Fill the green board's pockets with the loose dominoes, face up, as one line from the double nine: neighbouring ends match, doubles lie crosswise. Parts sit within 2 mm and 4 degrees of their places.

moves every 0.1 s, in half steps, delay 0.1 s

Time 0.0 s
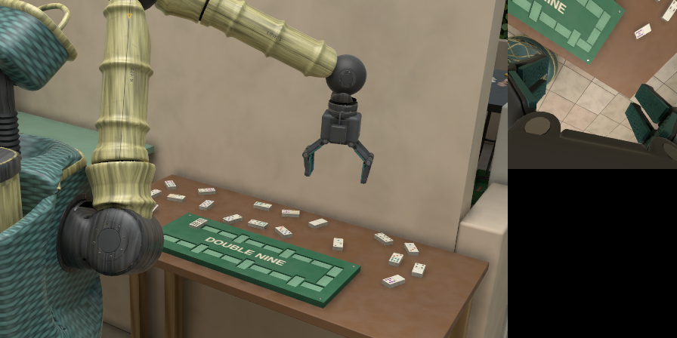C520 R553630593500600501597501475112e440530593

hold
Re502494490
Re506486472
Re509480460
Re509480459
R495500502500500500460e506484468
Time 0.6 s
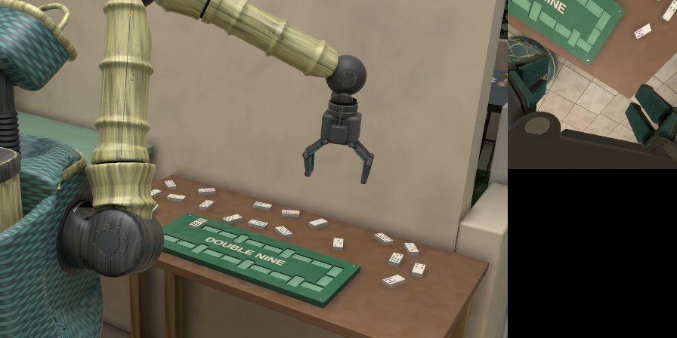C520 R553630593500600500597501475112e442526586

R486504508500502500460e494494487
R471514519500504500460e476504506
R443528536500506500460e452512520
R421538551500510500469e446502496
R407542559500512500500e451488464
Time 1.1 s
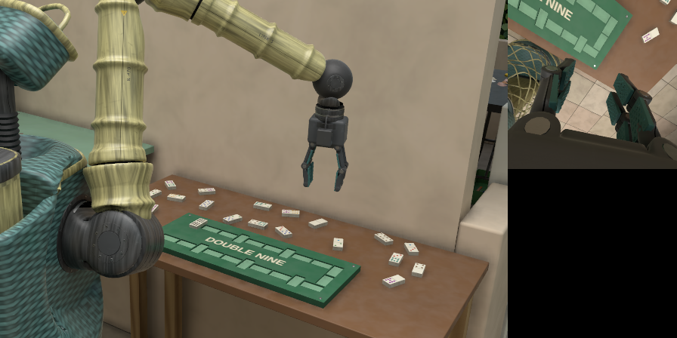C520 R539637602500600500595500469041e433526585

R405544558500510500500e464480448
R406546561502510501500e474480445
R406546563502512501500e482484452
R404546562502512501500e487488461
R402546561502512501500e492490469
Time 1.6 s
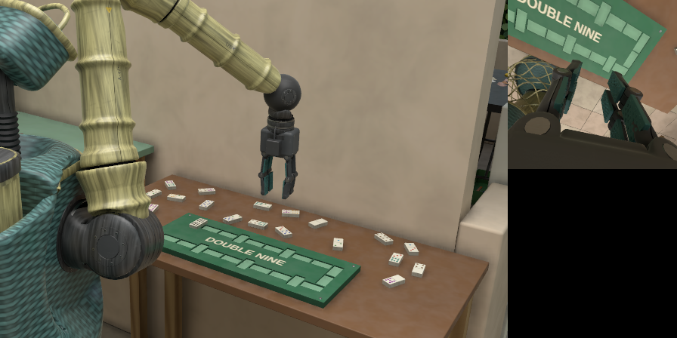C520 R515648617500600499591499460041e425523575

R404546562502512501500e498492478
R404546562502512501500e501496487
R403546564503510503500e504498495
R403546564503510503500e499504508
R404546562502512501500e511502511
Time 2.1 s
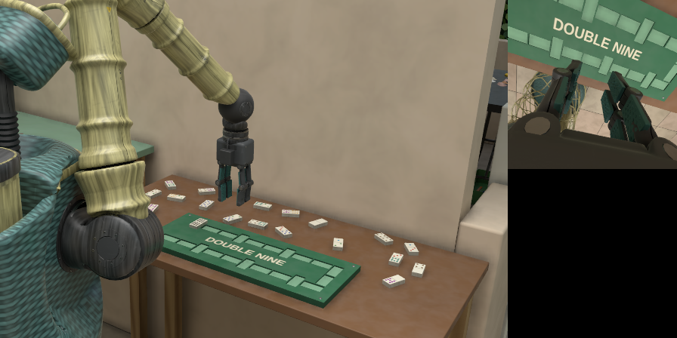C520 R487663636501600499586499449041e422523574

R404546562502512501500e525500512
R404546562503512503500e537500516
R405546564503512503500e535506526
R404546566502510501500e526510538
R403546564502510501500e524514543
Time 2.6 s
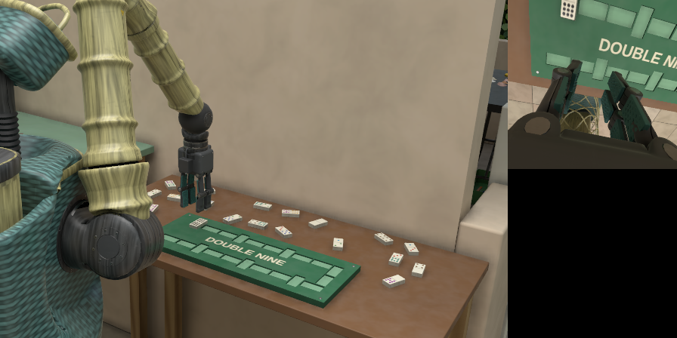C520 R463674651501600499580499441041e427525581

R401546563501512503500e524520550
R404546562501512503500e522524555
R405546564503512503500e518528558
R406546563504512501500e513532561
R411542558502510501500e510534559
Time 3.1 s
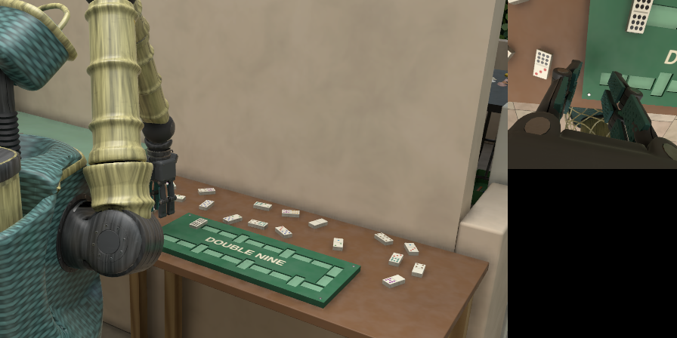C520 R435688669501600499573499431041e429533597

R423534552501508503500e502532552
R439526541501508503500e500526539
R460518527e506518528
R479512516502502501500e514510518
R490508509e515506510
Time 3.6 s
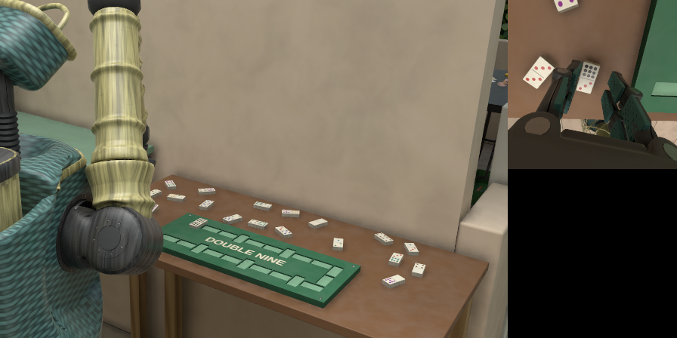C520 R423694677501600499569499428041e429539607

Re509502504
hold
hold
hold
R498504495
R493508491502502501500
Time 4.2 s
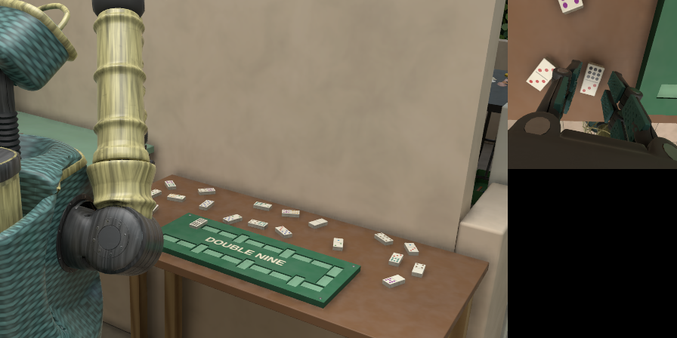C520 R422695677500600500569500428041e430539607

R494516493
R499522497e511510517
R500528500e519514522
R500526500e516514521
R500514500
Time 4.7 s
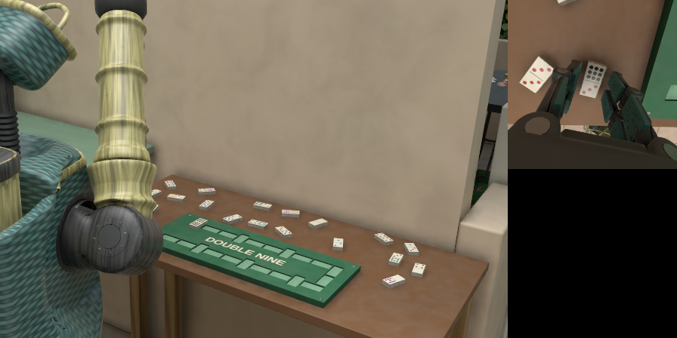C520 R421700676500600500568500427041e432542611

hold
hold
R500500500500500500460
hold
hold
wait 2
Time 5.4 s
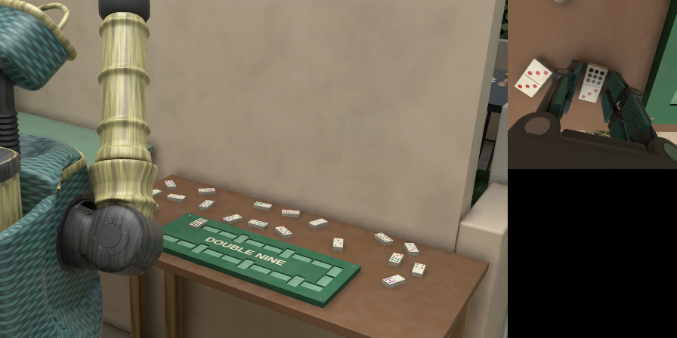C520 R421701676500600501568500427038e432542612

hold
hold
hold
R500494500
R500474500
R501452498500498500500
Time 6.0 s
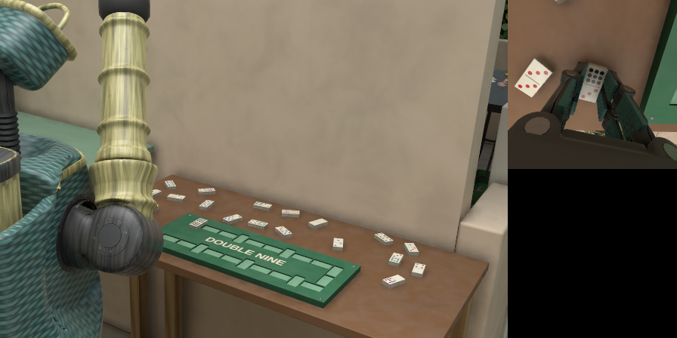C520 R421699676500600501568500427026e433541610

R510450497500490500500
R524462498500478500500
R555478497498450499500
R581488495498424499500
R599496493498408499500
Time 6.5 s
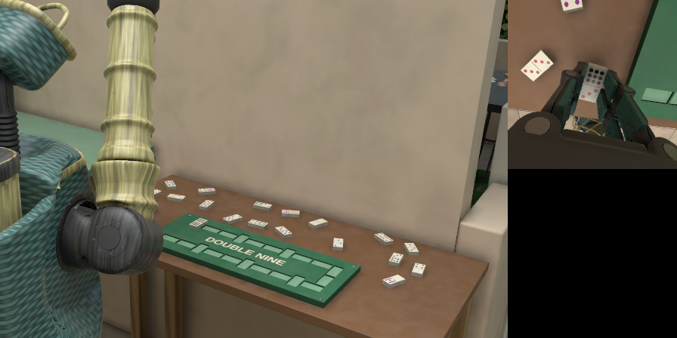C520 R430690676500600500586500450026e449536604

R604500490498402499500
R606502491498400499500e661522482
R606502491500400500500e659530475
R606506491501402498500e653538470
R601510493499406497500
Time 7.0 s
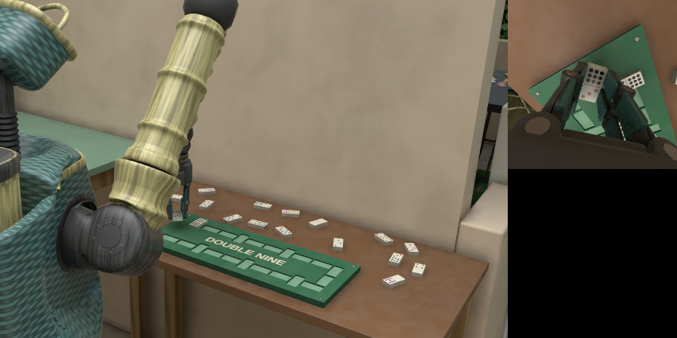C520 R459690673499600500592501540026e493543598

R586512494499420497500
R568512496501436498500
R540508496501460498500
R518506498498480499500
R504504500498492499500
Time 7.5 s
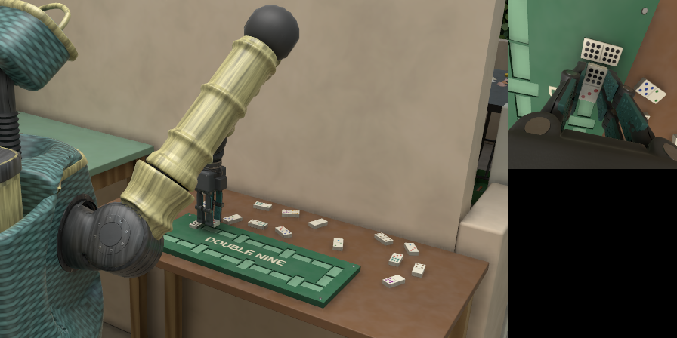C520 R477693671500600500553500585026e514552593

hold
R500498500
hold
hold
hold
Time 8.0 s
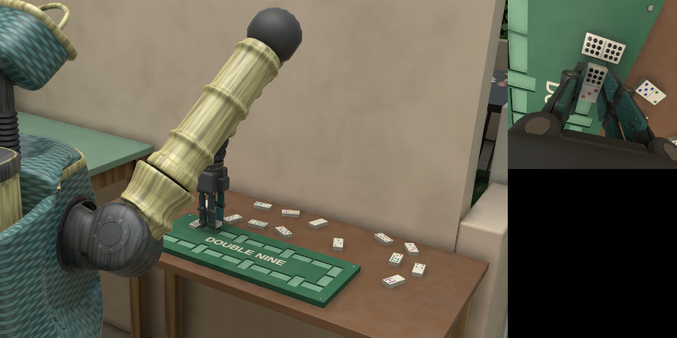C520 R478694671500600500552500585026e514552593

R497502501502500501500
R497504503
R499508502
R499512502
R500512500
R500512500
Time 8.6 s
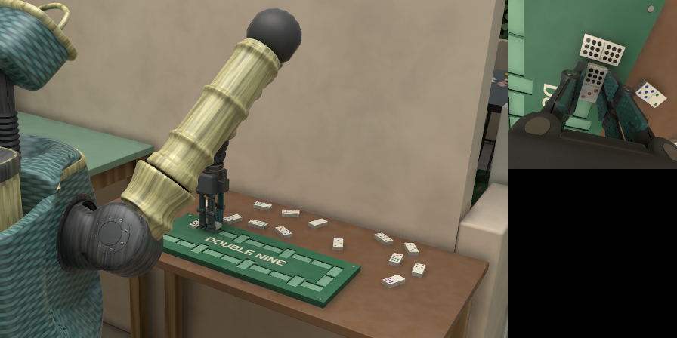C520 R477696672499600500552500585026e514553594

R498512499
R498510499
R500506500
hold
hold
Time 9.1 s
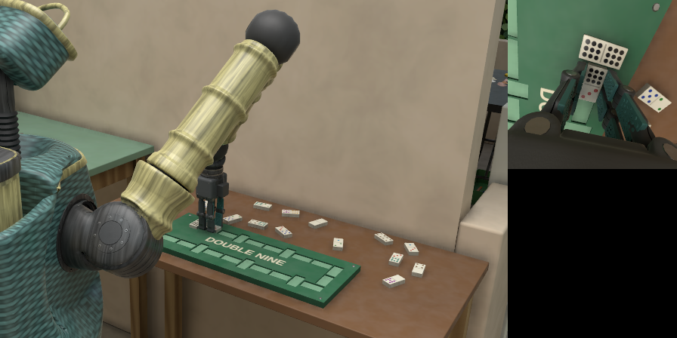C520 R477698672499600501552500585026e513554596

R500502500500500500514
hold
hold
hold
R498492499
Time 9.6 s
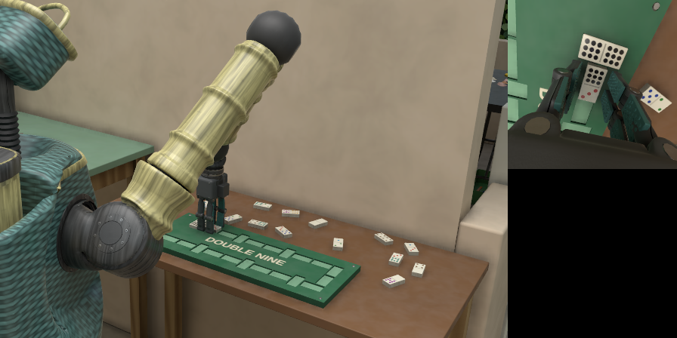C520 R477698672499600501552500585040e513554596

R498478499
R506472500500502500500
R517476500500504500500e517498477
R544484504500512500500
R581490507500524500500
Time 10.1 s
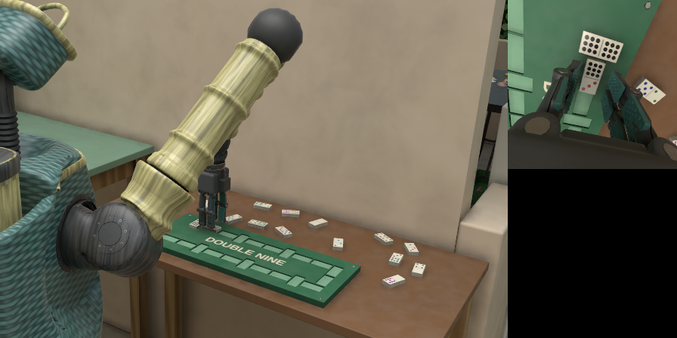C520 R480693672499600501555500584040e516553591

R608496509498532499500
R621500509498536499500e540516473
R622502510501538498500e540520474
R622504510501536498500
R610508508499532497500
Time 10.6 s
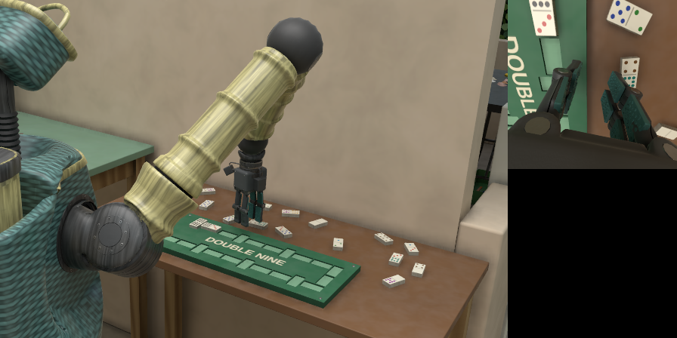C520 R514693675499600500580501560040e527558583

R591510507499528497500
R566510508501520498500
R535506503501512498500
R513504501
R502500501
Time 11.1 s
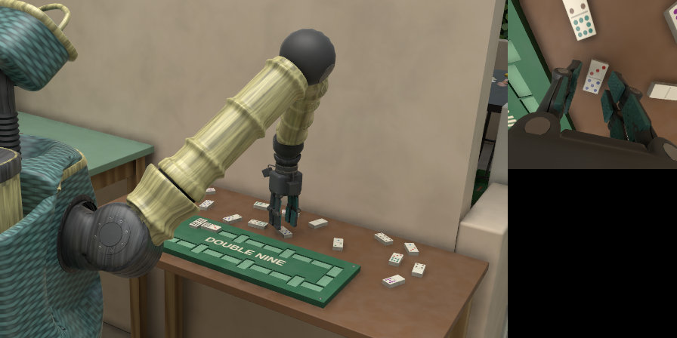C520 R530695676499600500589501546040e531561583

hold
hold
hold
R499510504
R499522504502500501500
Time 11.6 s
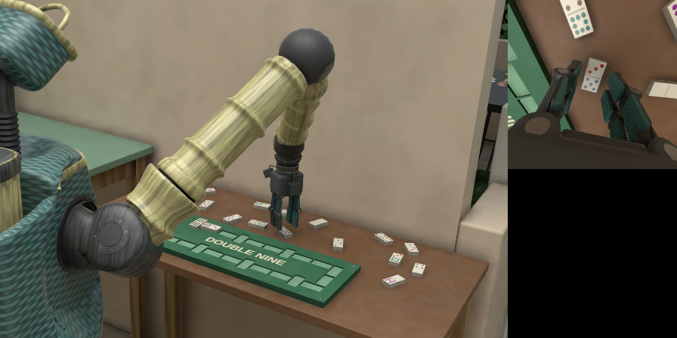C520 R530696676500600500589500546040e530561583

R499528504
R499524502e507512509
R498514499e507508505
Re503502499
hold
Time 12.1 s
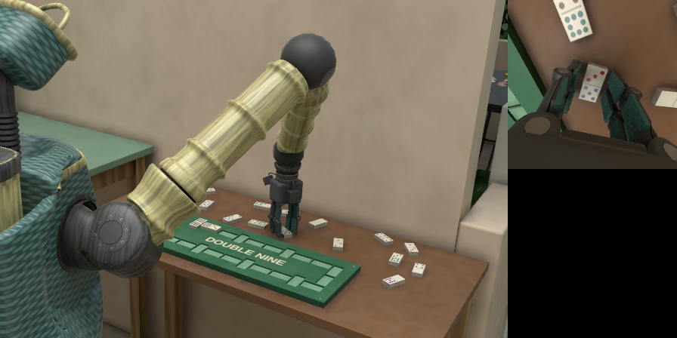C520 R530701676499600501589500546040e532564586

hold
hold
hold
R500498500500500500460
hold
hold
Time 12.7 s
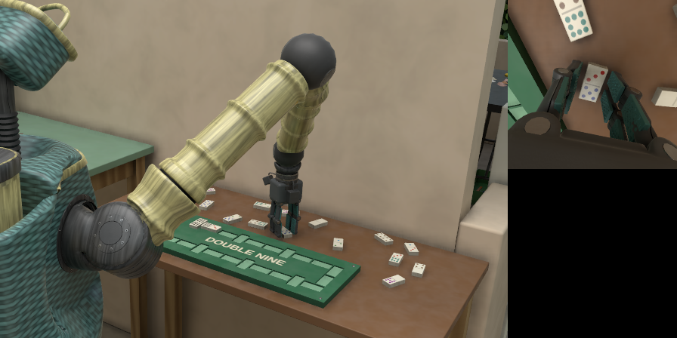C520 R530701676499600501589500546026e532564585

hold
R497486501
R497460501
R493448497501498498500
R481454493500494500500
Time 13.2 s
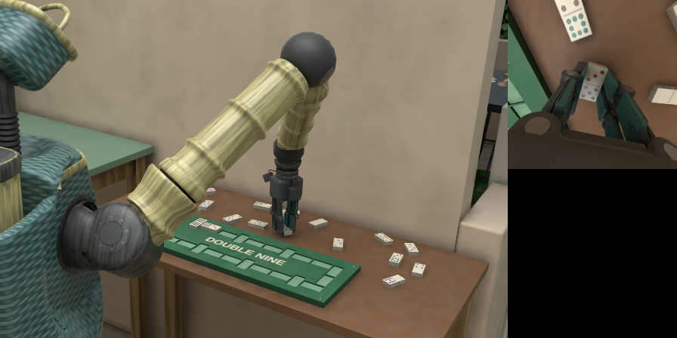C520 R529694676500600501588500547026e530561582

R454470487500484500500
R419484476498468499500e488480487
R391496467498458499500
R379504463498454499500
R385508465497456501500
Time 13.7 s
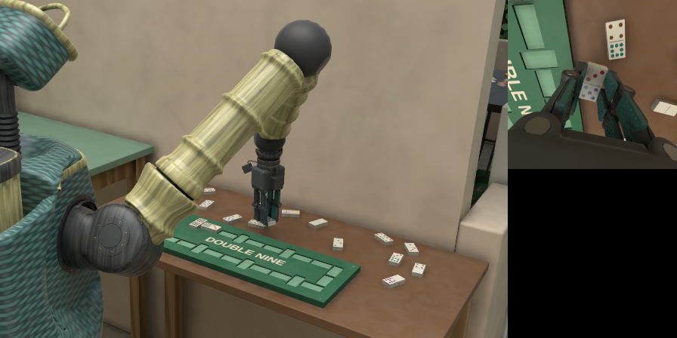C520 R506691670501600501570499571026e525554580

R401512469499462502500e485494511
R429512477499472502500
R460510487499484502500
R481506495499492502500
hold
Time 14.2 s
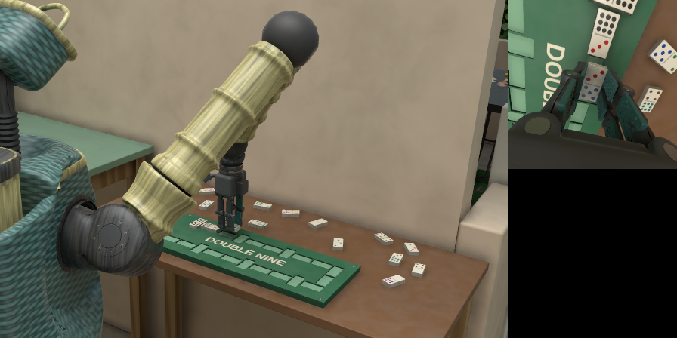C520 R490693664500600500553500585026e522553583

hold
hold
R499508502
R500516500501500503500
R500516500
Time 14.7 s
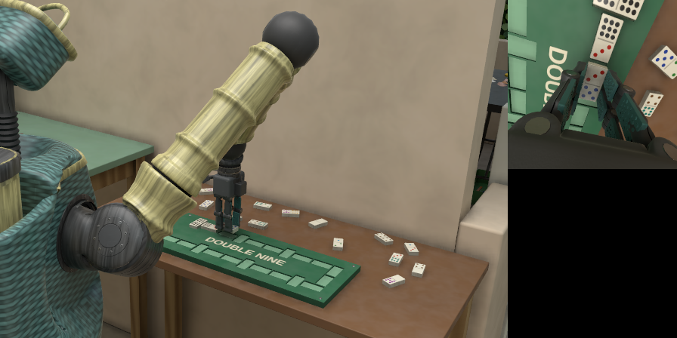C520 R490695665499600500552500585026e522554584

R500514500
R500512500
R498510499
hold
R500502500
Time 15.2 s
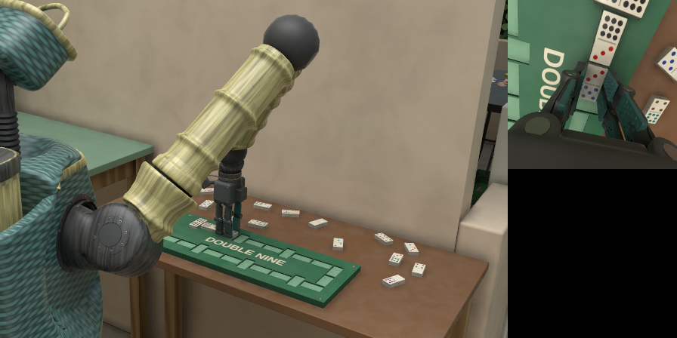C520 R490698664499600501552500585026e522555586

hold
hold
R500502500500500500540
R500502500500500500540
R500502500500500500540
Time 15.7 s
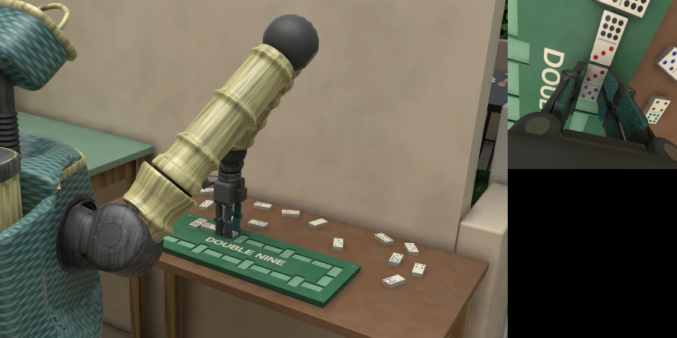C520 R490698664499600500552500585045e522555586

hold
hold
R497498501
R497492501
R500478500
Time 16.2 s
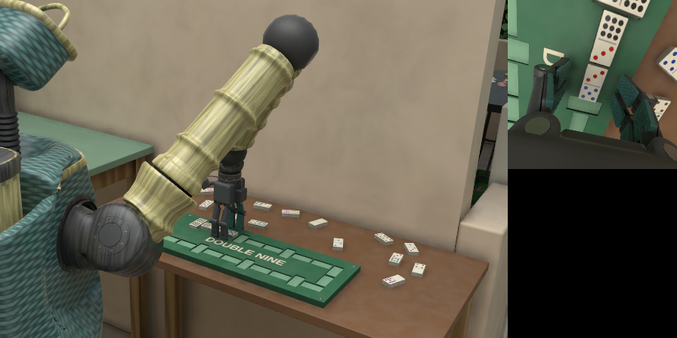C520 R490698665499600500552500585067e522555586

R498472506
R494476515500498500500
R486486537
R477492566500496500500e487518546
R468496590501492498500e479526567
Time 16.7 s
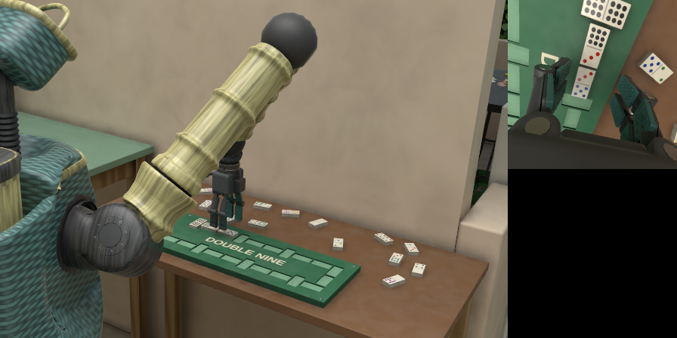C520 R486692676499600501550500587067e520555589

R463500602501490498500
R462500605500492500500
R462500605500492500500
R462504605500492500500
R463508604503492499500
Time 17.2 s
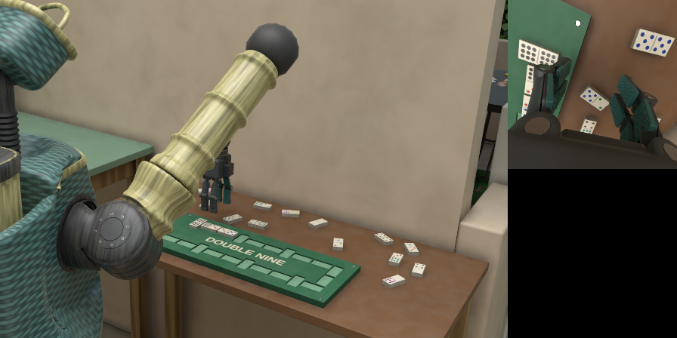C520 R477692701499600499544501590067e511565610

R466510594503492499500e467544564
R471510577503494499500e476542553
R482510553502496501500e479530537
R491506529502498501500e488516519
R496502511
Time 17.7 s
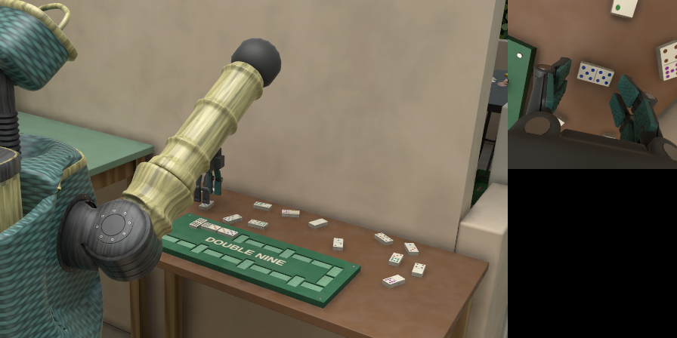C520 R471695719500600500539501592067e505574623

hold
hold
hold
R498512499
R496524499499500502500
R496528499
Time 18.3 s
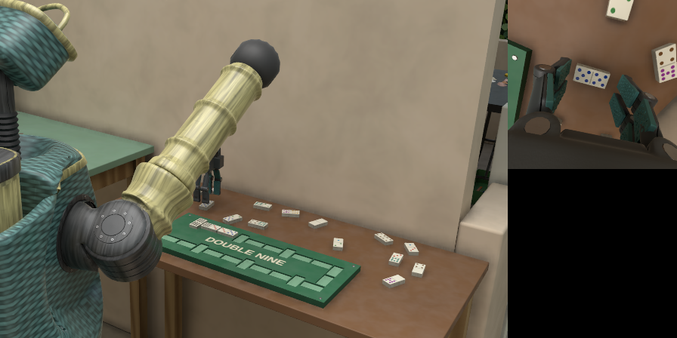C520 R471697719500600500539500592067e504575624

R498522499
R498514499
hold
hold
hold
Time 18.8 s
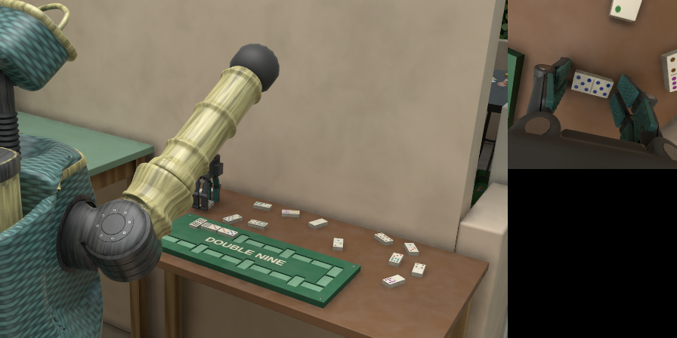C520 R470701720499600500539501592067e504577625

R500498500502500501460
R500500500500500500460
R500500500500500500460
R498500499500500500460
R498496499500500500490
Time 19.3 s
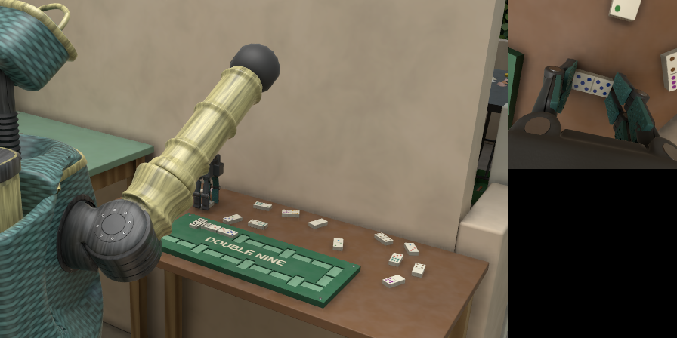C520 R471701719499600500539500592053e505577625

R500474500500500500490
R501452498500500500490
R504448489
R512460475
R528478442500504500500e531468452
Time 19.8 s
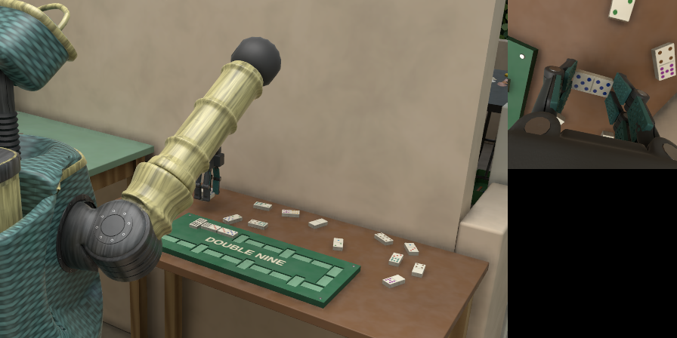C520 R472692717499600500539500592053e506571620

R543488409500508500500e545460432
R553494390500508500500e550458420
R555498384498508499500e549460416
R555500384496508499500e548466413
R556500382498510499500e545468410
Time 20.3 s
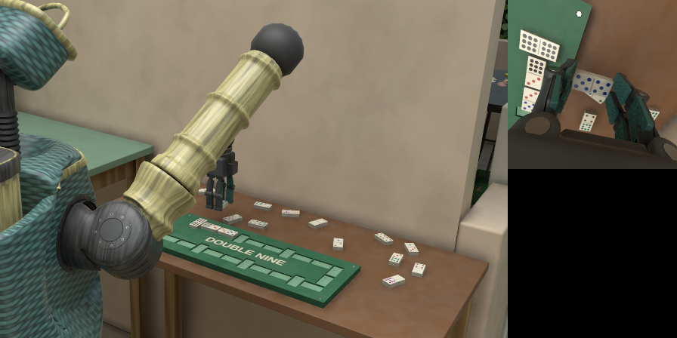C520 R485690688499600501546499589053e519560598

R555504384498510499500e540472411
R553508390498508499500e536478417
R544512408496506499500e527486433
R533512429496506499500e518490451
R520510458e511496472
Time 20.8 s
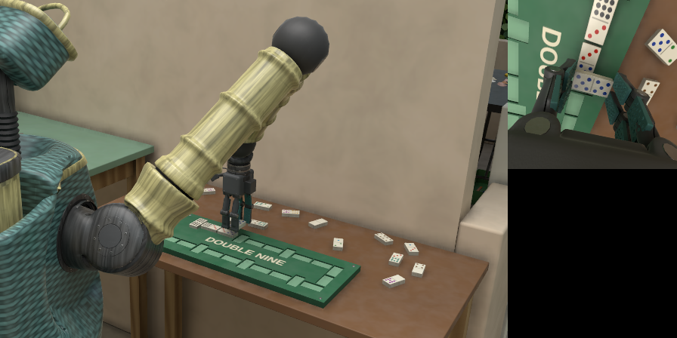C520 R498693660500600500552500585053e528555577

R510506480
R503504493
hold
R500500500
hold
hold
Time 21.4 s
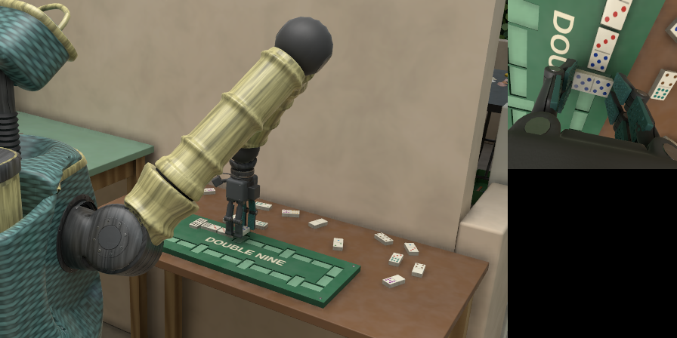C520 R499694659500600500552500585053e528555575

R500508500502500501500
R502516501501500503500
R502516501
R500514500
R498512499
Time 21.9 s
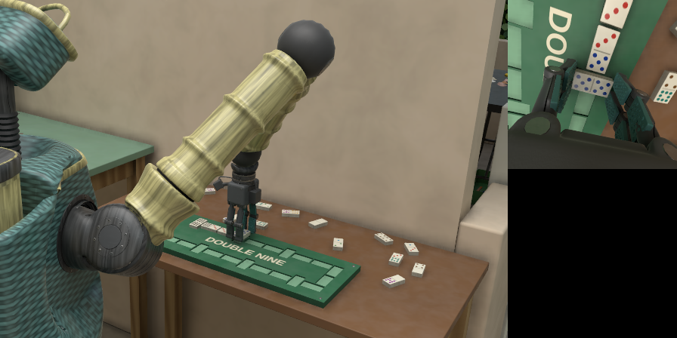C520 R499697659499600500552501585053e529556577

R498510499
hold
R500502500
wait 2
R500502500500500500510
R500502500500500500508
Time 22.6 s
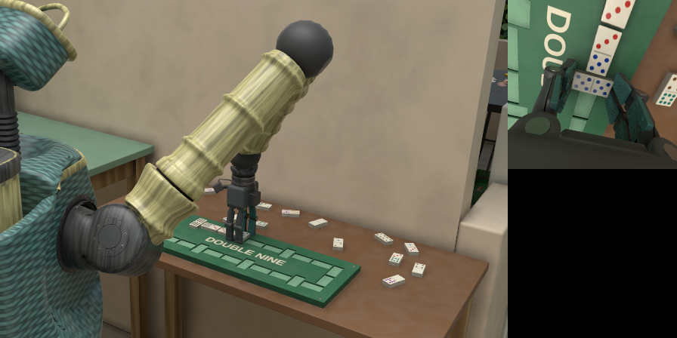C520 R499698659499600500552500585058e529556578

hold
hold
R498490499
R498478499
R499472504500496500500
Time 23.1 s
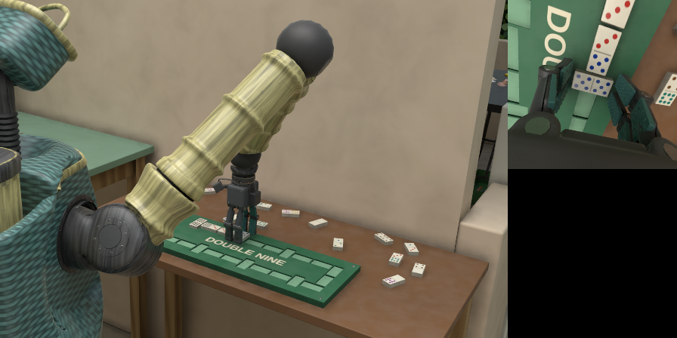C520 R499696659499600500552500585061e529556576

R498474512500490500500
R493482529500472500500
R488492555500448500500e522534527
R485498573501430498500e524548543
R484502582501422498500
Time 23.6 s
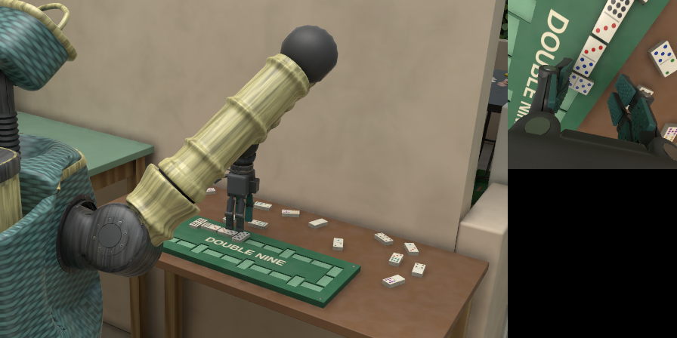C520 R497692672499600500511500599061e533562581

R481502583501418498500
R481506583500418500500
R482510576500424500500
R485512567502434501500e503548548
R488508549503450499500e504538534
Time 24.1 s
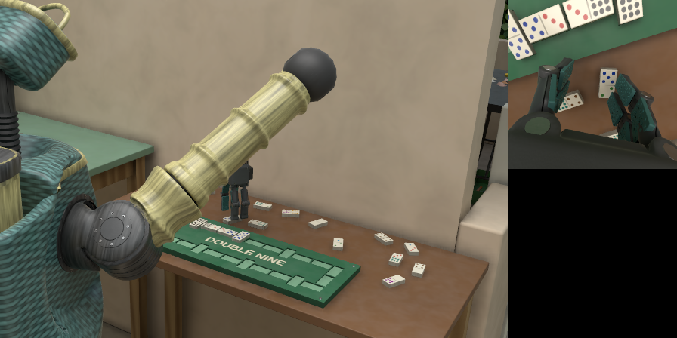C520 R493694691500600499448500586061e534575596

R494506528503472499500e501520520
R498504512502488501500
R499502504
hold
hold
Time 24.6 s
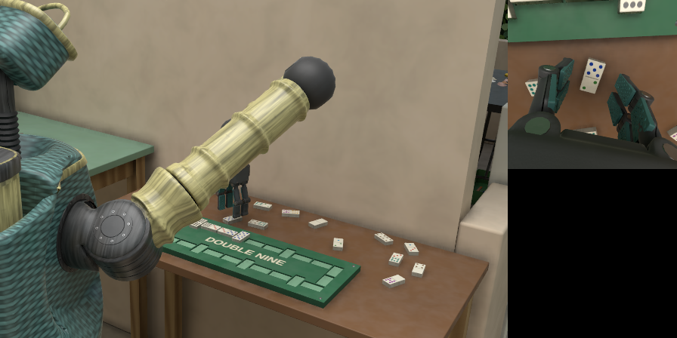C520 R492695695500600500437500578061e534578599

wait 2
R499510497500500500480
R500520496499500502500
R501524498
R501524498
R498516499
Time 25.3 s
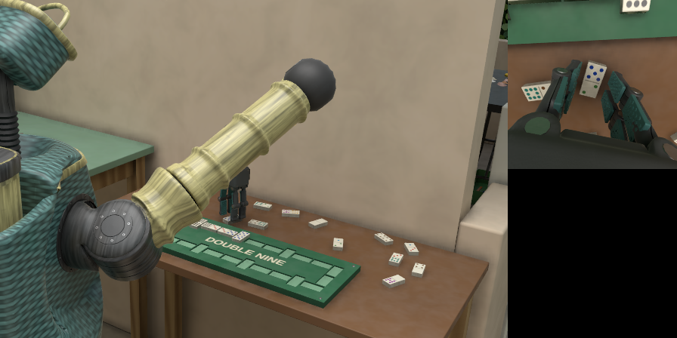C520 R492700694499600500437499578041e535580600

hold
hold
hold
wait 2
R500498500500500500460
hold
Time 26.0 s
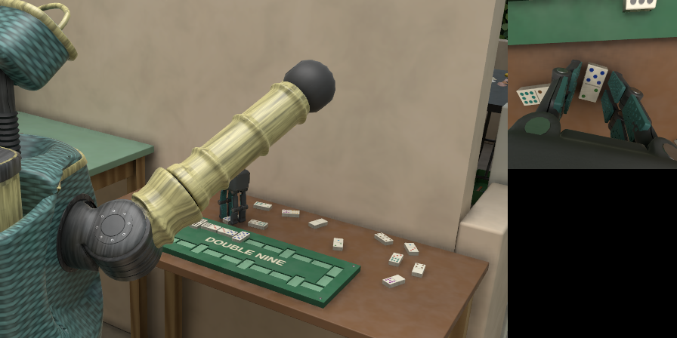C520 R492701694499600500437499578040e534580601

hold
hold
R498486499
R498462499
R500448494500504500500
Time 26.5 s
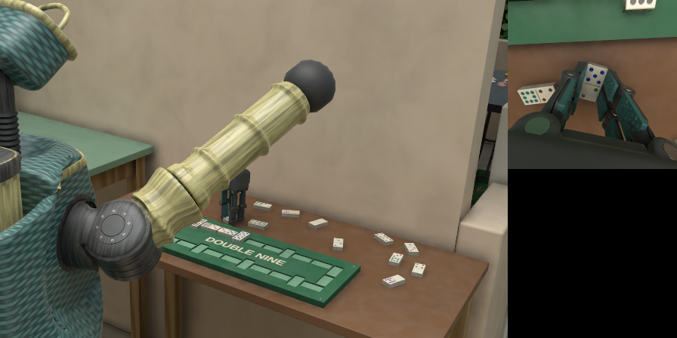C520 R492699695499600500437499578026e534579599

R506454485500512500500
R515470467500530500500e511478459
R525484439500554500500e515470444
R535492415500570500500e514460430
R536496405498578499500e509454426
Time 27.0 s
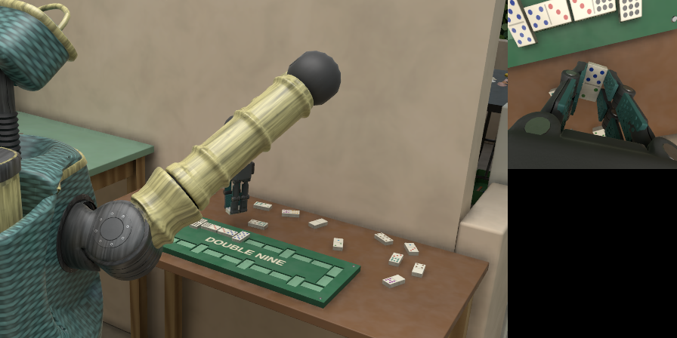C520 R496690684499600501464499593026e537570586

R537502403498582499500e502454426
R539506404498584499500e497454430
R537510409498578499500e494460438
R531512424498564499500e490466453
R522512446496546499500e490476470
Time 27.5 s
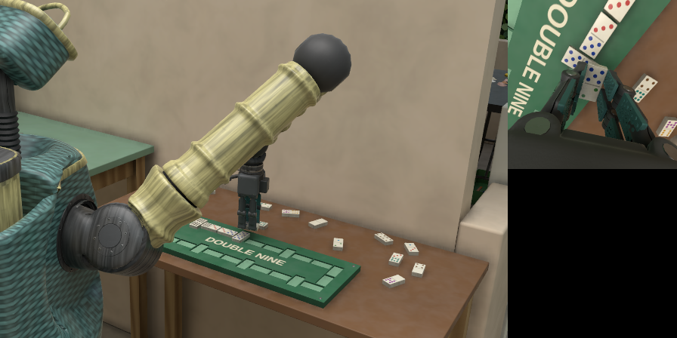C520 R507692657499600501541499591026e537559567

R511506470496526499500e492486486
R503504486498512499500
R501502496
hold
hold
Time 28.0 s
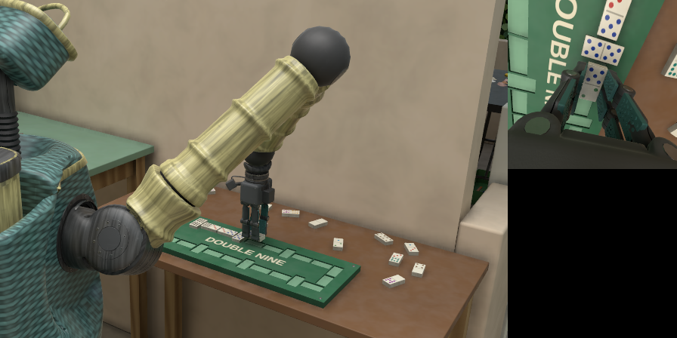C520 R509693653500600500552500585026e536557565

hold
R500508500
R499516502502500501500
R499518502
R500514500
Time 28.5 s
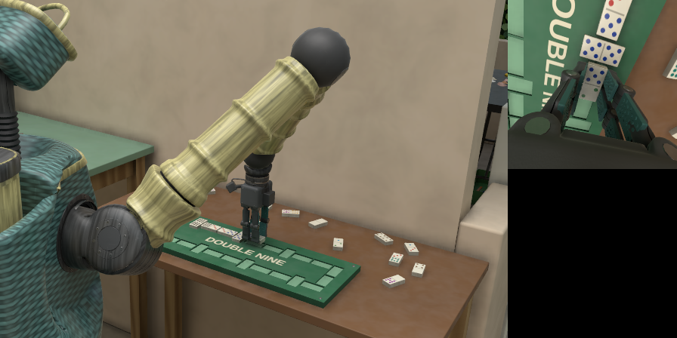C520 R509696653499600501552500585026e536558567

R500510500
R500510500
hold
hold
R500502500500500500514
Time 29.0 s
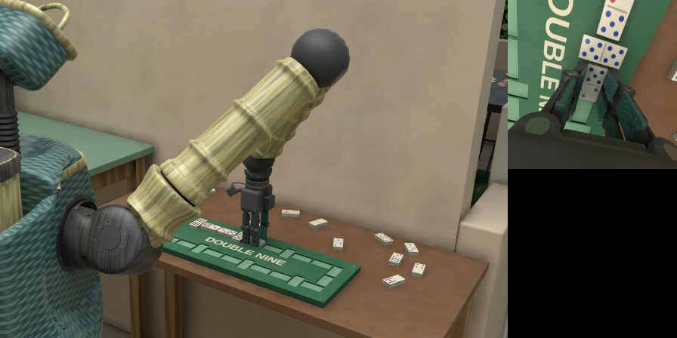C520 R509698653499600501552500585026e536559568

hold
hold
R498500499
R498496499
R498486499
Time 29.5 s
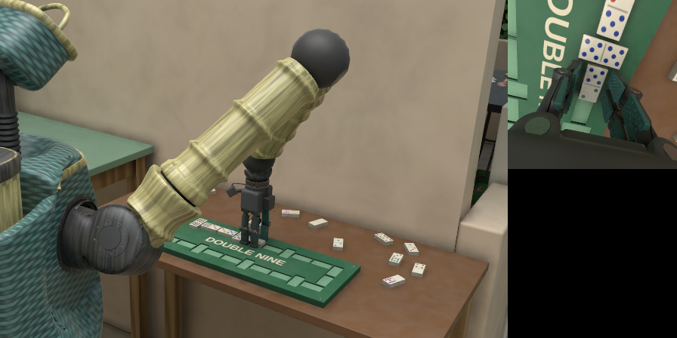C520 R509698653499600501552500585040e536559568

R497474501
R490472509500504500500
R480480520500512500500e487492512
R455488545500526500500
R431494570500538500500
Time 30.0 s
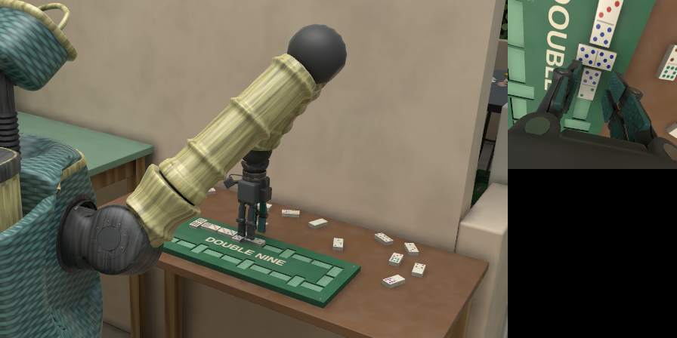C520 R504693658499600501561500579040e531556571

R414496585500544500500
R410498590500548500500
R410500590500550500500e412492597
R410500590502548501500
R409498592502548501500
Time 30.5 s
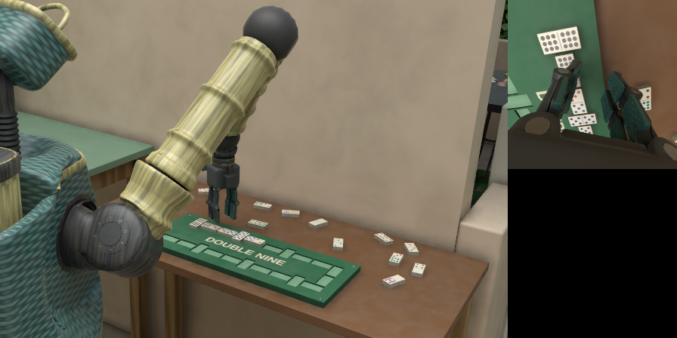C520 R478692685500600500591500541040e507552599

R409498592502550501500
R408500591502550501500
R410500590502550501500
R409498592502548501500e407522565
R409498592502550501500e408528561
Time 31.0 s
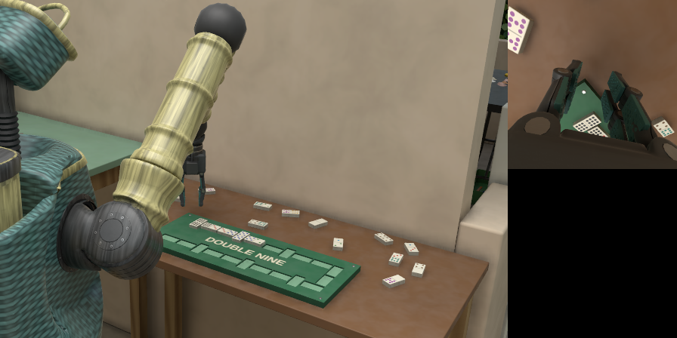C520 R453692710500600500600500495040e479555620

R412500591502550501500e405532558
R412500591502548501500e405536554
R414504585503546499500e410542551
R424506576503542499500e419544544
R440508561502534501500
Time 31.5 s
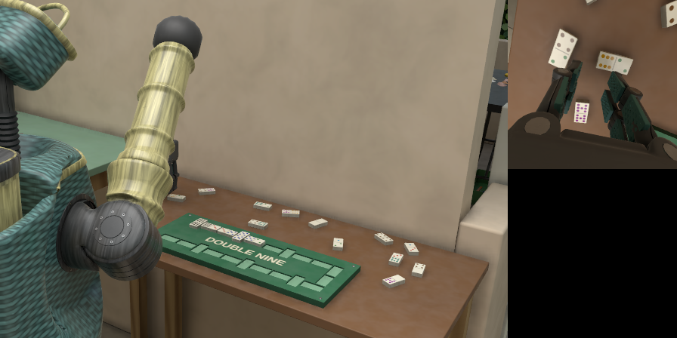C520 R432693731500600499590499457040e454566635

R458510544502524501500
R477508526502514501500
R491504514502506501500
hold
R500500500
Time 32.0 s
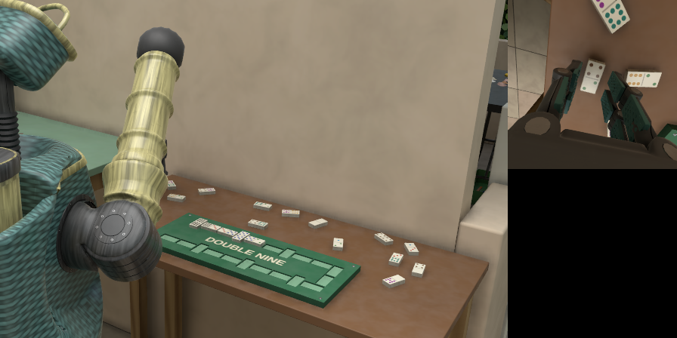C520 R426695738500600500584500446040e448572639

R500500500
hold
R500502500
R500512500
R500522500503500499500
R498526499
R499524497
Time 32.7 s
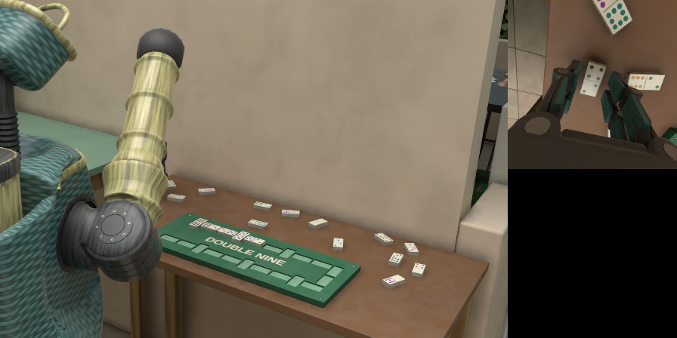C520 R426699738500600501584500446040e447573640

R501514498
hold
R500498500
hold
R500500500500500500460
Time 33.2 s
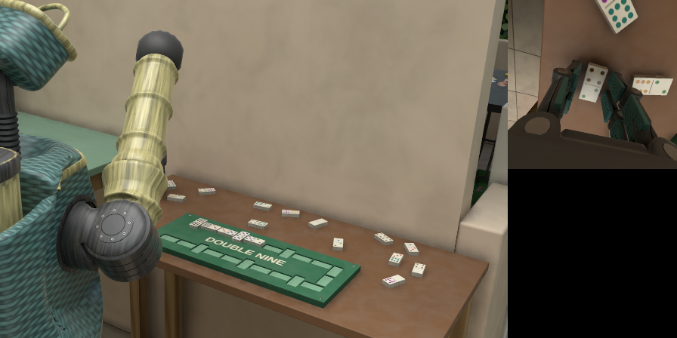C520 R426701738500600501584500446040e447574641

hold
hold
hold
R500496500
R500474500
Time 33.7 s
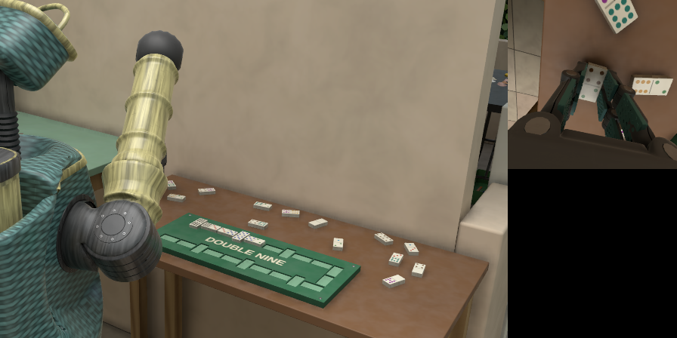C520 R426701737500600501584500446026e447574641

R503450499
R508446490500504500500
R519460479499510502500
R546478458499522502500
R572488433500532500500
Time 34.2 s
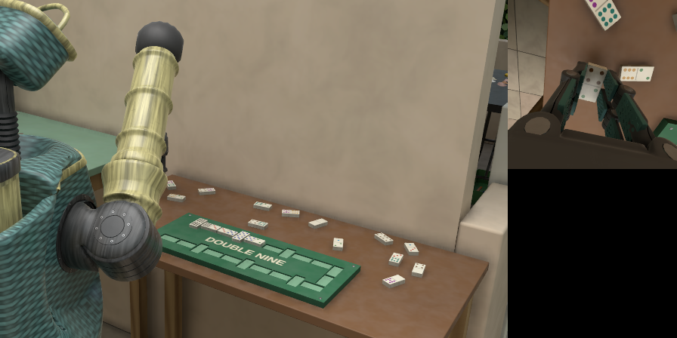C520 R429691734500600501581501441026e449565634

R587494418500540500500e534444451
R589496412498542499500e534446451
R591500413497542501500
R591498413497544501500
R594498411498544499500
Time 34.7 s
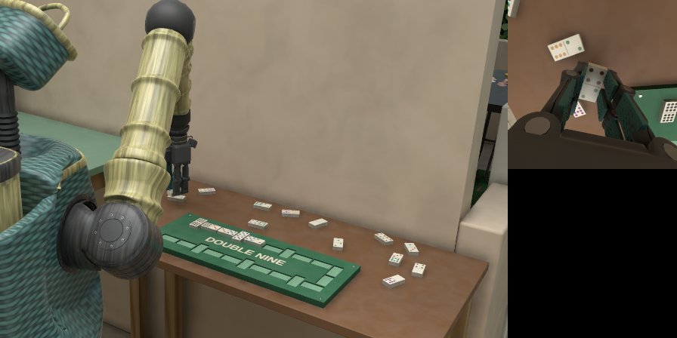C520 R453690712499600501553502415026e458550620

R594498411498542499500
R592500411498542499500
R592500411498544499500
R592498411498544499500e525472456
R591498413498542499500e529474458
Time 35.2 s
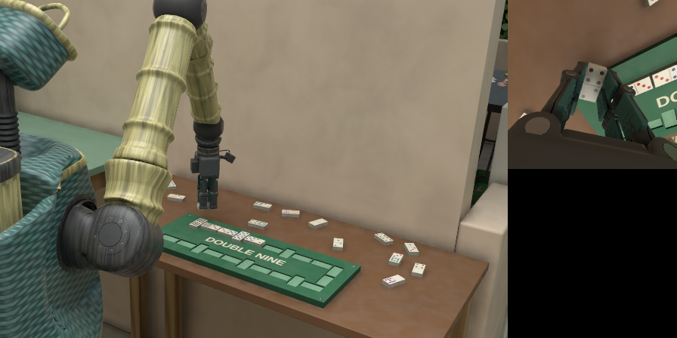C520 R478690687499600501515501401026e465540607

R593500413498542499500e526478461
R593500413498542499500e525480462
R591500413499542497500e524482464
R591500413499542497500
R585504417498540499500
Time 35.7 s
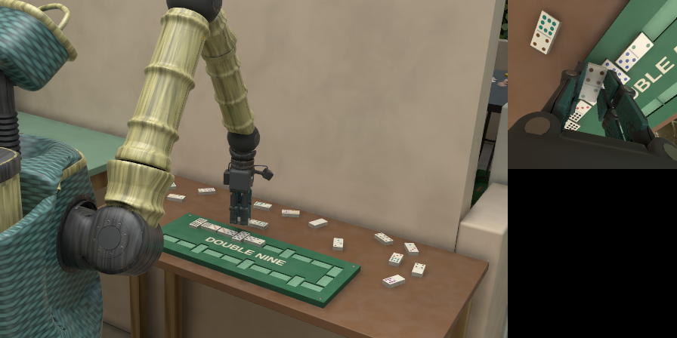C520 R506690660500600501471501404026e474535596

R578508425498536499500
R563512442499530497500
R543512459499522497500
R526508476498512499500
R512506490
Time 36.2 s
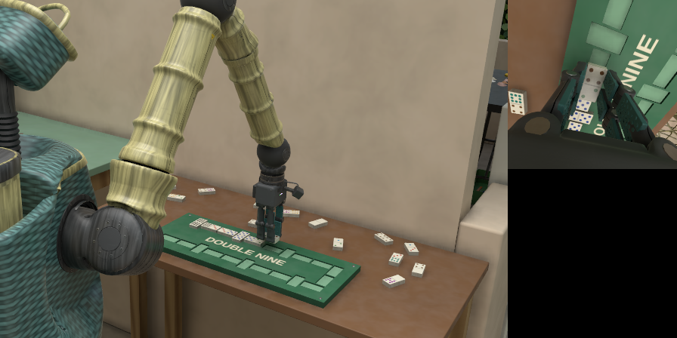C520 R520693646500600500449500414026e480535592

hold
R500500500
hold
hold
R502510501501502498500
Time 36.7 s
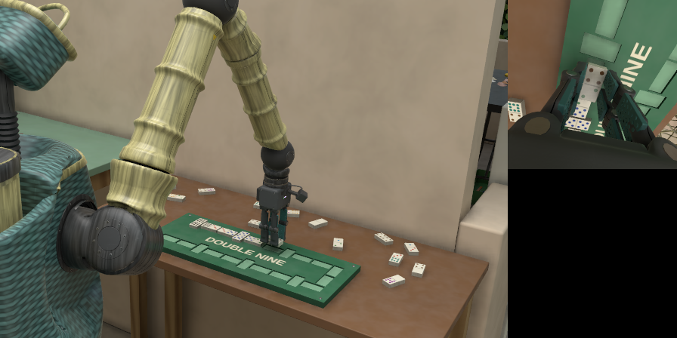C520 R521693645500600500448500415026e480535593

R504520501
R504520501
R502514501
R500510500
R498508499
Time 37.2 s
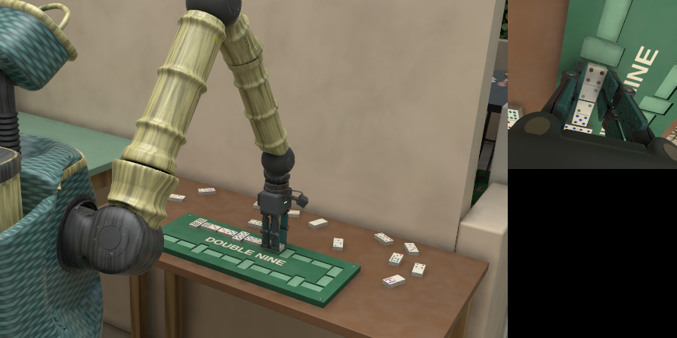C520 R522698645500600500447500415026e482537596

R500508500
R500504500
hold
hold
R500502500500500500540
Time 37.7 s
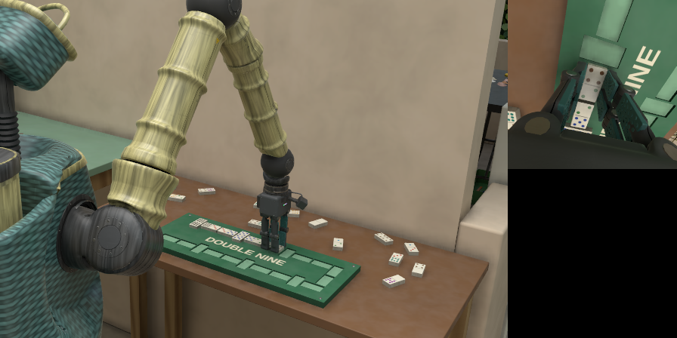C520 R522698645501600500447500415026e482538596

R500502500500500500540
R500502500500500500540
R500500500500500500528
hold
hold
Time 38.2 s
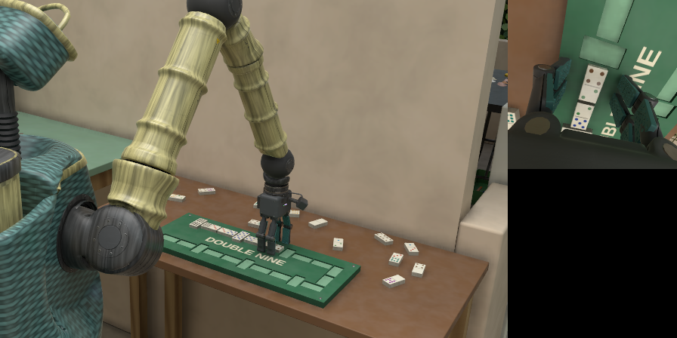C520 R522699645501600500447500415068e482538597

R498490499
R498478499
R504472501500498500500
R515474506500494500500
R539482515500486500500e531502486
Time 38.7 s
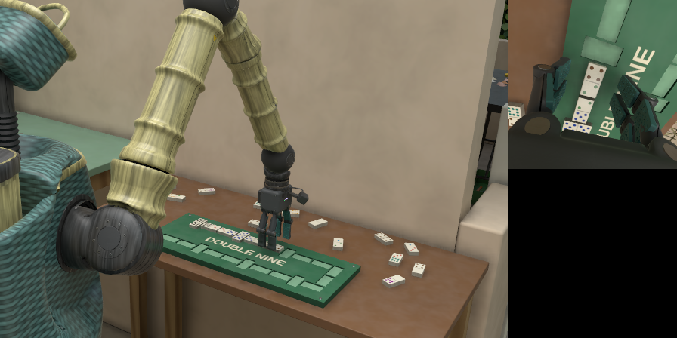C520 R523694646501600500449500414068e481536594

R570492524500474500500e560516489
R595498532500466500500e580528492
R607500534500460500500e589534491
R609500535500460500500e589540491
R608500537500460500500e587544490
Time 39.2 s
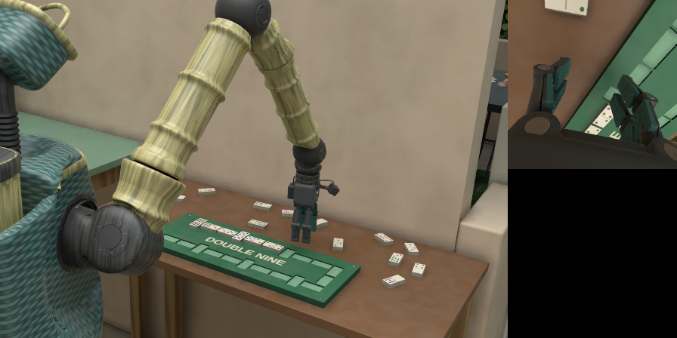C520 R551692655500600500482500402068e502543590

R610500537501460498500e585548490
R610500537501460498500
R608500537501460498500
R608502537501460498500
R606502536501460498500
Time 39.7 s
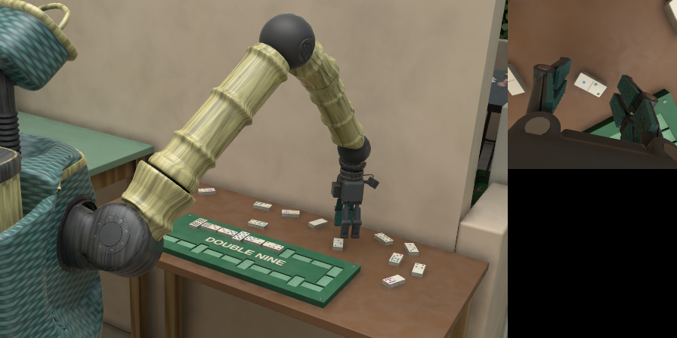C520 R582693665500600500521500402068e524558588

R602506535501462498500
R589508532501466498500
R567510526501474498500e547556501
R543510516503484499500e532540499
R522506509503492499500
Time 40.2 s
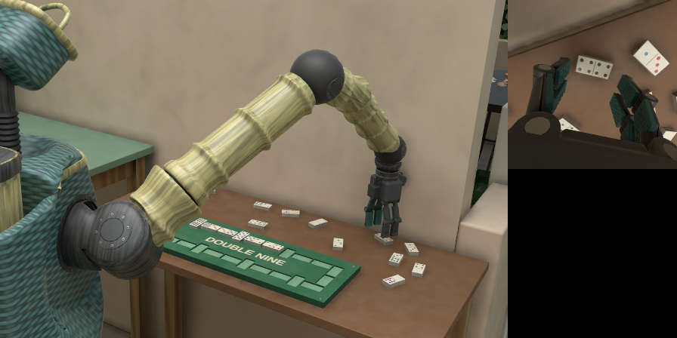C520 R601695671500600500544500410068e538574589

R507502505501496498500
hold
hold
hold
hold
hold
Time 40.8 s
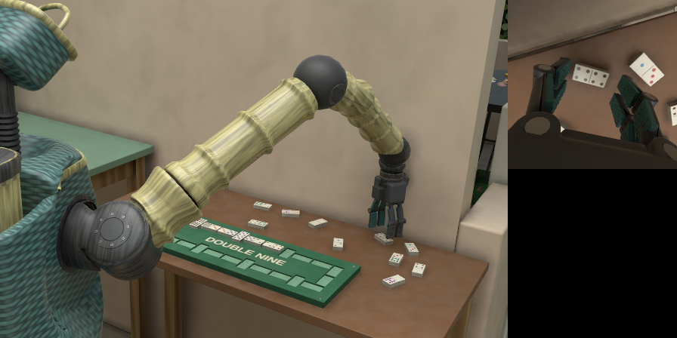C520 R602696671500600500545500411068e539575589

hold
R497496501
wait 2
R498498499
hold
R498500499
R500512504502500501500
R502524507
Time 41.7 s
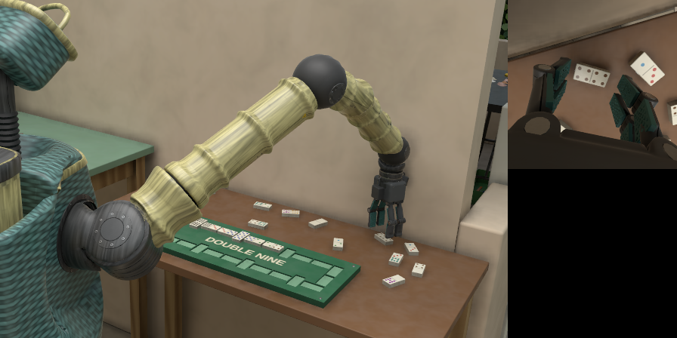C520 R601696672500600501545500411068e539576589

R500528504
R499524502
R498512499
hold
hold
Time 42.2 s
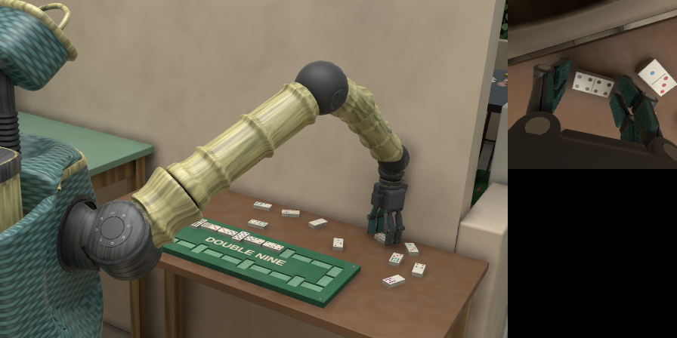C520 R602702672500600501545501411068e540579591

hold
R498498499500500500460
R498498499500500500460
R498498499500500500460
R500498500500500500490
R500484500500500500490
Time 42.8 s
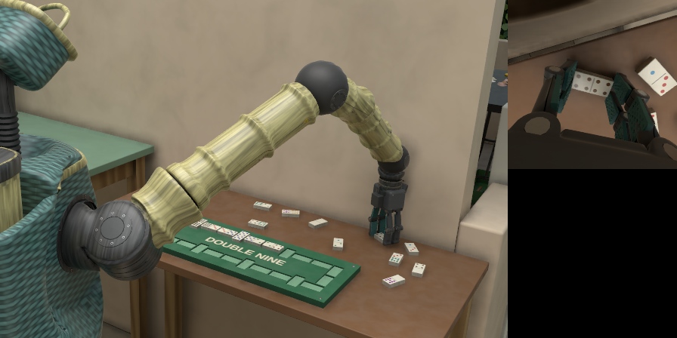C520 R602701672500600501545501411053e540579591

R498460499500500500490
R491446496501502498500
R481450493501508498500
R458466482500518500500
R425482465499530502500e460438482
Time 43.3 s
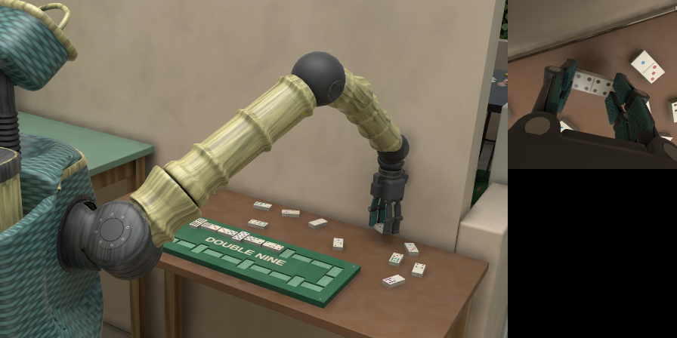C520 R597691670501600502538501408053e535570588

R400490453499540502500e444426483
R388492447497544501500e431424491
R384496445497546501500
R384498445499548502500
R382498444499548502500
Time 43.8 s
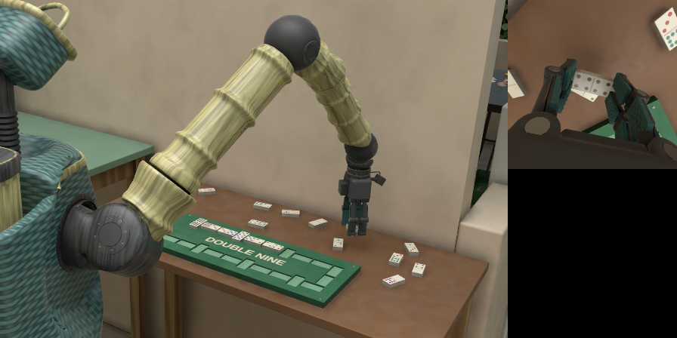C520 R568690657501600501498501400053e516549585

R381498446499548502500
R385502448497546501500
R389508449497544501500e418460507
R404510455499540502500e432470504
R424512465499532502500e447482505
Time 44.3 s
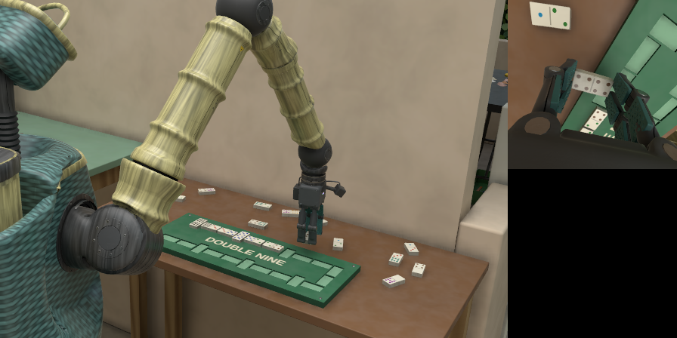C520 R540691644501600501460501408053e492537587

R447512476499522502500e467490507
R473508487499510502500e485496505
R489504496499504502500
hold
hold
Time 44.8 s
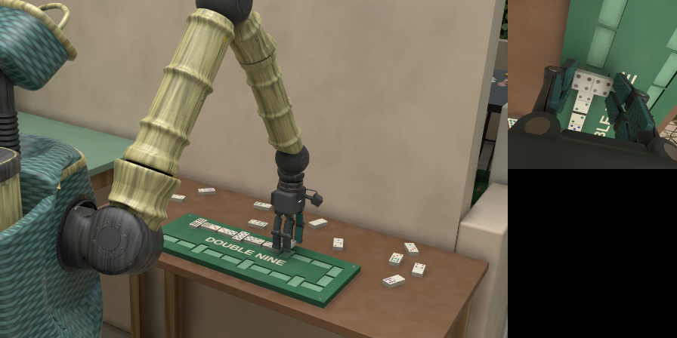C520 R530694639500600500447500415053e487535589

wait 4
R500500500
hold
hold
hold
R502510501
R504518501499500497500
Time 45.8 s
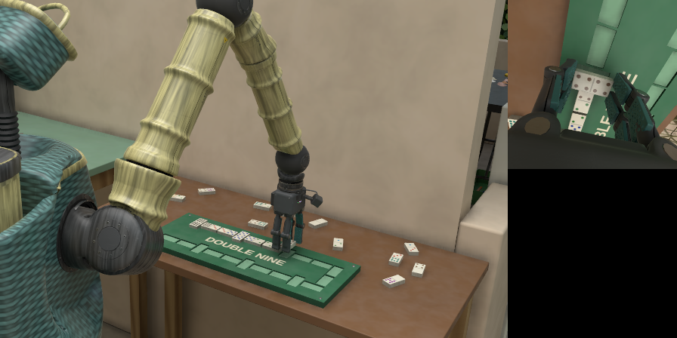C520 R531694640500600500447500415053e488536589

R502520501
R500514500
R498510499
R500510500
hold
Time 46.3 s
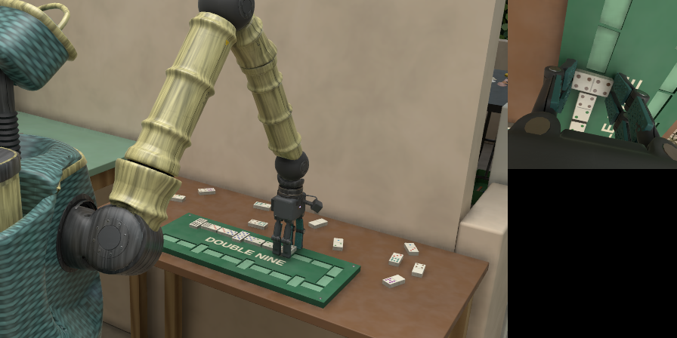C520 R531699640501600500447500415053e489538593

R500502500
hold
hold
R500502500500500500510
R500502500500500500508
hold
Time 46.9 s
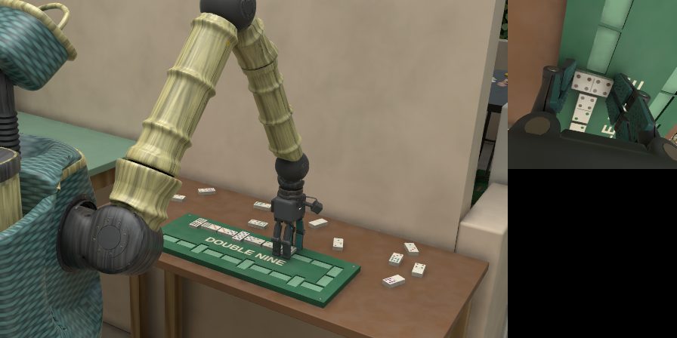C520 R531699640501600500447500415062e489538593

hold
R498490499
R498476499
R496470505
R492472516
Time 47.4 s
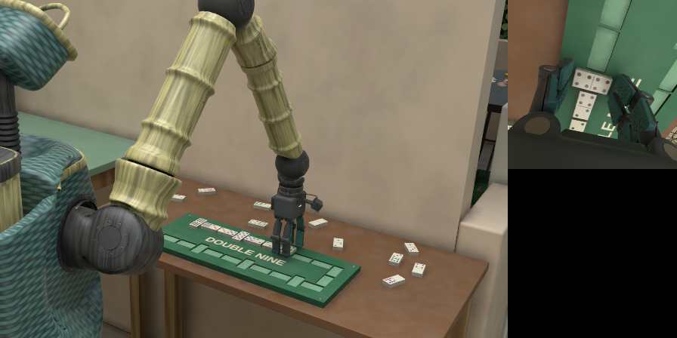C520 R531695640501600500447500415061e487536591

R482482540500498500500
R470492574500496500500
R459496598500494500500
R452498610500494500500e474524552
R451502612500492500500e477530555
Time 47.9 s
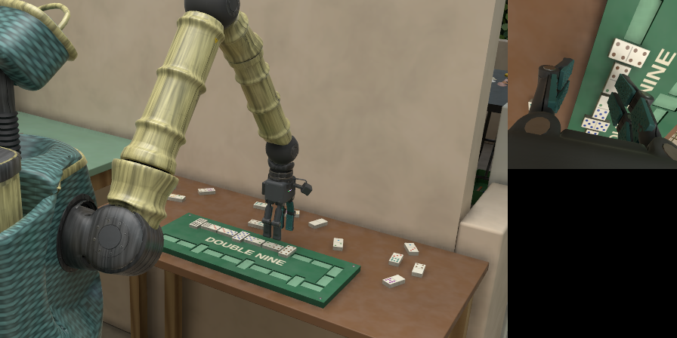C520 R521692664501600499451500413061e479539600

R453506613502492501500e474534558
R456510603502494501500
R464510585501496503500
R475510561
R487508534502498501500
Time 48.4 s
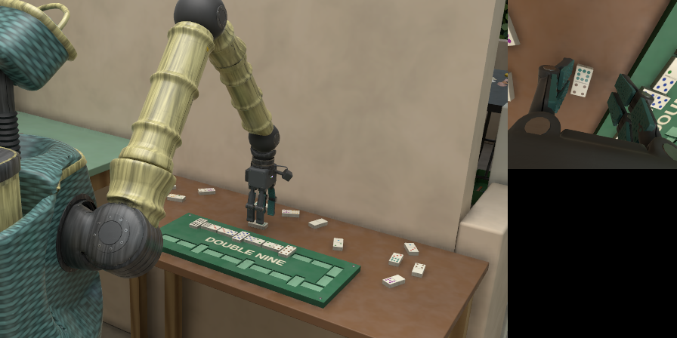C520 R512695686500600499455499411061e473548614

R492504514
hold
hold
hold
hold
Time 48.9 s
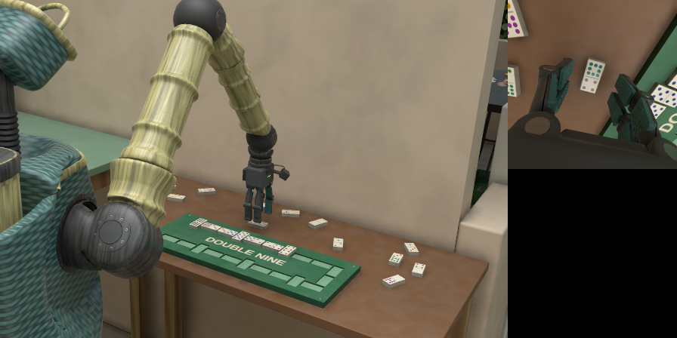C520 R511695688500600500456500410061e473549616

R500510500500500500479
R502524501
R502530501
R500524500
R498512499
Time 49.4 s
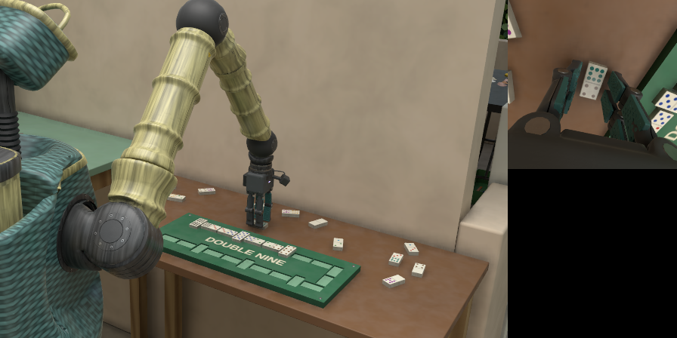C520 R511701688500600499456499410040e474552618

hold
hold
hold
R501500498500500500460
hold
R500500500
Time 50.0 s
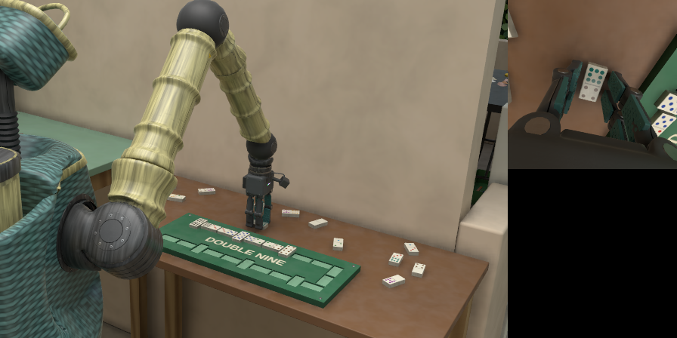C520 R511701687500600500456500410032e474552618

hold
hold
hold
R500484500
R500458500
R502446494
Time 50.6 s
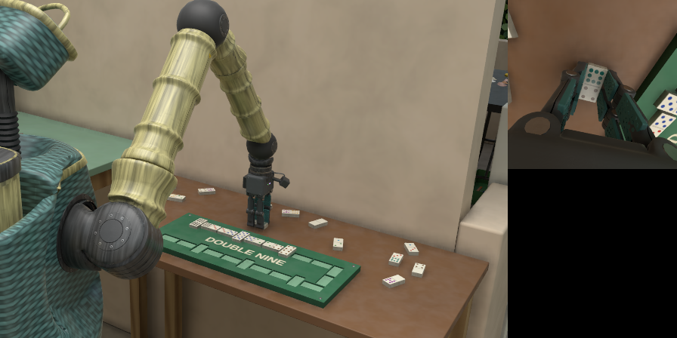C520 R511699688500600500456500410026e473550617

R506452485
R518470464498502499500
R536482434500504500500
R549490412500506500500e538470444
R555496401500506500500e545472442
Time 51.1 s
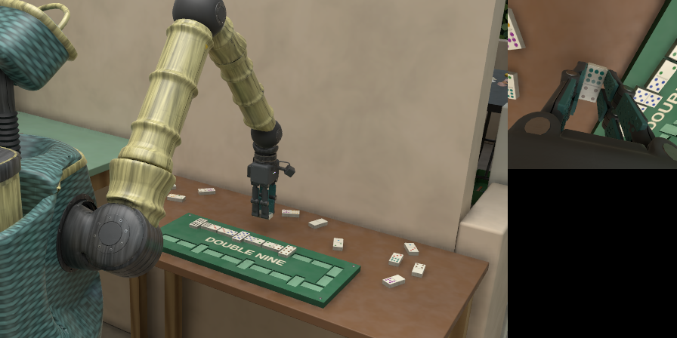C520 R519690674500600500453500412026e477542605

R556500397e540474447
R554500397498504499500e538476446
R552502398498506499500e537482448
R554506398500506500500e536486450
R549510410e535490458
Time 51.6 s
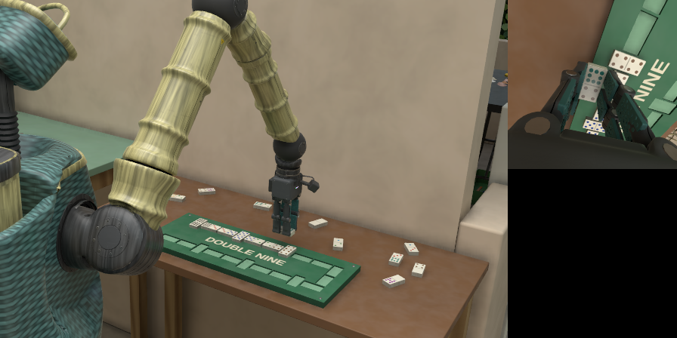C520 R532690649500600500450500414026e488536590

R538512427498504499500e531496469
R527512450e520500482
R515508472
R506504489
hold
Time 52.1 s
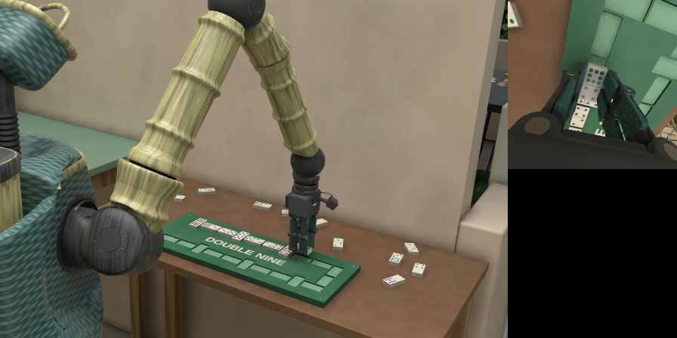C520 R540693634500600500448500415026e494536584

R500500500
hold
hold
R500510500
R502520501
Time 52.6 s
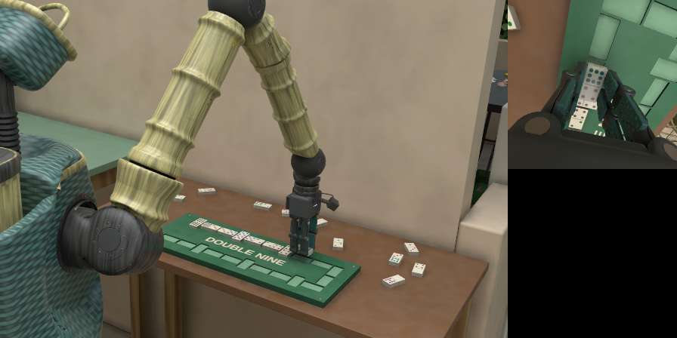C520 R540695634500600500448500415026e494536585

R504520501
R502512501
R498510499
R498510499
hold
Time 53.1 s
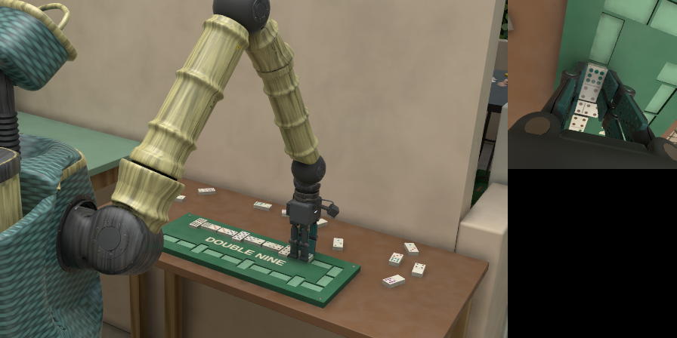C520 R541698634500600500448500415026e497539587

hold
hold
R500500500500500500514
hold
hold
hold
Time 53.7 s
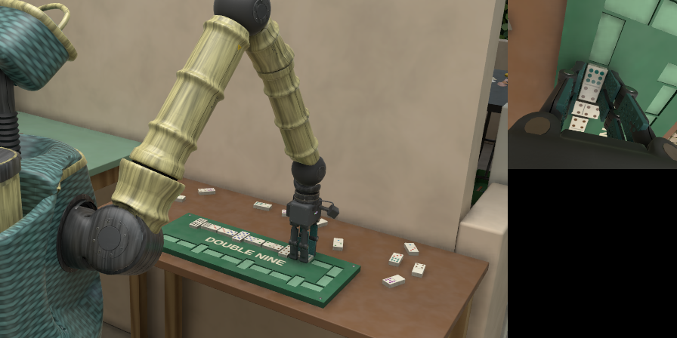C520 R541699634500600500448500415040e497539587

R497498501
R498486499
R499472502
R496470511
R492478527
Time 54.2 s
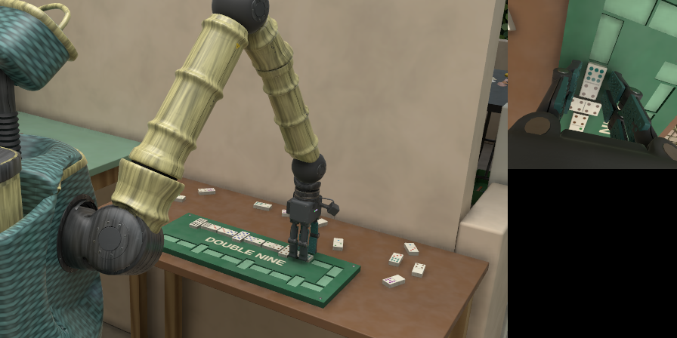C520 R541695634500600500448500415040e494537586

R481488561500498500500
R471494594500496500500
R465496615500494500500
R463498621500494500500e478530562
R464500623500494500500
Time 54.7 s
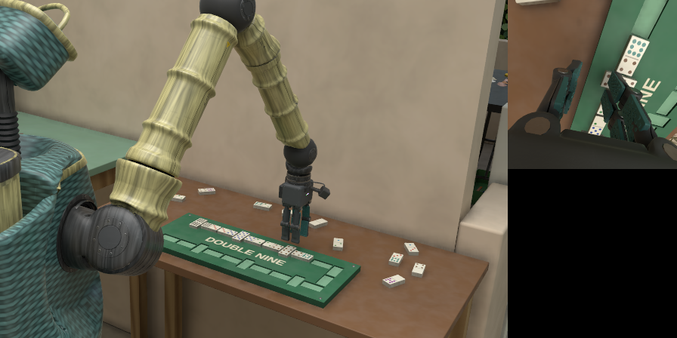C520 R533692660500600499451499413040e487541599

R464500623502494501500
R462500622502492501500
R462500622503494499500
R464500623503494499500
R464502623502494501500
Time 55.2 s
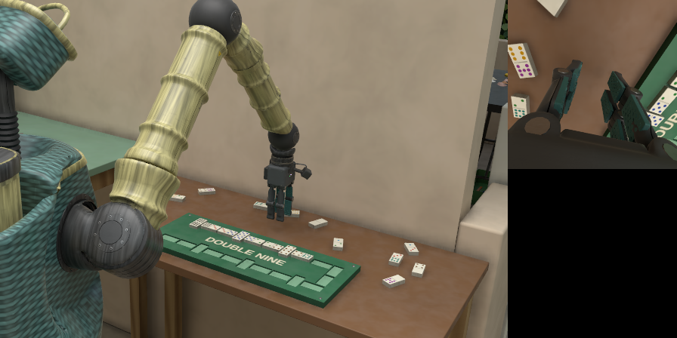C520 R524692690500600499456499410040e479553617

R464506617502494501500e488552555
R468508606503494499500
R474508586
R480510563502498501500
R490508537502498501500
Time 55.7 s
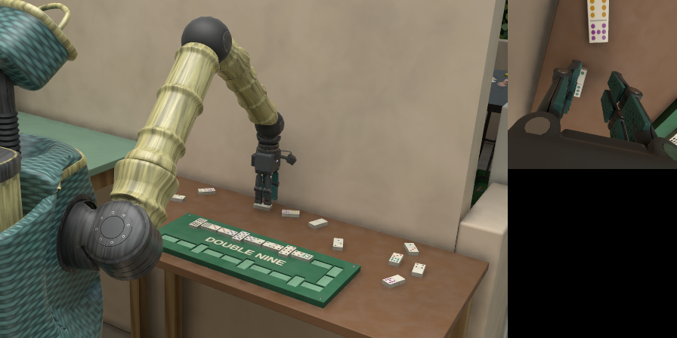C520 R516694718500600499460500408040e475566631

R498506516
R500502506
hold
hold
hold
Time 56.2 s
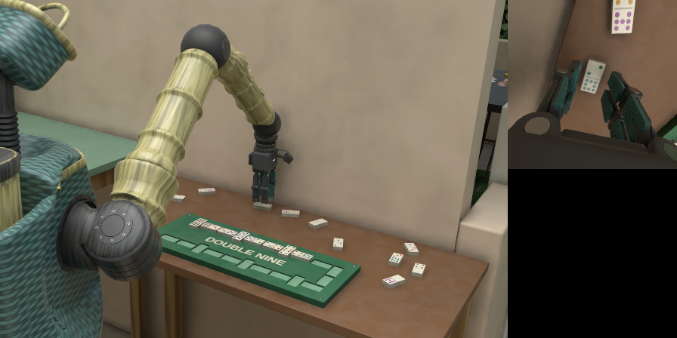C520 R515695722500600500461500408040e475568632

hold
hold
R500512500
R500524500498500499500
R498528499
R498524499
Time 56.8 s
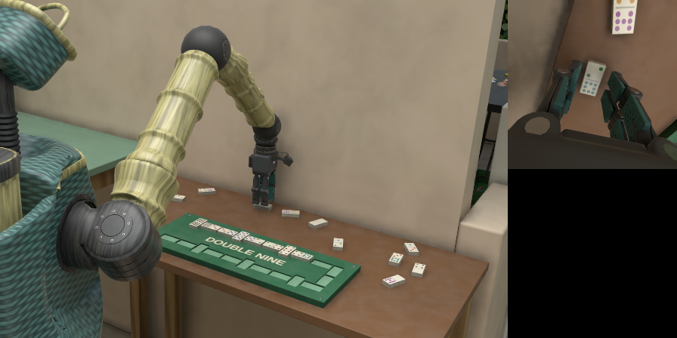C520 R515699722500600499461499408040e475570634

R498512499
R500504500
hold
hold
R500498500500500500460
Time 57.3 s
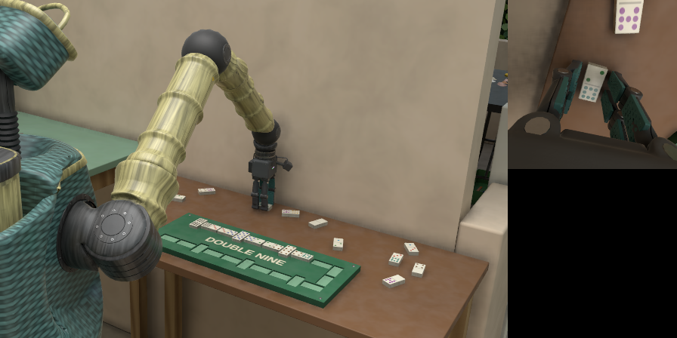C520 R515701722500600499461499408040e475571634

hold
hold
hold
R498496499
R498474499
R501450498
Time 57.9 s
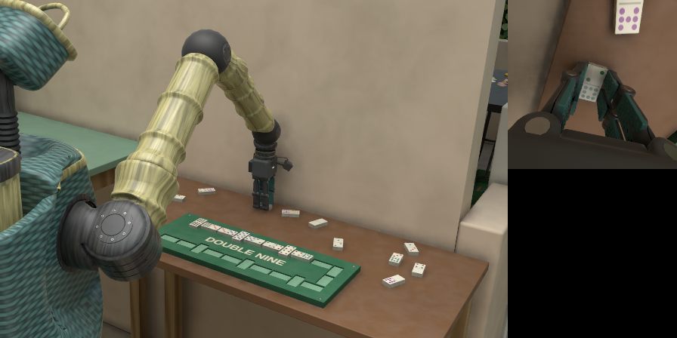C520 R515701722500600499461499408026e475570634

R504446489
R510460474500502500500
R524476443
R536486411500504500500e526448448
R542492390500506500500
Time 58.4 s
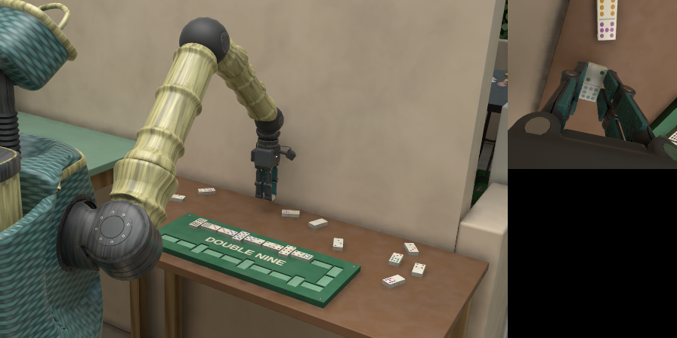C520 R520690710500600500459500409026e477559624

R547496383499506502500
R546500385497504501500
R547500383498506499500
R545498382
R547498383500506500500
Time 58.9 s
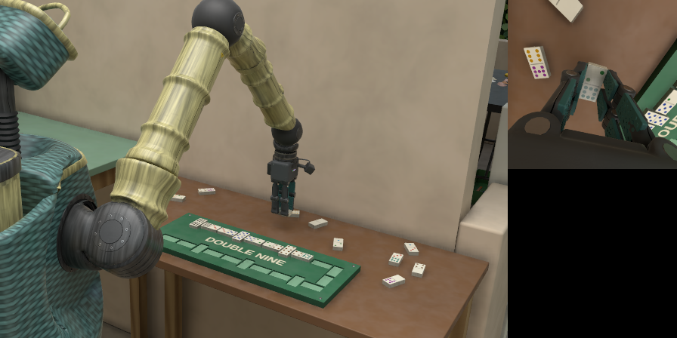C520 R531690681500600500455500411026e485546607

R547500383498506499500e536470434
R547500383498506499500e536472434
R547500383
R546500385498504499500
R543504392497506501500
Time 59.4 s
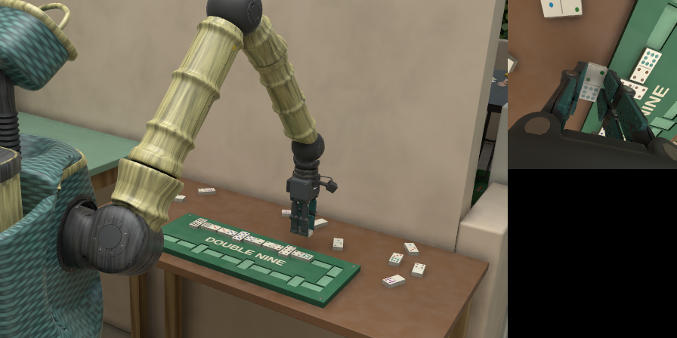C520 R545690646500600501450501413026e495538588

R540508402
R532510422498504499500
R521512444
R512510468
R508506486
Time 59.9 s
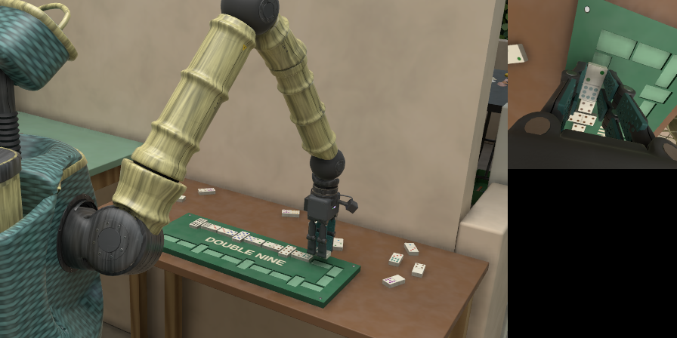C520 R552693627500600500448500415026e501537579

R504502495
hold
hold
R499506502
R501516503
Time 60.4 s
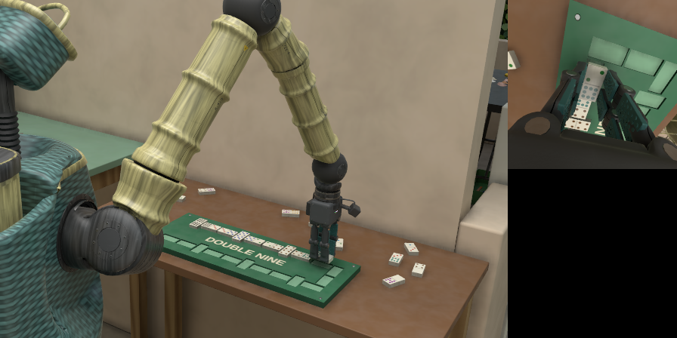C520 R553695626500600500448500415026e502538580

R501518503
R500514500
R498510499501500498500
R498510499
hold
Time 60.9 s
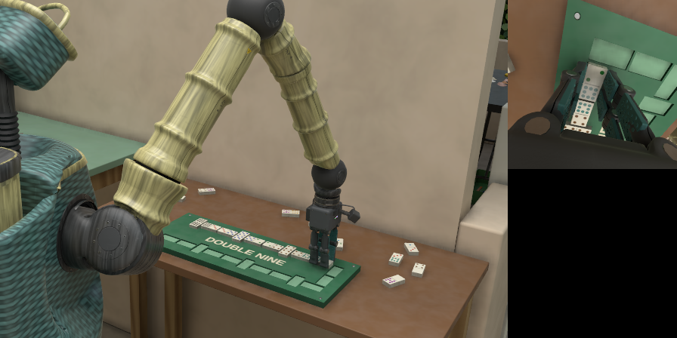C520 R553698626501600500448500415026e503540582

hold
R500500500500500500514
hold
hold
hold
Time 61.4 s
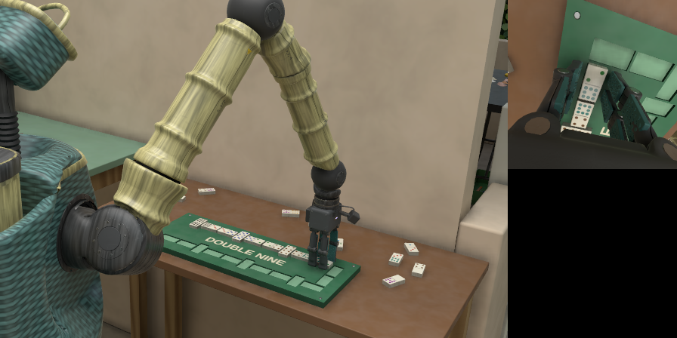C520 R553698626501600500448500415040e504540582

hold
R498486499
R497472501e490486481
R490470509
R478478519500498500500
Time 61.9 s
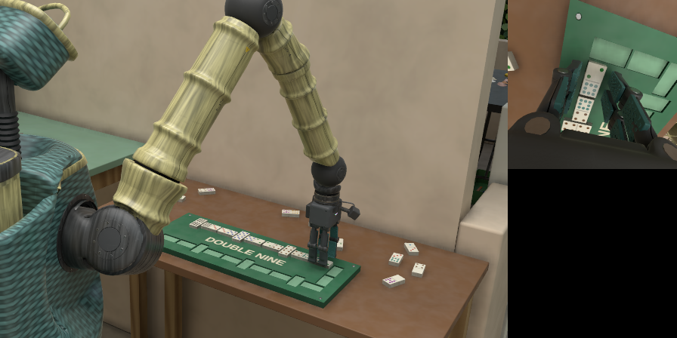C520 R552694627501600500448500415040e501537580

R454488542
R431494564500496500500
R414496579500494500500
R409498583500494500500
R408500585500494500500e446504546
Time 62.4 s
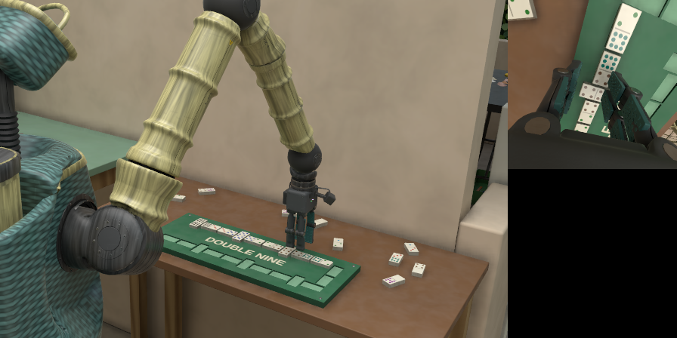C520 R531692647501600499452500412040e488537591

R408500585502494501500e449508543
R409498587501496503500e447510544
R408500585501496503500e445512543
R407500587502494501500e445514543
R408500585502494501500
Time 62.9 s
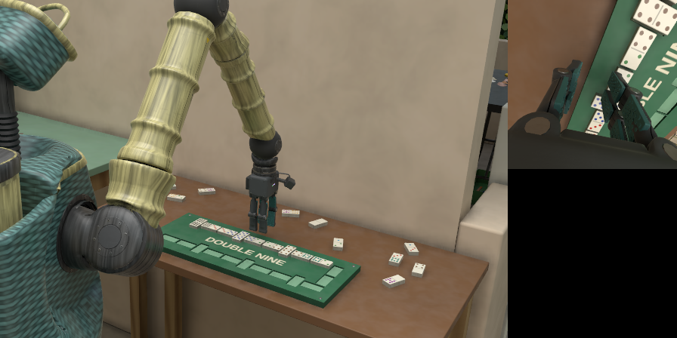C520 R509692668501600499456500410040e471540604

R408498585502494501500
R408498585502494501500
R408500585501494503500
R408500585501494503500
R409500587500494500500e449528538
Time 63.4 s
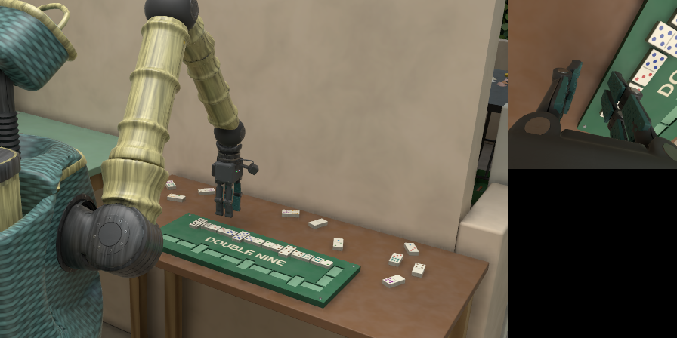C520 R481692694500600499461500408040e454546616

R410500585500496500500
R408500585502496501500
R408500585502494501500
R410500585502494501500
R410500584502494501500e474540535
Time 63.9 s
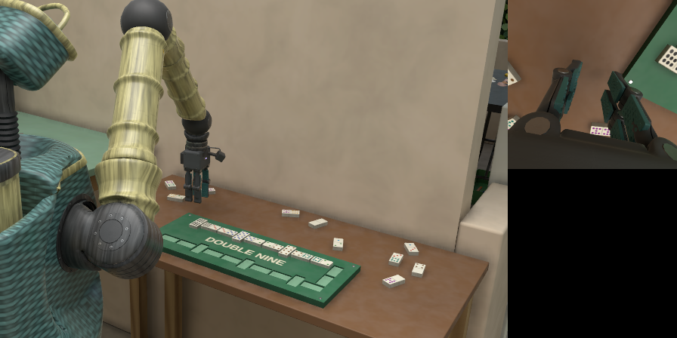C520 R459692715501600499465500406040e439556626

R414504579502494501500e495540535
R424508572e511540534
R440510556502498501500e506536530
R457510541502498501500
R474508524
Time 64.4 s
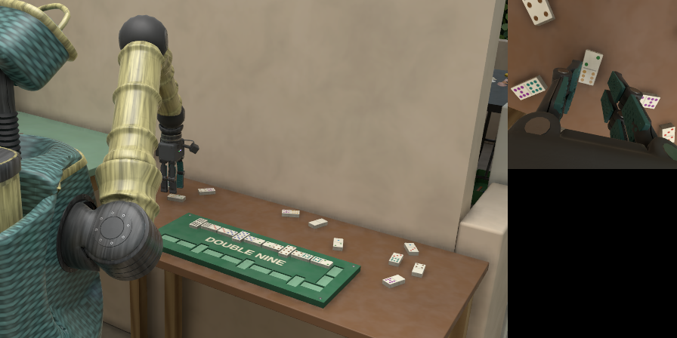C520 R440694732501600499469500405040e438566635

R488506510501498503500e512508507
Re518502503
R502500501
hold
hold
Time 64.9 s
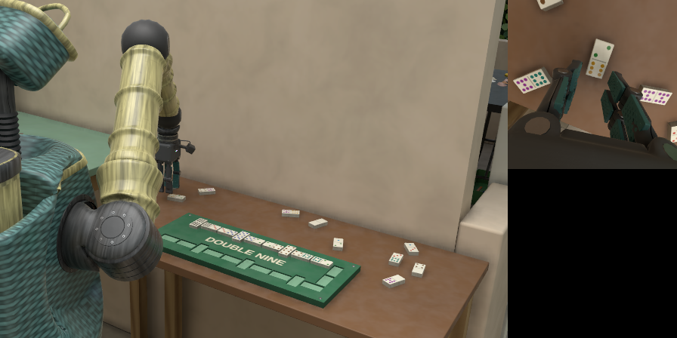C520 R438695734500600500469500405040e439567636

R501512498
R501524496498500499500
R501530498
R500524500
R501512498
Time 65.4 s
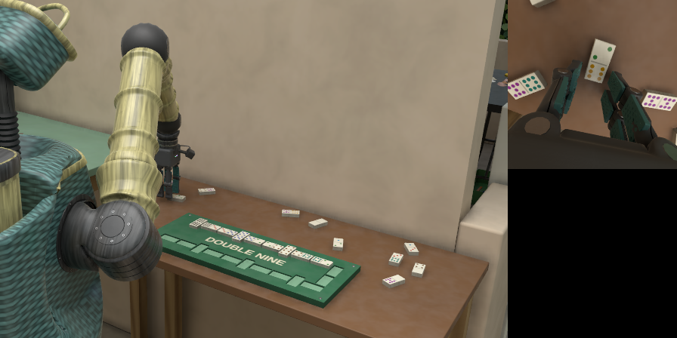C520 R439701733500600499469499405040e439570638

hold
R500500500
hold
R500500500500500500460
hold
hold
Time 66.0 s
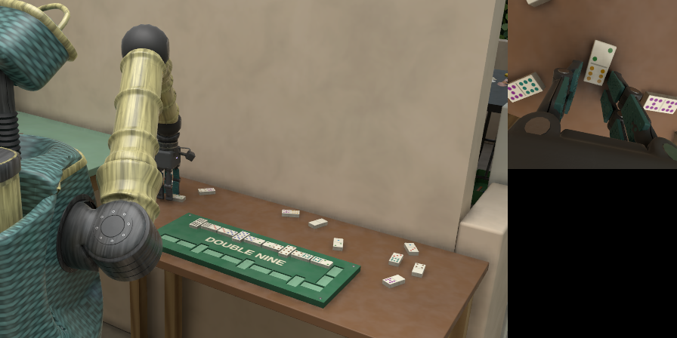C520 R439701733500600499469499405026e439570638

hold
R500496500
R500474500
R501450498
R507446492500498500500
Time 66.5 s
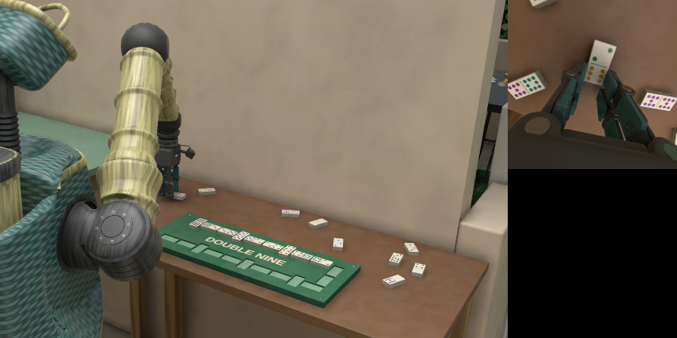C520 R439696733500600499469499405026e439567636

R519460479500494500500e522468476
R544478457500486500500e542458469
R567488431500480500500e555452461
R579492417499476502500
R585498412497472501500
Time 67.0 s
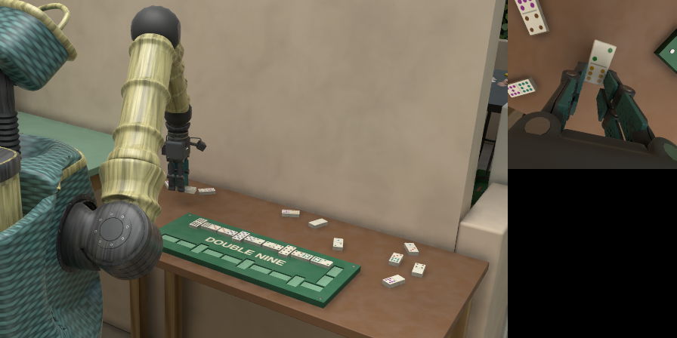C520 R455690717499600500486500401026e451555626

R587500411498472499500
R587500411498472499500
R587498411498472499500e580466447
R588500409498472499500e583470446
R587500411498472499500e578474442
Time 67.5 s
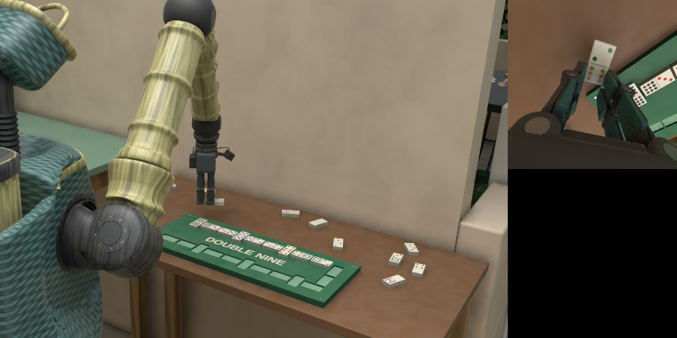C520 R478690692499600500513500401026e472545611

R585498412498472499500e577478439
R587498411498472499500e575482437
R587500411498472499500e574484434
R587500411498472499500e574488430
R587498413498474499500e571490426
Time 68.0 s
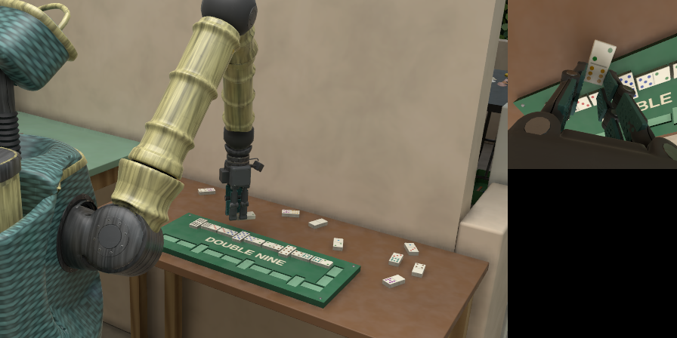C520 R500690670499600500537500407026e494540592

R587498413499474497500e570492424
R587500411499472497500e569496419
R587500411498472499500
R587498411498472499500
R587498411498472499500
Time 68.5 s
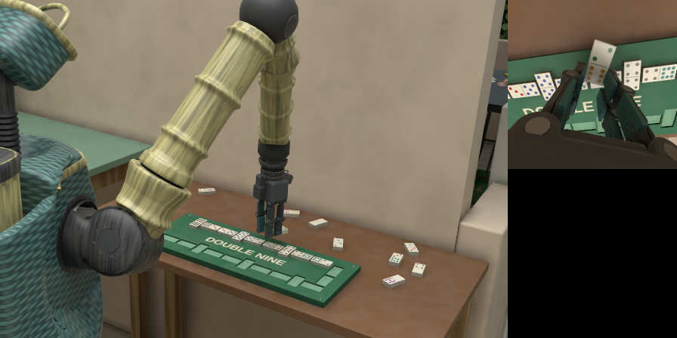C520 R523690646499600500560501420026e513540569

R587498411499472497500e558510404
R589500412499474497500
R589500412498474499500
R583504418498474499500
R573508425499476497500e514506446
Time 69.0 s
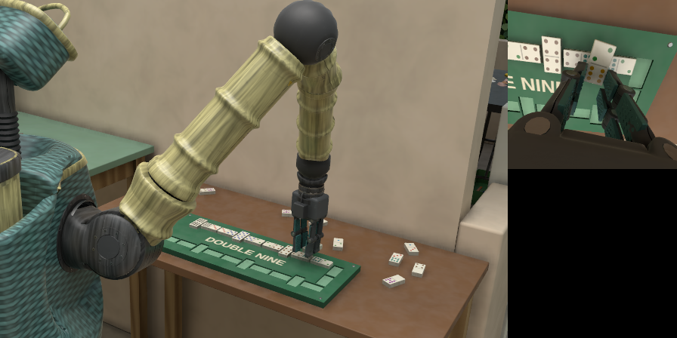C520 R546691622499600501579502438026e529545541

R561510440499482497500e494492481
R544508457497488497500e487490501
R527506474497492497500e487490512
R515504489e487492517
Re491494512
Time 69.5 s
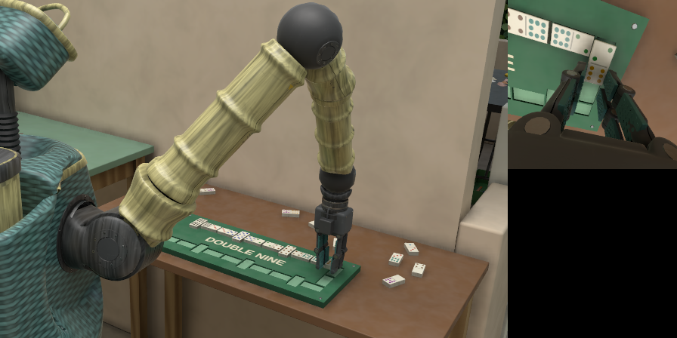C520 R557693611500600500585500448026e527544539

hold
hold
hold
R500508500502500501500e500500511
R501516503e498500523
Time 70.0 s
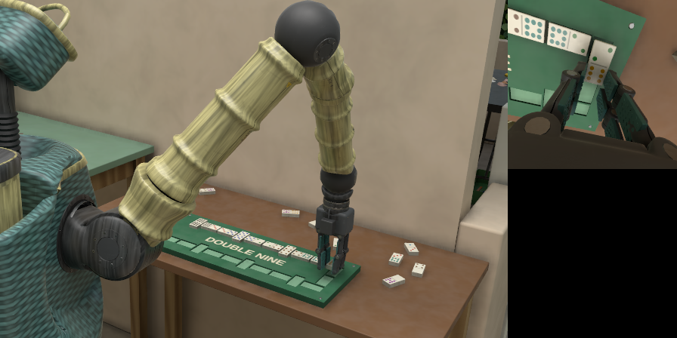C520 R557695611500600500585500447026e527543541

R501516503e494500526
R500512500501500498500e493498523
R498510499e498500516
R498510499e502504511
Re502504505
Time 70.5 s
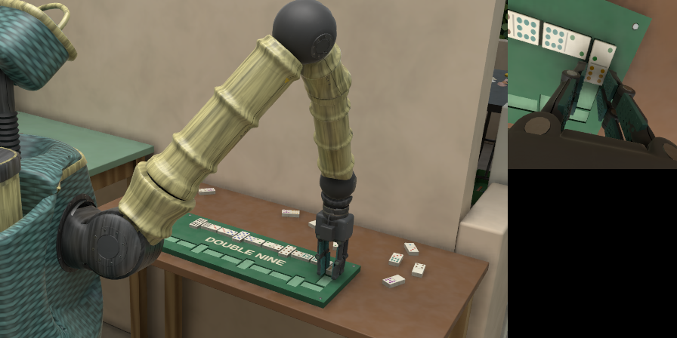C520 R557698612501600501585500447026e526543546

R500502500
hold
hold
R500500500500500500515
hold
hold
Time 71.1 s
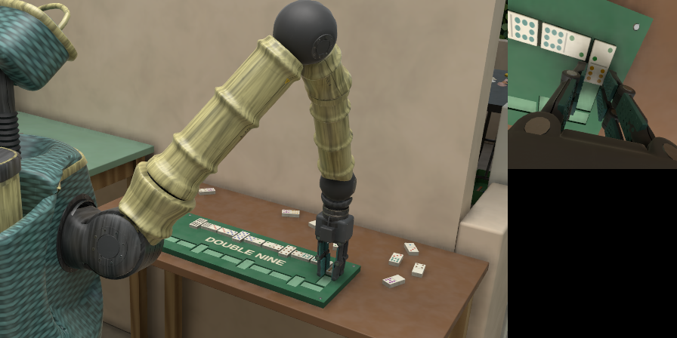C520 R557698612500600501585500447032e526544546

hold
R497492501
R498480499
R498474506500502500500
R495476518500506500500
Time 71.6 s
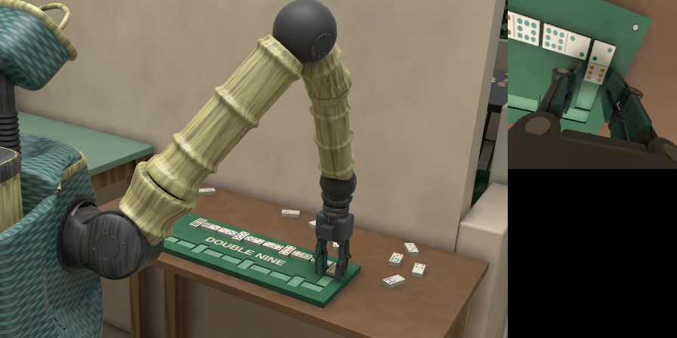C520 R557695612500600501585500447041e525542545

R490484543500514500500
R483492577500524500500
R475496604500532500500
R475498617500536500500
R474498619500538500500
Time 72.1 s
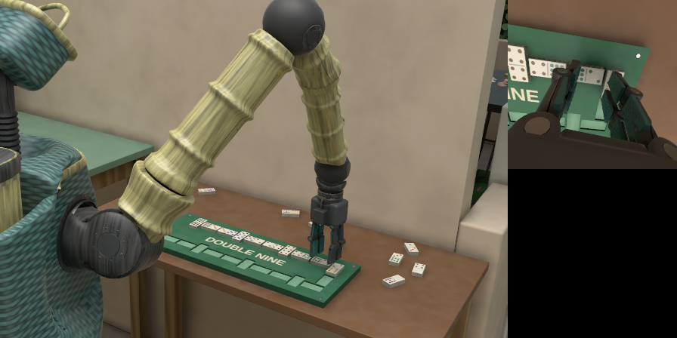C520 R553693631501600500572500431041e518542565

R473498620502540501500e469518597
R473498622502538501500e469522593
R473500620502538501500e464524595
R473500620502540501500e458528593
R473498620503540499500e457532591
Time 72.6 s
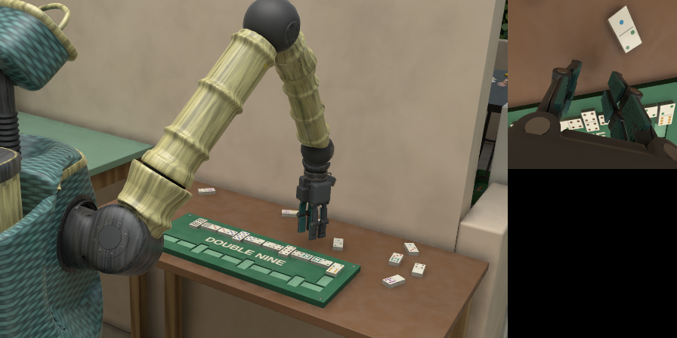C520 R546693663500600500543500410041e508548592

R475498621503538499500
R473498620502538501500
R475502617502538501500
R476506609503534499500
R480508593503528499500
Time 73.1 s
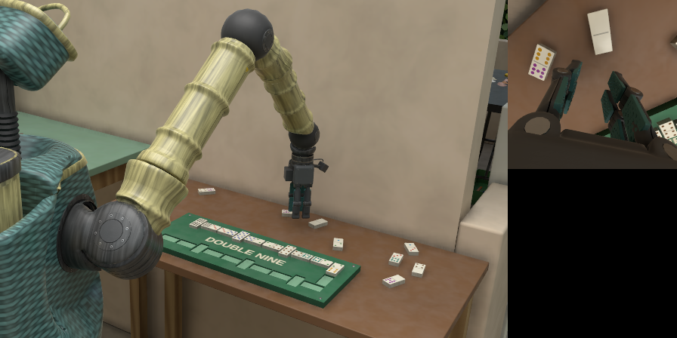C520 R540693696500600500508500400041e496560616

R486510570501522498500
R491508546501516498500
R495506524502508501500
R499502508502504501500
hold
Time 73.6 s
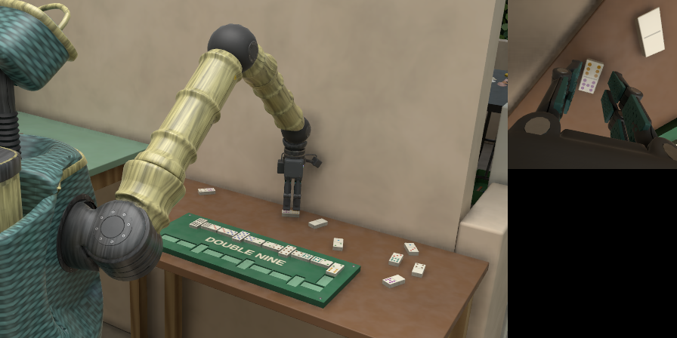C520 R537696710500600500492500400041e492566624

hold
hold
hold
hold
R499510502
R499522502
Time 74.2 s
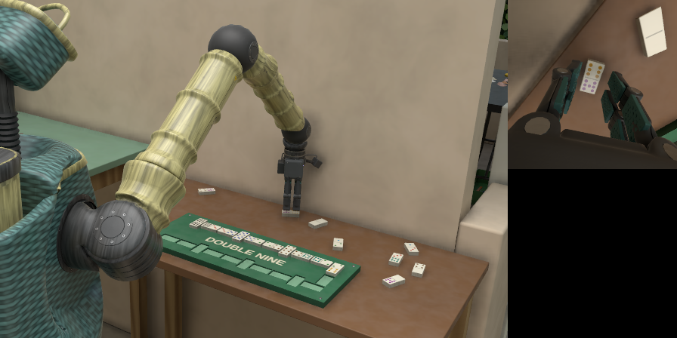C520 R537696710500600500492500400041e492567625

R499528502
R500524500
R498514499
R498504499
hold
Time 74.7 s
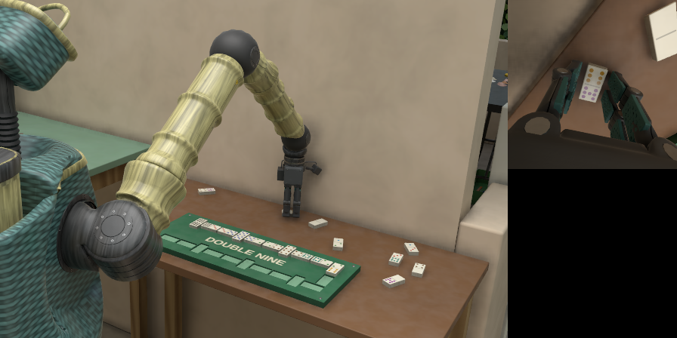C520 R537702710500600500492500400041e492570627

hold
R500498500500500500460
hold
hold
hold
hold
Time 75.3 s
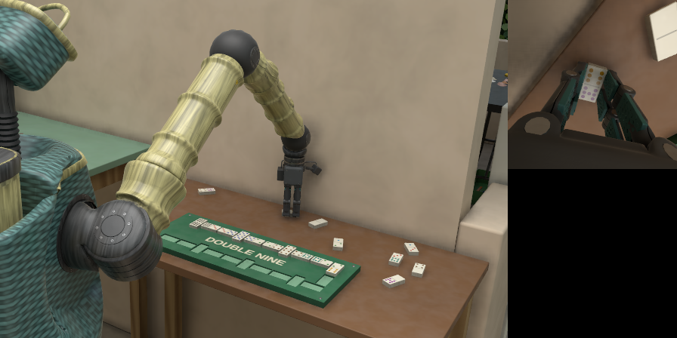C520 R537701710500600500492500400026e492570627

hold
R498486499
R498460499
R500446494501498498500e498470478
R503452482500494500500
R507470453498486499500
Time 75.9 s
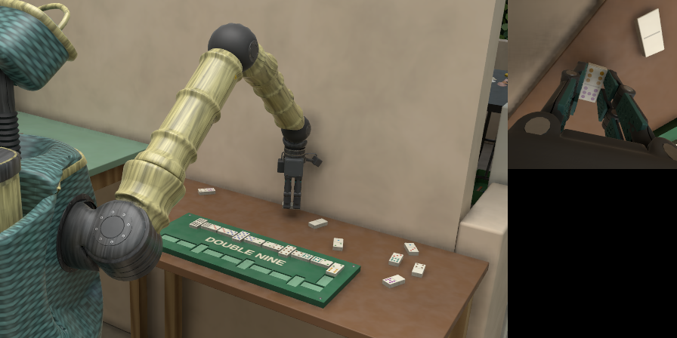C520 R537692709500600500494500400026e492564622

R514484418498476499500
R517490389499468502500
R520494375499464502500
R521498371497462501500
R520500373497462501500e549458405
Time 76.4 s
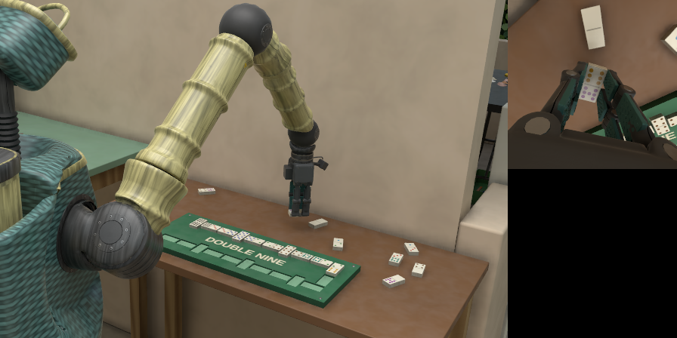C520 R542690680500600500524500403026e501550601

R519498370497462501500e550464401
R520500369498460499500e545468399
R521500371498460499500e540472400
R520498373497462501500
R521498371497462501500
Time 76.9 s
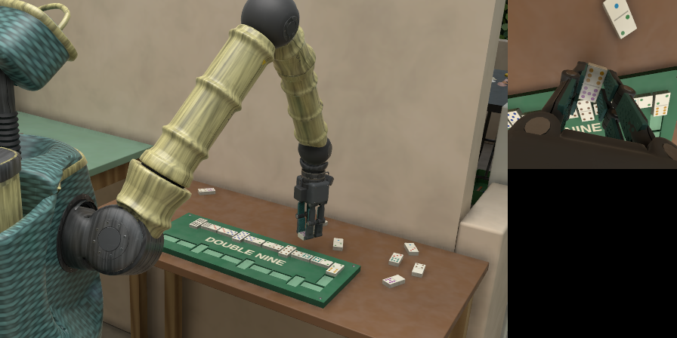C520 R547690641500600501560500420026e513541573

R521500371498462499500
R520504375498464499500e527490395
R519506383498466499500e527496401
R516510401498470499500
R513512426498478499500e502494462
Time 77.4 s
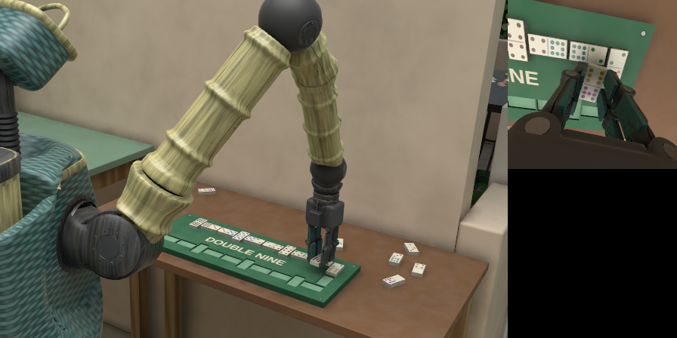C520 R552692613500600501581501441026e520539545

R508510452496486499500e488492498
R504506474498492499500e485492511
R502504488498496499500e491496514
Re497500507
hold
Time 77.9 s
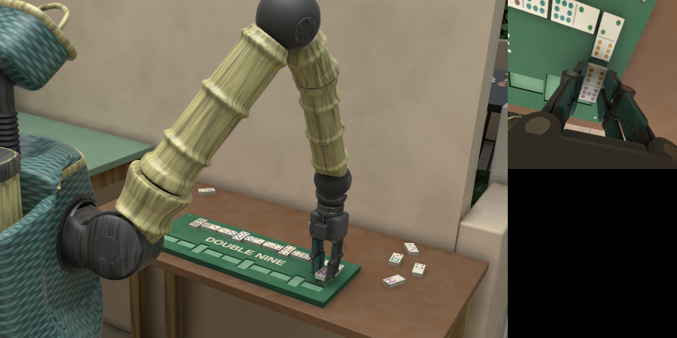C520 R553694605500600500585500448026e518537545

hold
hold
R501502503
R502506505502500501500
R503508503
R500510500
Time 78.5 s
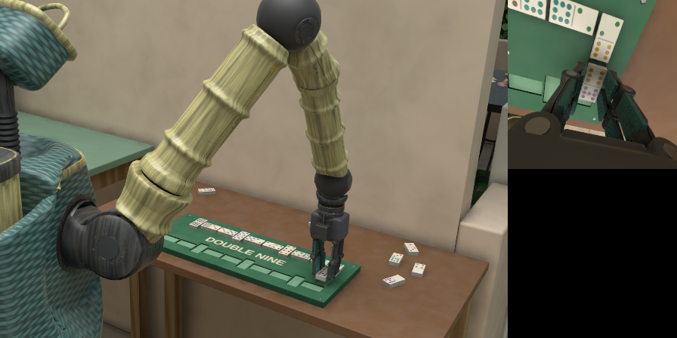C520 R553695606500600501585500447026e519538546

R498512499
R497512501
R500512500
R500510500
hold
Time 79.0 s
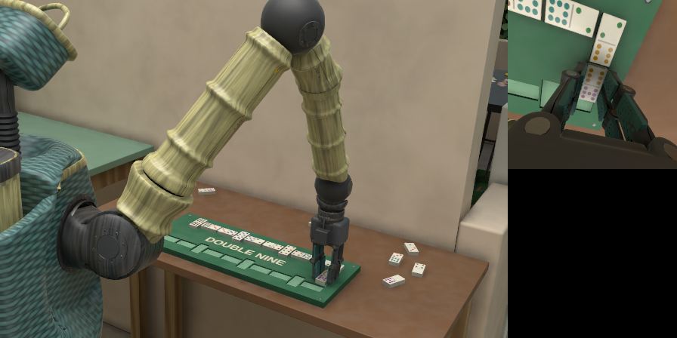C520 R553698606500600501585500447026e521540548

R498502499
hold
R500502500500498500500
hold
R500502500500500500514
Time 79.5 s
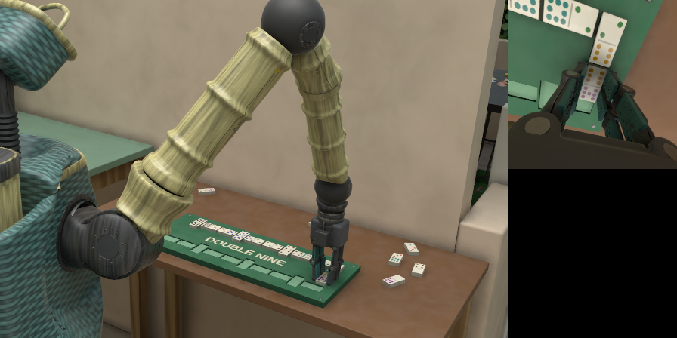C520 R553698606500600501585500448026e521540548

hold
hold
hold
R497496501
R497484501
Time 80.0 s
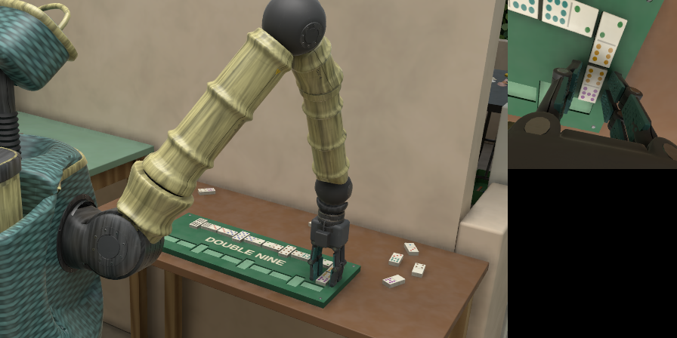C520 R553698606500600501585500448040e521540548

R500472500
R510472502500502500500
R526480504500508500500
R560490512500516500500
R590494517500524500500
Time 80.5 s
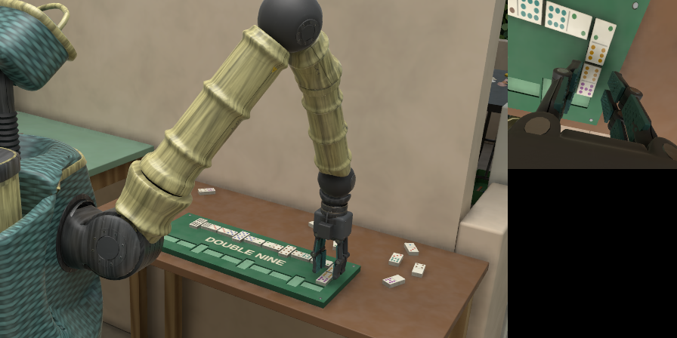C520 R558693607500600501583500444040e521539545

R609498522500528500500
R615500524498530499500e548542520
R617504523498530499500e548546525
R614508522501530498500e544546530
R597510520501526498500
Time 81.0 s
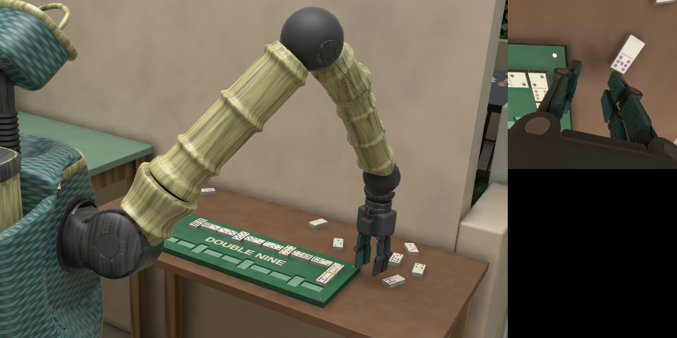C520 R591693613499600500563501422040e533551550

R575510516501520498500
R548508510501512498500
R524504505501506498500
hold
hold
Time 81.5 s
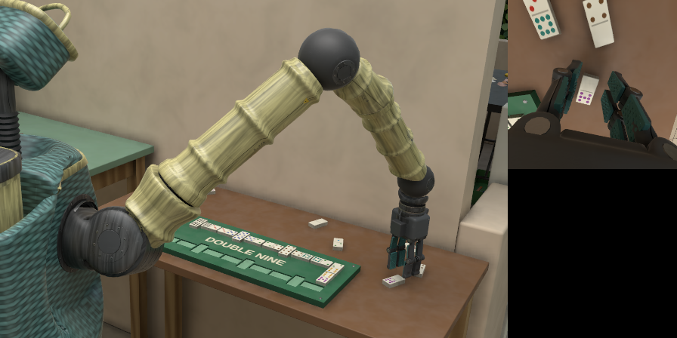C520 R604696615499600500554501416040e539557554

hold
hold
R499510504501500498500
R500522506
R500526504501500498500
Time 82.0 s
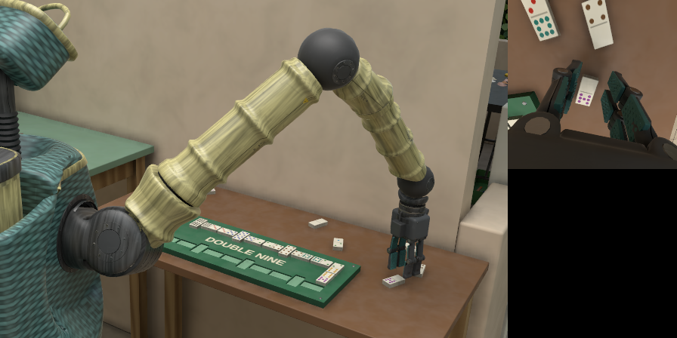C520 R603697616500600501554500416040e539558556

R500522500
R498512499
hold
hold
hold
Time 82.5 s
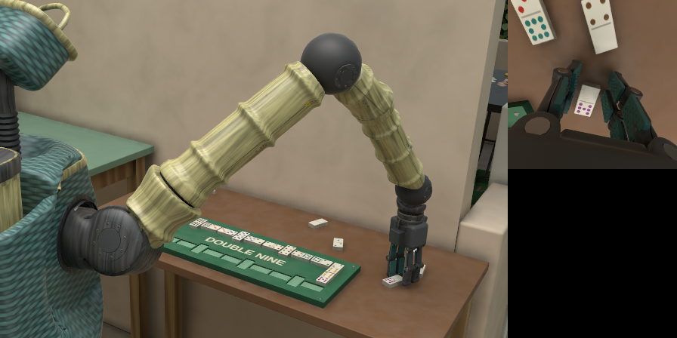C520 R604701616501600501554500416040e540559557

hold
hold
R498498499
hold
hold
R498498499500500500460
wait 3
R497496501
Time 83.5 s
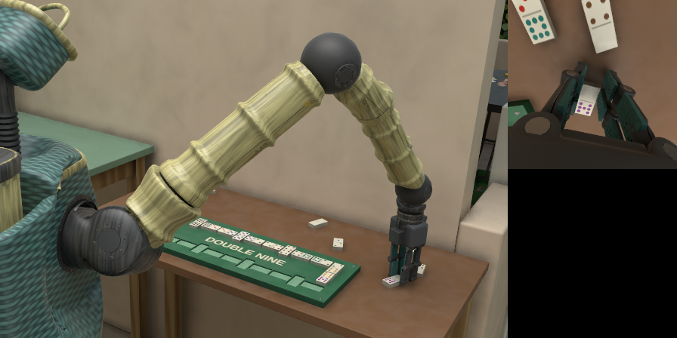C520 R604701616501600501554500416026e540559556

R497472501
R498450499
R489448496500492500500e484476475
R474460494500480500500e487478467
R446476490498454499500e487476456
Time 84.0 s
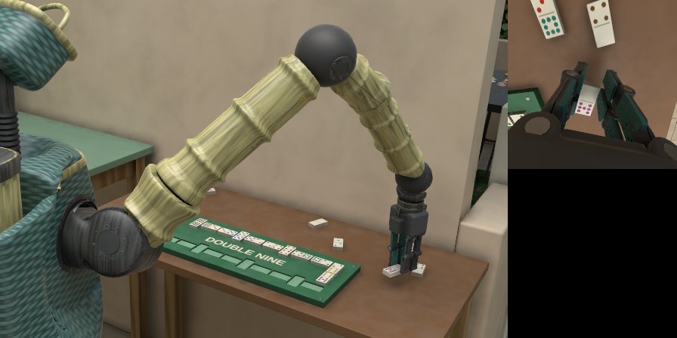C520 R601691615501600501560501420026e536554551

R421486483498430499500e477468459
R403492478497416501500e457458484
R395496477497410501500e447454499
R393498478497408501500e447456499
R393498477497408501500e449460498
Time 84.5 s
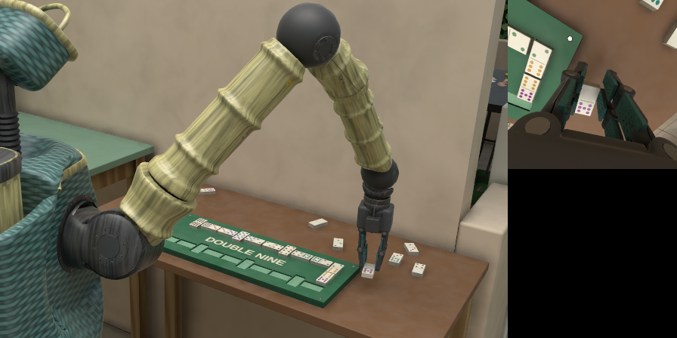C520 R573690609502600501600498494026e525542547

R394500475499406502500e450462496
R396500475499406504500e450466496
R398504476497410503500e468476483
R401508479497414501500e474482484
R419512482499428502500e483486489
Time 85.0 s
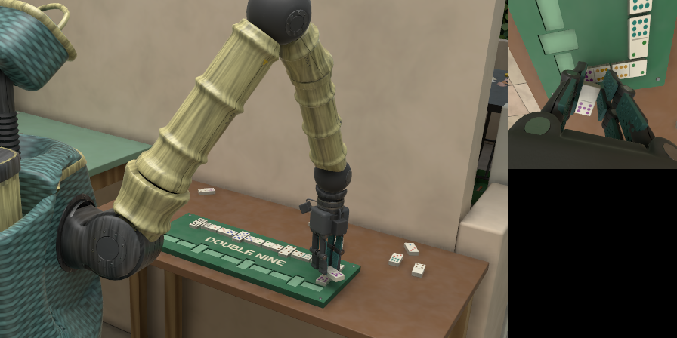C520 R545691603501600500570499571026e512534545

R438512487499446502500
R462510492499466502500
R481506495499484502500
R492502499
R497500501500498500500
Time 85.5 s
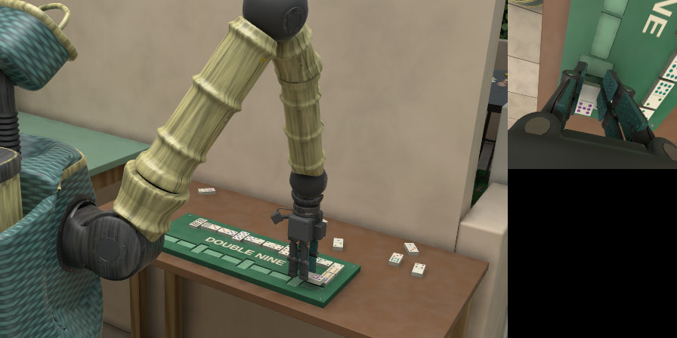C520 R538693602500600500553500585026e512533543

hold
hold
hold
hold
R501508498502500501500
R501516498503500503500
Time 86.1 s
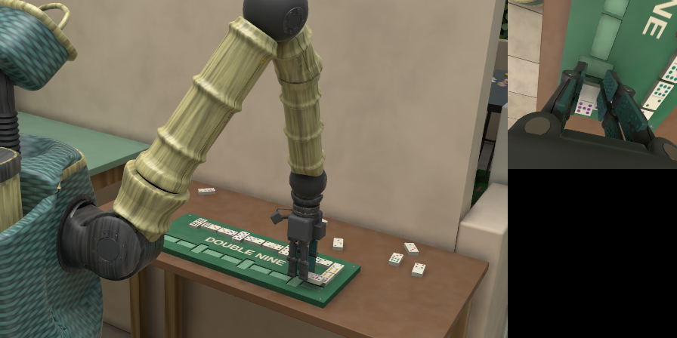C520 R538694602500600500552500585026e513534543

R500518500
R500514500
R497510501
R498508499
R500506500
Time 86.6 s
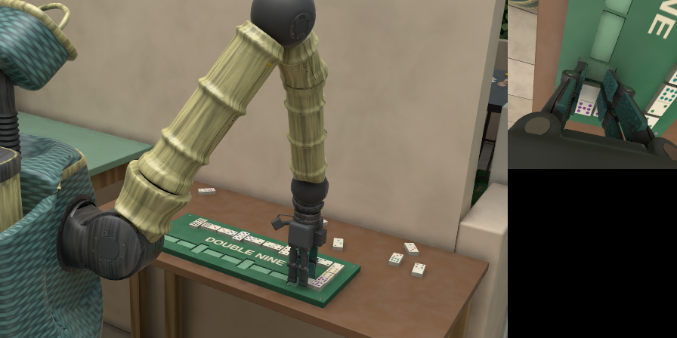C520 R538698602498600501552500585026e516536545

hold
hold
R498500499500500500540
R498500499500500500540
R500500500500500500536
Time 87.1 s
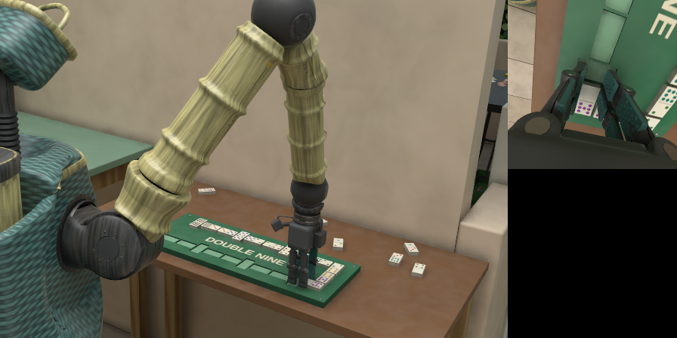C520 R538698601499600501552500585042e516536545

hold
hold
hold
R497492501
R498480499
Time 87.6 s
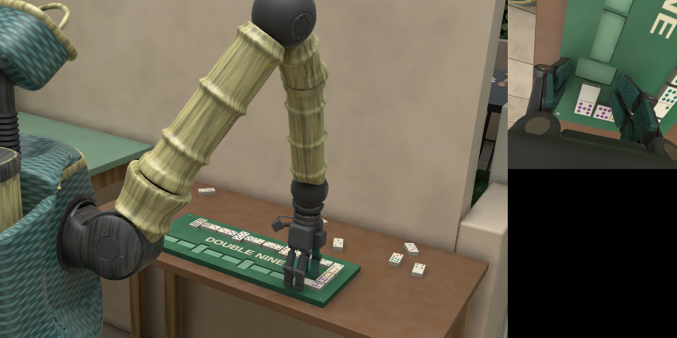C520 R538698602498600501552500585068e516536545

R500472506
R502476518500502500500
R510484547500506500500
R517492584500510500500
R521496613498512499500
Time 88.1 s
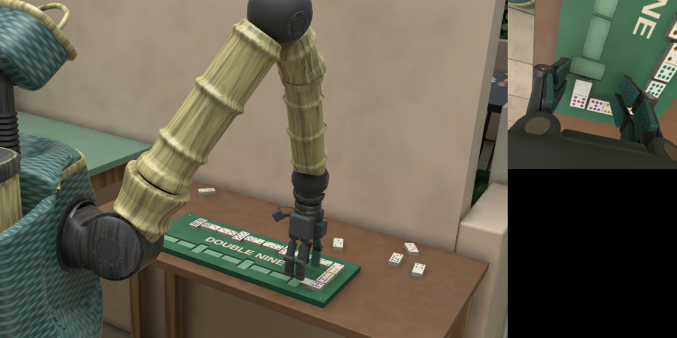C520 R540692612499600501556500583068e515536548

R523500624498514499500
R524500629500516500500
R524500629503516499500
R524500629503514499500
R525498631501514498500
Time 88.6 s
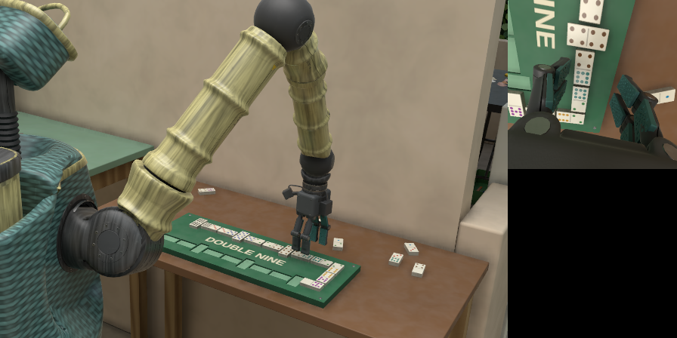C520 R546693643499600500566501575068e518544572

R525498631501514498500
R525500631501516498500
R523504624503514499500
R521506619503512499500
R519508601503512499500
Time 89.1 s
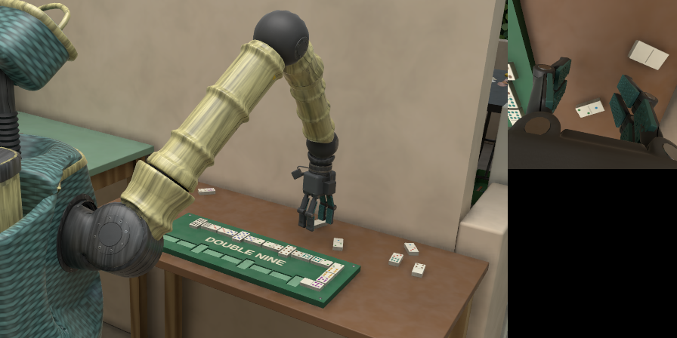C520 R553693678499600499575501566068e517558597

R515510578501510498500
R511508551501506498500
R505506527
R502502511
R501500503503500499500
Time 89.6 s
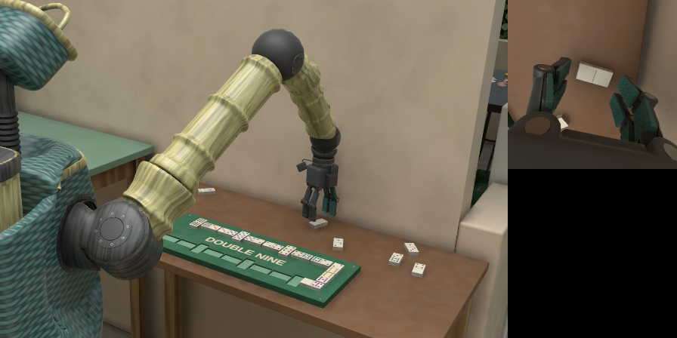C520 R556695694500600499579501561068e517566606

hold
hold
hold
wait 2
R499500497
hold
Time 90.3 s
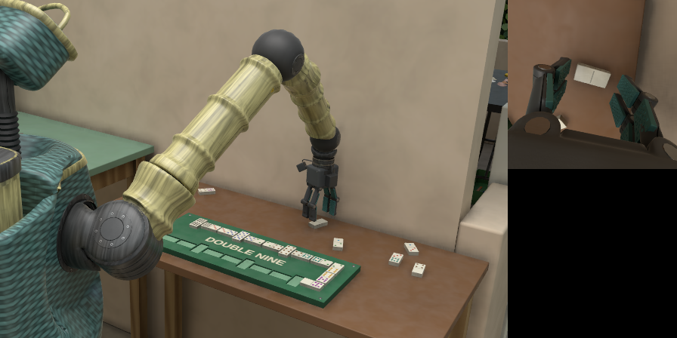C520 R557696693500600500579500561068e517565606

R500500500
hold
hold
R497510501
R495522502
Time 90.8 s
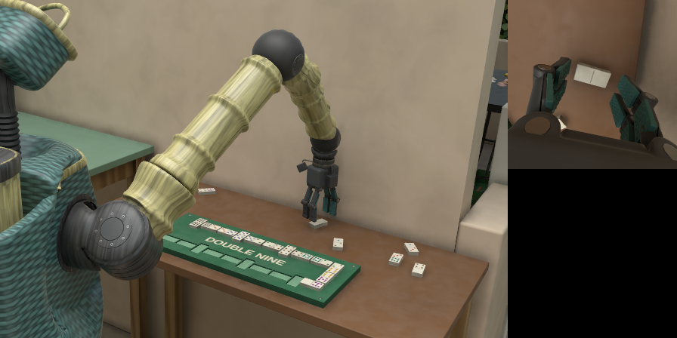C520 R556697694500600500579500561068e517566606

R497528503
R499524502502500501500
R498514499
hold
hold
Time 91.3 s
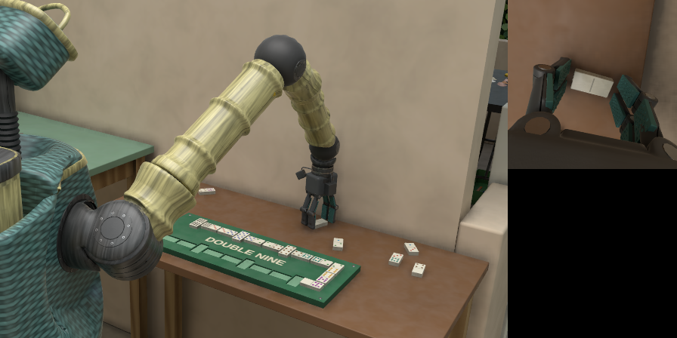C520 R556702694499600501579500561068e518568608

R500498500
R500498500500500500460
R500500500500500500460
R498500499500500500460
R498498499500500500490
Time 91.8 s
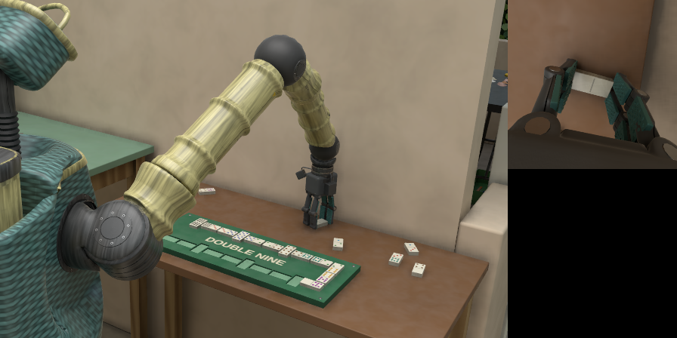C520 R556702694499600501579500561053e518568608

R500494500500500500490
R500474500500500500490
R499452497
R494448487
R492460471498498499500
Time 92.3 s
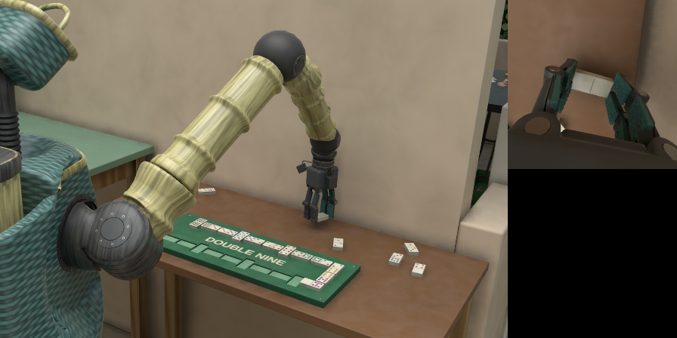C520 R556694693499600501579500561053e517564604

R486476437498492499500
R477486403499488502500
R473492380500486500500
R470496375498486499500
R469500373497486501500
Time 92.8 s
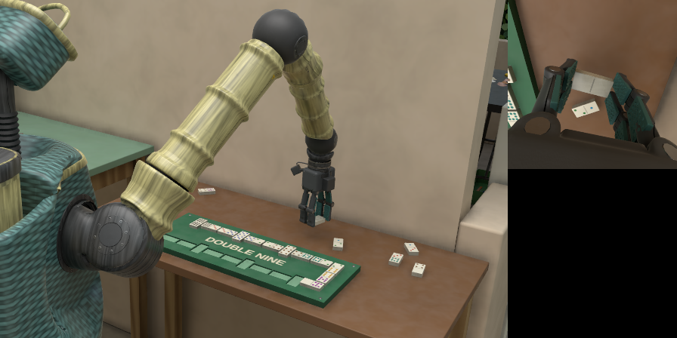C520 R550690667500600501572499569053e516550585

R469500373497486501500
R470500371497486501500
R469498373497486501500
R471498373498486499500
R471502373498486499500
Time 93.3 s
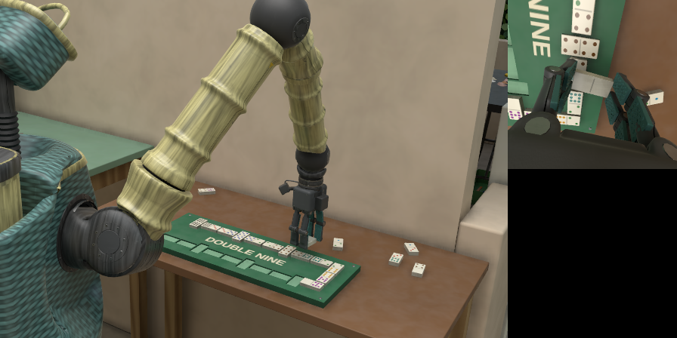C520 R542690633500600501562499578053e514538562

R472506378497486501500
R474508389497486501500
R480510411498490499500
R484512434496492499500
R491510462
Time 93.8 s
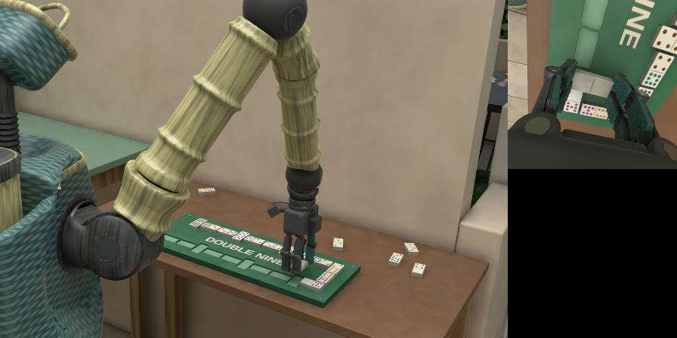C520 R535693606500600501553499585053e511533546

R496506483
R500502494
hold
R500500500
hold
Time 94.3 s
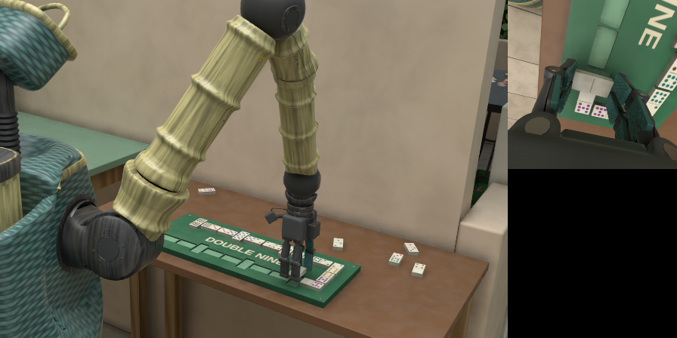C520 R535694603500600500553500585053e511533546

hold
hold
R497508501502500501500
R497516501504498501500
R500518500
R500514500
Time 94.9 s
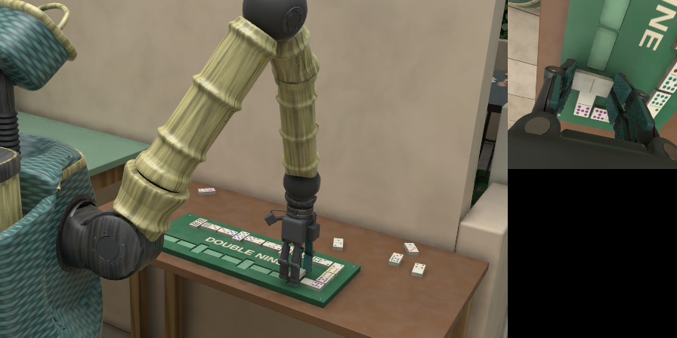C520 R535696604500600501552499585053e513534547

R498512499
R498510499
hold
R500502500
hold
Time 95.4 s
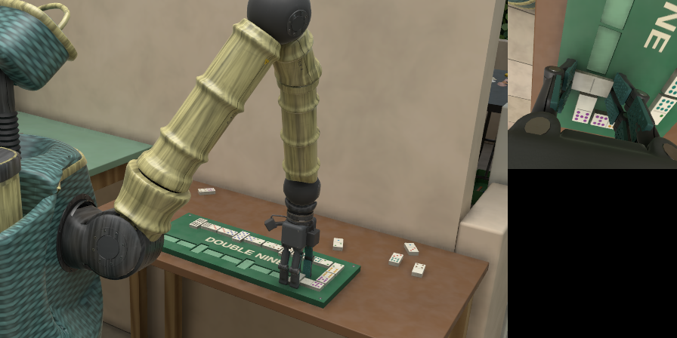C520 R535699604500600501552499585053e514535549

hold
R500502500500500500510
R500502500500500500508
hold
hold
R498490499
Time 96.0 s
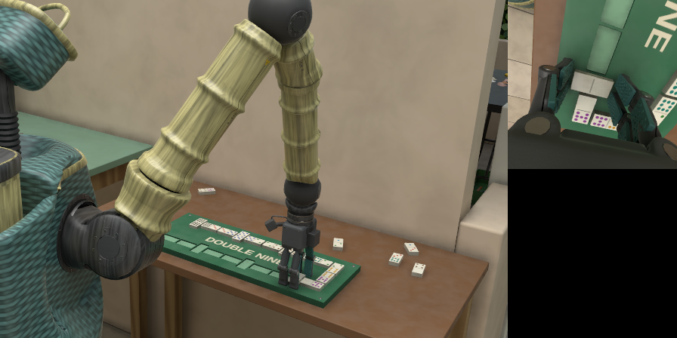C520 R535699604499600501552499585061e514535549

R498476499
R504470501500504500500
R515474506500508500500
R540484513500520500500
R574490524500536500500
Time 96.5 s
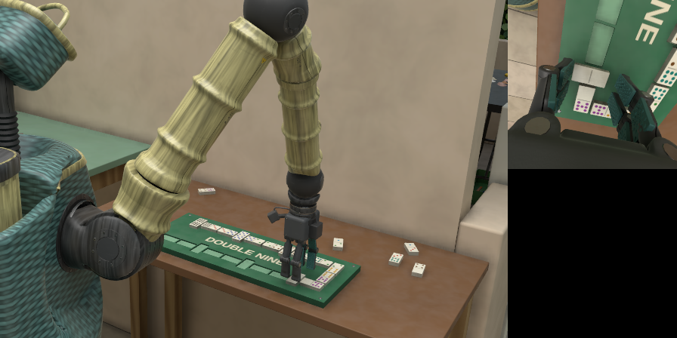C520 R541693605500600501562499579061e513534544

R598494529498548499500
R608498532498554499500
R611500534500556500500
R613500534501558498500
R616500533501558498500
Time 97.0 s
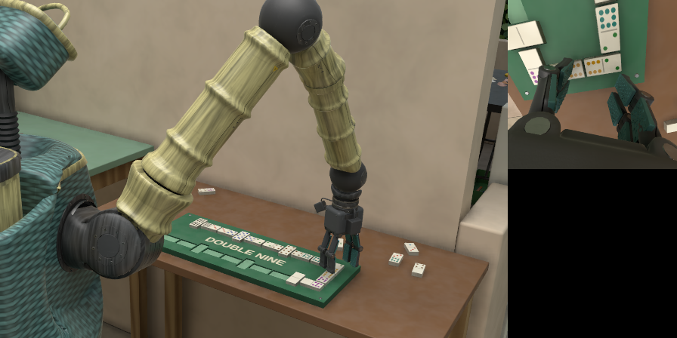C520 R568692613499600501591501542061e521541554

R613500534501556498500
R613500534499556497500
R613500534499556497500
R609502535501556498500
R604506531501554498500
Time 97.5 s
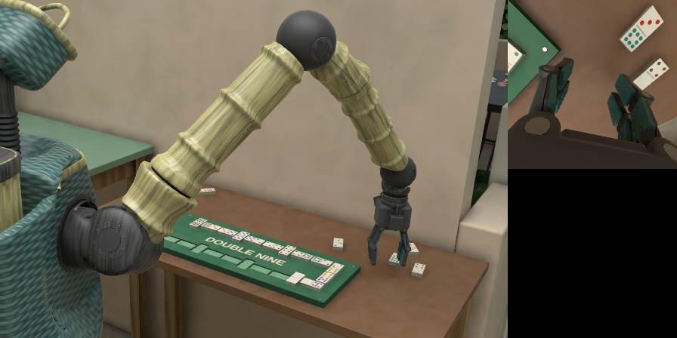C520 R602693623499600500599501484061e530553568

R591508526501546498500
R571510523501534496500
R546508515500522496500
R523506507499512497500
R507502503501506498500
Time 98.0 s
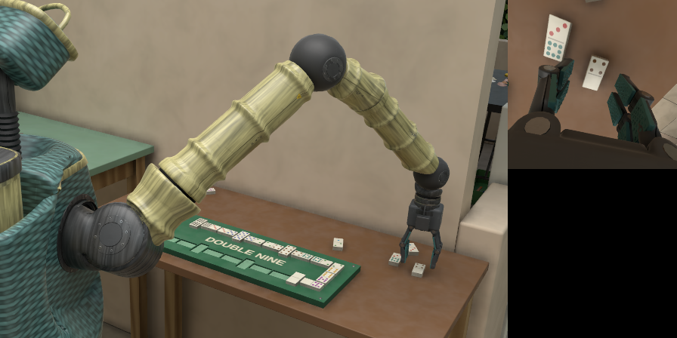C520 R617695627500600499592500461061e536563577

R500500500
hold
hold
hold
hold
R499510502502500501480
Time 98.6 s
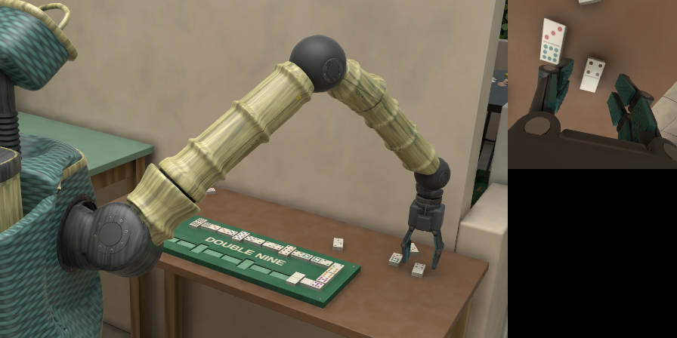C520 R617696627500600500592500460061e536563577

R499522504
R499528504
R499524502
R498512499
hold
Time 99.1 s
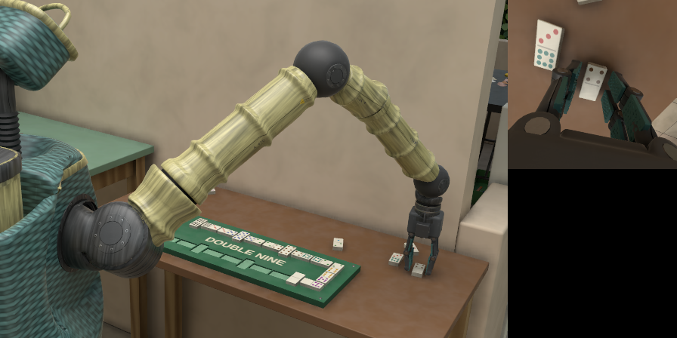C520 R617701628500600501592501460041e538567578

hold
hold
R498498499500500500460
hold
hold
hold
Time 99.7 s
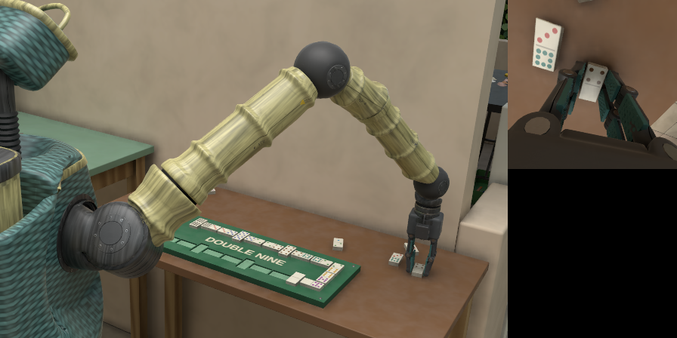C520 R617701628500600501592501460026e538567578

hold
hold
R500484500
R500460500
R492446499501496498500
R480450497501492498500
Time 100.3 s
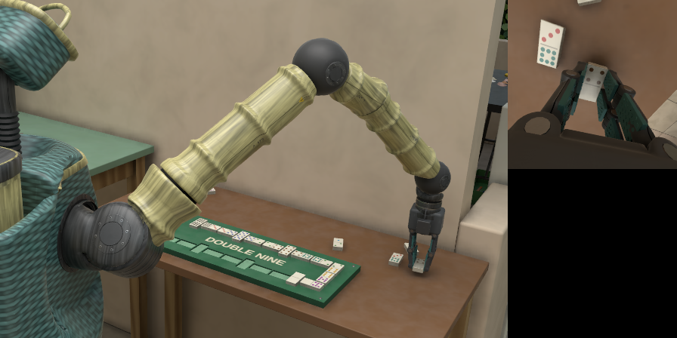C520 R617695628500600501592500461026e536563576

R452466490500480500500
R417482483499464502500
R389492477497452501500
R375494474498446499500
R369496474500442500500
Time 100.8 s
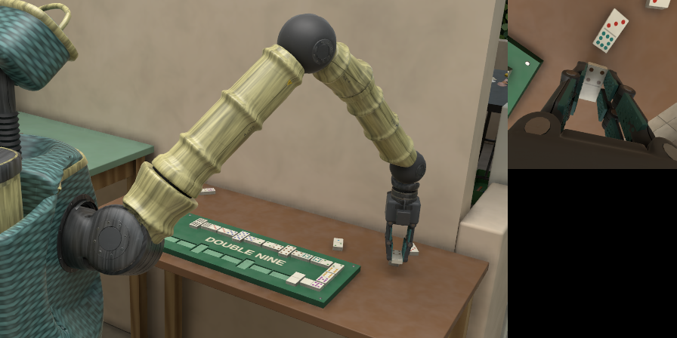C520 R593690623501600501600499496026e526549567

R369498474499442502500
R371500472497442503500
R371498472497442501500
R371498474499442502500
R369500474499444502500
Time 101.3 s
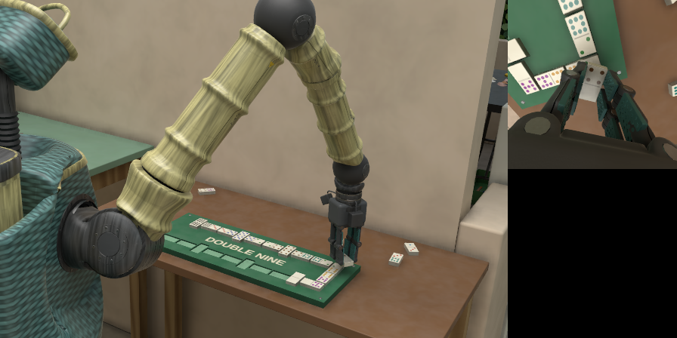C520 R558690616501600501587499549026e515537555

R375504474499444502500
R383508477497448501500
R399510479499456502500
R421512483499464502500
R449510489499476502500
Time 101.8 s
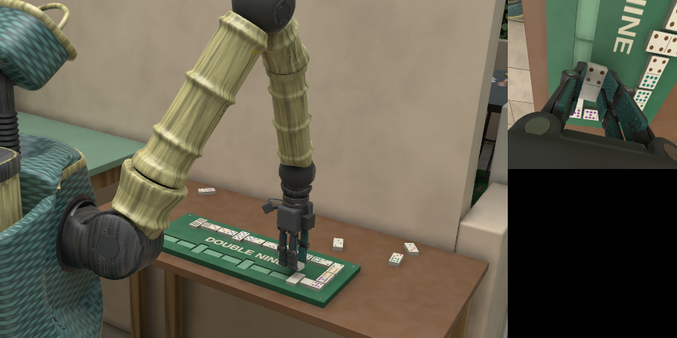C520 R529692610501600500557499582026e506531552

R474508496499488502500
R487506499499496502500
R496502499
hold
hold
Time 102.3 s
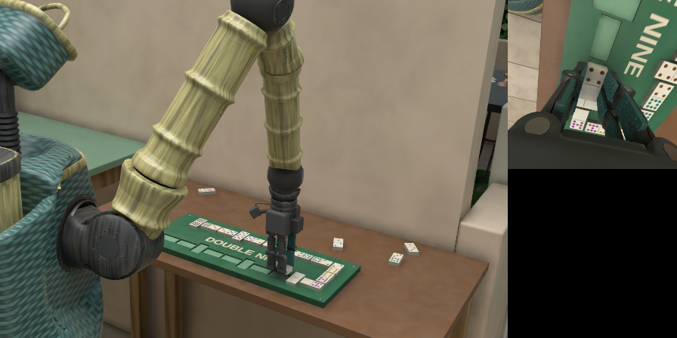C520 R525693609500600500553500585026e506531552

hold
R500510500
R498518499502500501500
R498518499
R500512500
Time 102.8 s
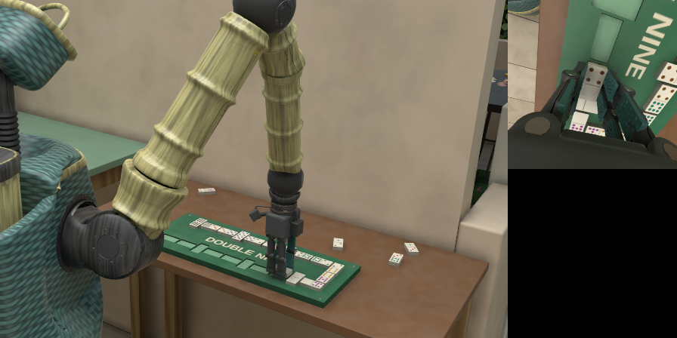C520 R525697609500600501553500585026e508533555

R500510500
R499510502
hold
R498502499
hold
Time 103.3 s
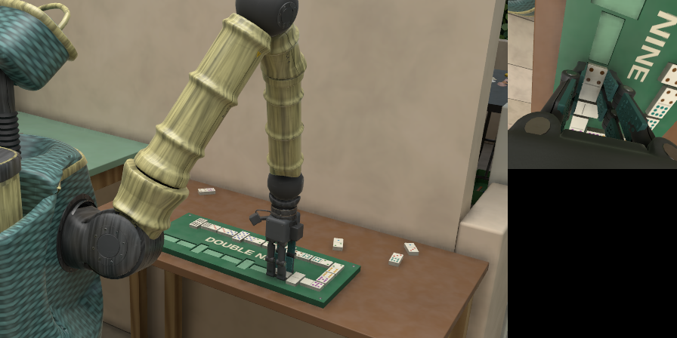C520 R525698609500600501553499585026e508533557

hold
R498502499500500500514
hold
hold
R500500500
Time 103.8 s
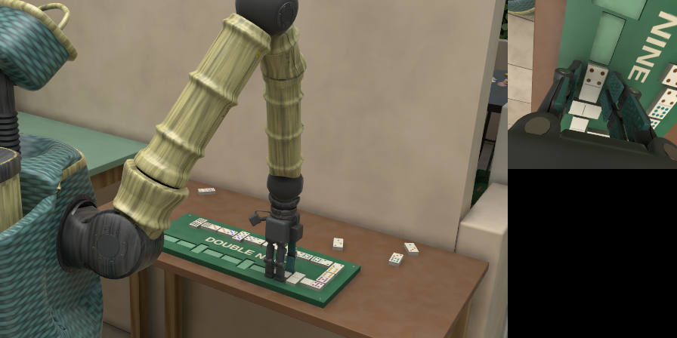C520 R525699609500600501553499585040e508533557

R500492500
R500478500
R498472506500502500500
R492474516500508500500
R482482542500520500500
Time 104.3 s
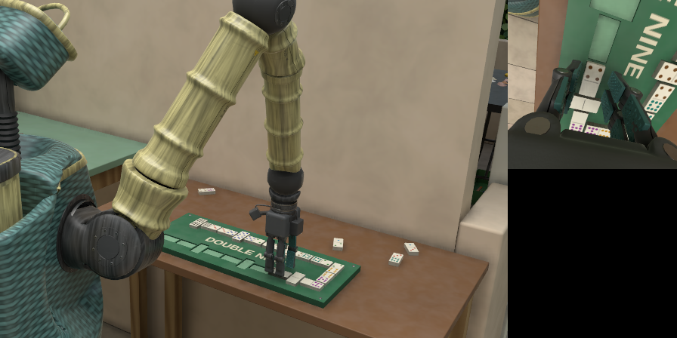C520 R524693612500600501557499582040e506531554

R468490578500538500500
R456496605500550500500
R451498618499554502500
R450498620499556502500
R450500620502558501500
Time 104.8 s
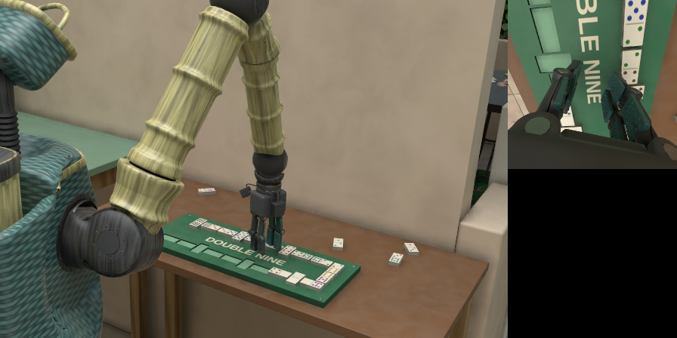C520 R514692638500600500586501551040e492532578

R449500622503558499500
R449498622502558501500
R449498622502558501500
R452500621502558501500
R449500622502558501500
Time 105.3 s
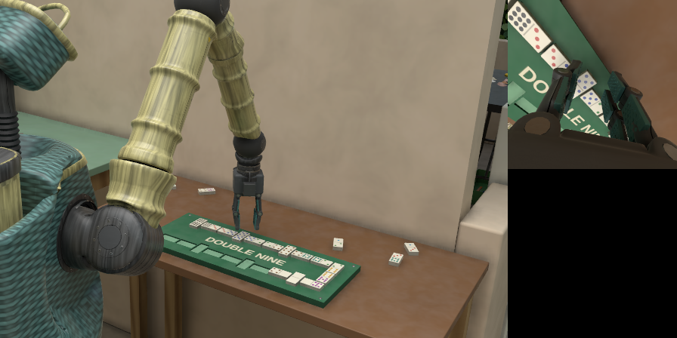C520 R500692671500600499600500499040e471539604

R449498622502558501500
R449498622503558499500
R451498623503558499500e411554571
R449500622503558499500e416562569
R449500622502558501500
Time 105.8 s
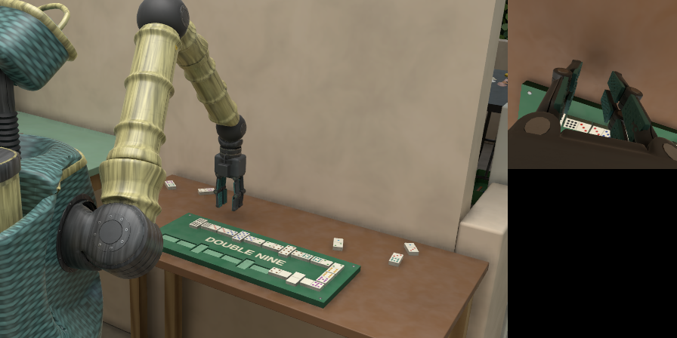C520 R486692704500600499585500447040e447554625

R452500621502556501500e459564557
R451500623503556499500e492560550
R453502617503556499500e510560547
R456506610503552499500e513564545
R465508592503544499500e508560540
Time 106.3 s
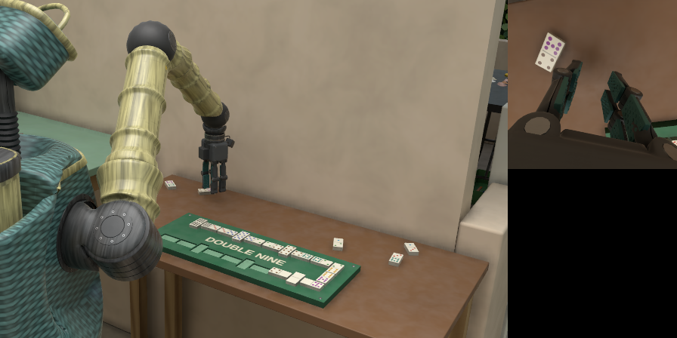C520 R472693739500600499543499410040e443572639

R473510571504534500500e498552533
R483508545504522501500
R491506522502512501500
R500504511
hold
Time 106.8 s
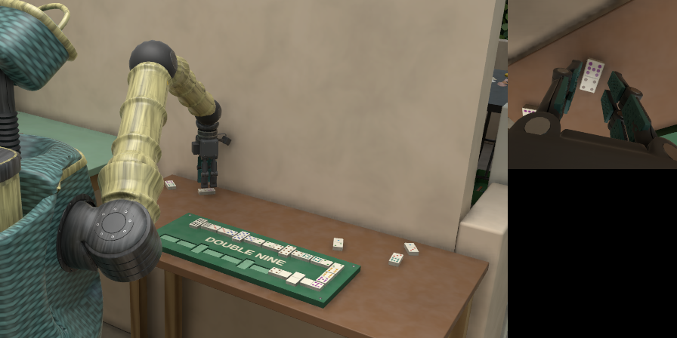C520 R469696748500600500529500404040e442581645

hold
hold
R498510499
R498522499e511506504
R500528500e519508505
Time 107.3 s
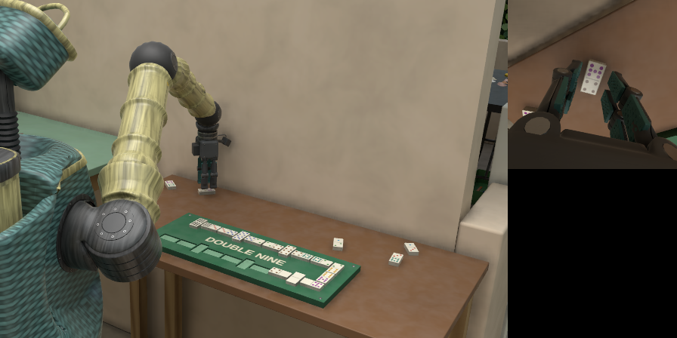C520 R468698748500600500529500404040e443582646

R503524499e518508505
R501514498501502498500e510506502
R498504499e504502501
R498498499500500500500
hold
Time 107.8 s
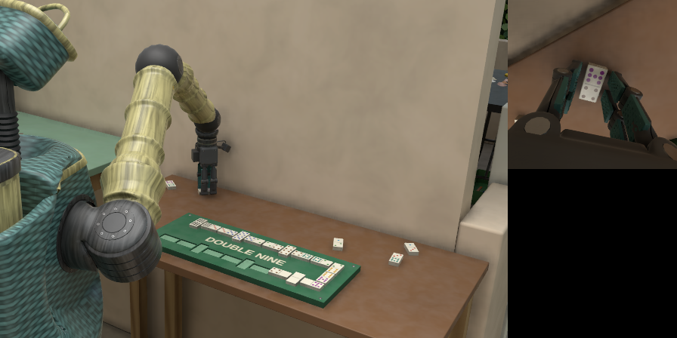C520 R469701748501600500528500404040e446583646

R500500500500500500460
hold
hold
hold
R500496500
R500474500
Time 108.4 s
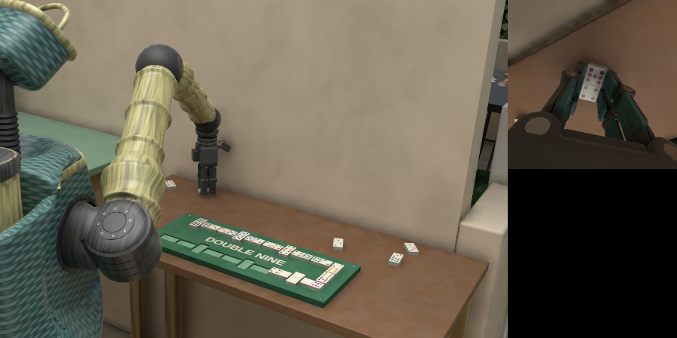C520 R469701748500600500528500404026e446583646

R501450498500498500500
R502446488500494500500
R508458473500488500500
R519476443499472502500
R531488413497456501500
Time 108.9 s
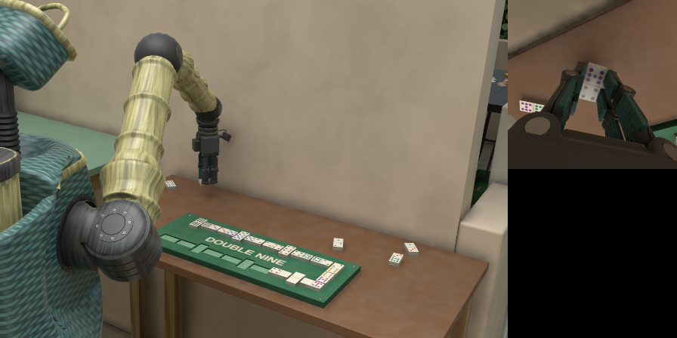C520 R472690739500600501544500410026e448572639

R538494395498448499500
R539496386498444499500
R537498386497442501500
R539500386497442501500
R541500385497442501500
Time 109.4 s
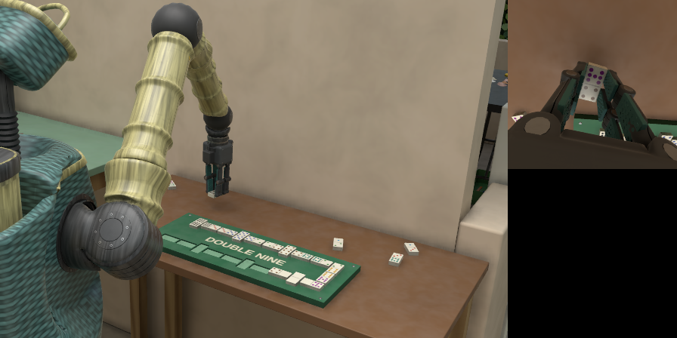C520 R482690708500600501584500445026e463553622

R540498385497444501500
R540498385498444499500
R539500386496442499500
R539500386496442499500
R539500386498442499500
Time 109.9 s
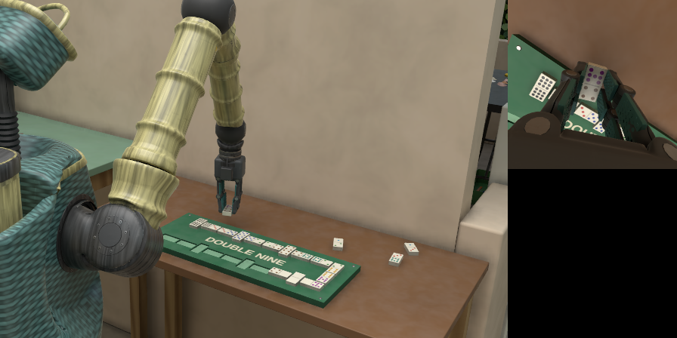C520 R491690680500600501600500492026e482541601

R540500385497444501500
R540500385497444501500
R541500387498442499500
R539498386498442499500e569490404
R539500386498444499500e568494400
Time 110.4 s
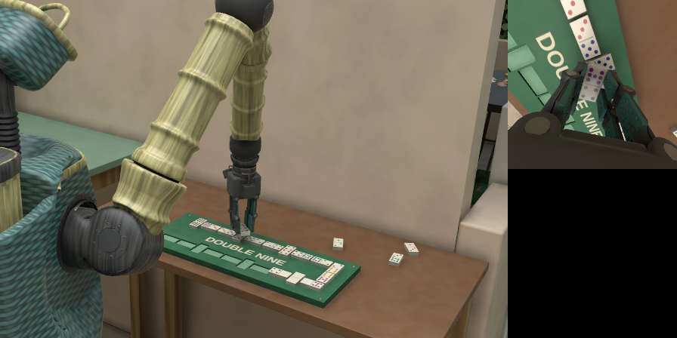C520 R502690649500600501589500545026e502536575

R541502387498444499500e563498398
R539506393496446499500e557504402
R534508404496452499500e549508412
R527512425498462499500e536508434
R521512444499474497500e523506455
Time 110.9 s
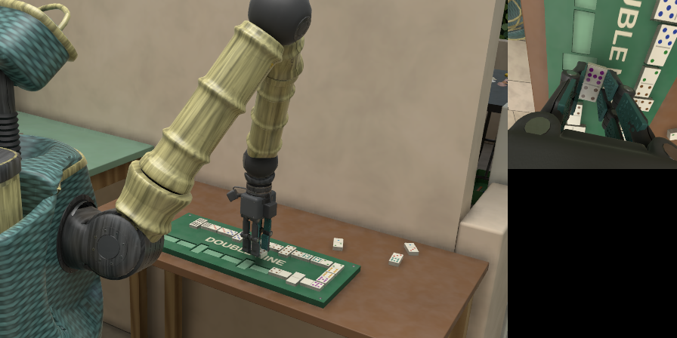C520 R511692622499600501559500581026e516537550

R515510467499484497500e512504479
R506506485
R502502494498498499500
hold
hold
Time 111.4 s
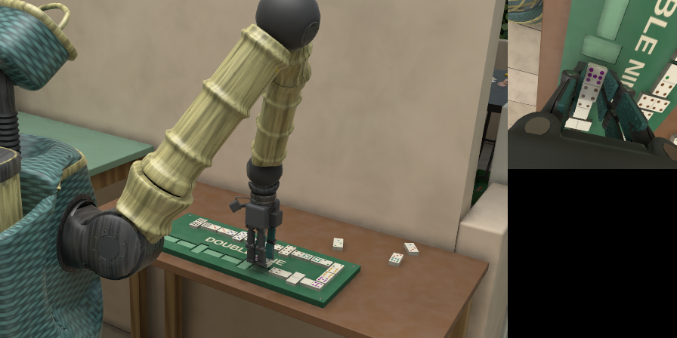C520 R513693617500600500552500585026e518538547

R500508500
R500516500501500503500
R500518500
R500514500502500501500
R499510502
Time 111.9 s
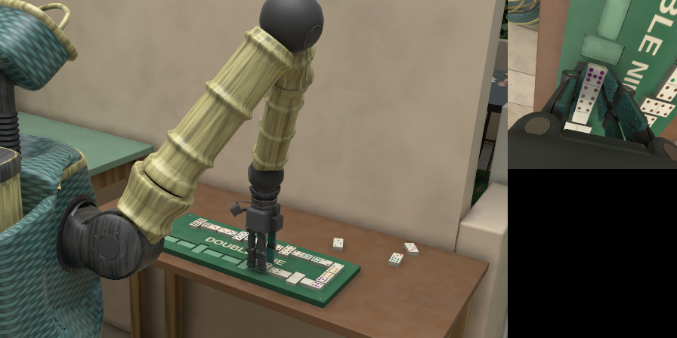C520 R513697617499600501552500585026e520539549

R497508501
R500506500
hold
hold
R500502500500500500540
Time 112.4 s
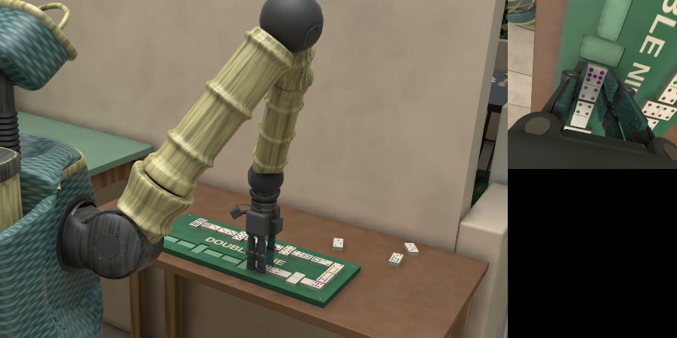C520 R513698617499600501552500585026e520539551

R500502500500500500540
R500502500500500500540
R498500499498500499528
R498498499
hold
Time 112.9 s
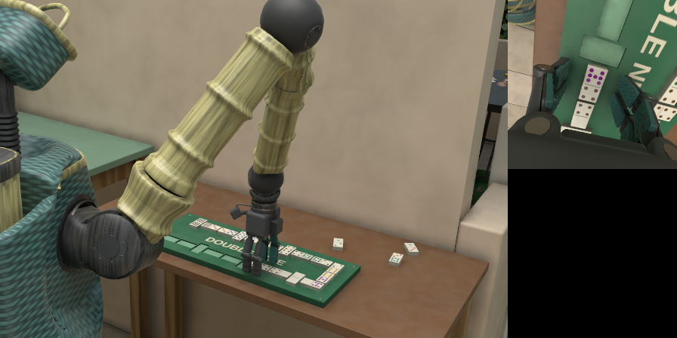C520 R513698617499600501552500585068e520540551

R500496500
R500486500
R497476501
R490474509
R479480522500498500500
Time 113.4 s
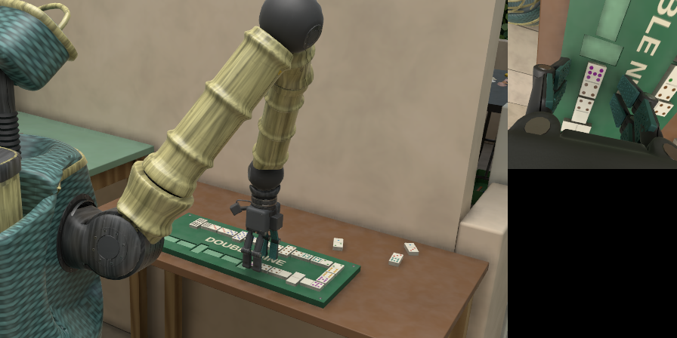C520 R511694618499600501552500585068e519538548

R456488549500494500500
R431494574500492500500
R415498589500490500500e467502592
R411500594500490500500e464506595
R410500596502490501500e462510595
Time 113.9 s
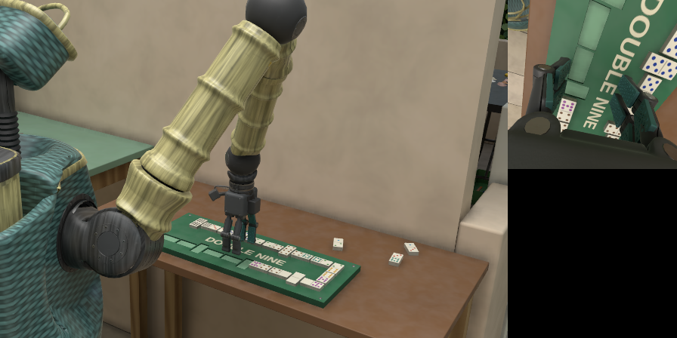C520 R492692640500600500545500589068e511538567

R407500597502490501500e461514592
R407500597502490501500e460516589
R407500597502490501500e457520586
R409500598502490501500
R409500598502490501500
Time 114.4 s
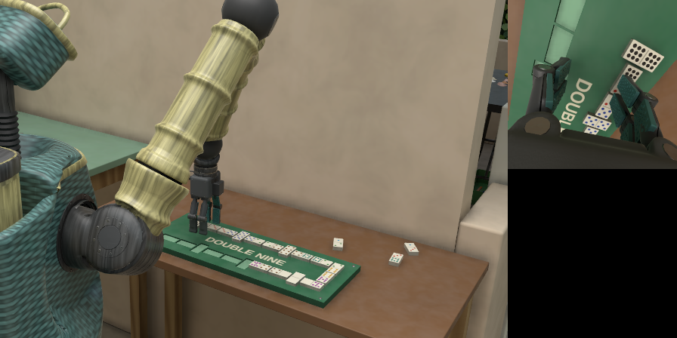C520 R467692667500600500536500593068e498542592

R409500598502488501500
R407500597501490503500
R407502597501490503500
R409502598502490501500
R416504592502490501500
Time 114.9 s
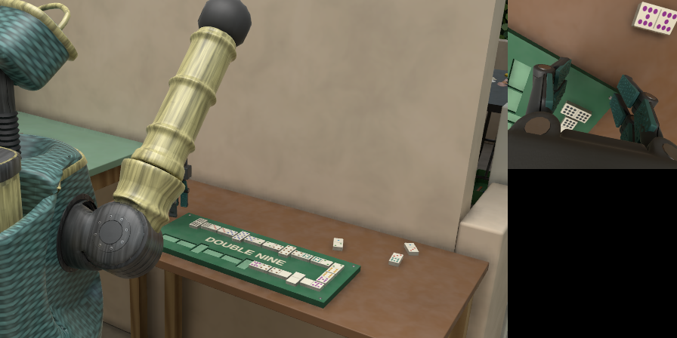C520 R444693691500600500527500596068e484551614

R424508582502490501500
R439512565502492501500
R454512547
R474508529502498501500
R490504515
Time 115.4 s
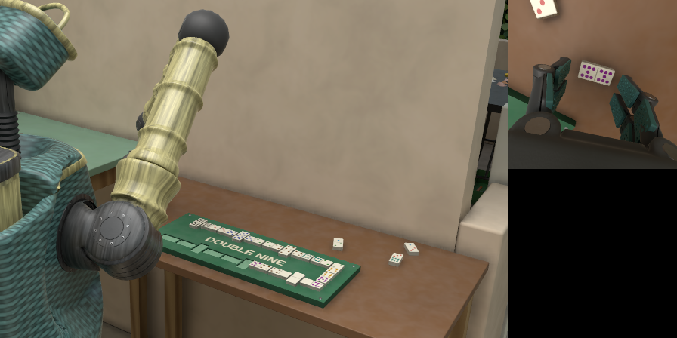C520 R430695706500600500522500598068e474560626

R498502506
hold
hold
hold
R499512497
R498522495499500502500
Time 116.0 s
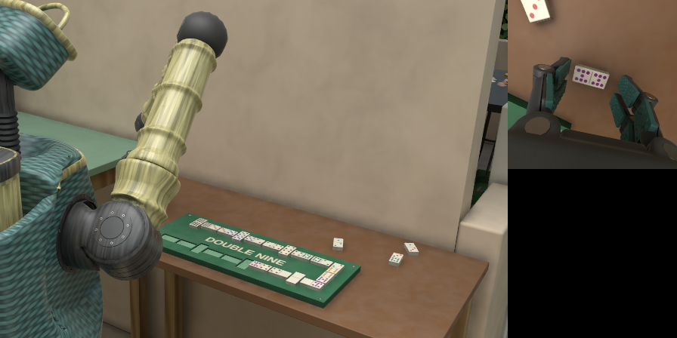C520 R429696707500600500522500598068e473560627

R497528497
R500524500e502514511
R500514500e504510506
hold
hold
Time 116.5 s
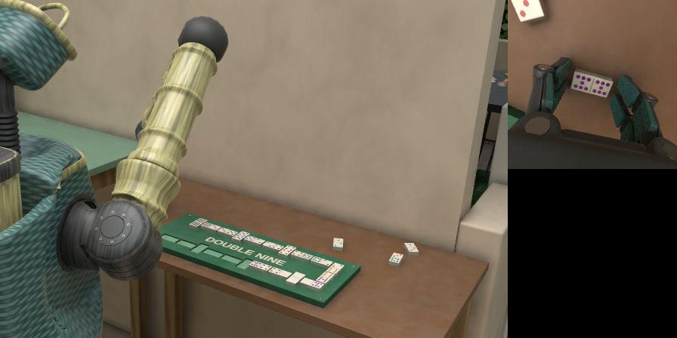C520 R429701707499600500522500598068e474563629

hold
R500500500500500500460
R500500500500500500460
R500500500500500500460
R498500499500500500460
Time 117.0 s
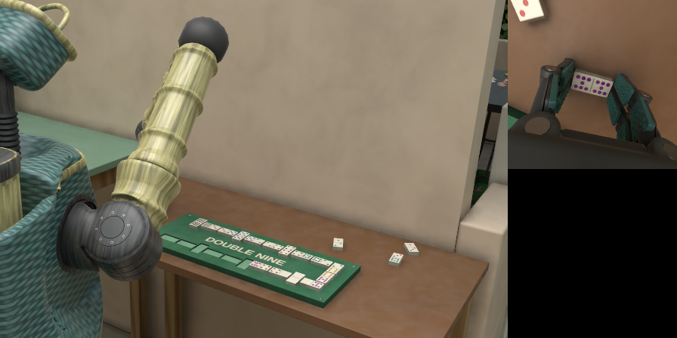C520 R429701707499600500522500598053e474563629

R498496499500500500490
R500474500500500500490
R501452498500500500490
R508450490
R519462479500502500500
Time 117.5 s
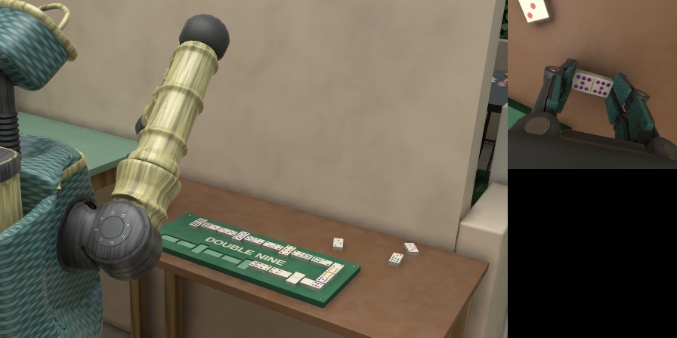C520 R429695706499600500522500598053e476559625

R540478455500506500500
R560488431498508499500
R574492417498510499500
R578496412498510499500
R581500411498510499500e551466434
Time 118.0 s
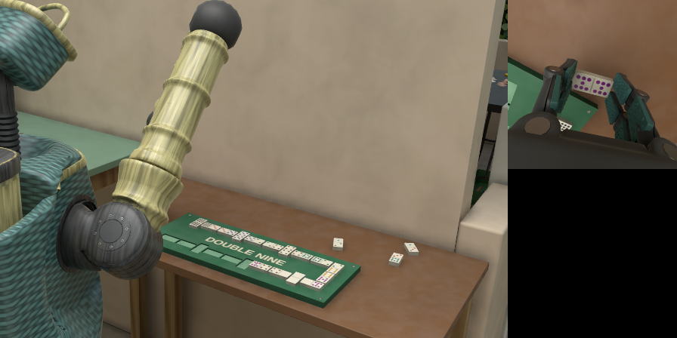C520 R446690688499600500529500596053e486549610

R582500409499510497500e549468433
R582500409499510497500
R579500410498512499500
R579498410498512499500
R581498411498510499500
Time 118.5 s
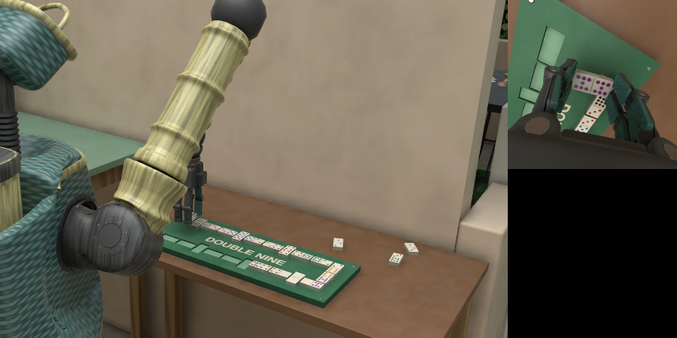C520 R468690663499600500539500592053e498541590

R581498411499510497500
R579500410499510497500
R579500410499510497500
R580500413498510499500
R577504416498510499500e536494422
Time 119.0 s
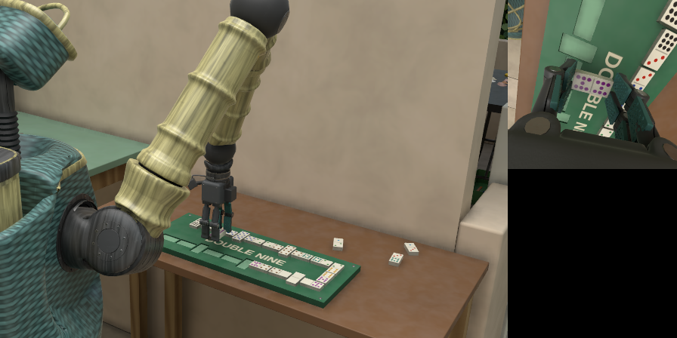C520 R487690640499600501546500589053e509537568

R570508424499508497500e527496433
R555510440499508497500
R538512457
R524510477499502497500
R512506490
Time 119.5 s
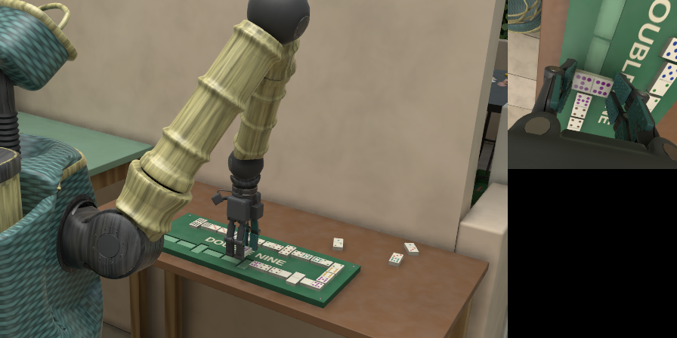C520 R502693623499600500552500585053e514537556

hold
hold
hold
R500508500
R499516497501502503500
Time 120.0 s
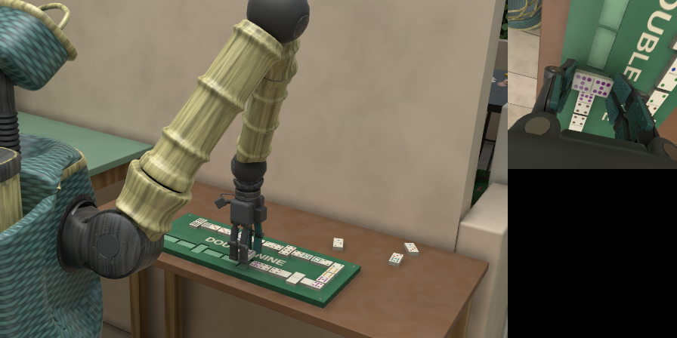C520 R503694623500600500552500585053e514537557

R499518497
R501514498
R499512502
R499510502
R498506499
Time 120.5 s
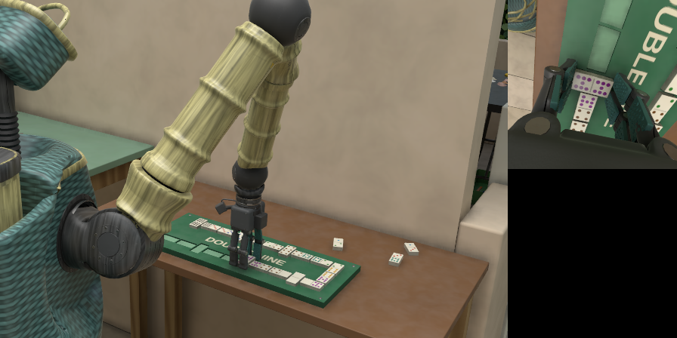C520 R503698623499600500553500585053e515538560

hold
hold
R500502500
R500502500500500500510
R500502500500500500508
hold
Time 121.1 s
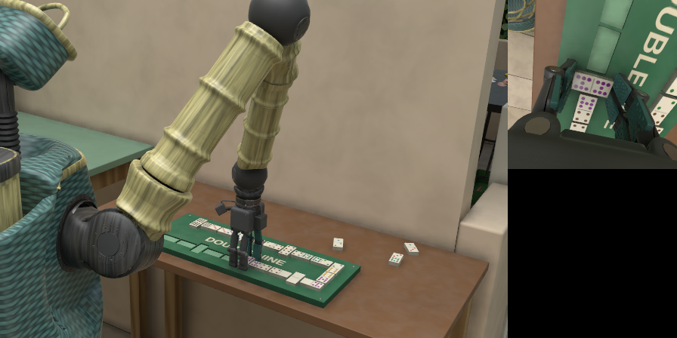C520 R503699623499600500553500585062e515538561

hold
R498496499
R498484499
R499472502
R494472511
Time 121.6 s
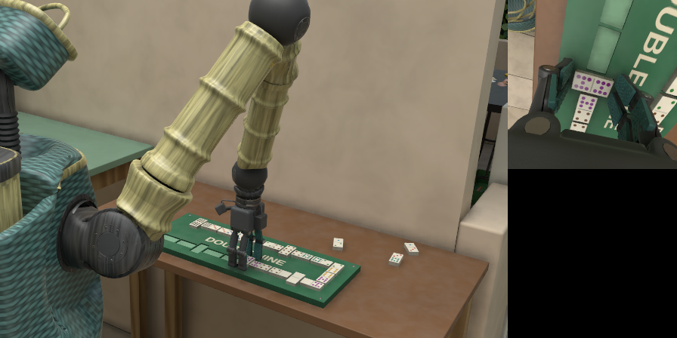C520 R503697622499600500553500585061e515537557

R486480527500504500500
R470488561500508500500
R456492592500512500500
R445498610500516500500
R443500615500516500500e461516596
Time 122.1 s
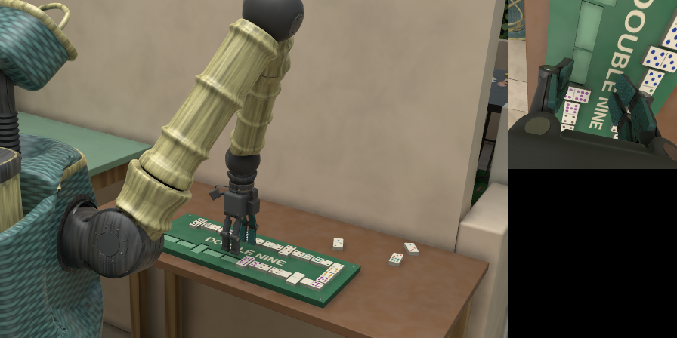C520 R494692641499600500560500580061e508537571

R442500619500516500500e462520595
R442500619502516501500e459522591
R439500620502516501500e456524588
R439500620502516501500e453528585
R441500621502516501500e451530584
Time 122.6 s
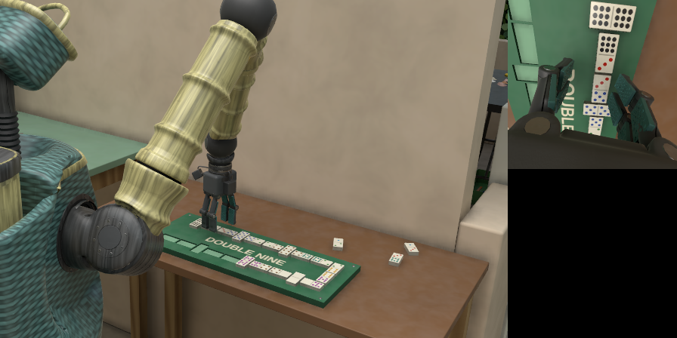C520 R478692674500600500572501570061e496544597

R442500619502518501500e450534580
R442500619503518499500e447538578
R442500619503516499500e446540576
R442500619502516501500
R442500619502516501500
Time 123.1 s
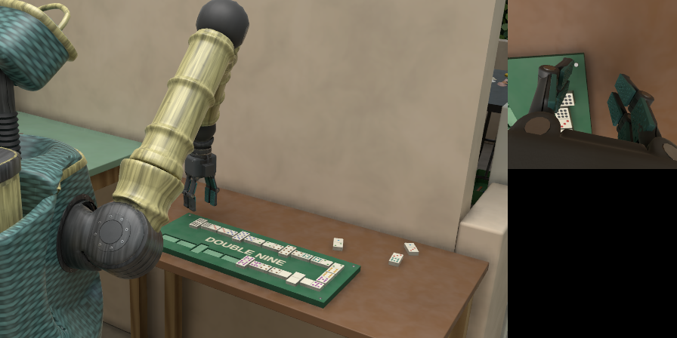C520 R463692706500600499582501558061e482555618

R441500621503516499500
R441500621503518499500
R440502618502518501500
R443502617502516501500
R447506612503514499500
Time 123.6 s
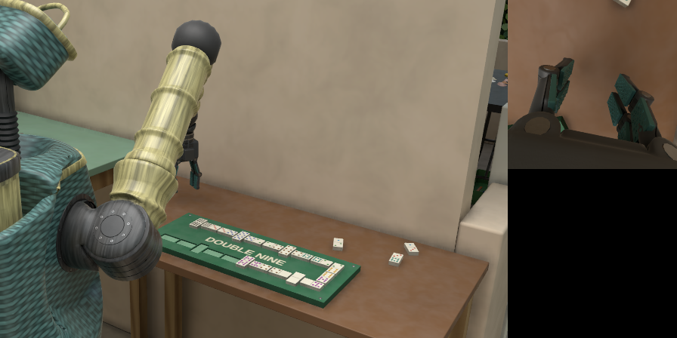C520 R447692738499600499590501544061e465572638

R451508601503514499500
R461510581503512499500
R473510560503508499500
R485508535504504500500
R494506515
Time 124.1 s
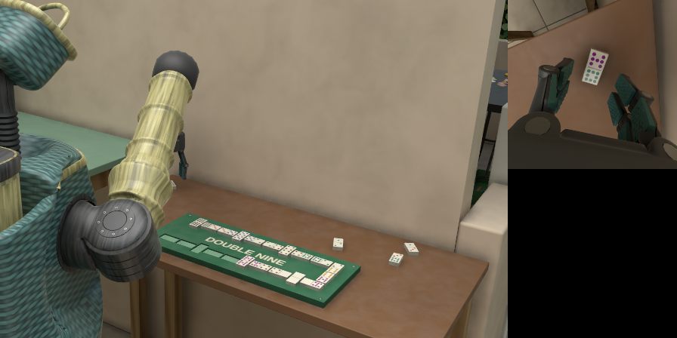C520 R438695757500600499593500536061e454589649

R500502504
R501502503500500500500
hold
hold
R499508497502502501479
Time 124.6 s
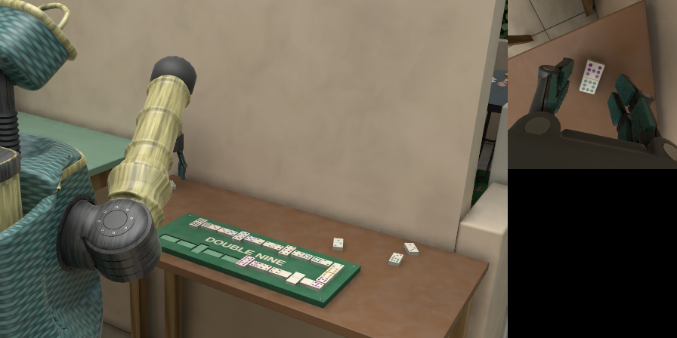C520 R437696759500600500593500536061e454590649

R497520497
R498526499
R500524500
R500514500
hold
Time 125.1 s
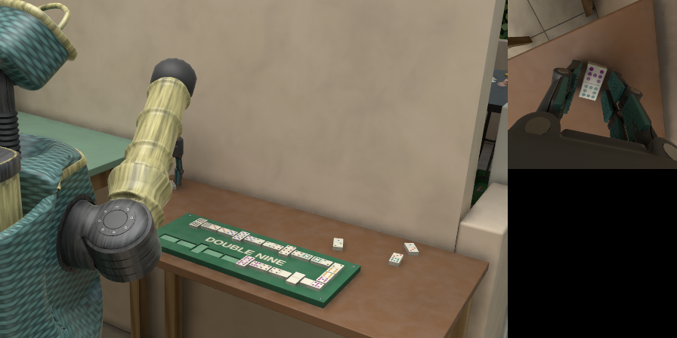C520 R437701758500600500594500535040e454593650

hold
R500500500500500500460
hold
hold
hold
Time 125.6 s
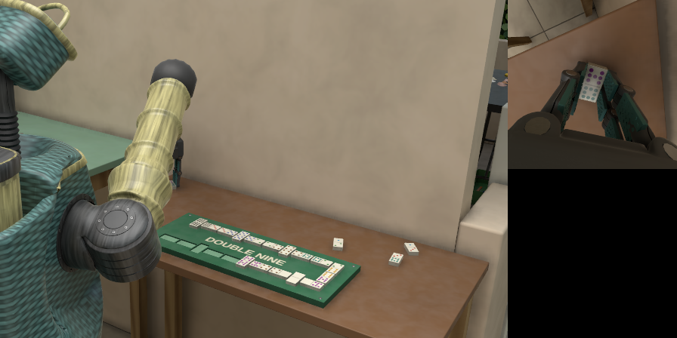C520 R437701759500600501594500535026e454593650

R498494499
R498472499
R501450498
R506448489500506500500
R512460475500514500500
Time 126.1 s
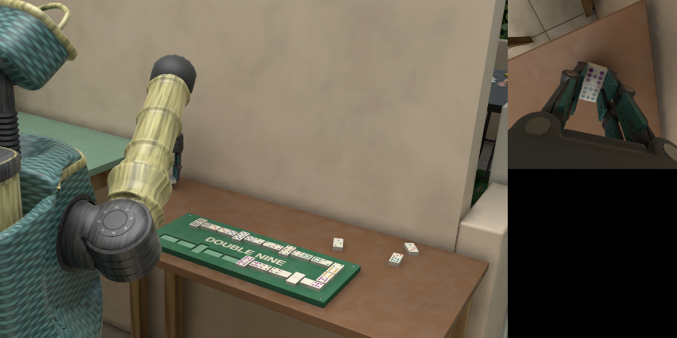C520 R438693758500600501594500533026e454587648

R524478443500530500500e519434462
R537486414499546502500e522414448
R549492394499558502500e514408441
R551494389498562499500
R550500386498562499500
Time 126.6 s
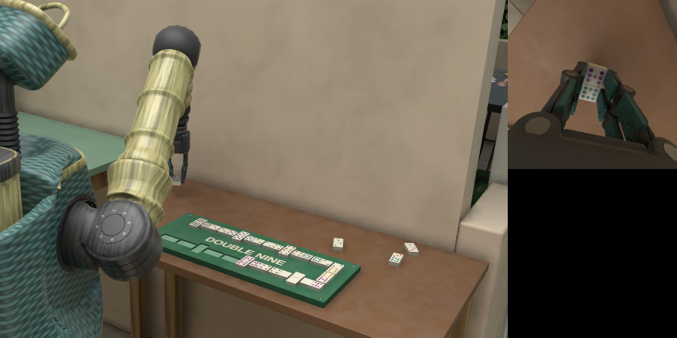C520 R447690735499600501600501490026e457565634

R552498385497562501500
R552498385497562501500
R552498385498564499500
R550498386498564499500
R550498386498562499500
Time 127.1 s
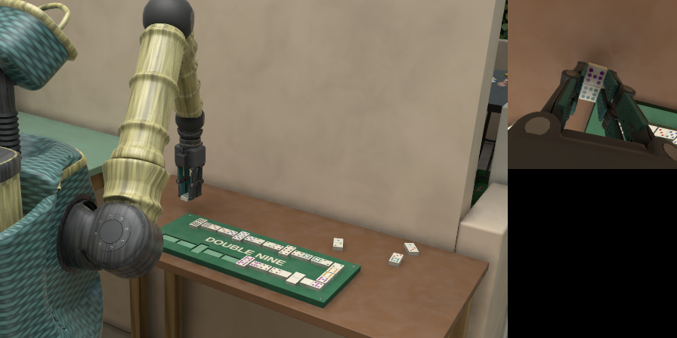C520 R461690703500600501577501436026e454547618

R552500387497562501500
R552500387497562501500
R552498387498562499500
R549498388498562499500
R549498388498562499500
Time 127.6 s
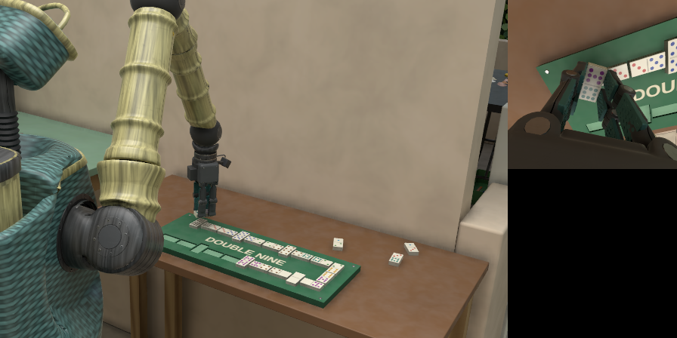C520 R476690669499600501522501403026e450536603

R552500387498562499500
R550500386498562499500
R549502388498562499500
R546504396498558499500
R543508405498552499500
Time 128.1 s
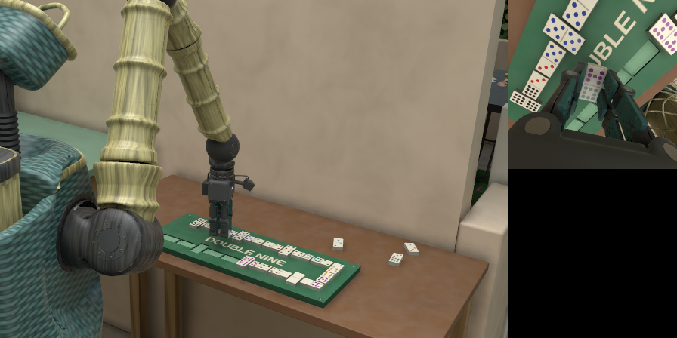C520 R488690642499600501471501404026e450529592

R533512425498542499500
R523512445498530499500
R514510469498518499500
R507508488499508497500
R503504497
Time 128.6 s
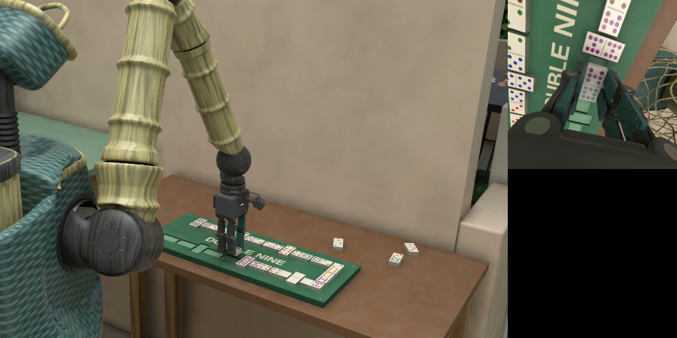C520 R494693628500600500448500415026e452529591

R500500500500500500500
hold
hold
R501510498
R503520497
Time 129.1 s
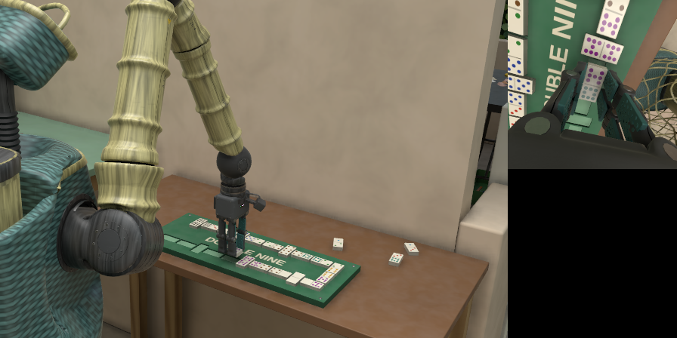C520 R494694628500600500448500415026e453529592

R503520499
R500514500
R498510499
R500510500
hold
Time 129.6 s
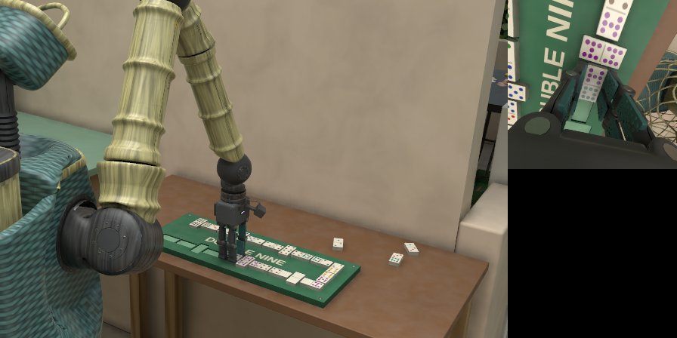C520 R494698628500600500448500415026e457531595

R500502500
hold
hold
R500502500500502500514
hold
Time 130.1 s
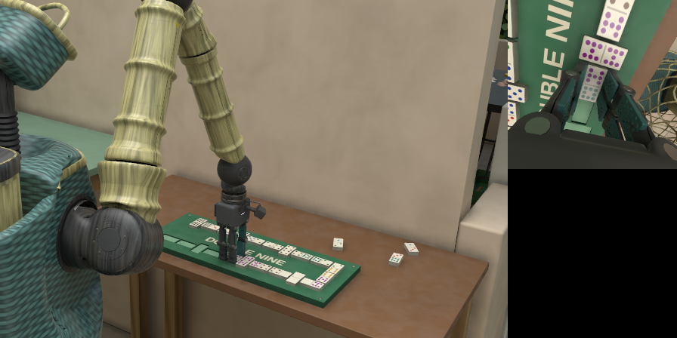C520 R494698628500600500447500415027e457531595

R500502500500500500500
hold
R498490499
R498478499
R504472500500498500500
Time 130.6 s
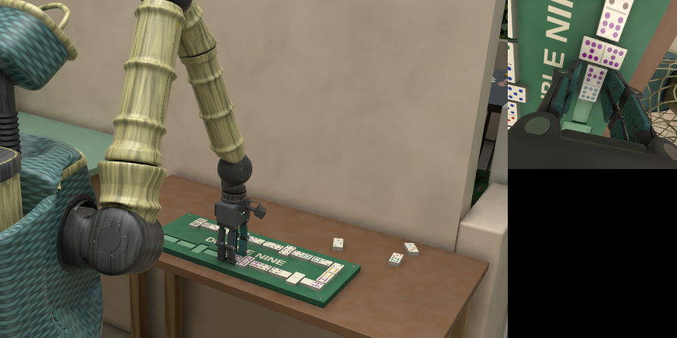C520 R494696628500600500447500415040e456530593

R516476502500492500500e501490479
R543484506500482500500e532496484
R577490510500468500500e564504490
R602496513500456500500e589510491
R614500516498450499500e600516489
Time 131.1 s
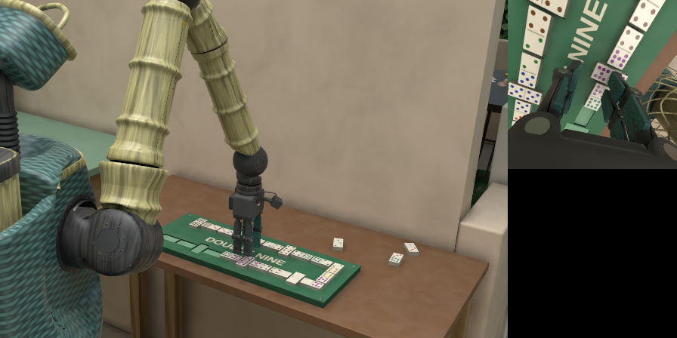C520 R513693630499600500473500404040e468530589

R618500515498448499500e602520485
R618500515501448498500
R618500515501448498500
R618500515499446497500
R618500515501446498500
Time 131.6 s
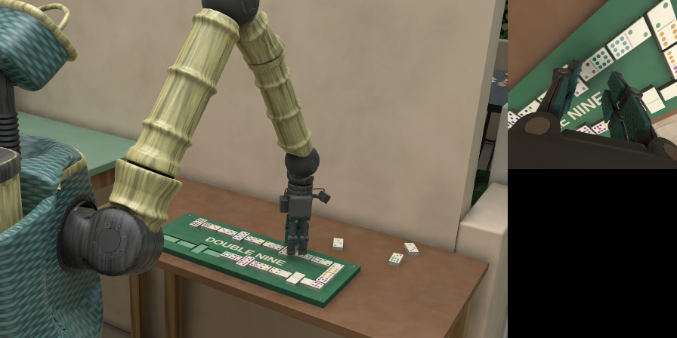C520 R542693634499600500518500402040e496536583

R618500515501448498500
R618500515501448498500
R620500518499448497500
R618500517499448497500
R618500517500448500500
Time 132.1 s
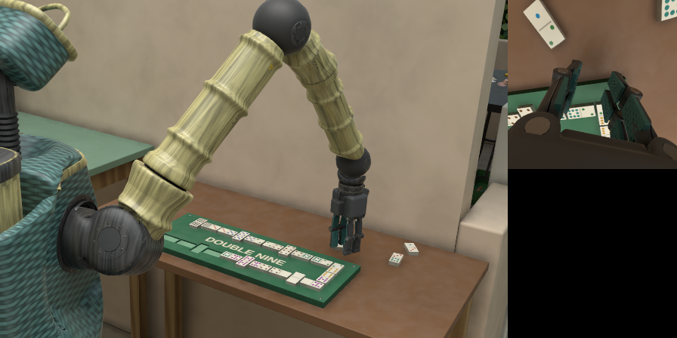C520 R575693638500600500562500422040e521548574

R614502516500450500500e589560463
R608506513501452498500
R589510513501460498500
R565510510501470498500
R542508507501480498500
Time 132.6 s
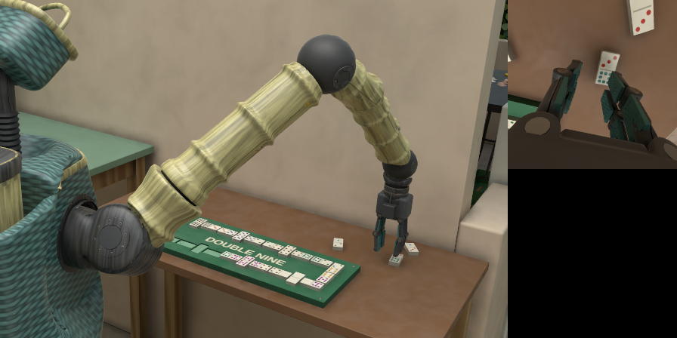C520 R602695640499600499588500453040e541564567

R521504506503490499500
R507502503501496498500
hold
hold
hold
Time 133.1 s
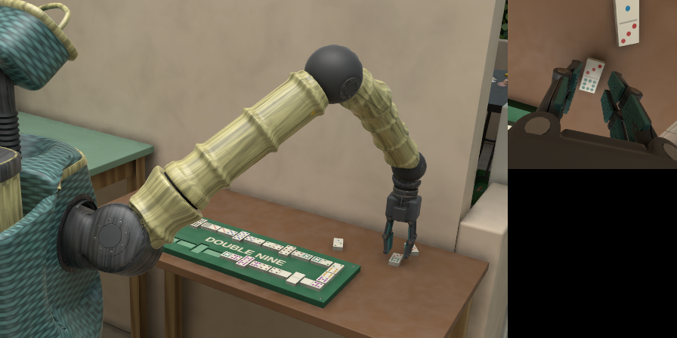C520 R605696641500600500590500457040e543566567

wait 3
R497498501
hold
R497498501
hold
hold
R497508501503500499500
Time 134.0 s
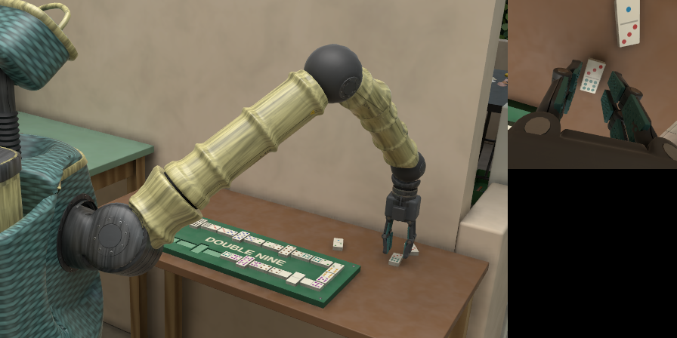C520 R605696641500600500590500457040e543566567

R497518501
R497524501
R499524502
R500514500
hold
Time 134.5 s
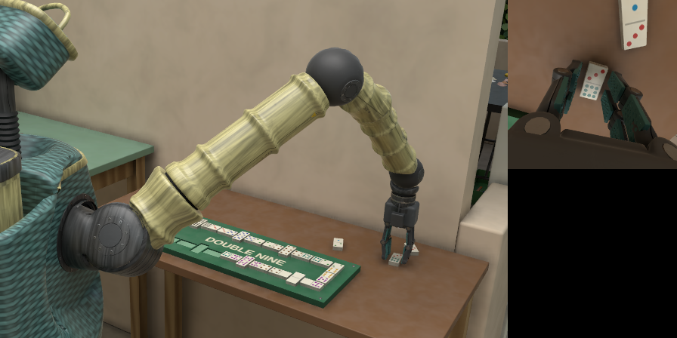C520 R604701642500600501590500457040e544568568

hold
hold
R498498499502500501460
hold
hold
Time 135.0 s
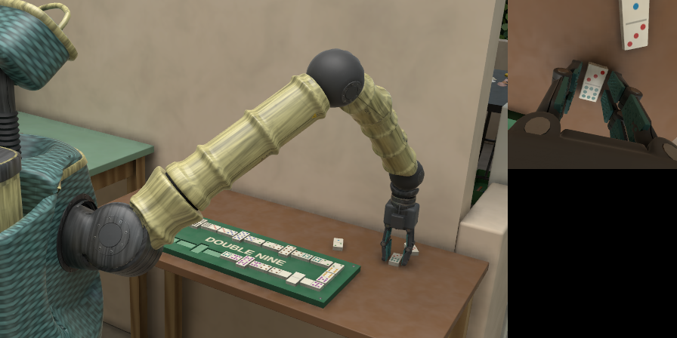C520 R604701641500600502590501457027e544568567

R499498502
R499494502
R498472499
R496450500
R485446499499496497500
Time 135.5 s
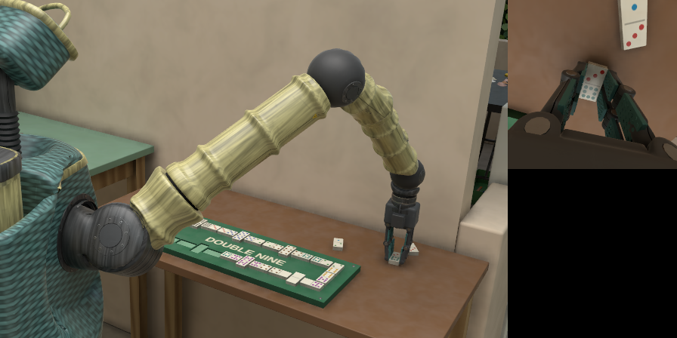C520 R604696642500600502590501457026e543566566

R468460499498490499500
R432474498500478500500e480466475
R398488493500466500500e473460470
R377494492498458499500e466456476
R367494494497456501500e467458481
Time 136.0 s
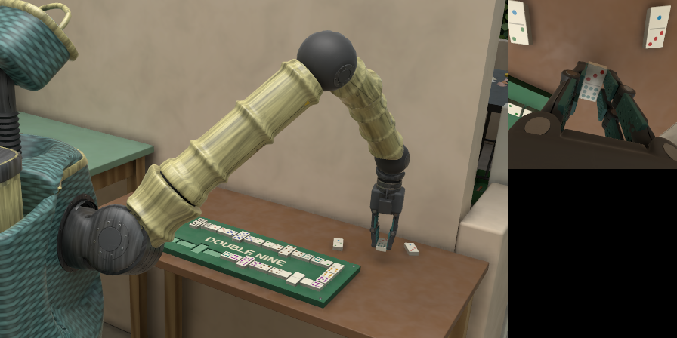C520 R584690641501600502598499480026e535555560

R365496496497454501500e468462483
R365500494499454502500
R366502492499454502500
R365498494499454502500
R364498493499456502500e470476495
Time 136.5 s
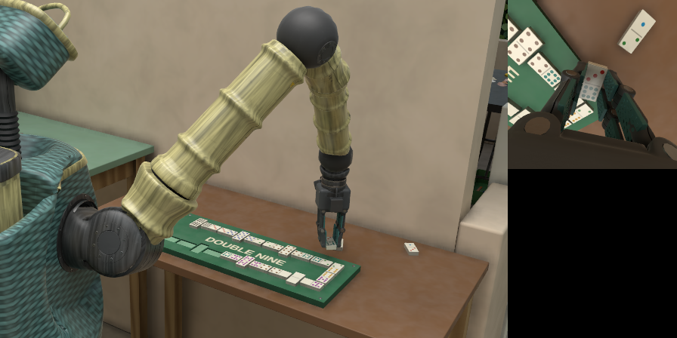C520 R551690639501600501598499519026e525545558

R365498494499456502500e470478499
R365500494499454502500e472480506
R365500494497454501500e472482511
R365500494499454502500e470484516
R367502494499456504500e468486522
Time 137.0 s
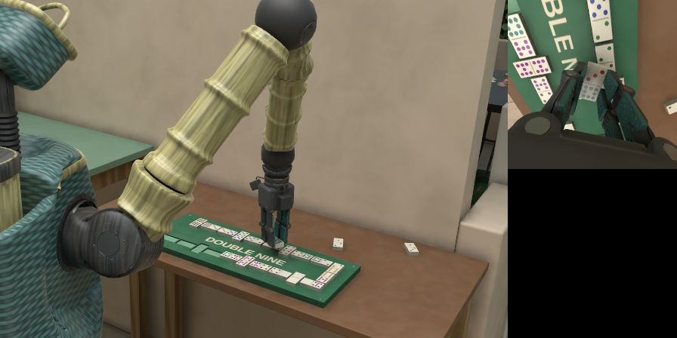C520 R514690637502600500581499558026e514538561

R374506493499458504500e470490529
R386510495499462502500e473494532
R410510496499470502500e477498532
R435512497499478502500
R461510500501486503500
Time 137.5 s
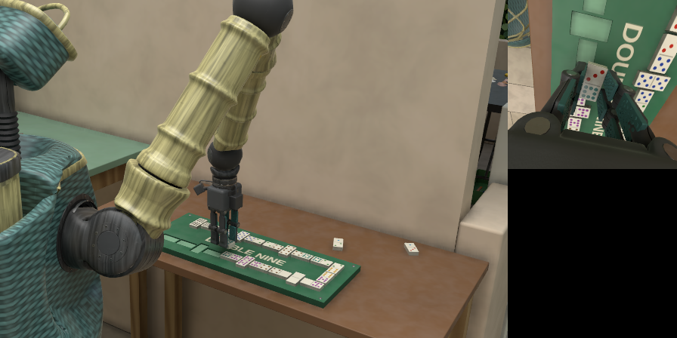C520 R485692636501600500557499582026e505536571

R480508501
R493502502499498502500
hold
R500500500
hold
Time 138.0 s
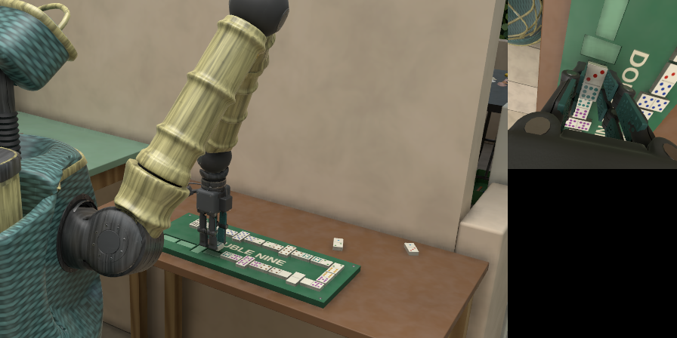C520 R481693636500600500552500585026e505536572

R500500500
hold
hold
R502500501
hold
R500500500
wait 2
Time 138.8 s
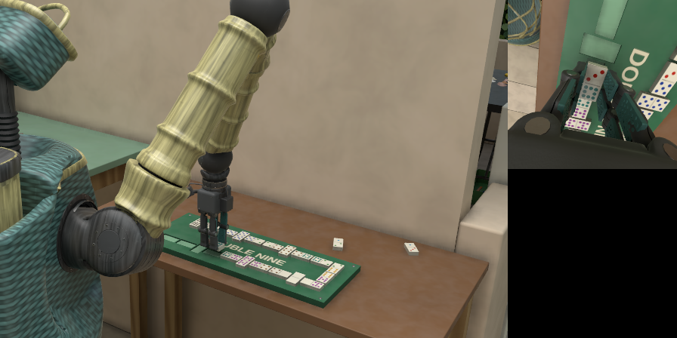C520 R481693636500600500553500585026e505536572

R498508499502500501500
R499518497501500503500
R499518497
R500514500
R500510500
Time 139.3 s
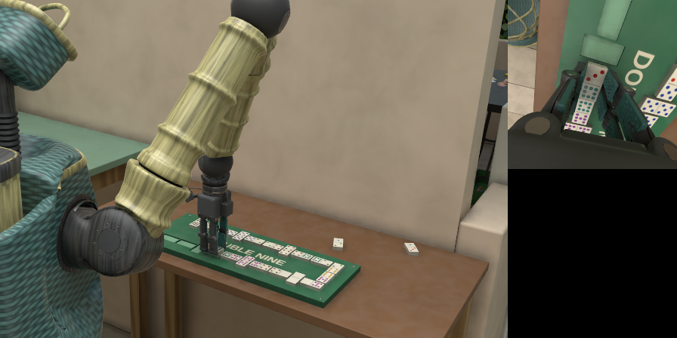C520 R481697636499600500553500585026e506538575

R500510500
hold
hold
hold
R500502500500500500540
R500502500500500500540
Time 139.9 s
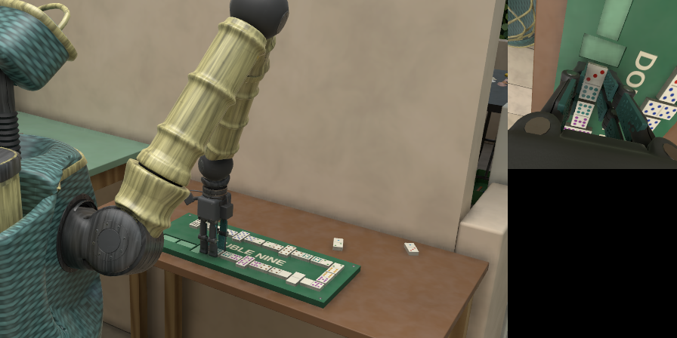C520 R481698636499600501553500585026e505538576

R500502500500500500540
R498500499500500500525
hold
hold
R500496500
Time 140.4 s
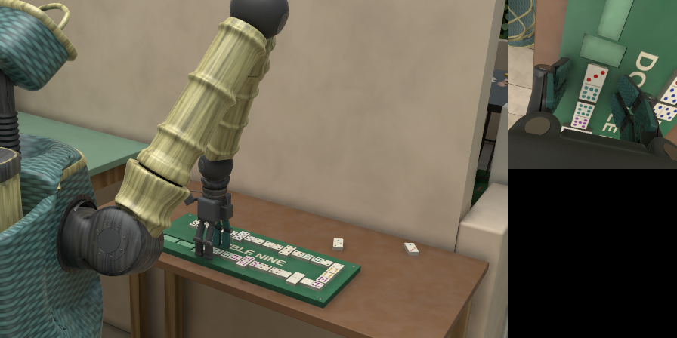C520 R481698636498600501553500585067e505538577

R500486500
R497474501
R489474507500504500500
R476480519500508500500
R446488540498514499500
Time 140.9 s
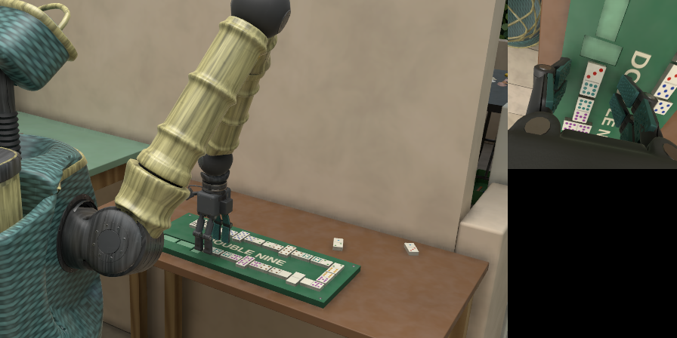C520 R479693637498600501555500584067e504536573

R417494556498522499500
R399498569500528500500
R394498571500530500500e410500575
R391500572502530501500e409504570
R391500574502530501500e409508564
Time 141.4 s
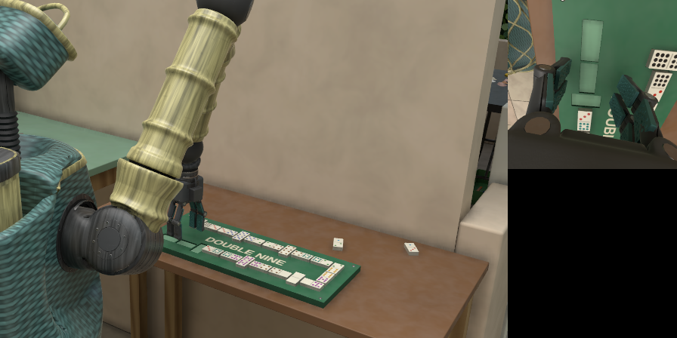C520 R456692653500600500572500569067e480535593

R390500576502530501500
R392500575502530501500
R393500573502530501500
R393500573502528501500
R396504572501528503500
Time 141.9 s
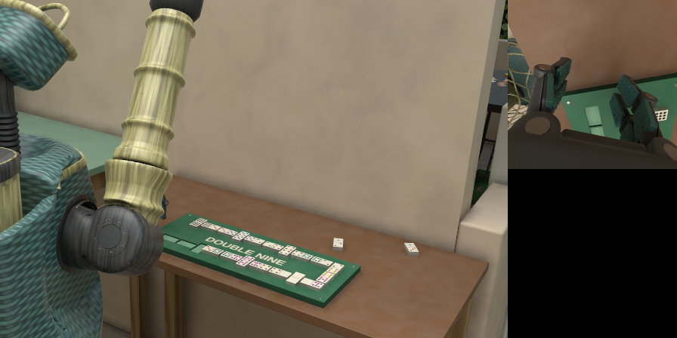C520 R424692675501600500590499544067e454540608

R405508564501526503500
R424510553502522501500
R445510537502516501500
R468508522502508501500
R487506512
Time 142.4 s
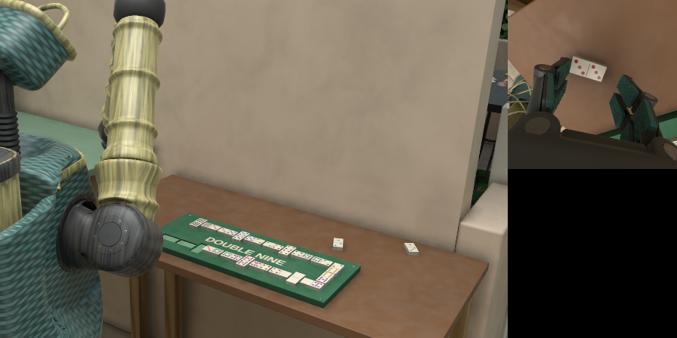C520 R405695688500600500596500528067e438546616

R496502505500502500500
hold
hold
hold
R499512497501500503500
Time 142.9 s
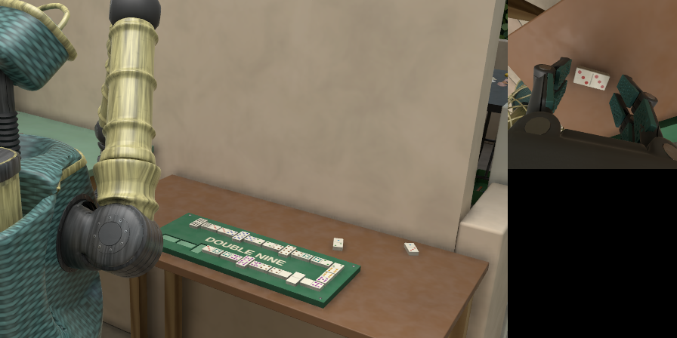C520 R405695688500600500596500527067e437546617

R500524496
R501528498
R501524498
R498514499
hold
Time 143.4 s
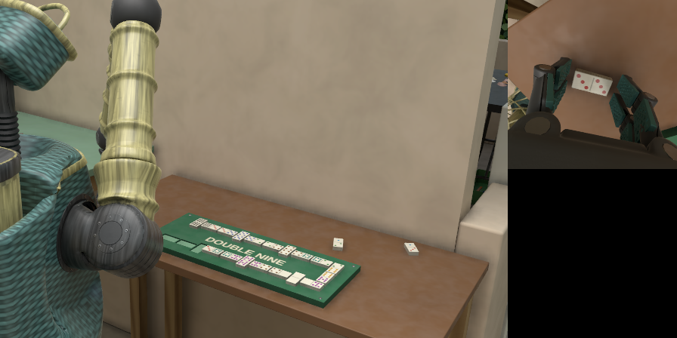C520 R405701688499600500596501527067e436549620

hold
hold
R501500498500500500460
R501500498500500500460
R500500500500500500460
R500500500500500500460
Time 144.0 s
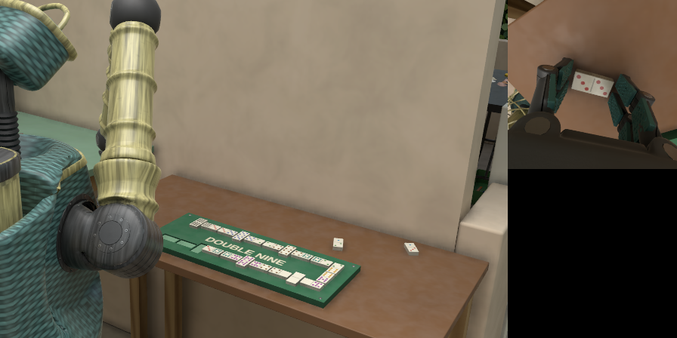C520 R405701688499600500596501527053e436549620

R500500500500500500490
R500500500500500500490
R500486500500500500490
R500460500
R504448495500498500500e523474472
R513454488500494500500
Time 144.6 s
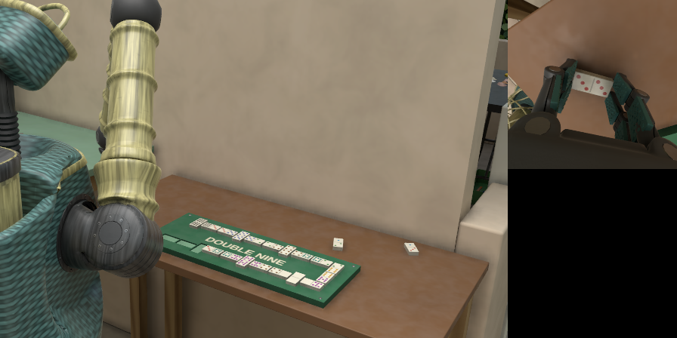C520 R405696688499600501596501527053e439546616

R540470474500488500500
R571484454498478499500
R595492436498470499500
R604498428500468500500
R608498425500466500500
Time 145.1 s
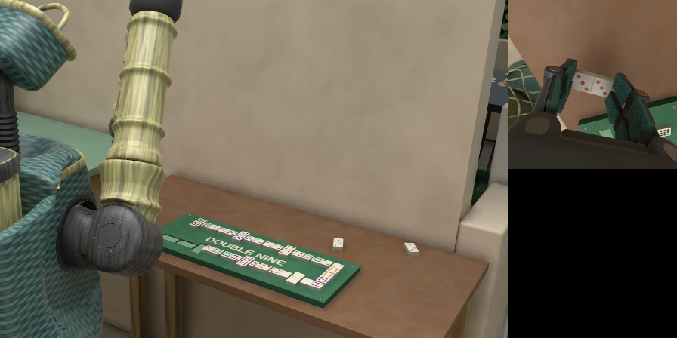C520 R425690674499600501588500548053e458538606

R610498424499466497500
R609500426499466497500
R608502425497464497500e600492444
R607502427499466497500e600496440
R604506430498468499500e589500440
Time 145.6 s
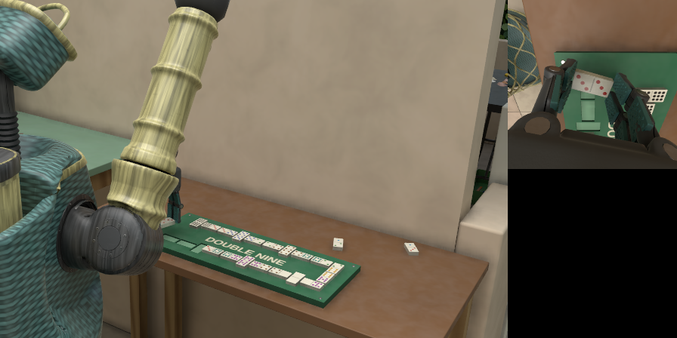C520 R455691654499600501568500574053e485535590

R589510440498472499500e573504449
R569512453499478497500e555506461
R548512469499484497500
R525508484499492497500
R511504493
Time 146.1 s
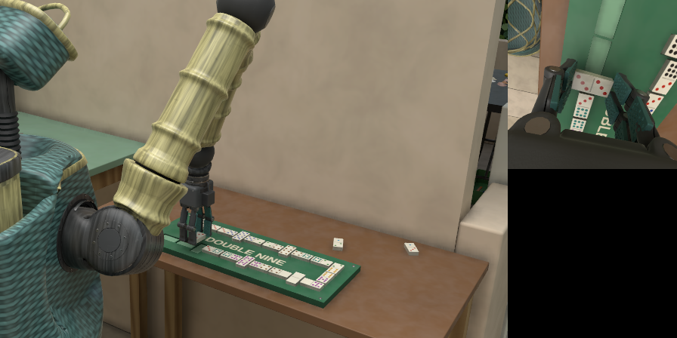C520 R471693642499600500553500585053e500536580

hold
hold
hold
R500508500
R501516498501500503500
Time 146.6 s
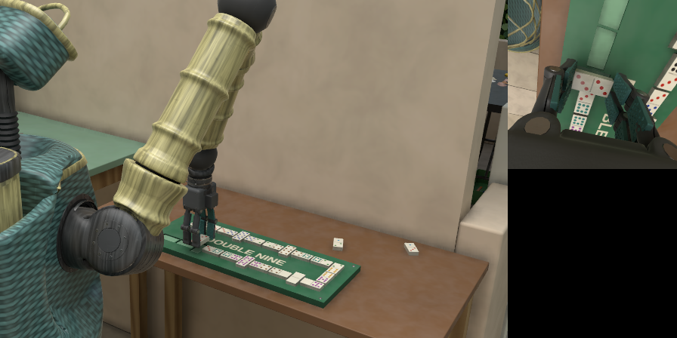C520 R472694642500600500553500585053e499536581

R501518498
R501514498
R500512500
R500510500
R500506500
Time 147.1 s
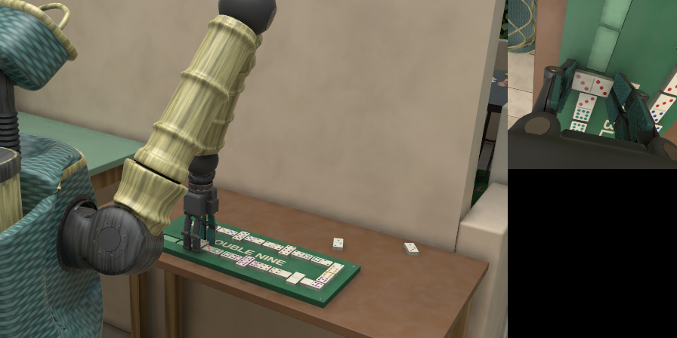C520 R472698641499600501553500585053e499538584

hold
hold
R500502500500500500510
R500502500500500500508
hold
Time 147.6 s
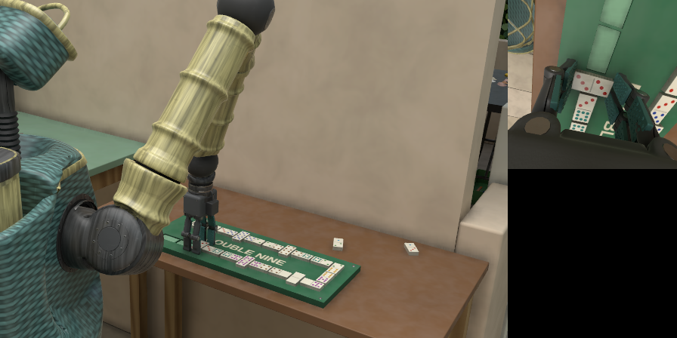C520 R472699641499600501553500585062e499538584

hold
R497490501
R498478499
R506472500
R518476503500502500500
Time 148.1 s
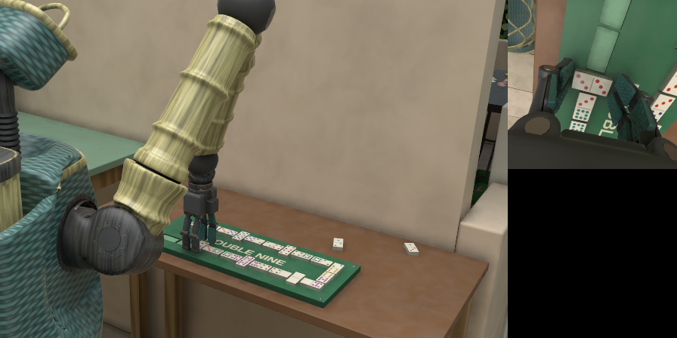C520 R472696641499600501553500585061e500537580

R545484506500510500500
R582492510500516500500
R609496511500520500500
R623498515500522500500e564524462
R627498516498524499500e560528465
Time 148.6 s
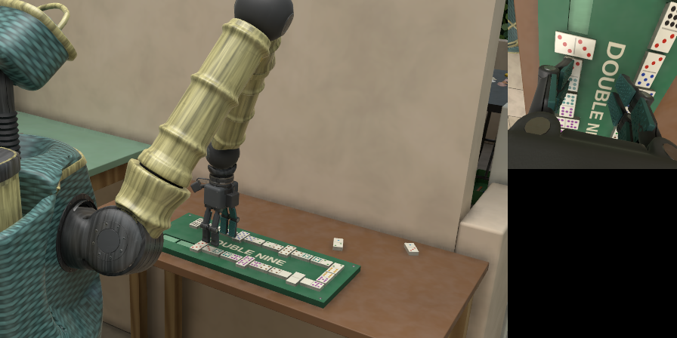C520 R495692644498600501565500576061e513541570

R627500516499524497500e551526472
R629500515499524497500e547526477
R629500515499526497500e543526482
R627500516501526498500e540528485
R627500516501524496500e537528488
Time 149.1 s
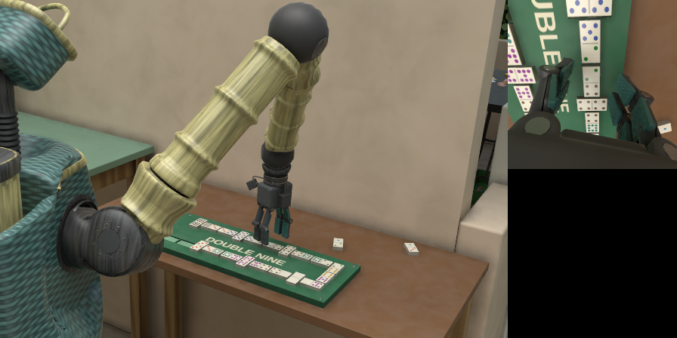C520 R530693648498600501581501559061e528549563

R628498517500524496500
R628498517499524497500
R628500517499524497500
R629500515501524498500e536540505
R627498516501524498500e536542507
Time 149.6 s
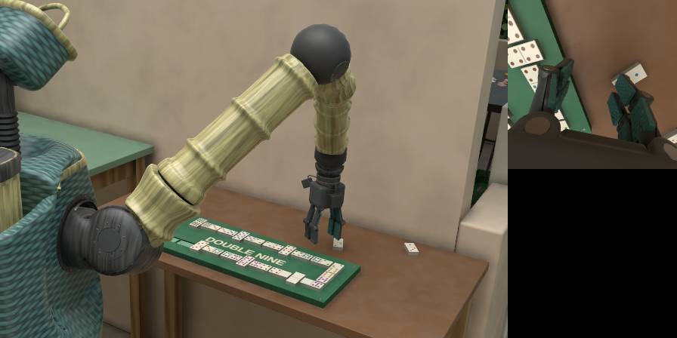C520 R566692652498600500592501539061e539559562

R627500516499524497500e533544515
R628500519500524496500e531546520
R628500519501524496500
R622502516501524498500
R614506516499522497500
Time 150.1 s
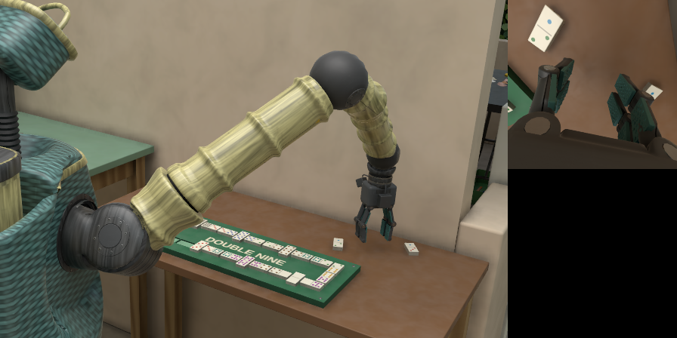C520 R597693655499600500598501519061e548573567

R598508514501518496500
R575508511501514496500
R548506508501510498500
R523504507501506498500
R507502503
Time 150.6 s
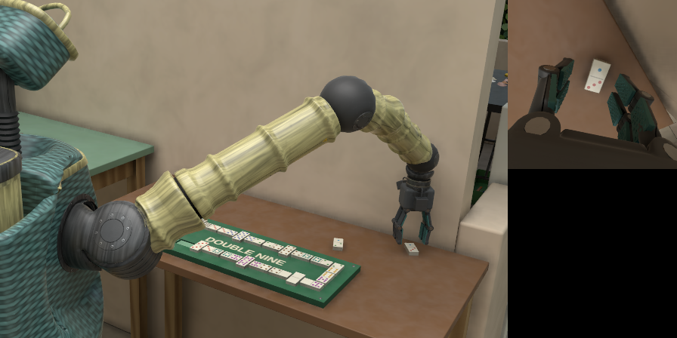C520 R619696658499600500600501505061e552584573

hold
hold
hold
hold
R500500500
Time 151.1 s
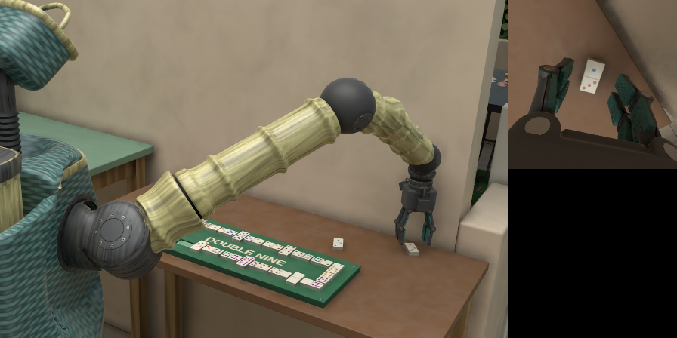C520 R619695658500600500600500505061e552584574

hold
R498500499
R498498499
hold
hold
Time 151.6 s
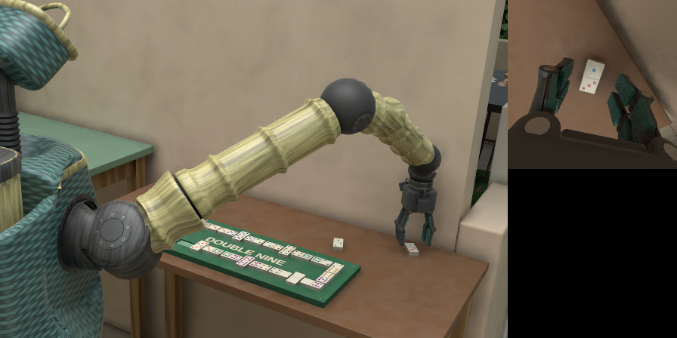C520 R619696658500600500600500505061e552584574

hold
R497508501500500500480
R496518500502500501500
R497524501
R498522499
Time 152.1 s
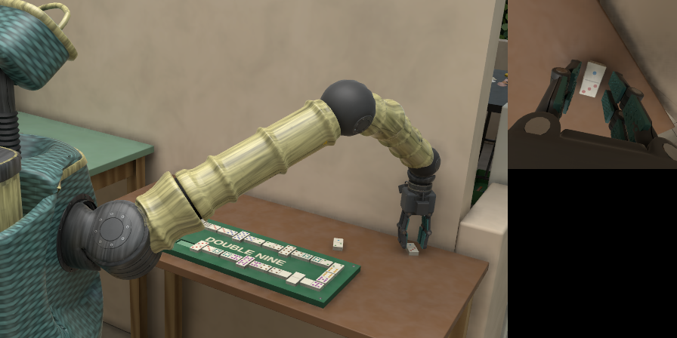C520 R619700658499600501600501505041e553585574

R498512499
R498502499
hold
hold
hold
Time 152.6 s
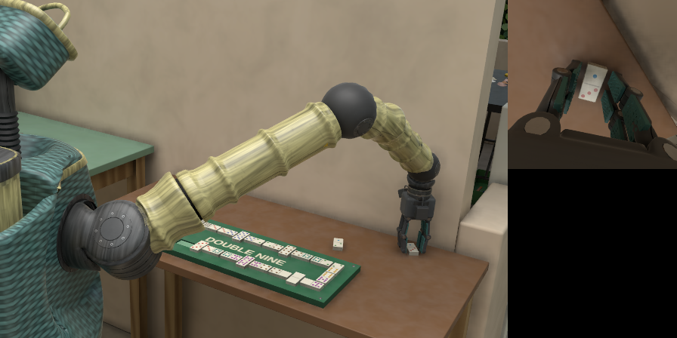C520 R619701658499600501600501505041e553586574

hold
hold
R497496501
hold
hold
R498498499
hold
R498498499501500498460
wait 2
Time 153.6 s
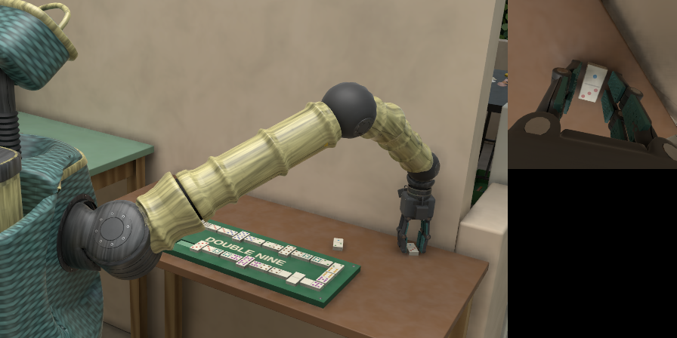C520 R619701658500600501600500505036e553586574

hold
hold
hold
R498484499
R498458499e497486486
R492444499
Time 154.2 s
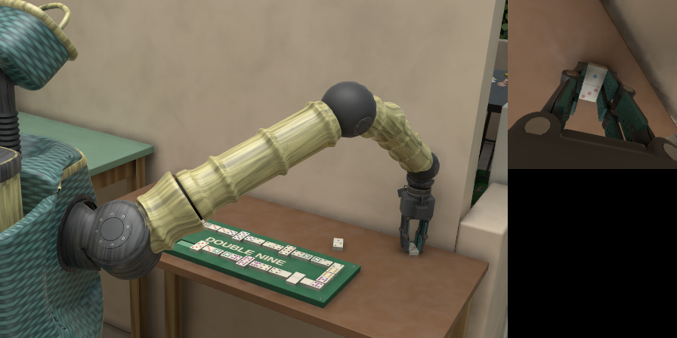C520 R619697658500600501600500505026e552584573

R479452499500498500500
R454468497500492500500
R419482495500486500500
R392488491498482499500
R379492491497478501500
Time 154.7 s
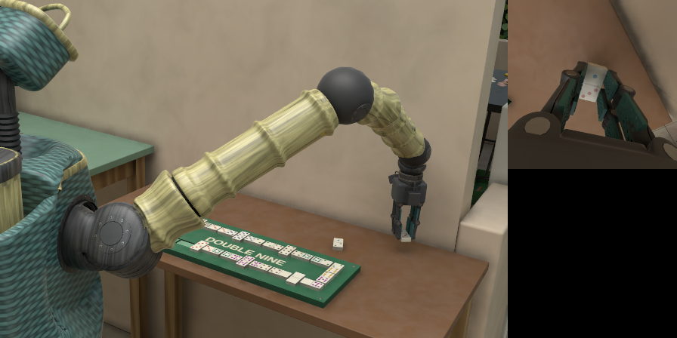C520 R606690657501600502599499513026e547572567

R375496491499478502500e474452477
R375500491499478502500e474456479
R374500488499478502500e469458486
R371500490499478502500e467460492
R373498490499476502500e465460497
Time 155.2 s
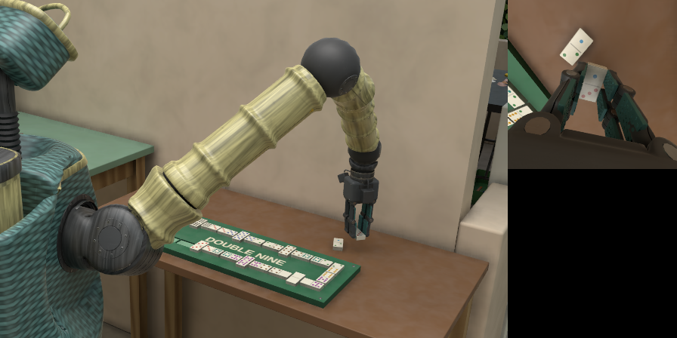C520 R572690655501600501594499533026e538559563

R375498491499476502500e465464502
R374500493499478502500e464466504
R374498493499478502500e463468507
R373498490499478502500e462470511
R373498490500478500500e458472514
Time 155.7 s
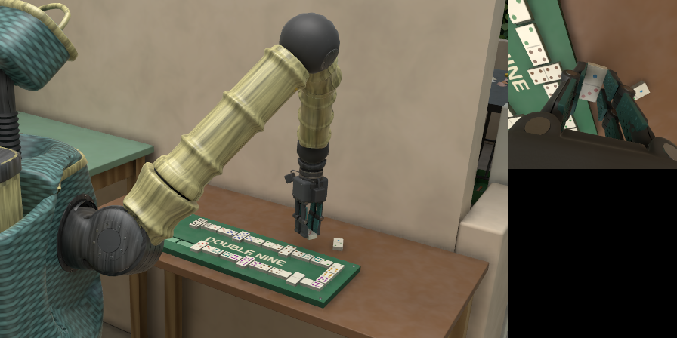C520 R538690653500600501585499552026e526548565

R375500491499478502500
R374500493499478502500
R374498493499478502500
R372498492499478502500
R372498492499478502500e453482529
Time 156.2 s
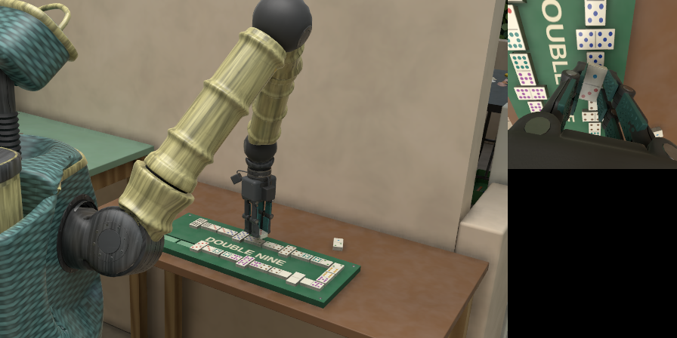C520 R500689650501600501571499570026e512540572

R375500491499478502500e452484531
R379504492499478502500e450486535
R385508493499478502500
R401512495499482502500
R426512498499488502500
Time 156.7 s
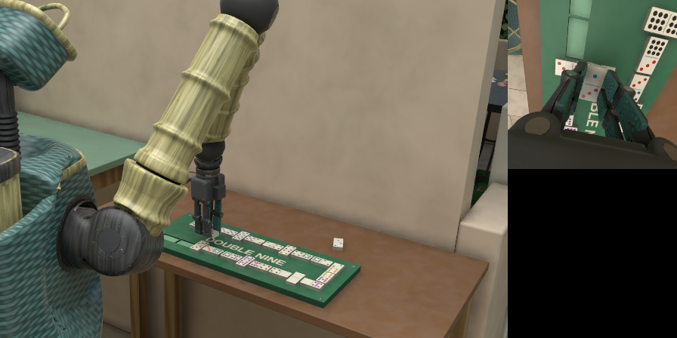C520 R469691648501600500556499583026e496536583

R451510499501492503500
R475508499
R489506500499498502500
hold
hold
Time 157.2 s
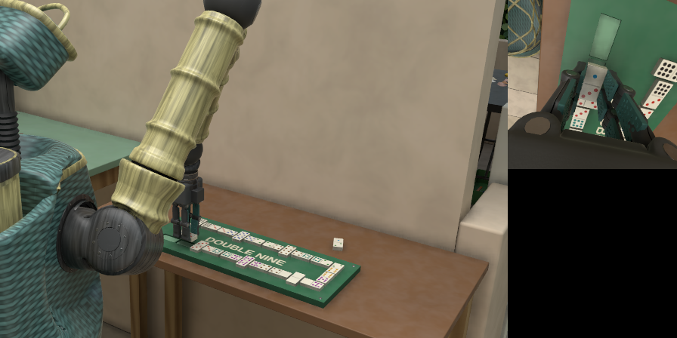C520 R462693647500600500553500585026e492536586

hold
hold
R498508499502500501500
R498516499501500503500
R500518500
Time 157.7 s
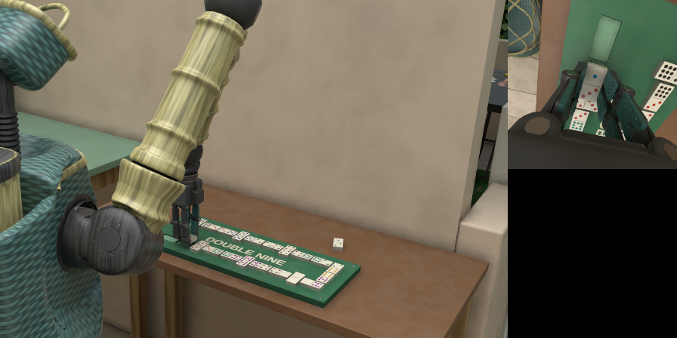C520 R462695647499600500553500585026e492537588

R502514501
R500512500
R498510499
hold
hold
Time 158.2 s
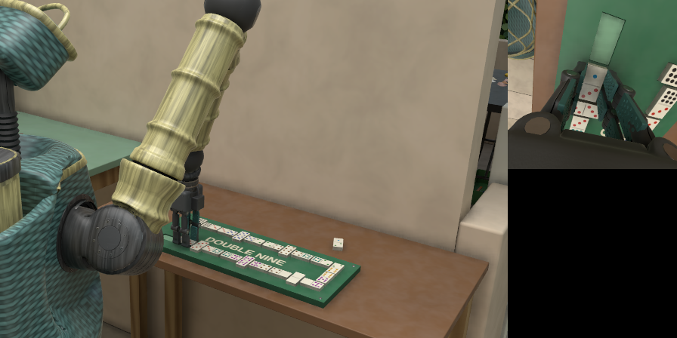C520 R462698647499600500553500585026e492538590

hold
R500500500500500500514
hold
hold
R498500499
R498498499
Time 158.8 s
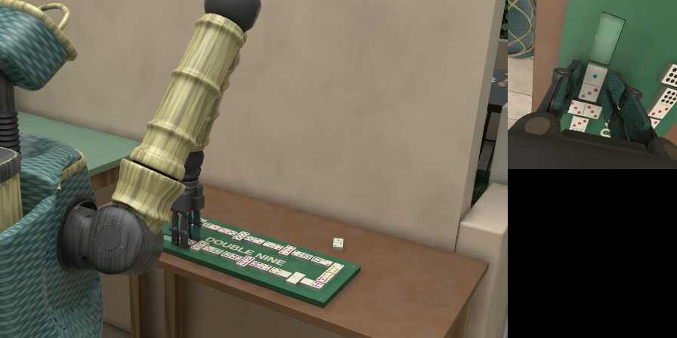C520 R462698647499600501553500585040e492538590

R500486500
R502476501
R511474500500504500500
R528480504500510500500
R565488510500520500500
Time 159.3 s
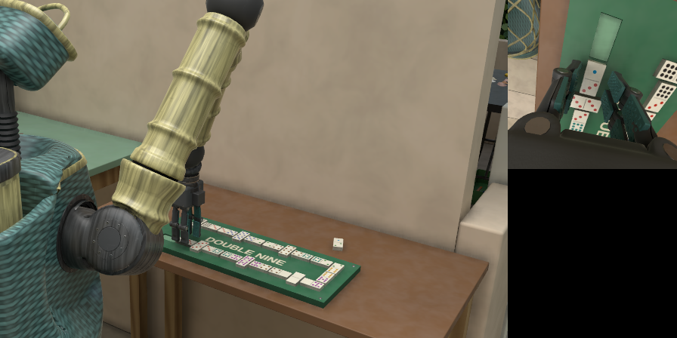C520 R465693648499600501556500583040e495536585

R598494514500530500500e549510472
R618498515498538499500e553514473
R627500516499542497500e548516475
R627500516501542498500e545516478
R628500517501542498500
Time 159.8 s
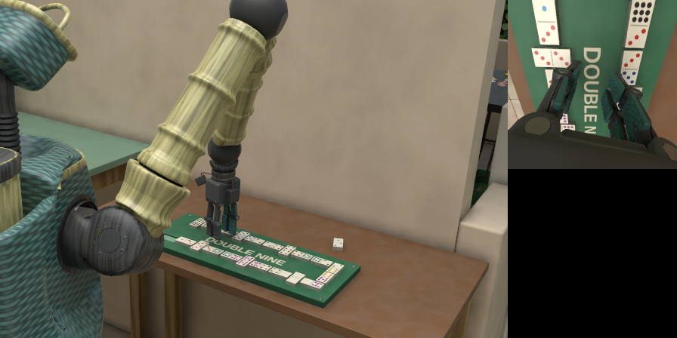C520 R496692651499600501581501559040e509541577

R630500517499542497500
R630500517499540497500
R630498517501540498500
R628500517501542498500
R628500517499542497500e533528504
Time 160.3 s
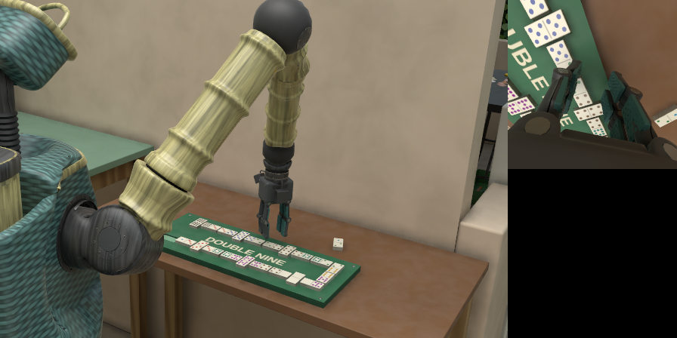C520 R528692655498600501596501528040e520547574

R628502519499542497500e533532508
R622504516499540497500e529532513
R610508514500536496500e526532516
R587508514501528496500e520526516
R560510510501520498500
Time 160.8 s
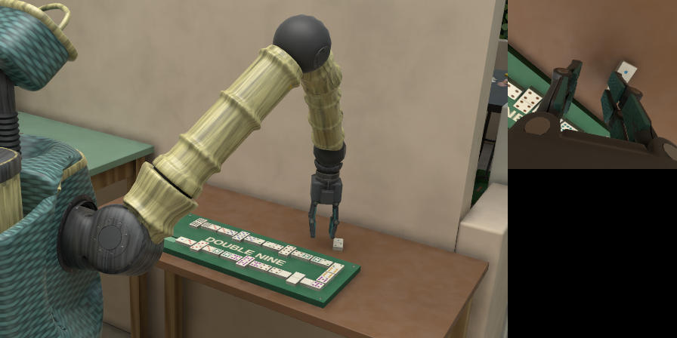C520 R563694660499600500599501490040e529556576

R535508505501512498500
R516506502
hold
hold
hold
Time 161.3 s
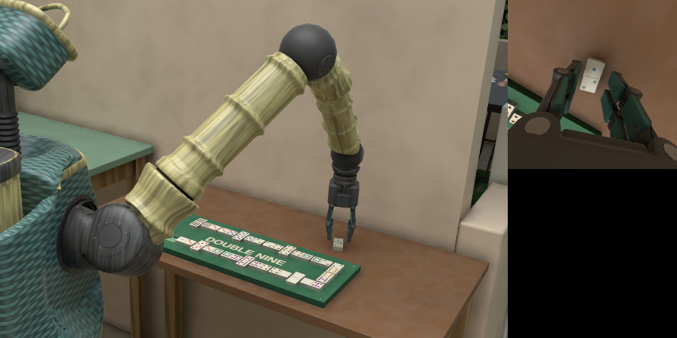C520 R568695660500600500599500485040e530558578

R497510501
R497520503503502499500
R497526503
R497522501
R498514499
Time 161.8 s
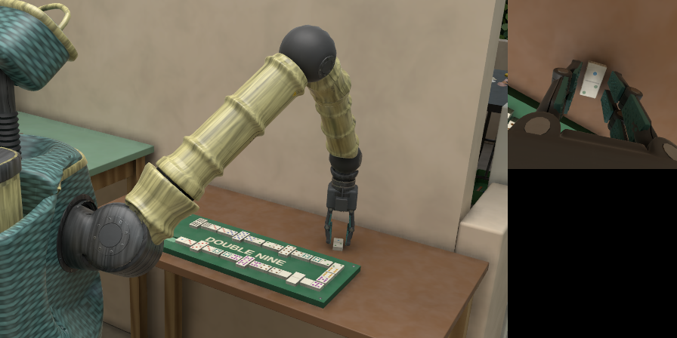C520 R567700661500600501599500484040e531560580

hold
hold
hold
R500498500500500500460
hold
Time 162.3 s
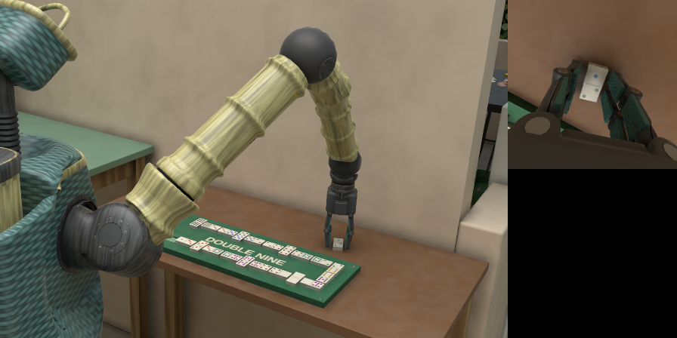C520 R567701661500600501599500484040e531560581

hold
hold
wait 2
Re512506490
Re526514476
Re535520469
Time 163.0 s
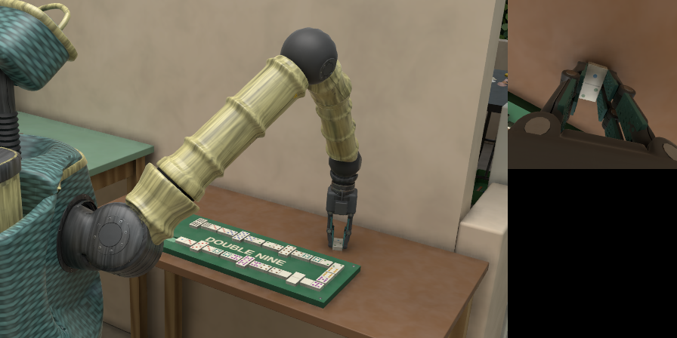C520 R567701661500600501599500484026e534562578

R498500499e539522466
R497500501e539526466
Re537528465
Re539530466
Re539532466
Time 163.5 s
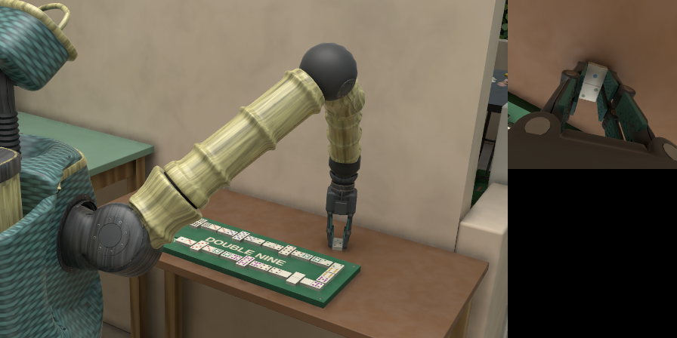C520 R567701661500600501599500484026e544568568

R498490499e530526466
R498466499e511504470
R494448500
R483450500500506500500
R462466498500518500500
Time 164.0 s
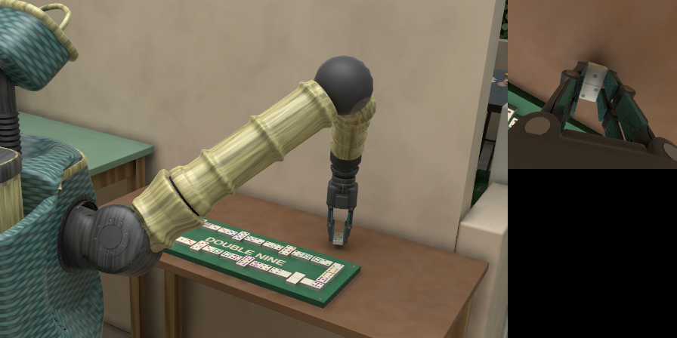C520 R567693661500600502599500483026e546568561

R427482496500536500500
R393488494500550500500e435438529
R376492494499558502500e424434537
R372496492499560502500e415434545
R372498492499560502500e404436549
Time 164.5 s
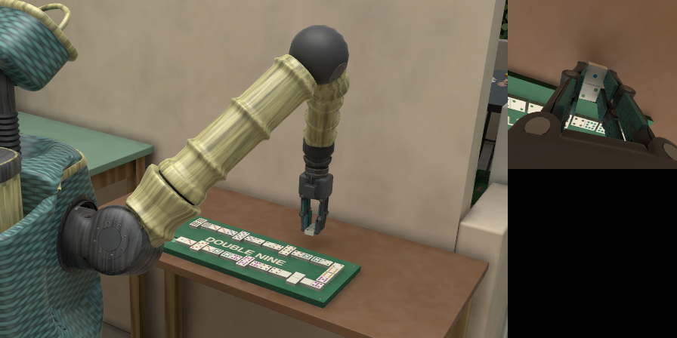C520 R539690659501600501580500440026e527551570

R372498492499560502500e398442549
R370498493501560503500
R372498494501562503500
R372498492499562502500
R372498494499560502500e383466539
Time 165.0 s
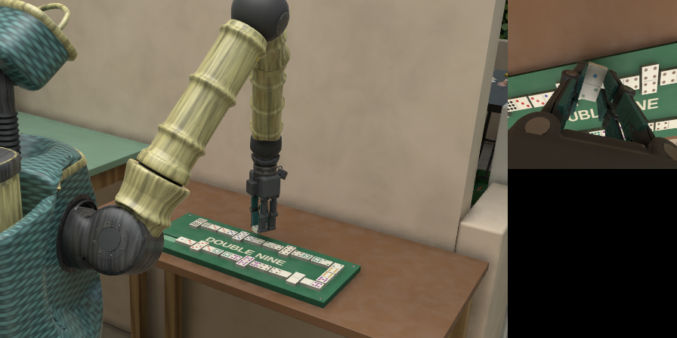C520 R507690658501600501539500408026e495536584

R370498493501560503500
R372500494501562503500
R372500494501560503500
R374502495501558503500e384488518
R383506494499556502500e394494515
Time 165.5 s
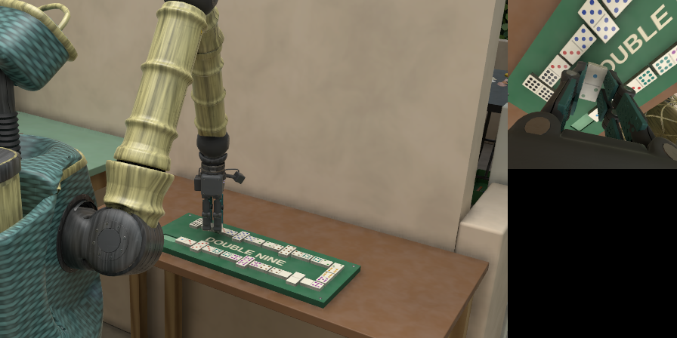C520 R473690656501600501483501401026e460530592

R397508495499550502500e407500514
R418512497501538503500e430504510
R443512498501526503500e454504508
R470508499500514504500e478504507
R487504501e494502504
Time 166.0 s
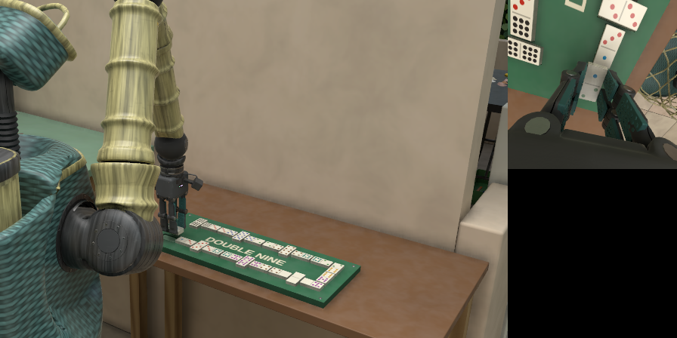C520 R451693655501600500448501414026e441531595

Re504502501
R497500501500500500500
hold
hold
R503508499
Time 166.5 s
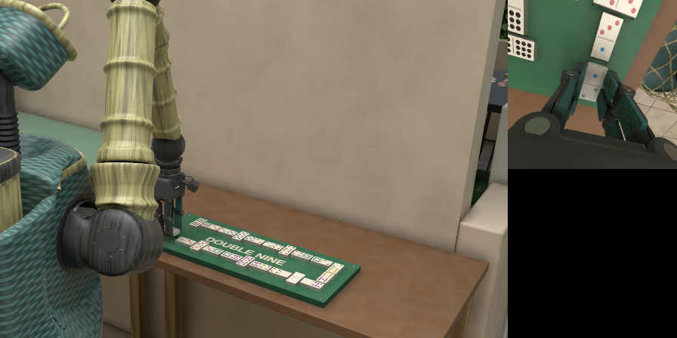C520 R450693655500600500447500415026e441531596

R503518497
R501520498499498497500
R500514500
R500510500500500500500
R500510500
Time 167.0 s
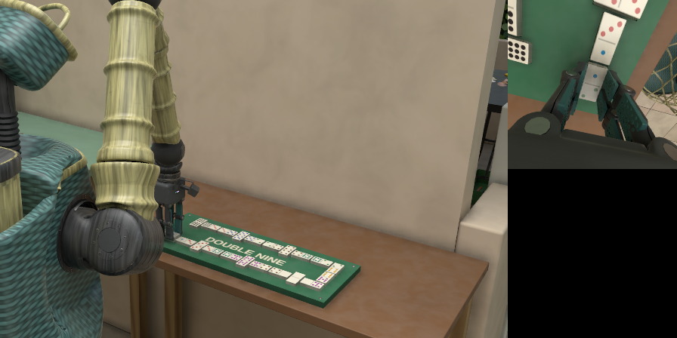C520 R450697655501600500448500415026e441533599

hold
hold
R500502500
hold
hold
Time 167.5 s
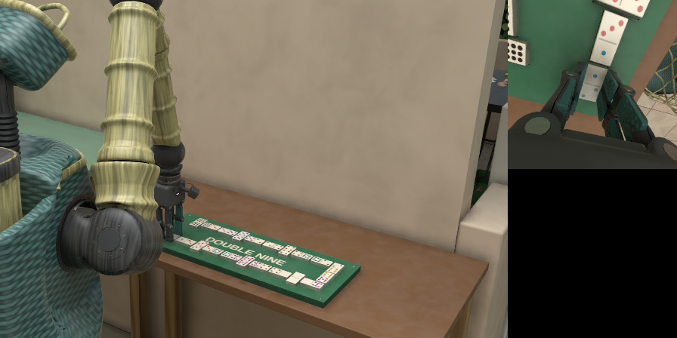C520 R450698655500600500448500415026e441534600

R502504501
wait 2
R502504501501500498540
R502504501501500498540
R500504500500500500540
R499500497500500500523
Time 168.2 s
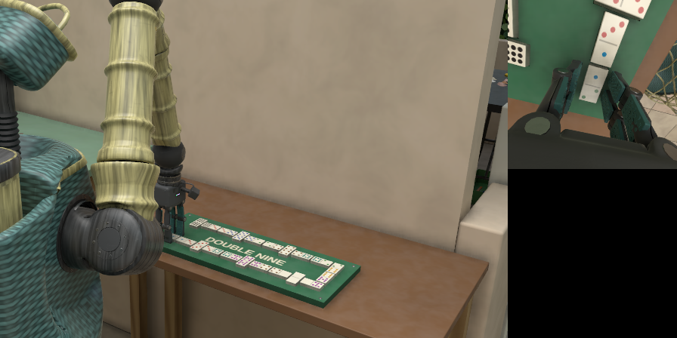C520 R450699655501600499448500415062e441534601

hold
hold
R500478500
R500442500e502470449
R498418495
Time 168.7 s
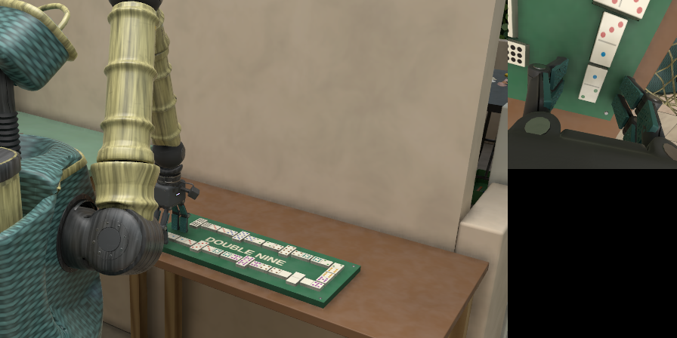C520 R450696655501600499448500415075e440531595

R492418488
R485428477
R477436464499500502500
R476438463
R484434475e494474425
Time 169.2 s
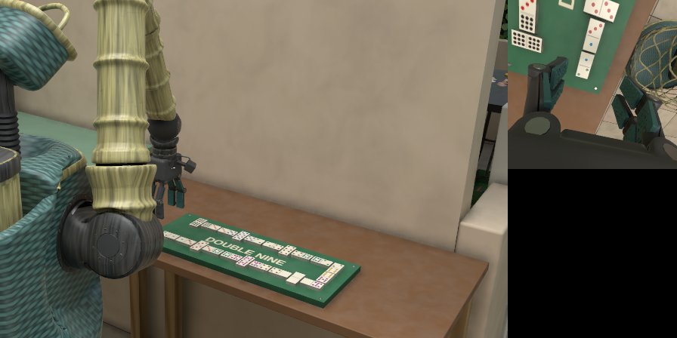C520 R446673648500600500448500415075e436521573

R492448488500500500500e504482444
R497474497
R500496500
hold
hold
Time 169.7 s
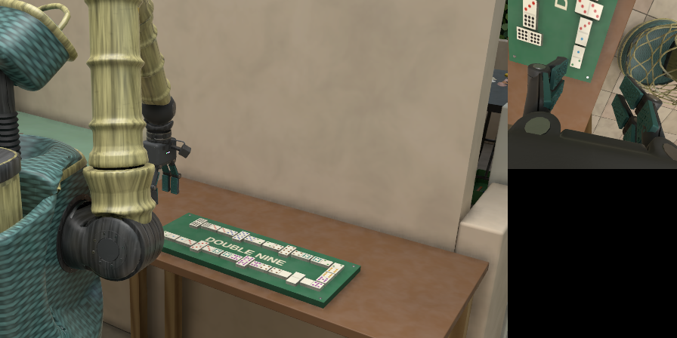C520 R445666646500600500448500415075e436519566

hold
hold
R500498500
hold
hold
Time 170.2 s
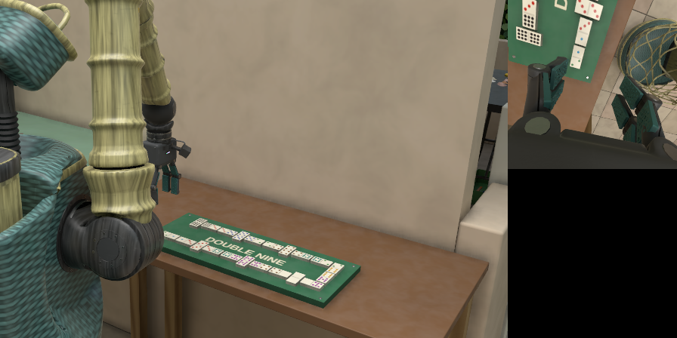C520 R445666646500600500448500415075e436519566

hold
R497500501
hold
hold
hold
hold
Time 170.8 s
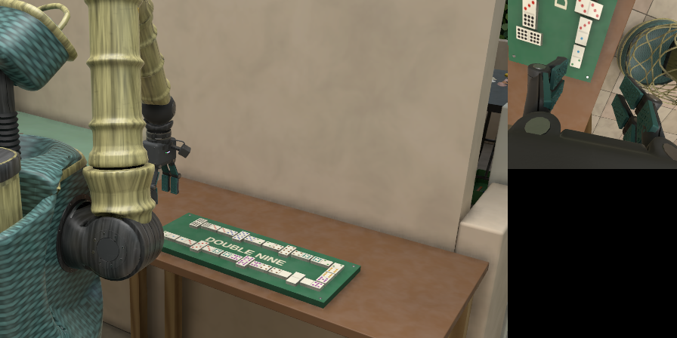C520 R445666646500600500448500415075e436519566

hold
hold
hold
hold
hold
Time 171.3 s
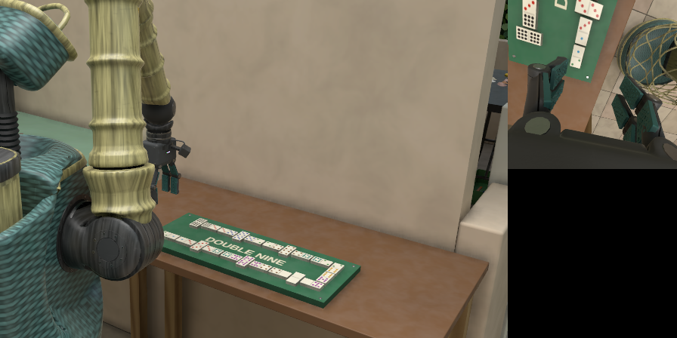C520 R445666646500600500448500415075e436519566

done
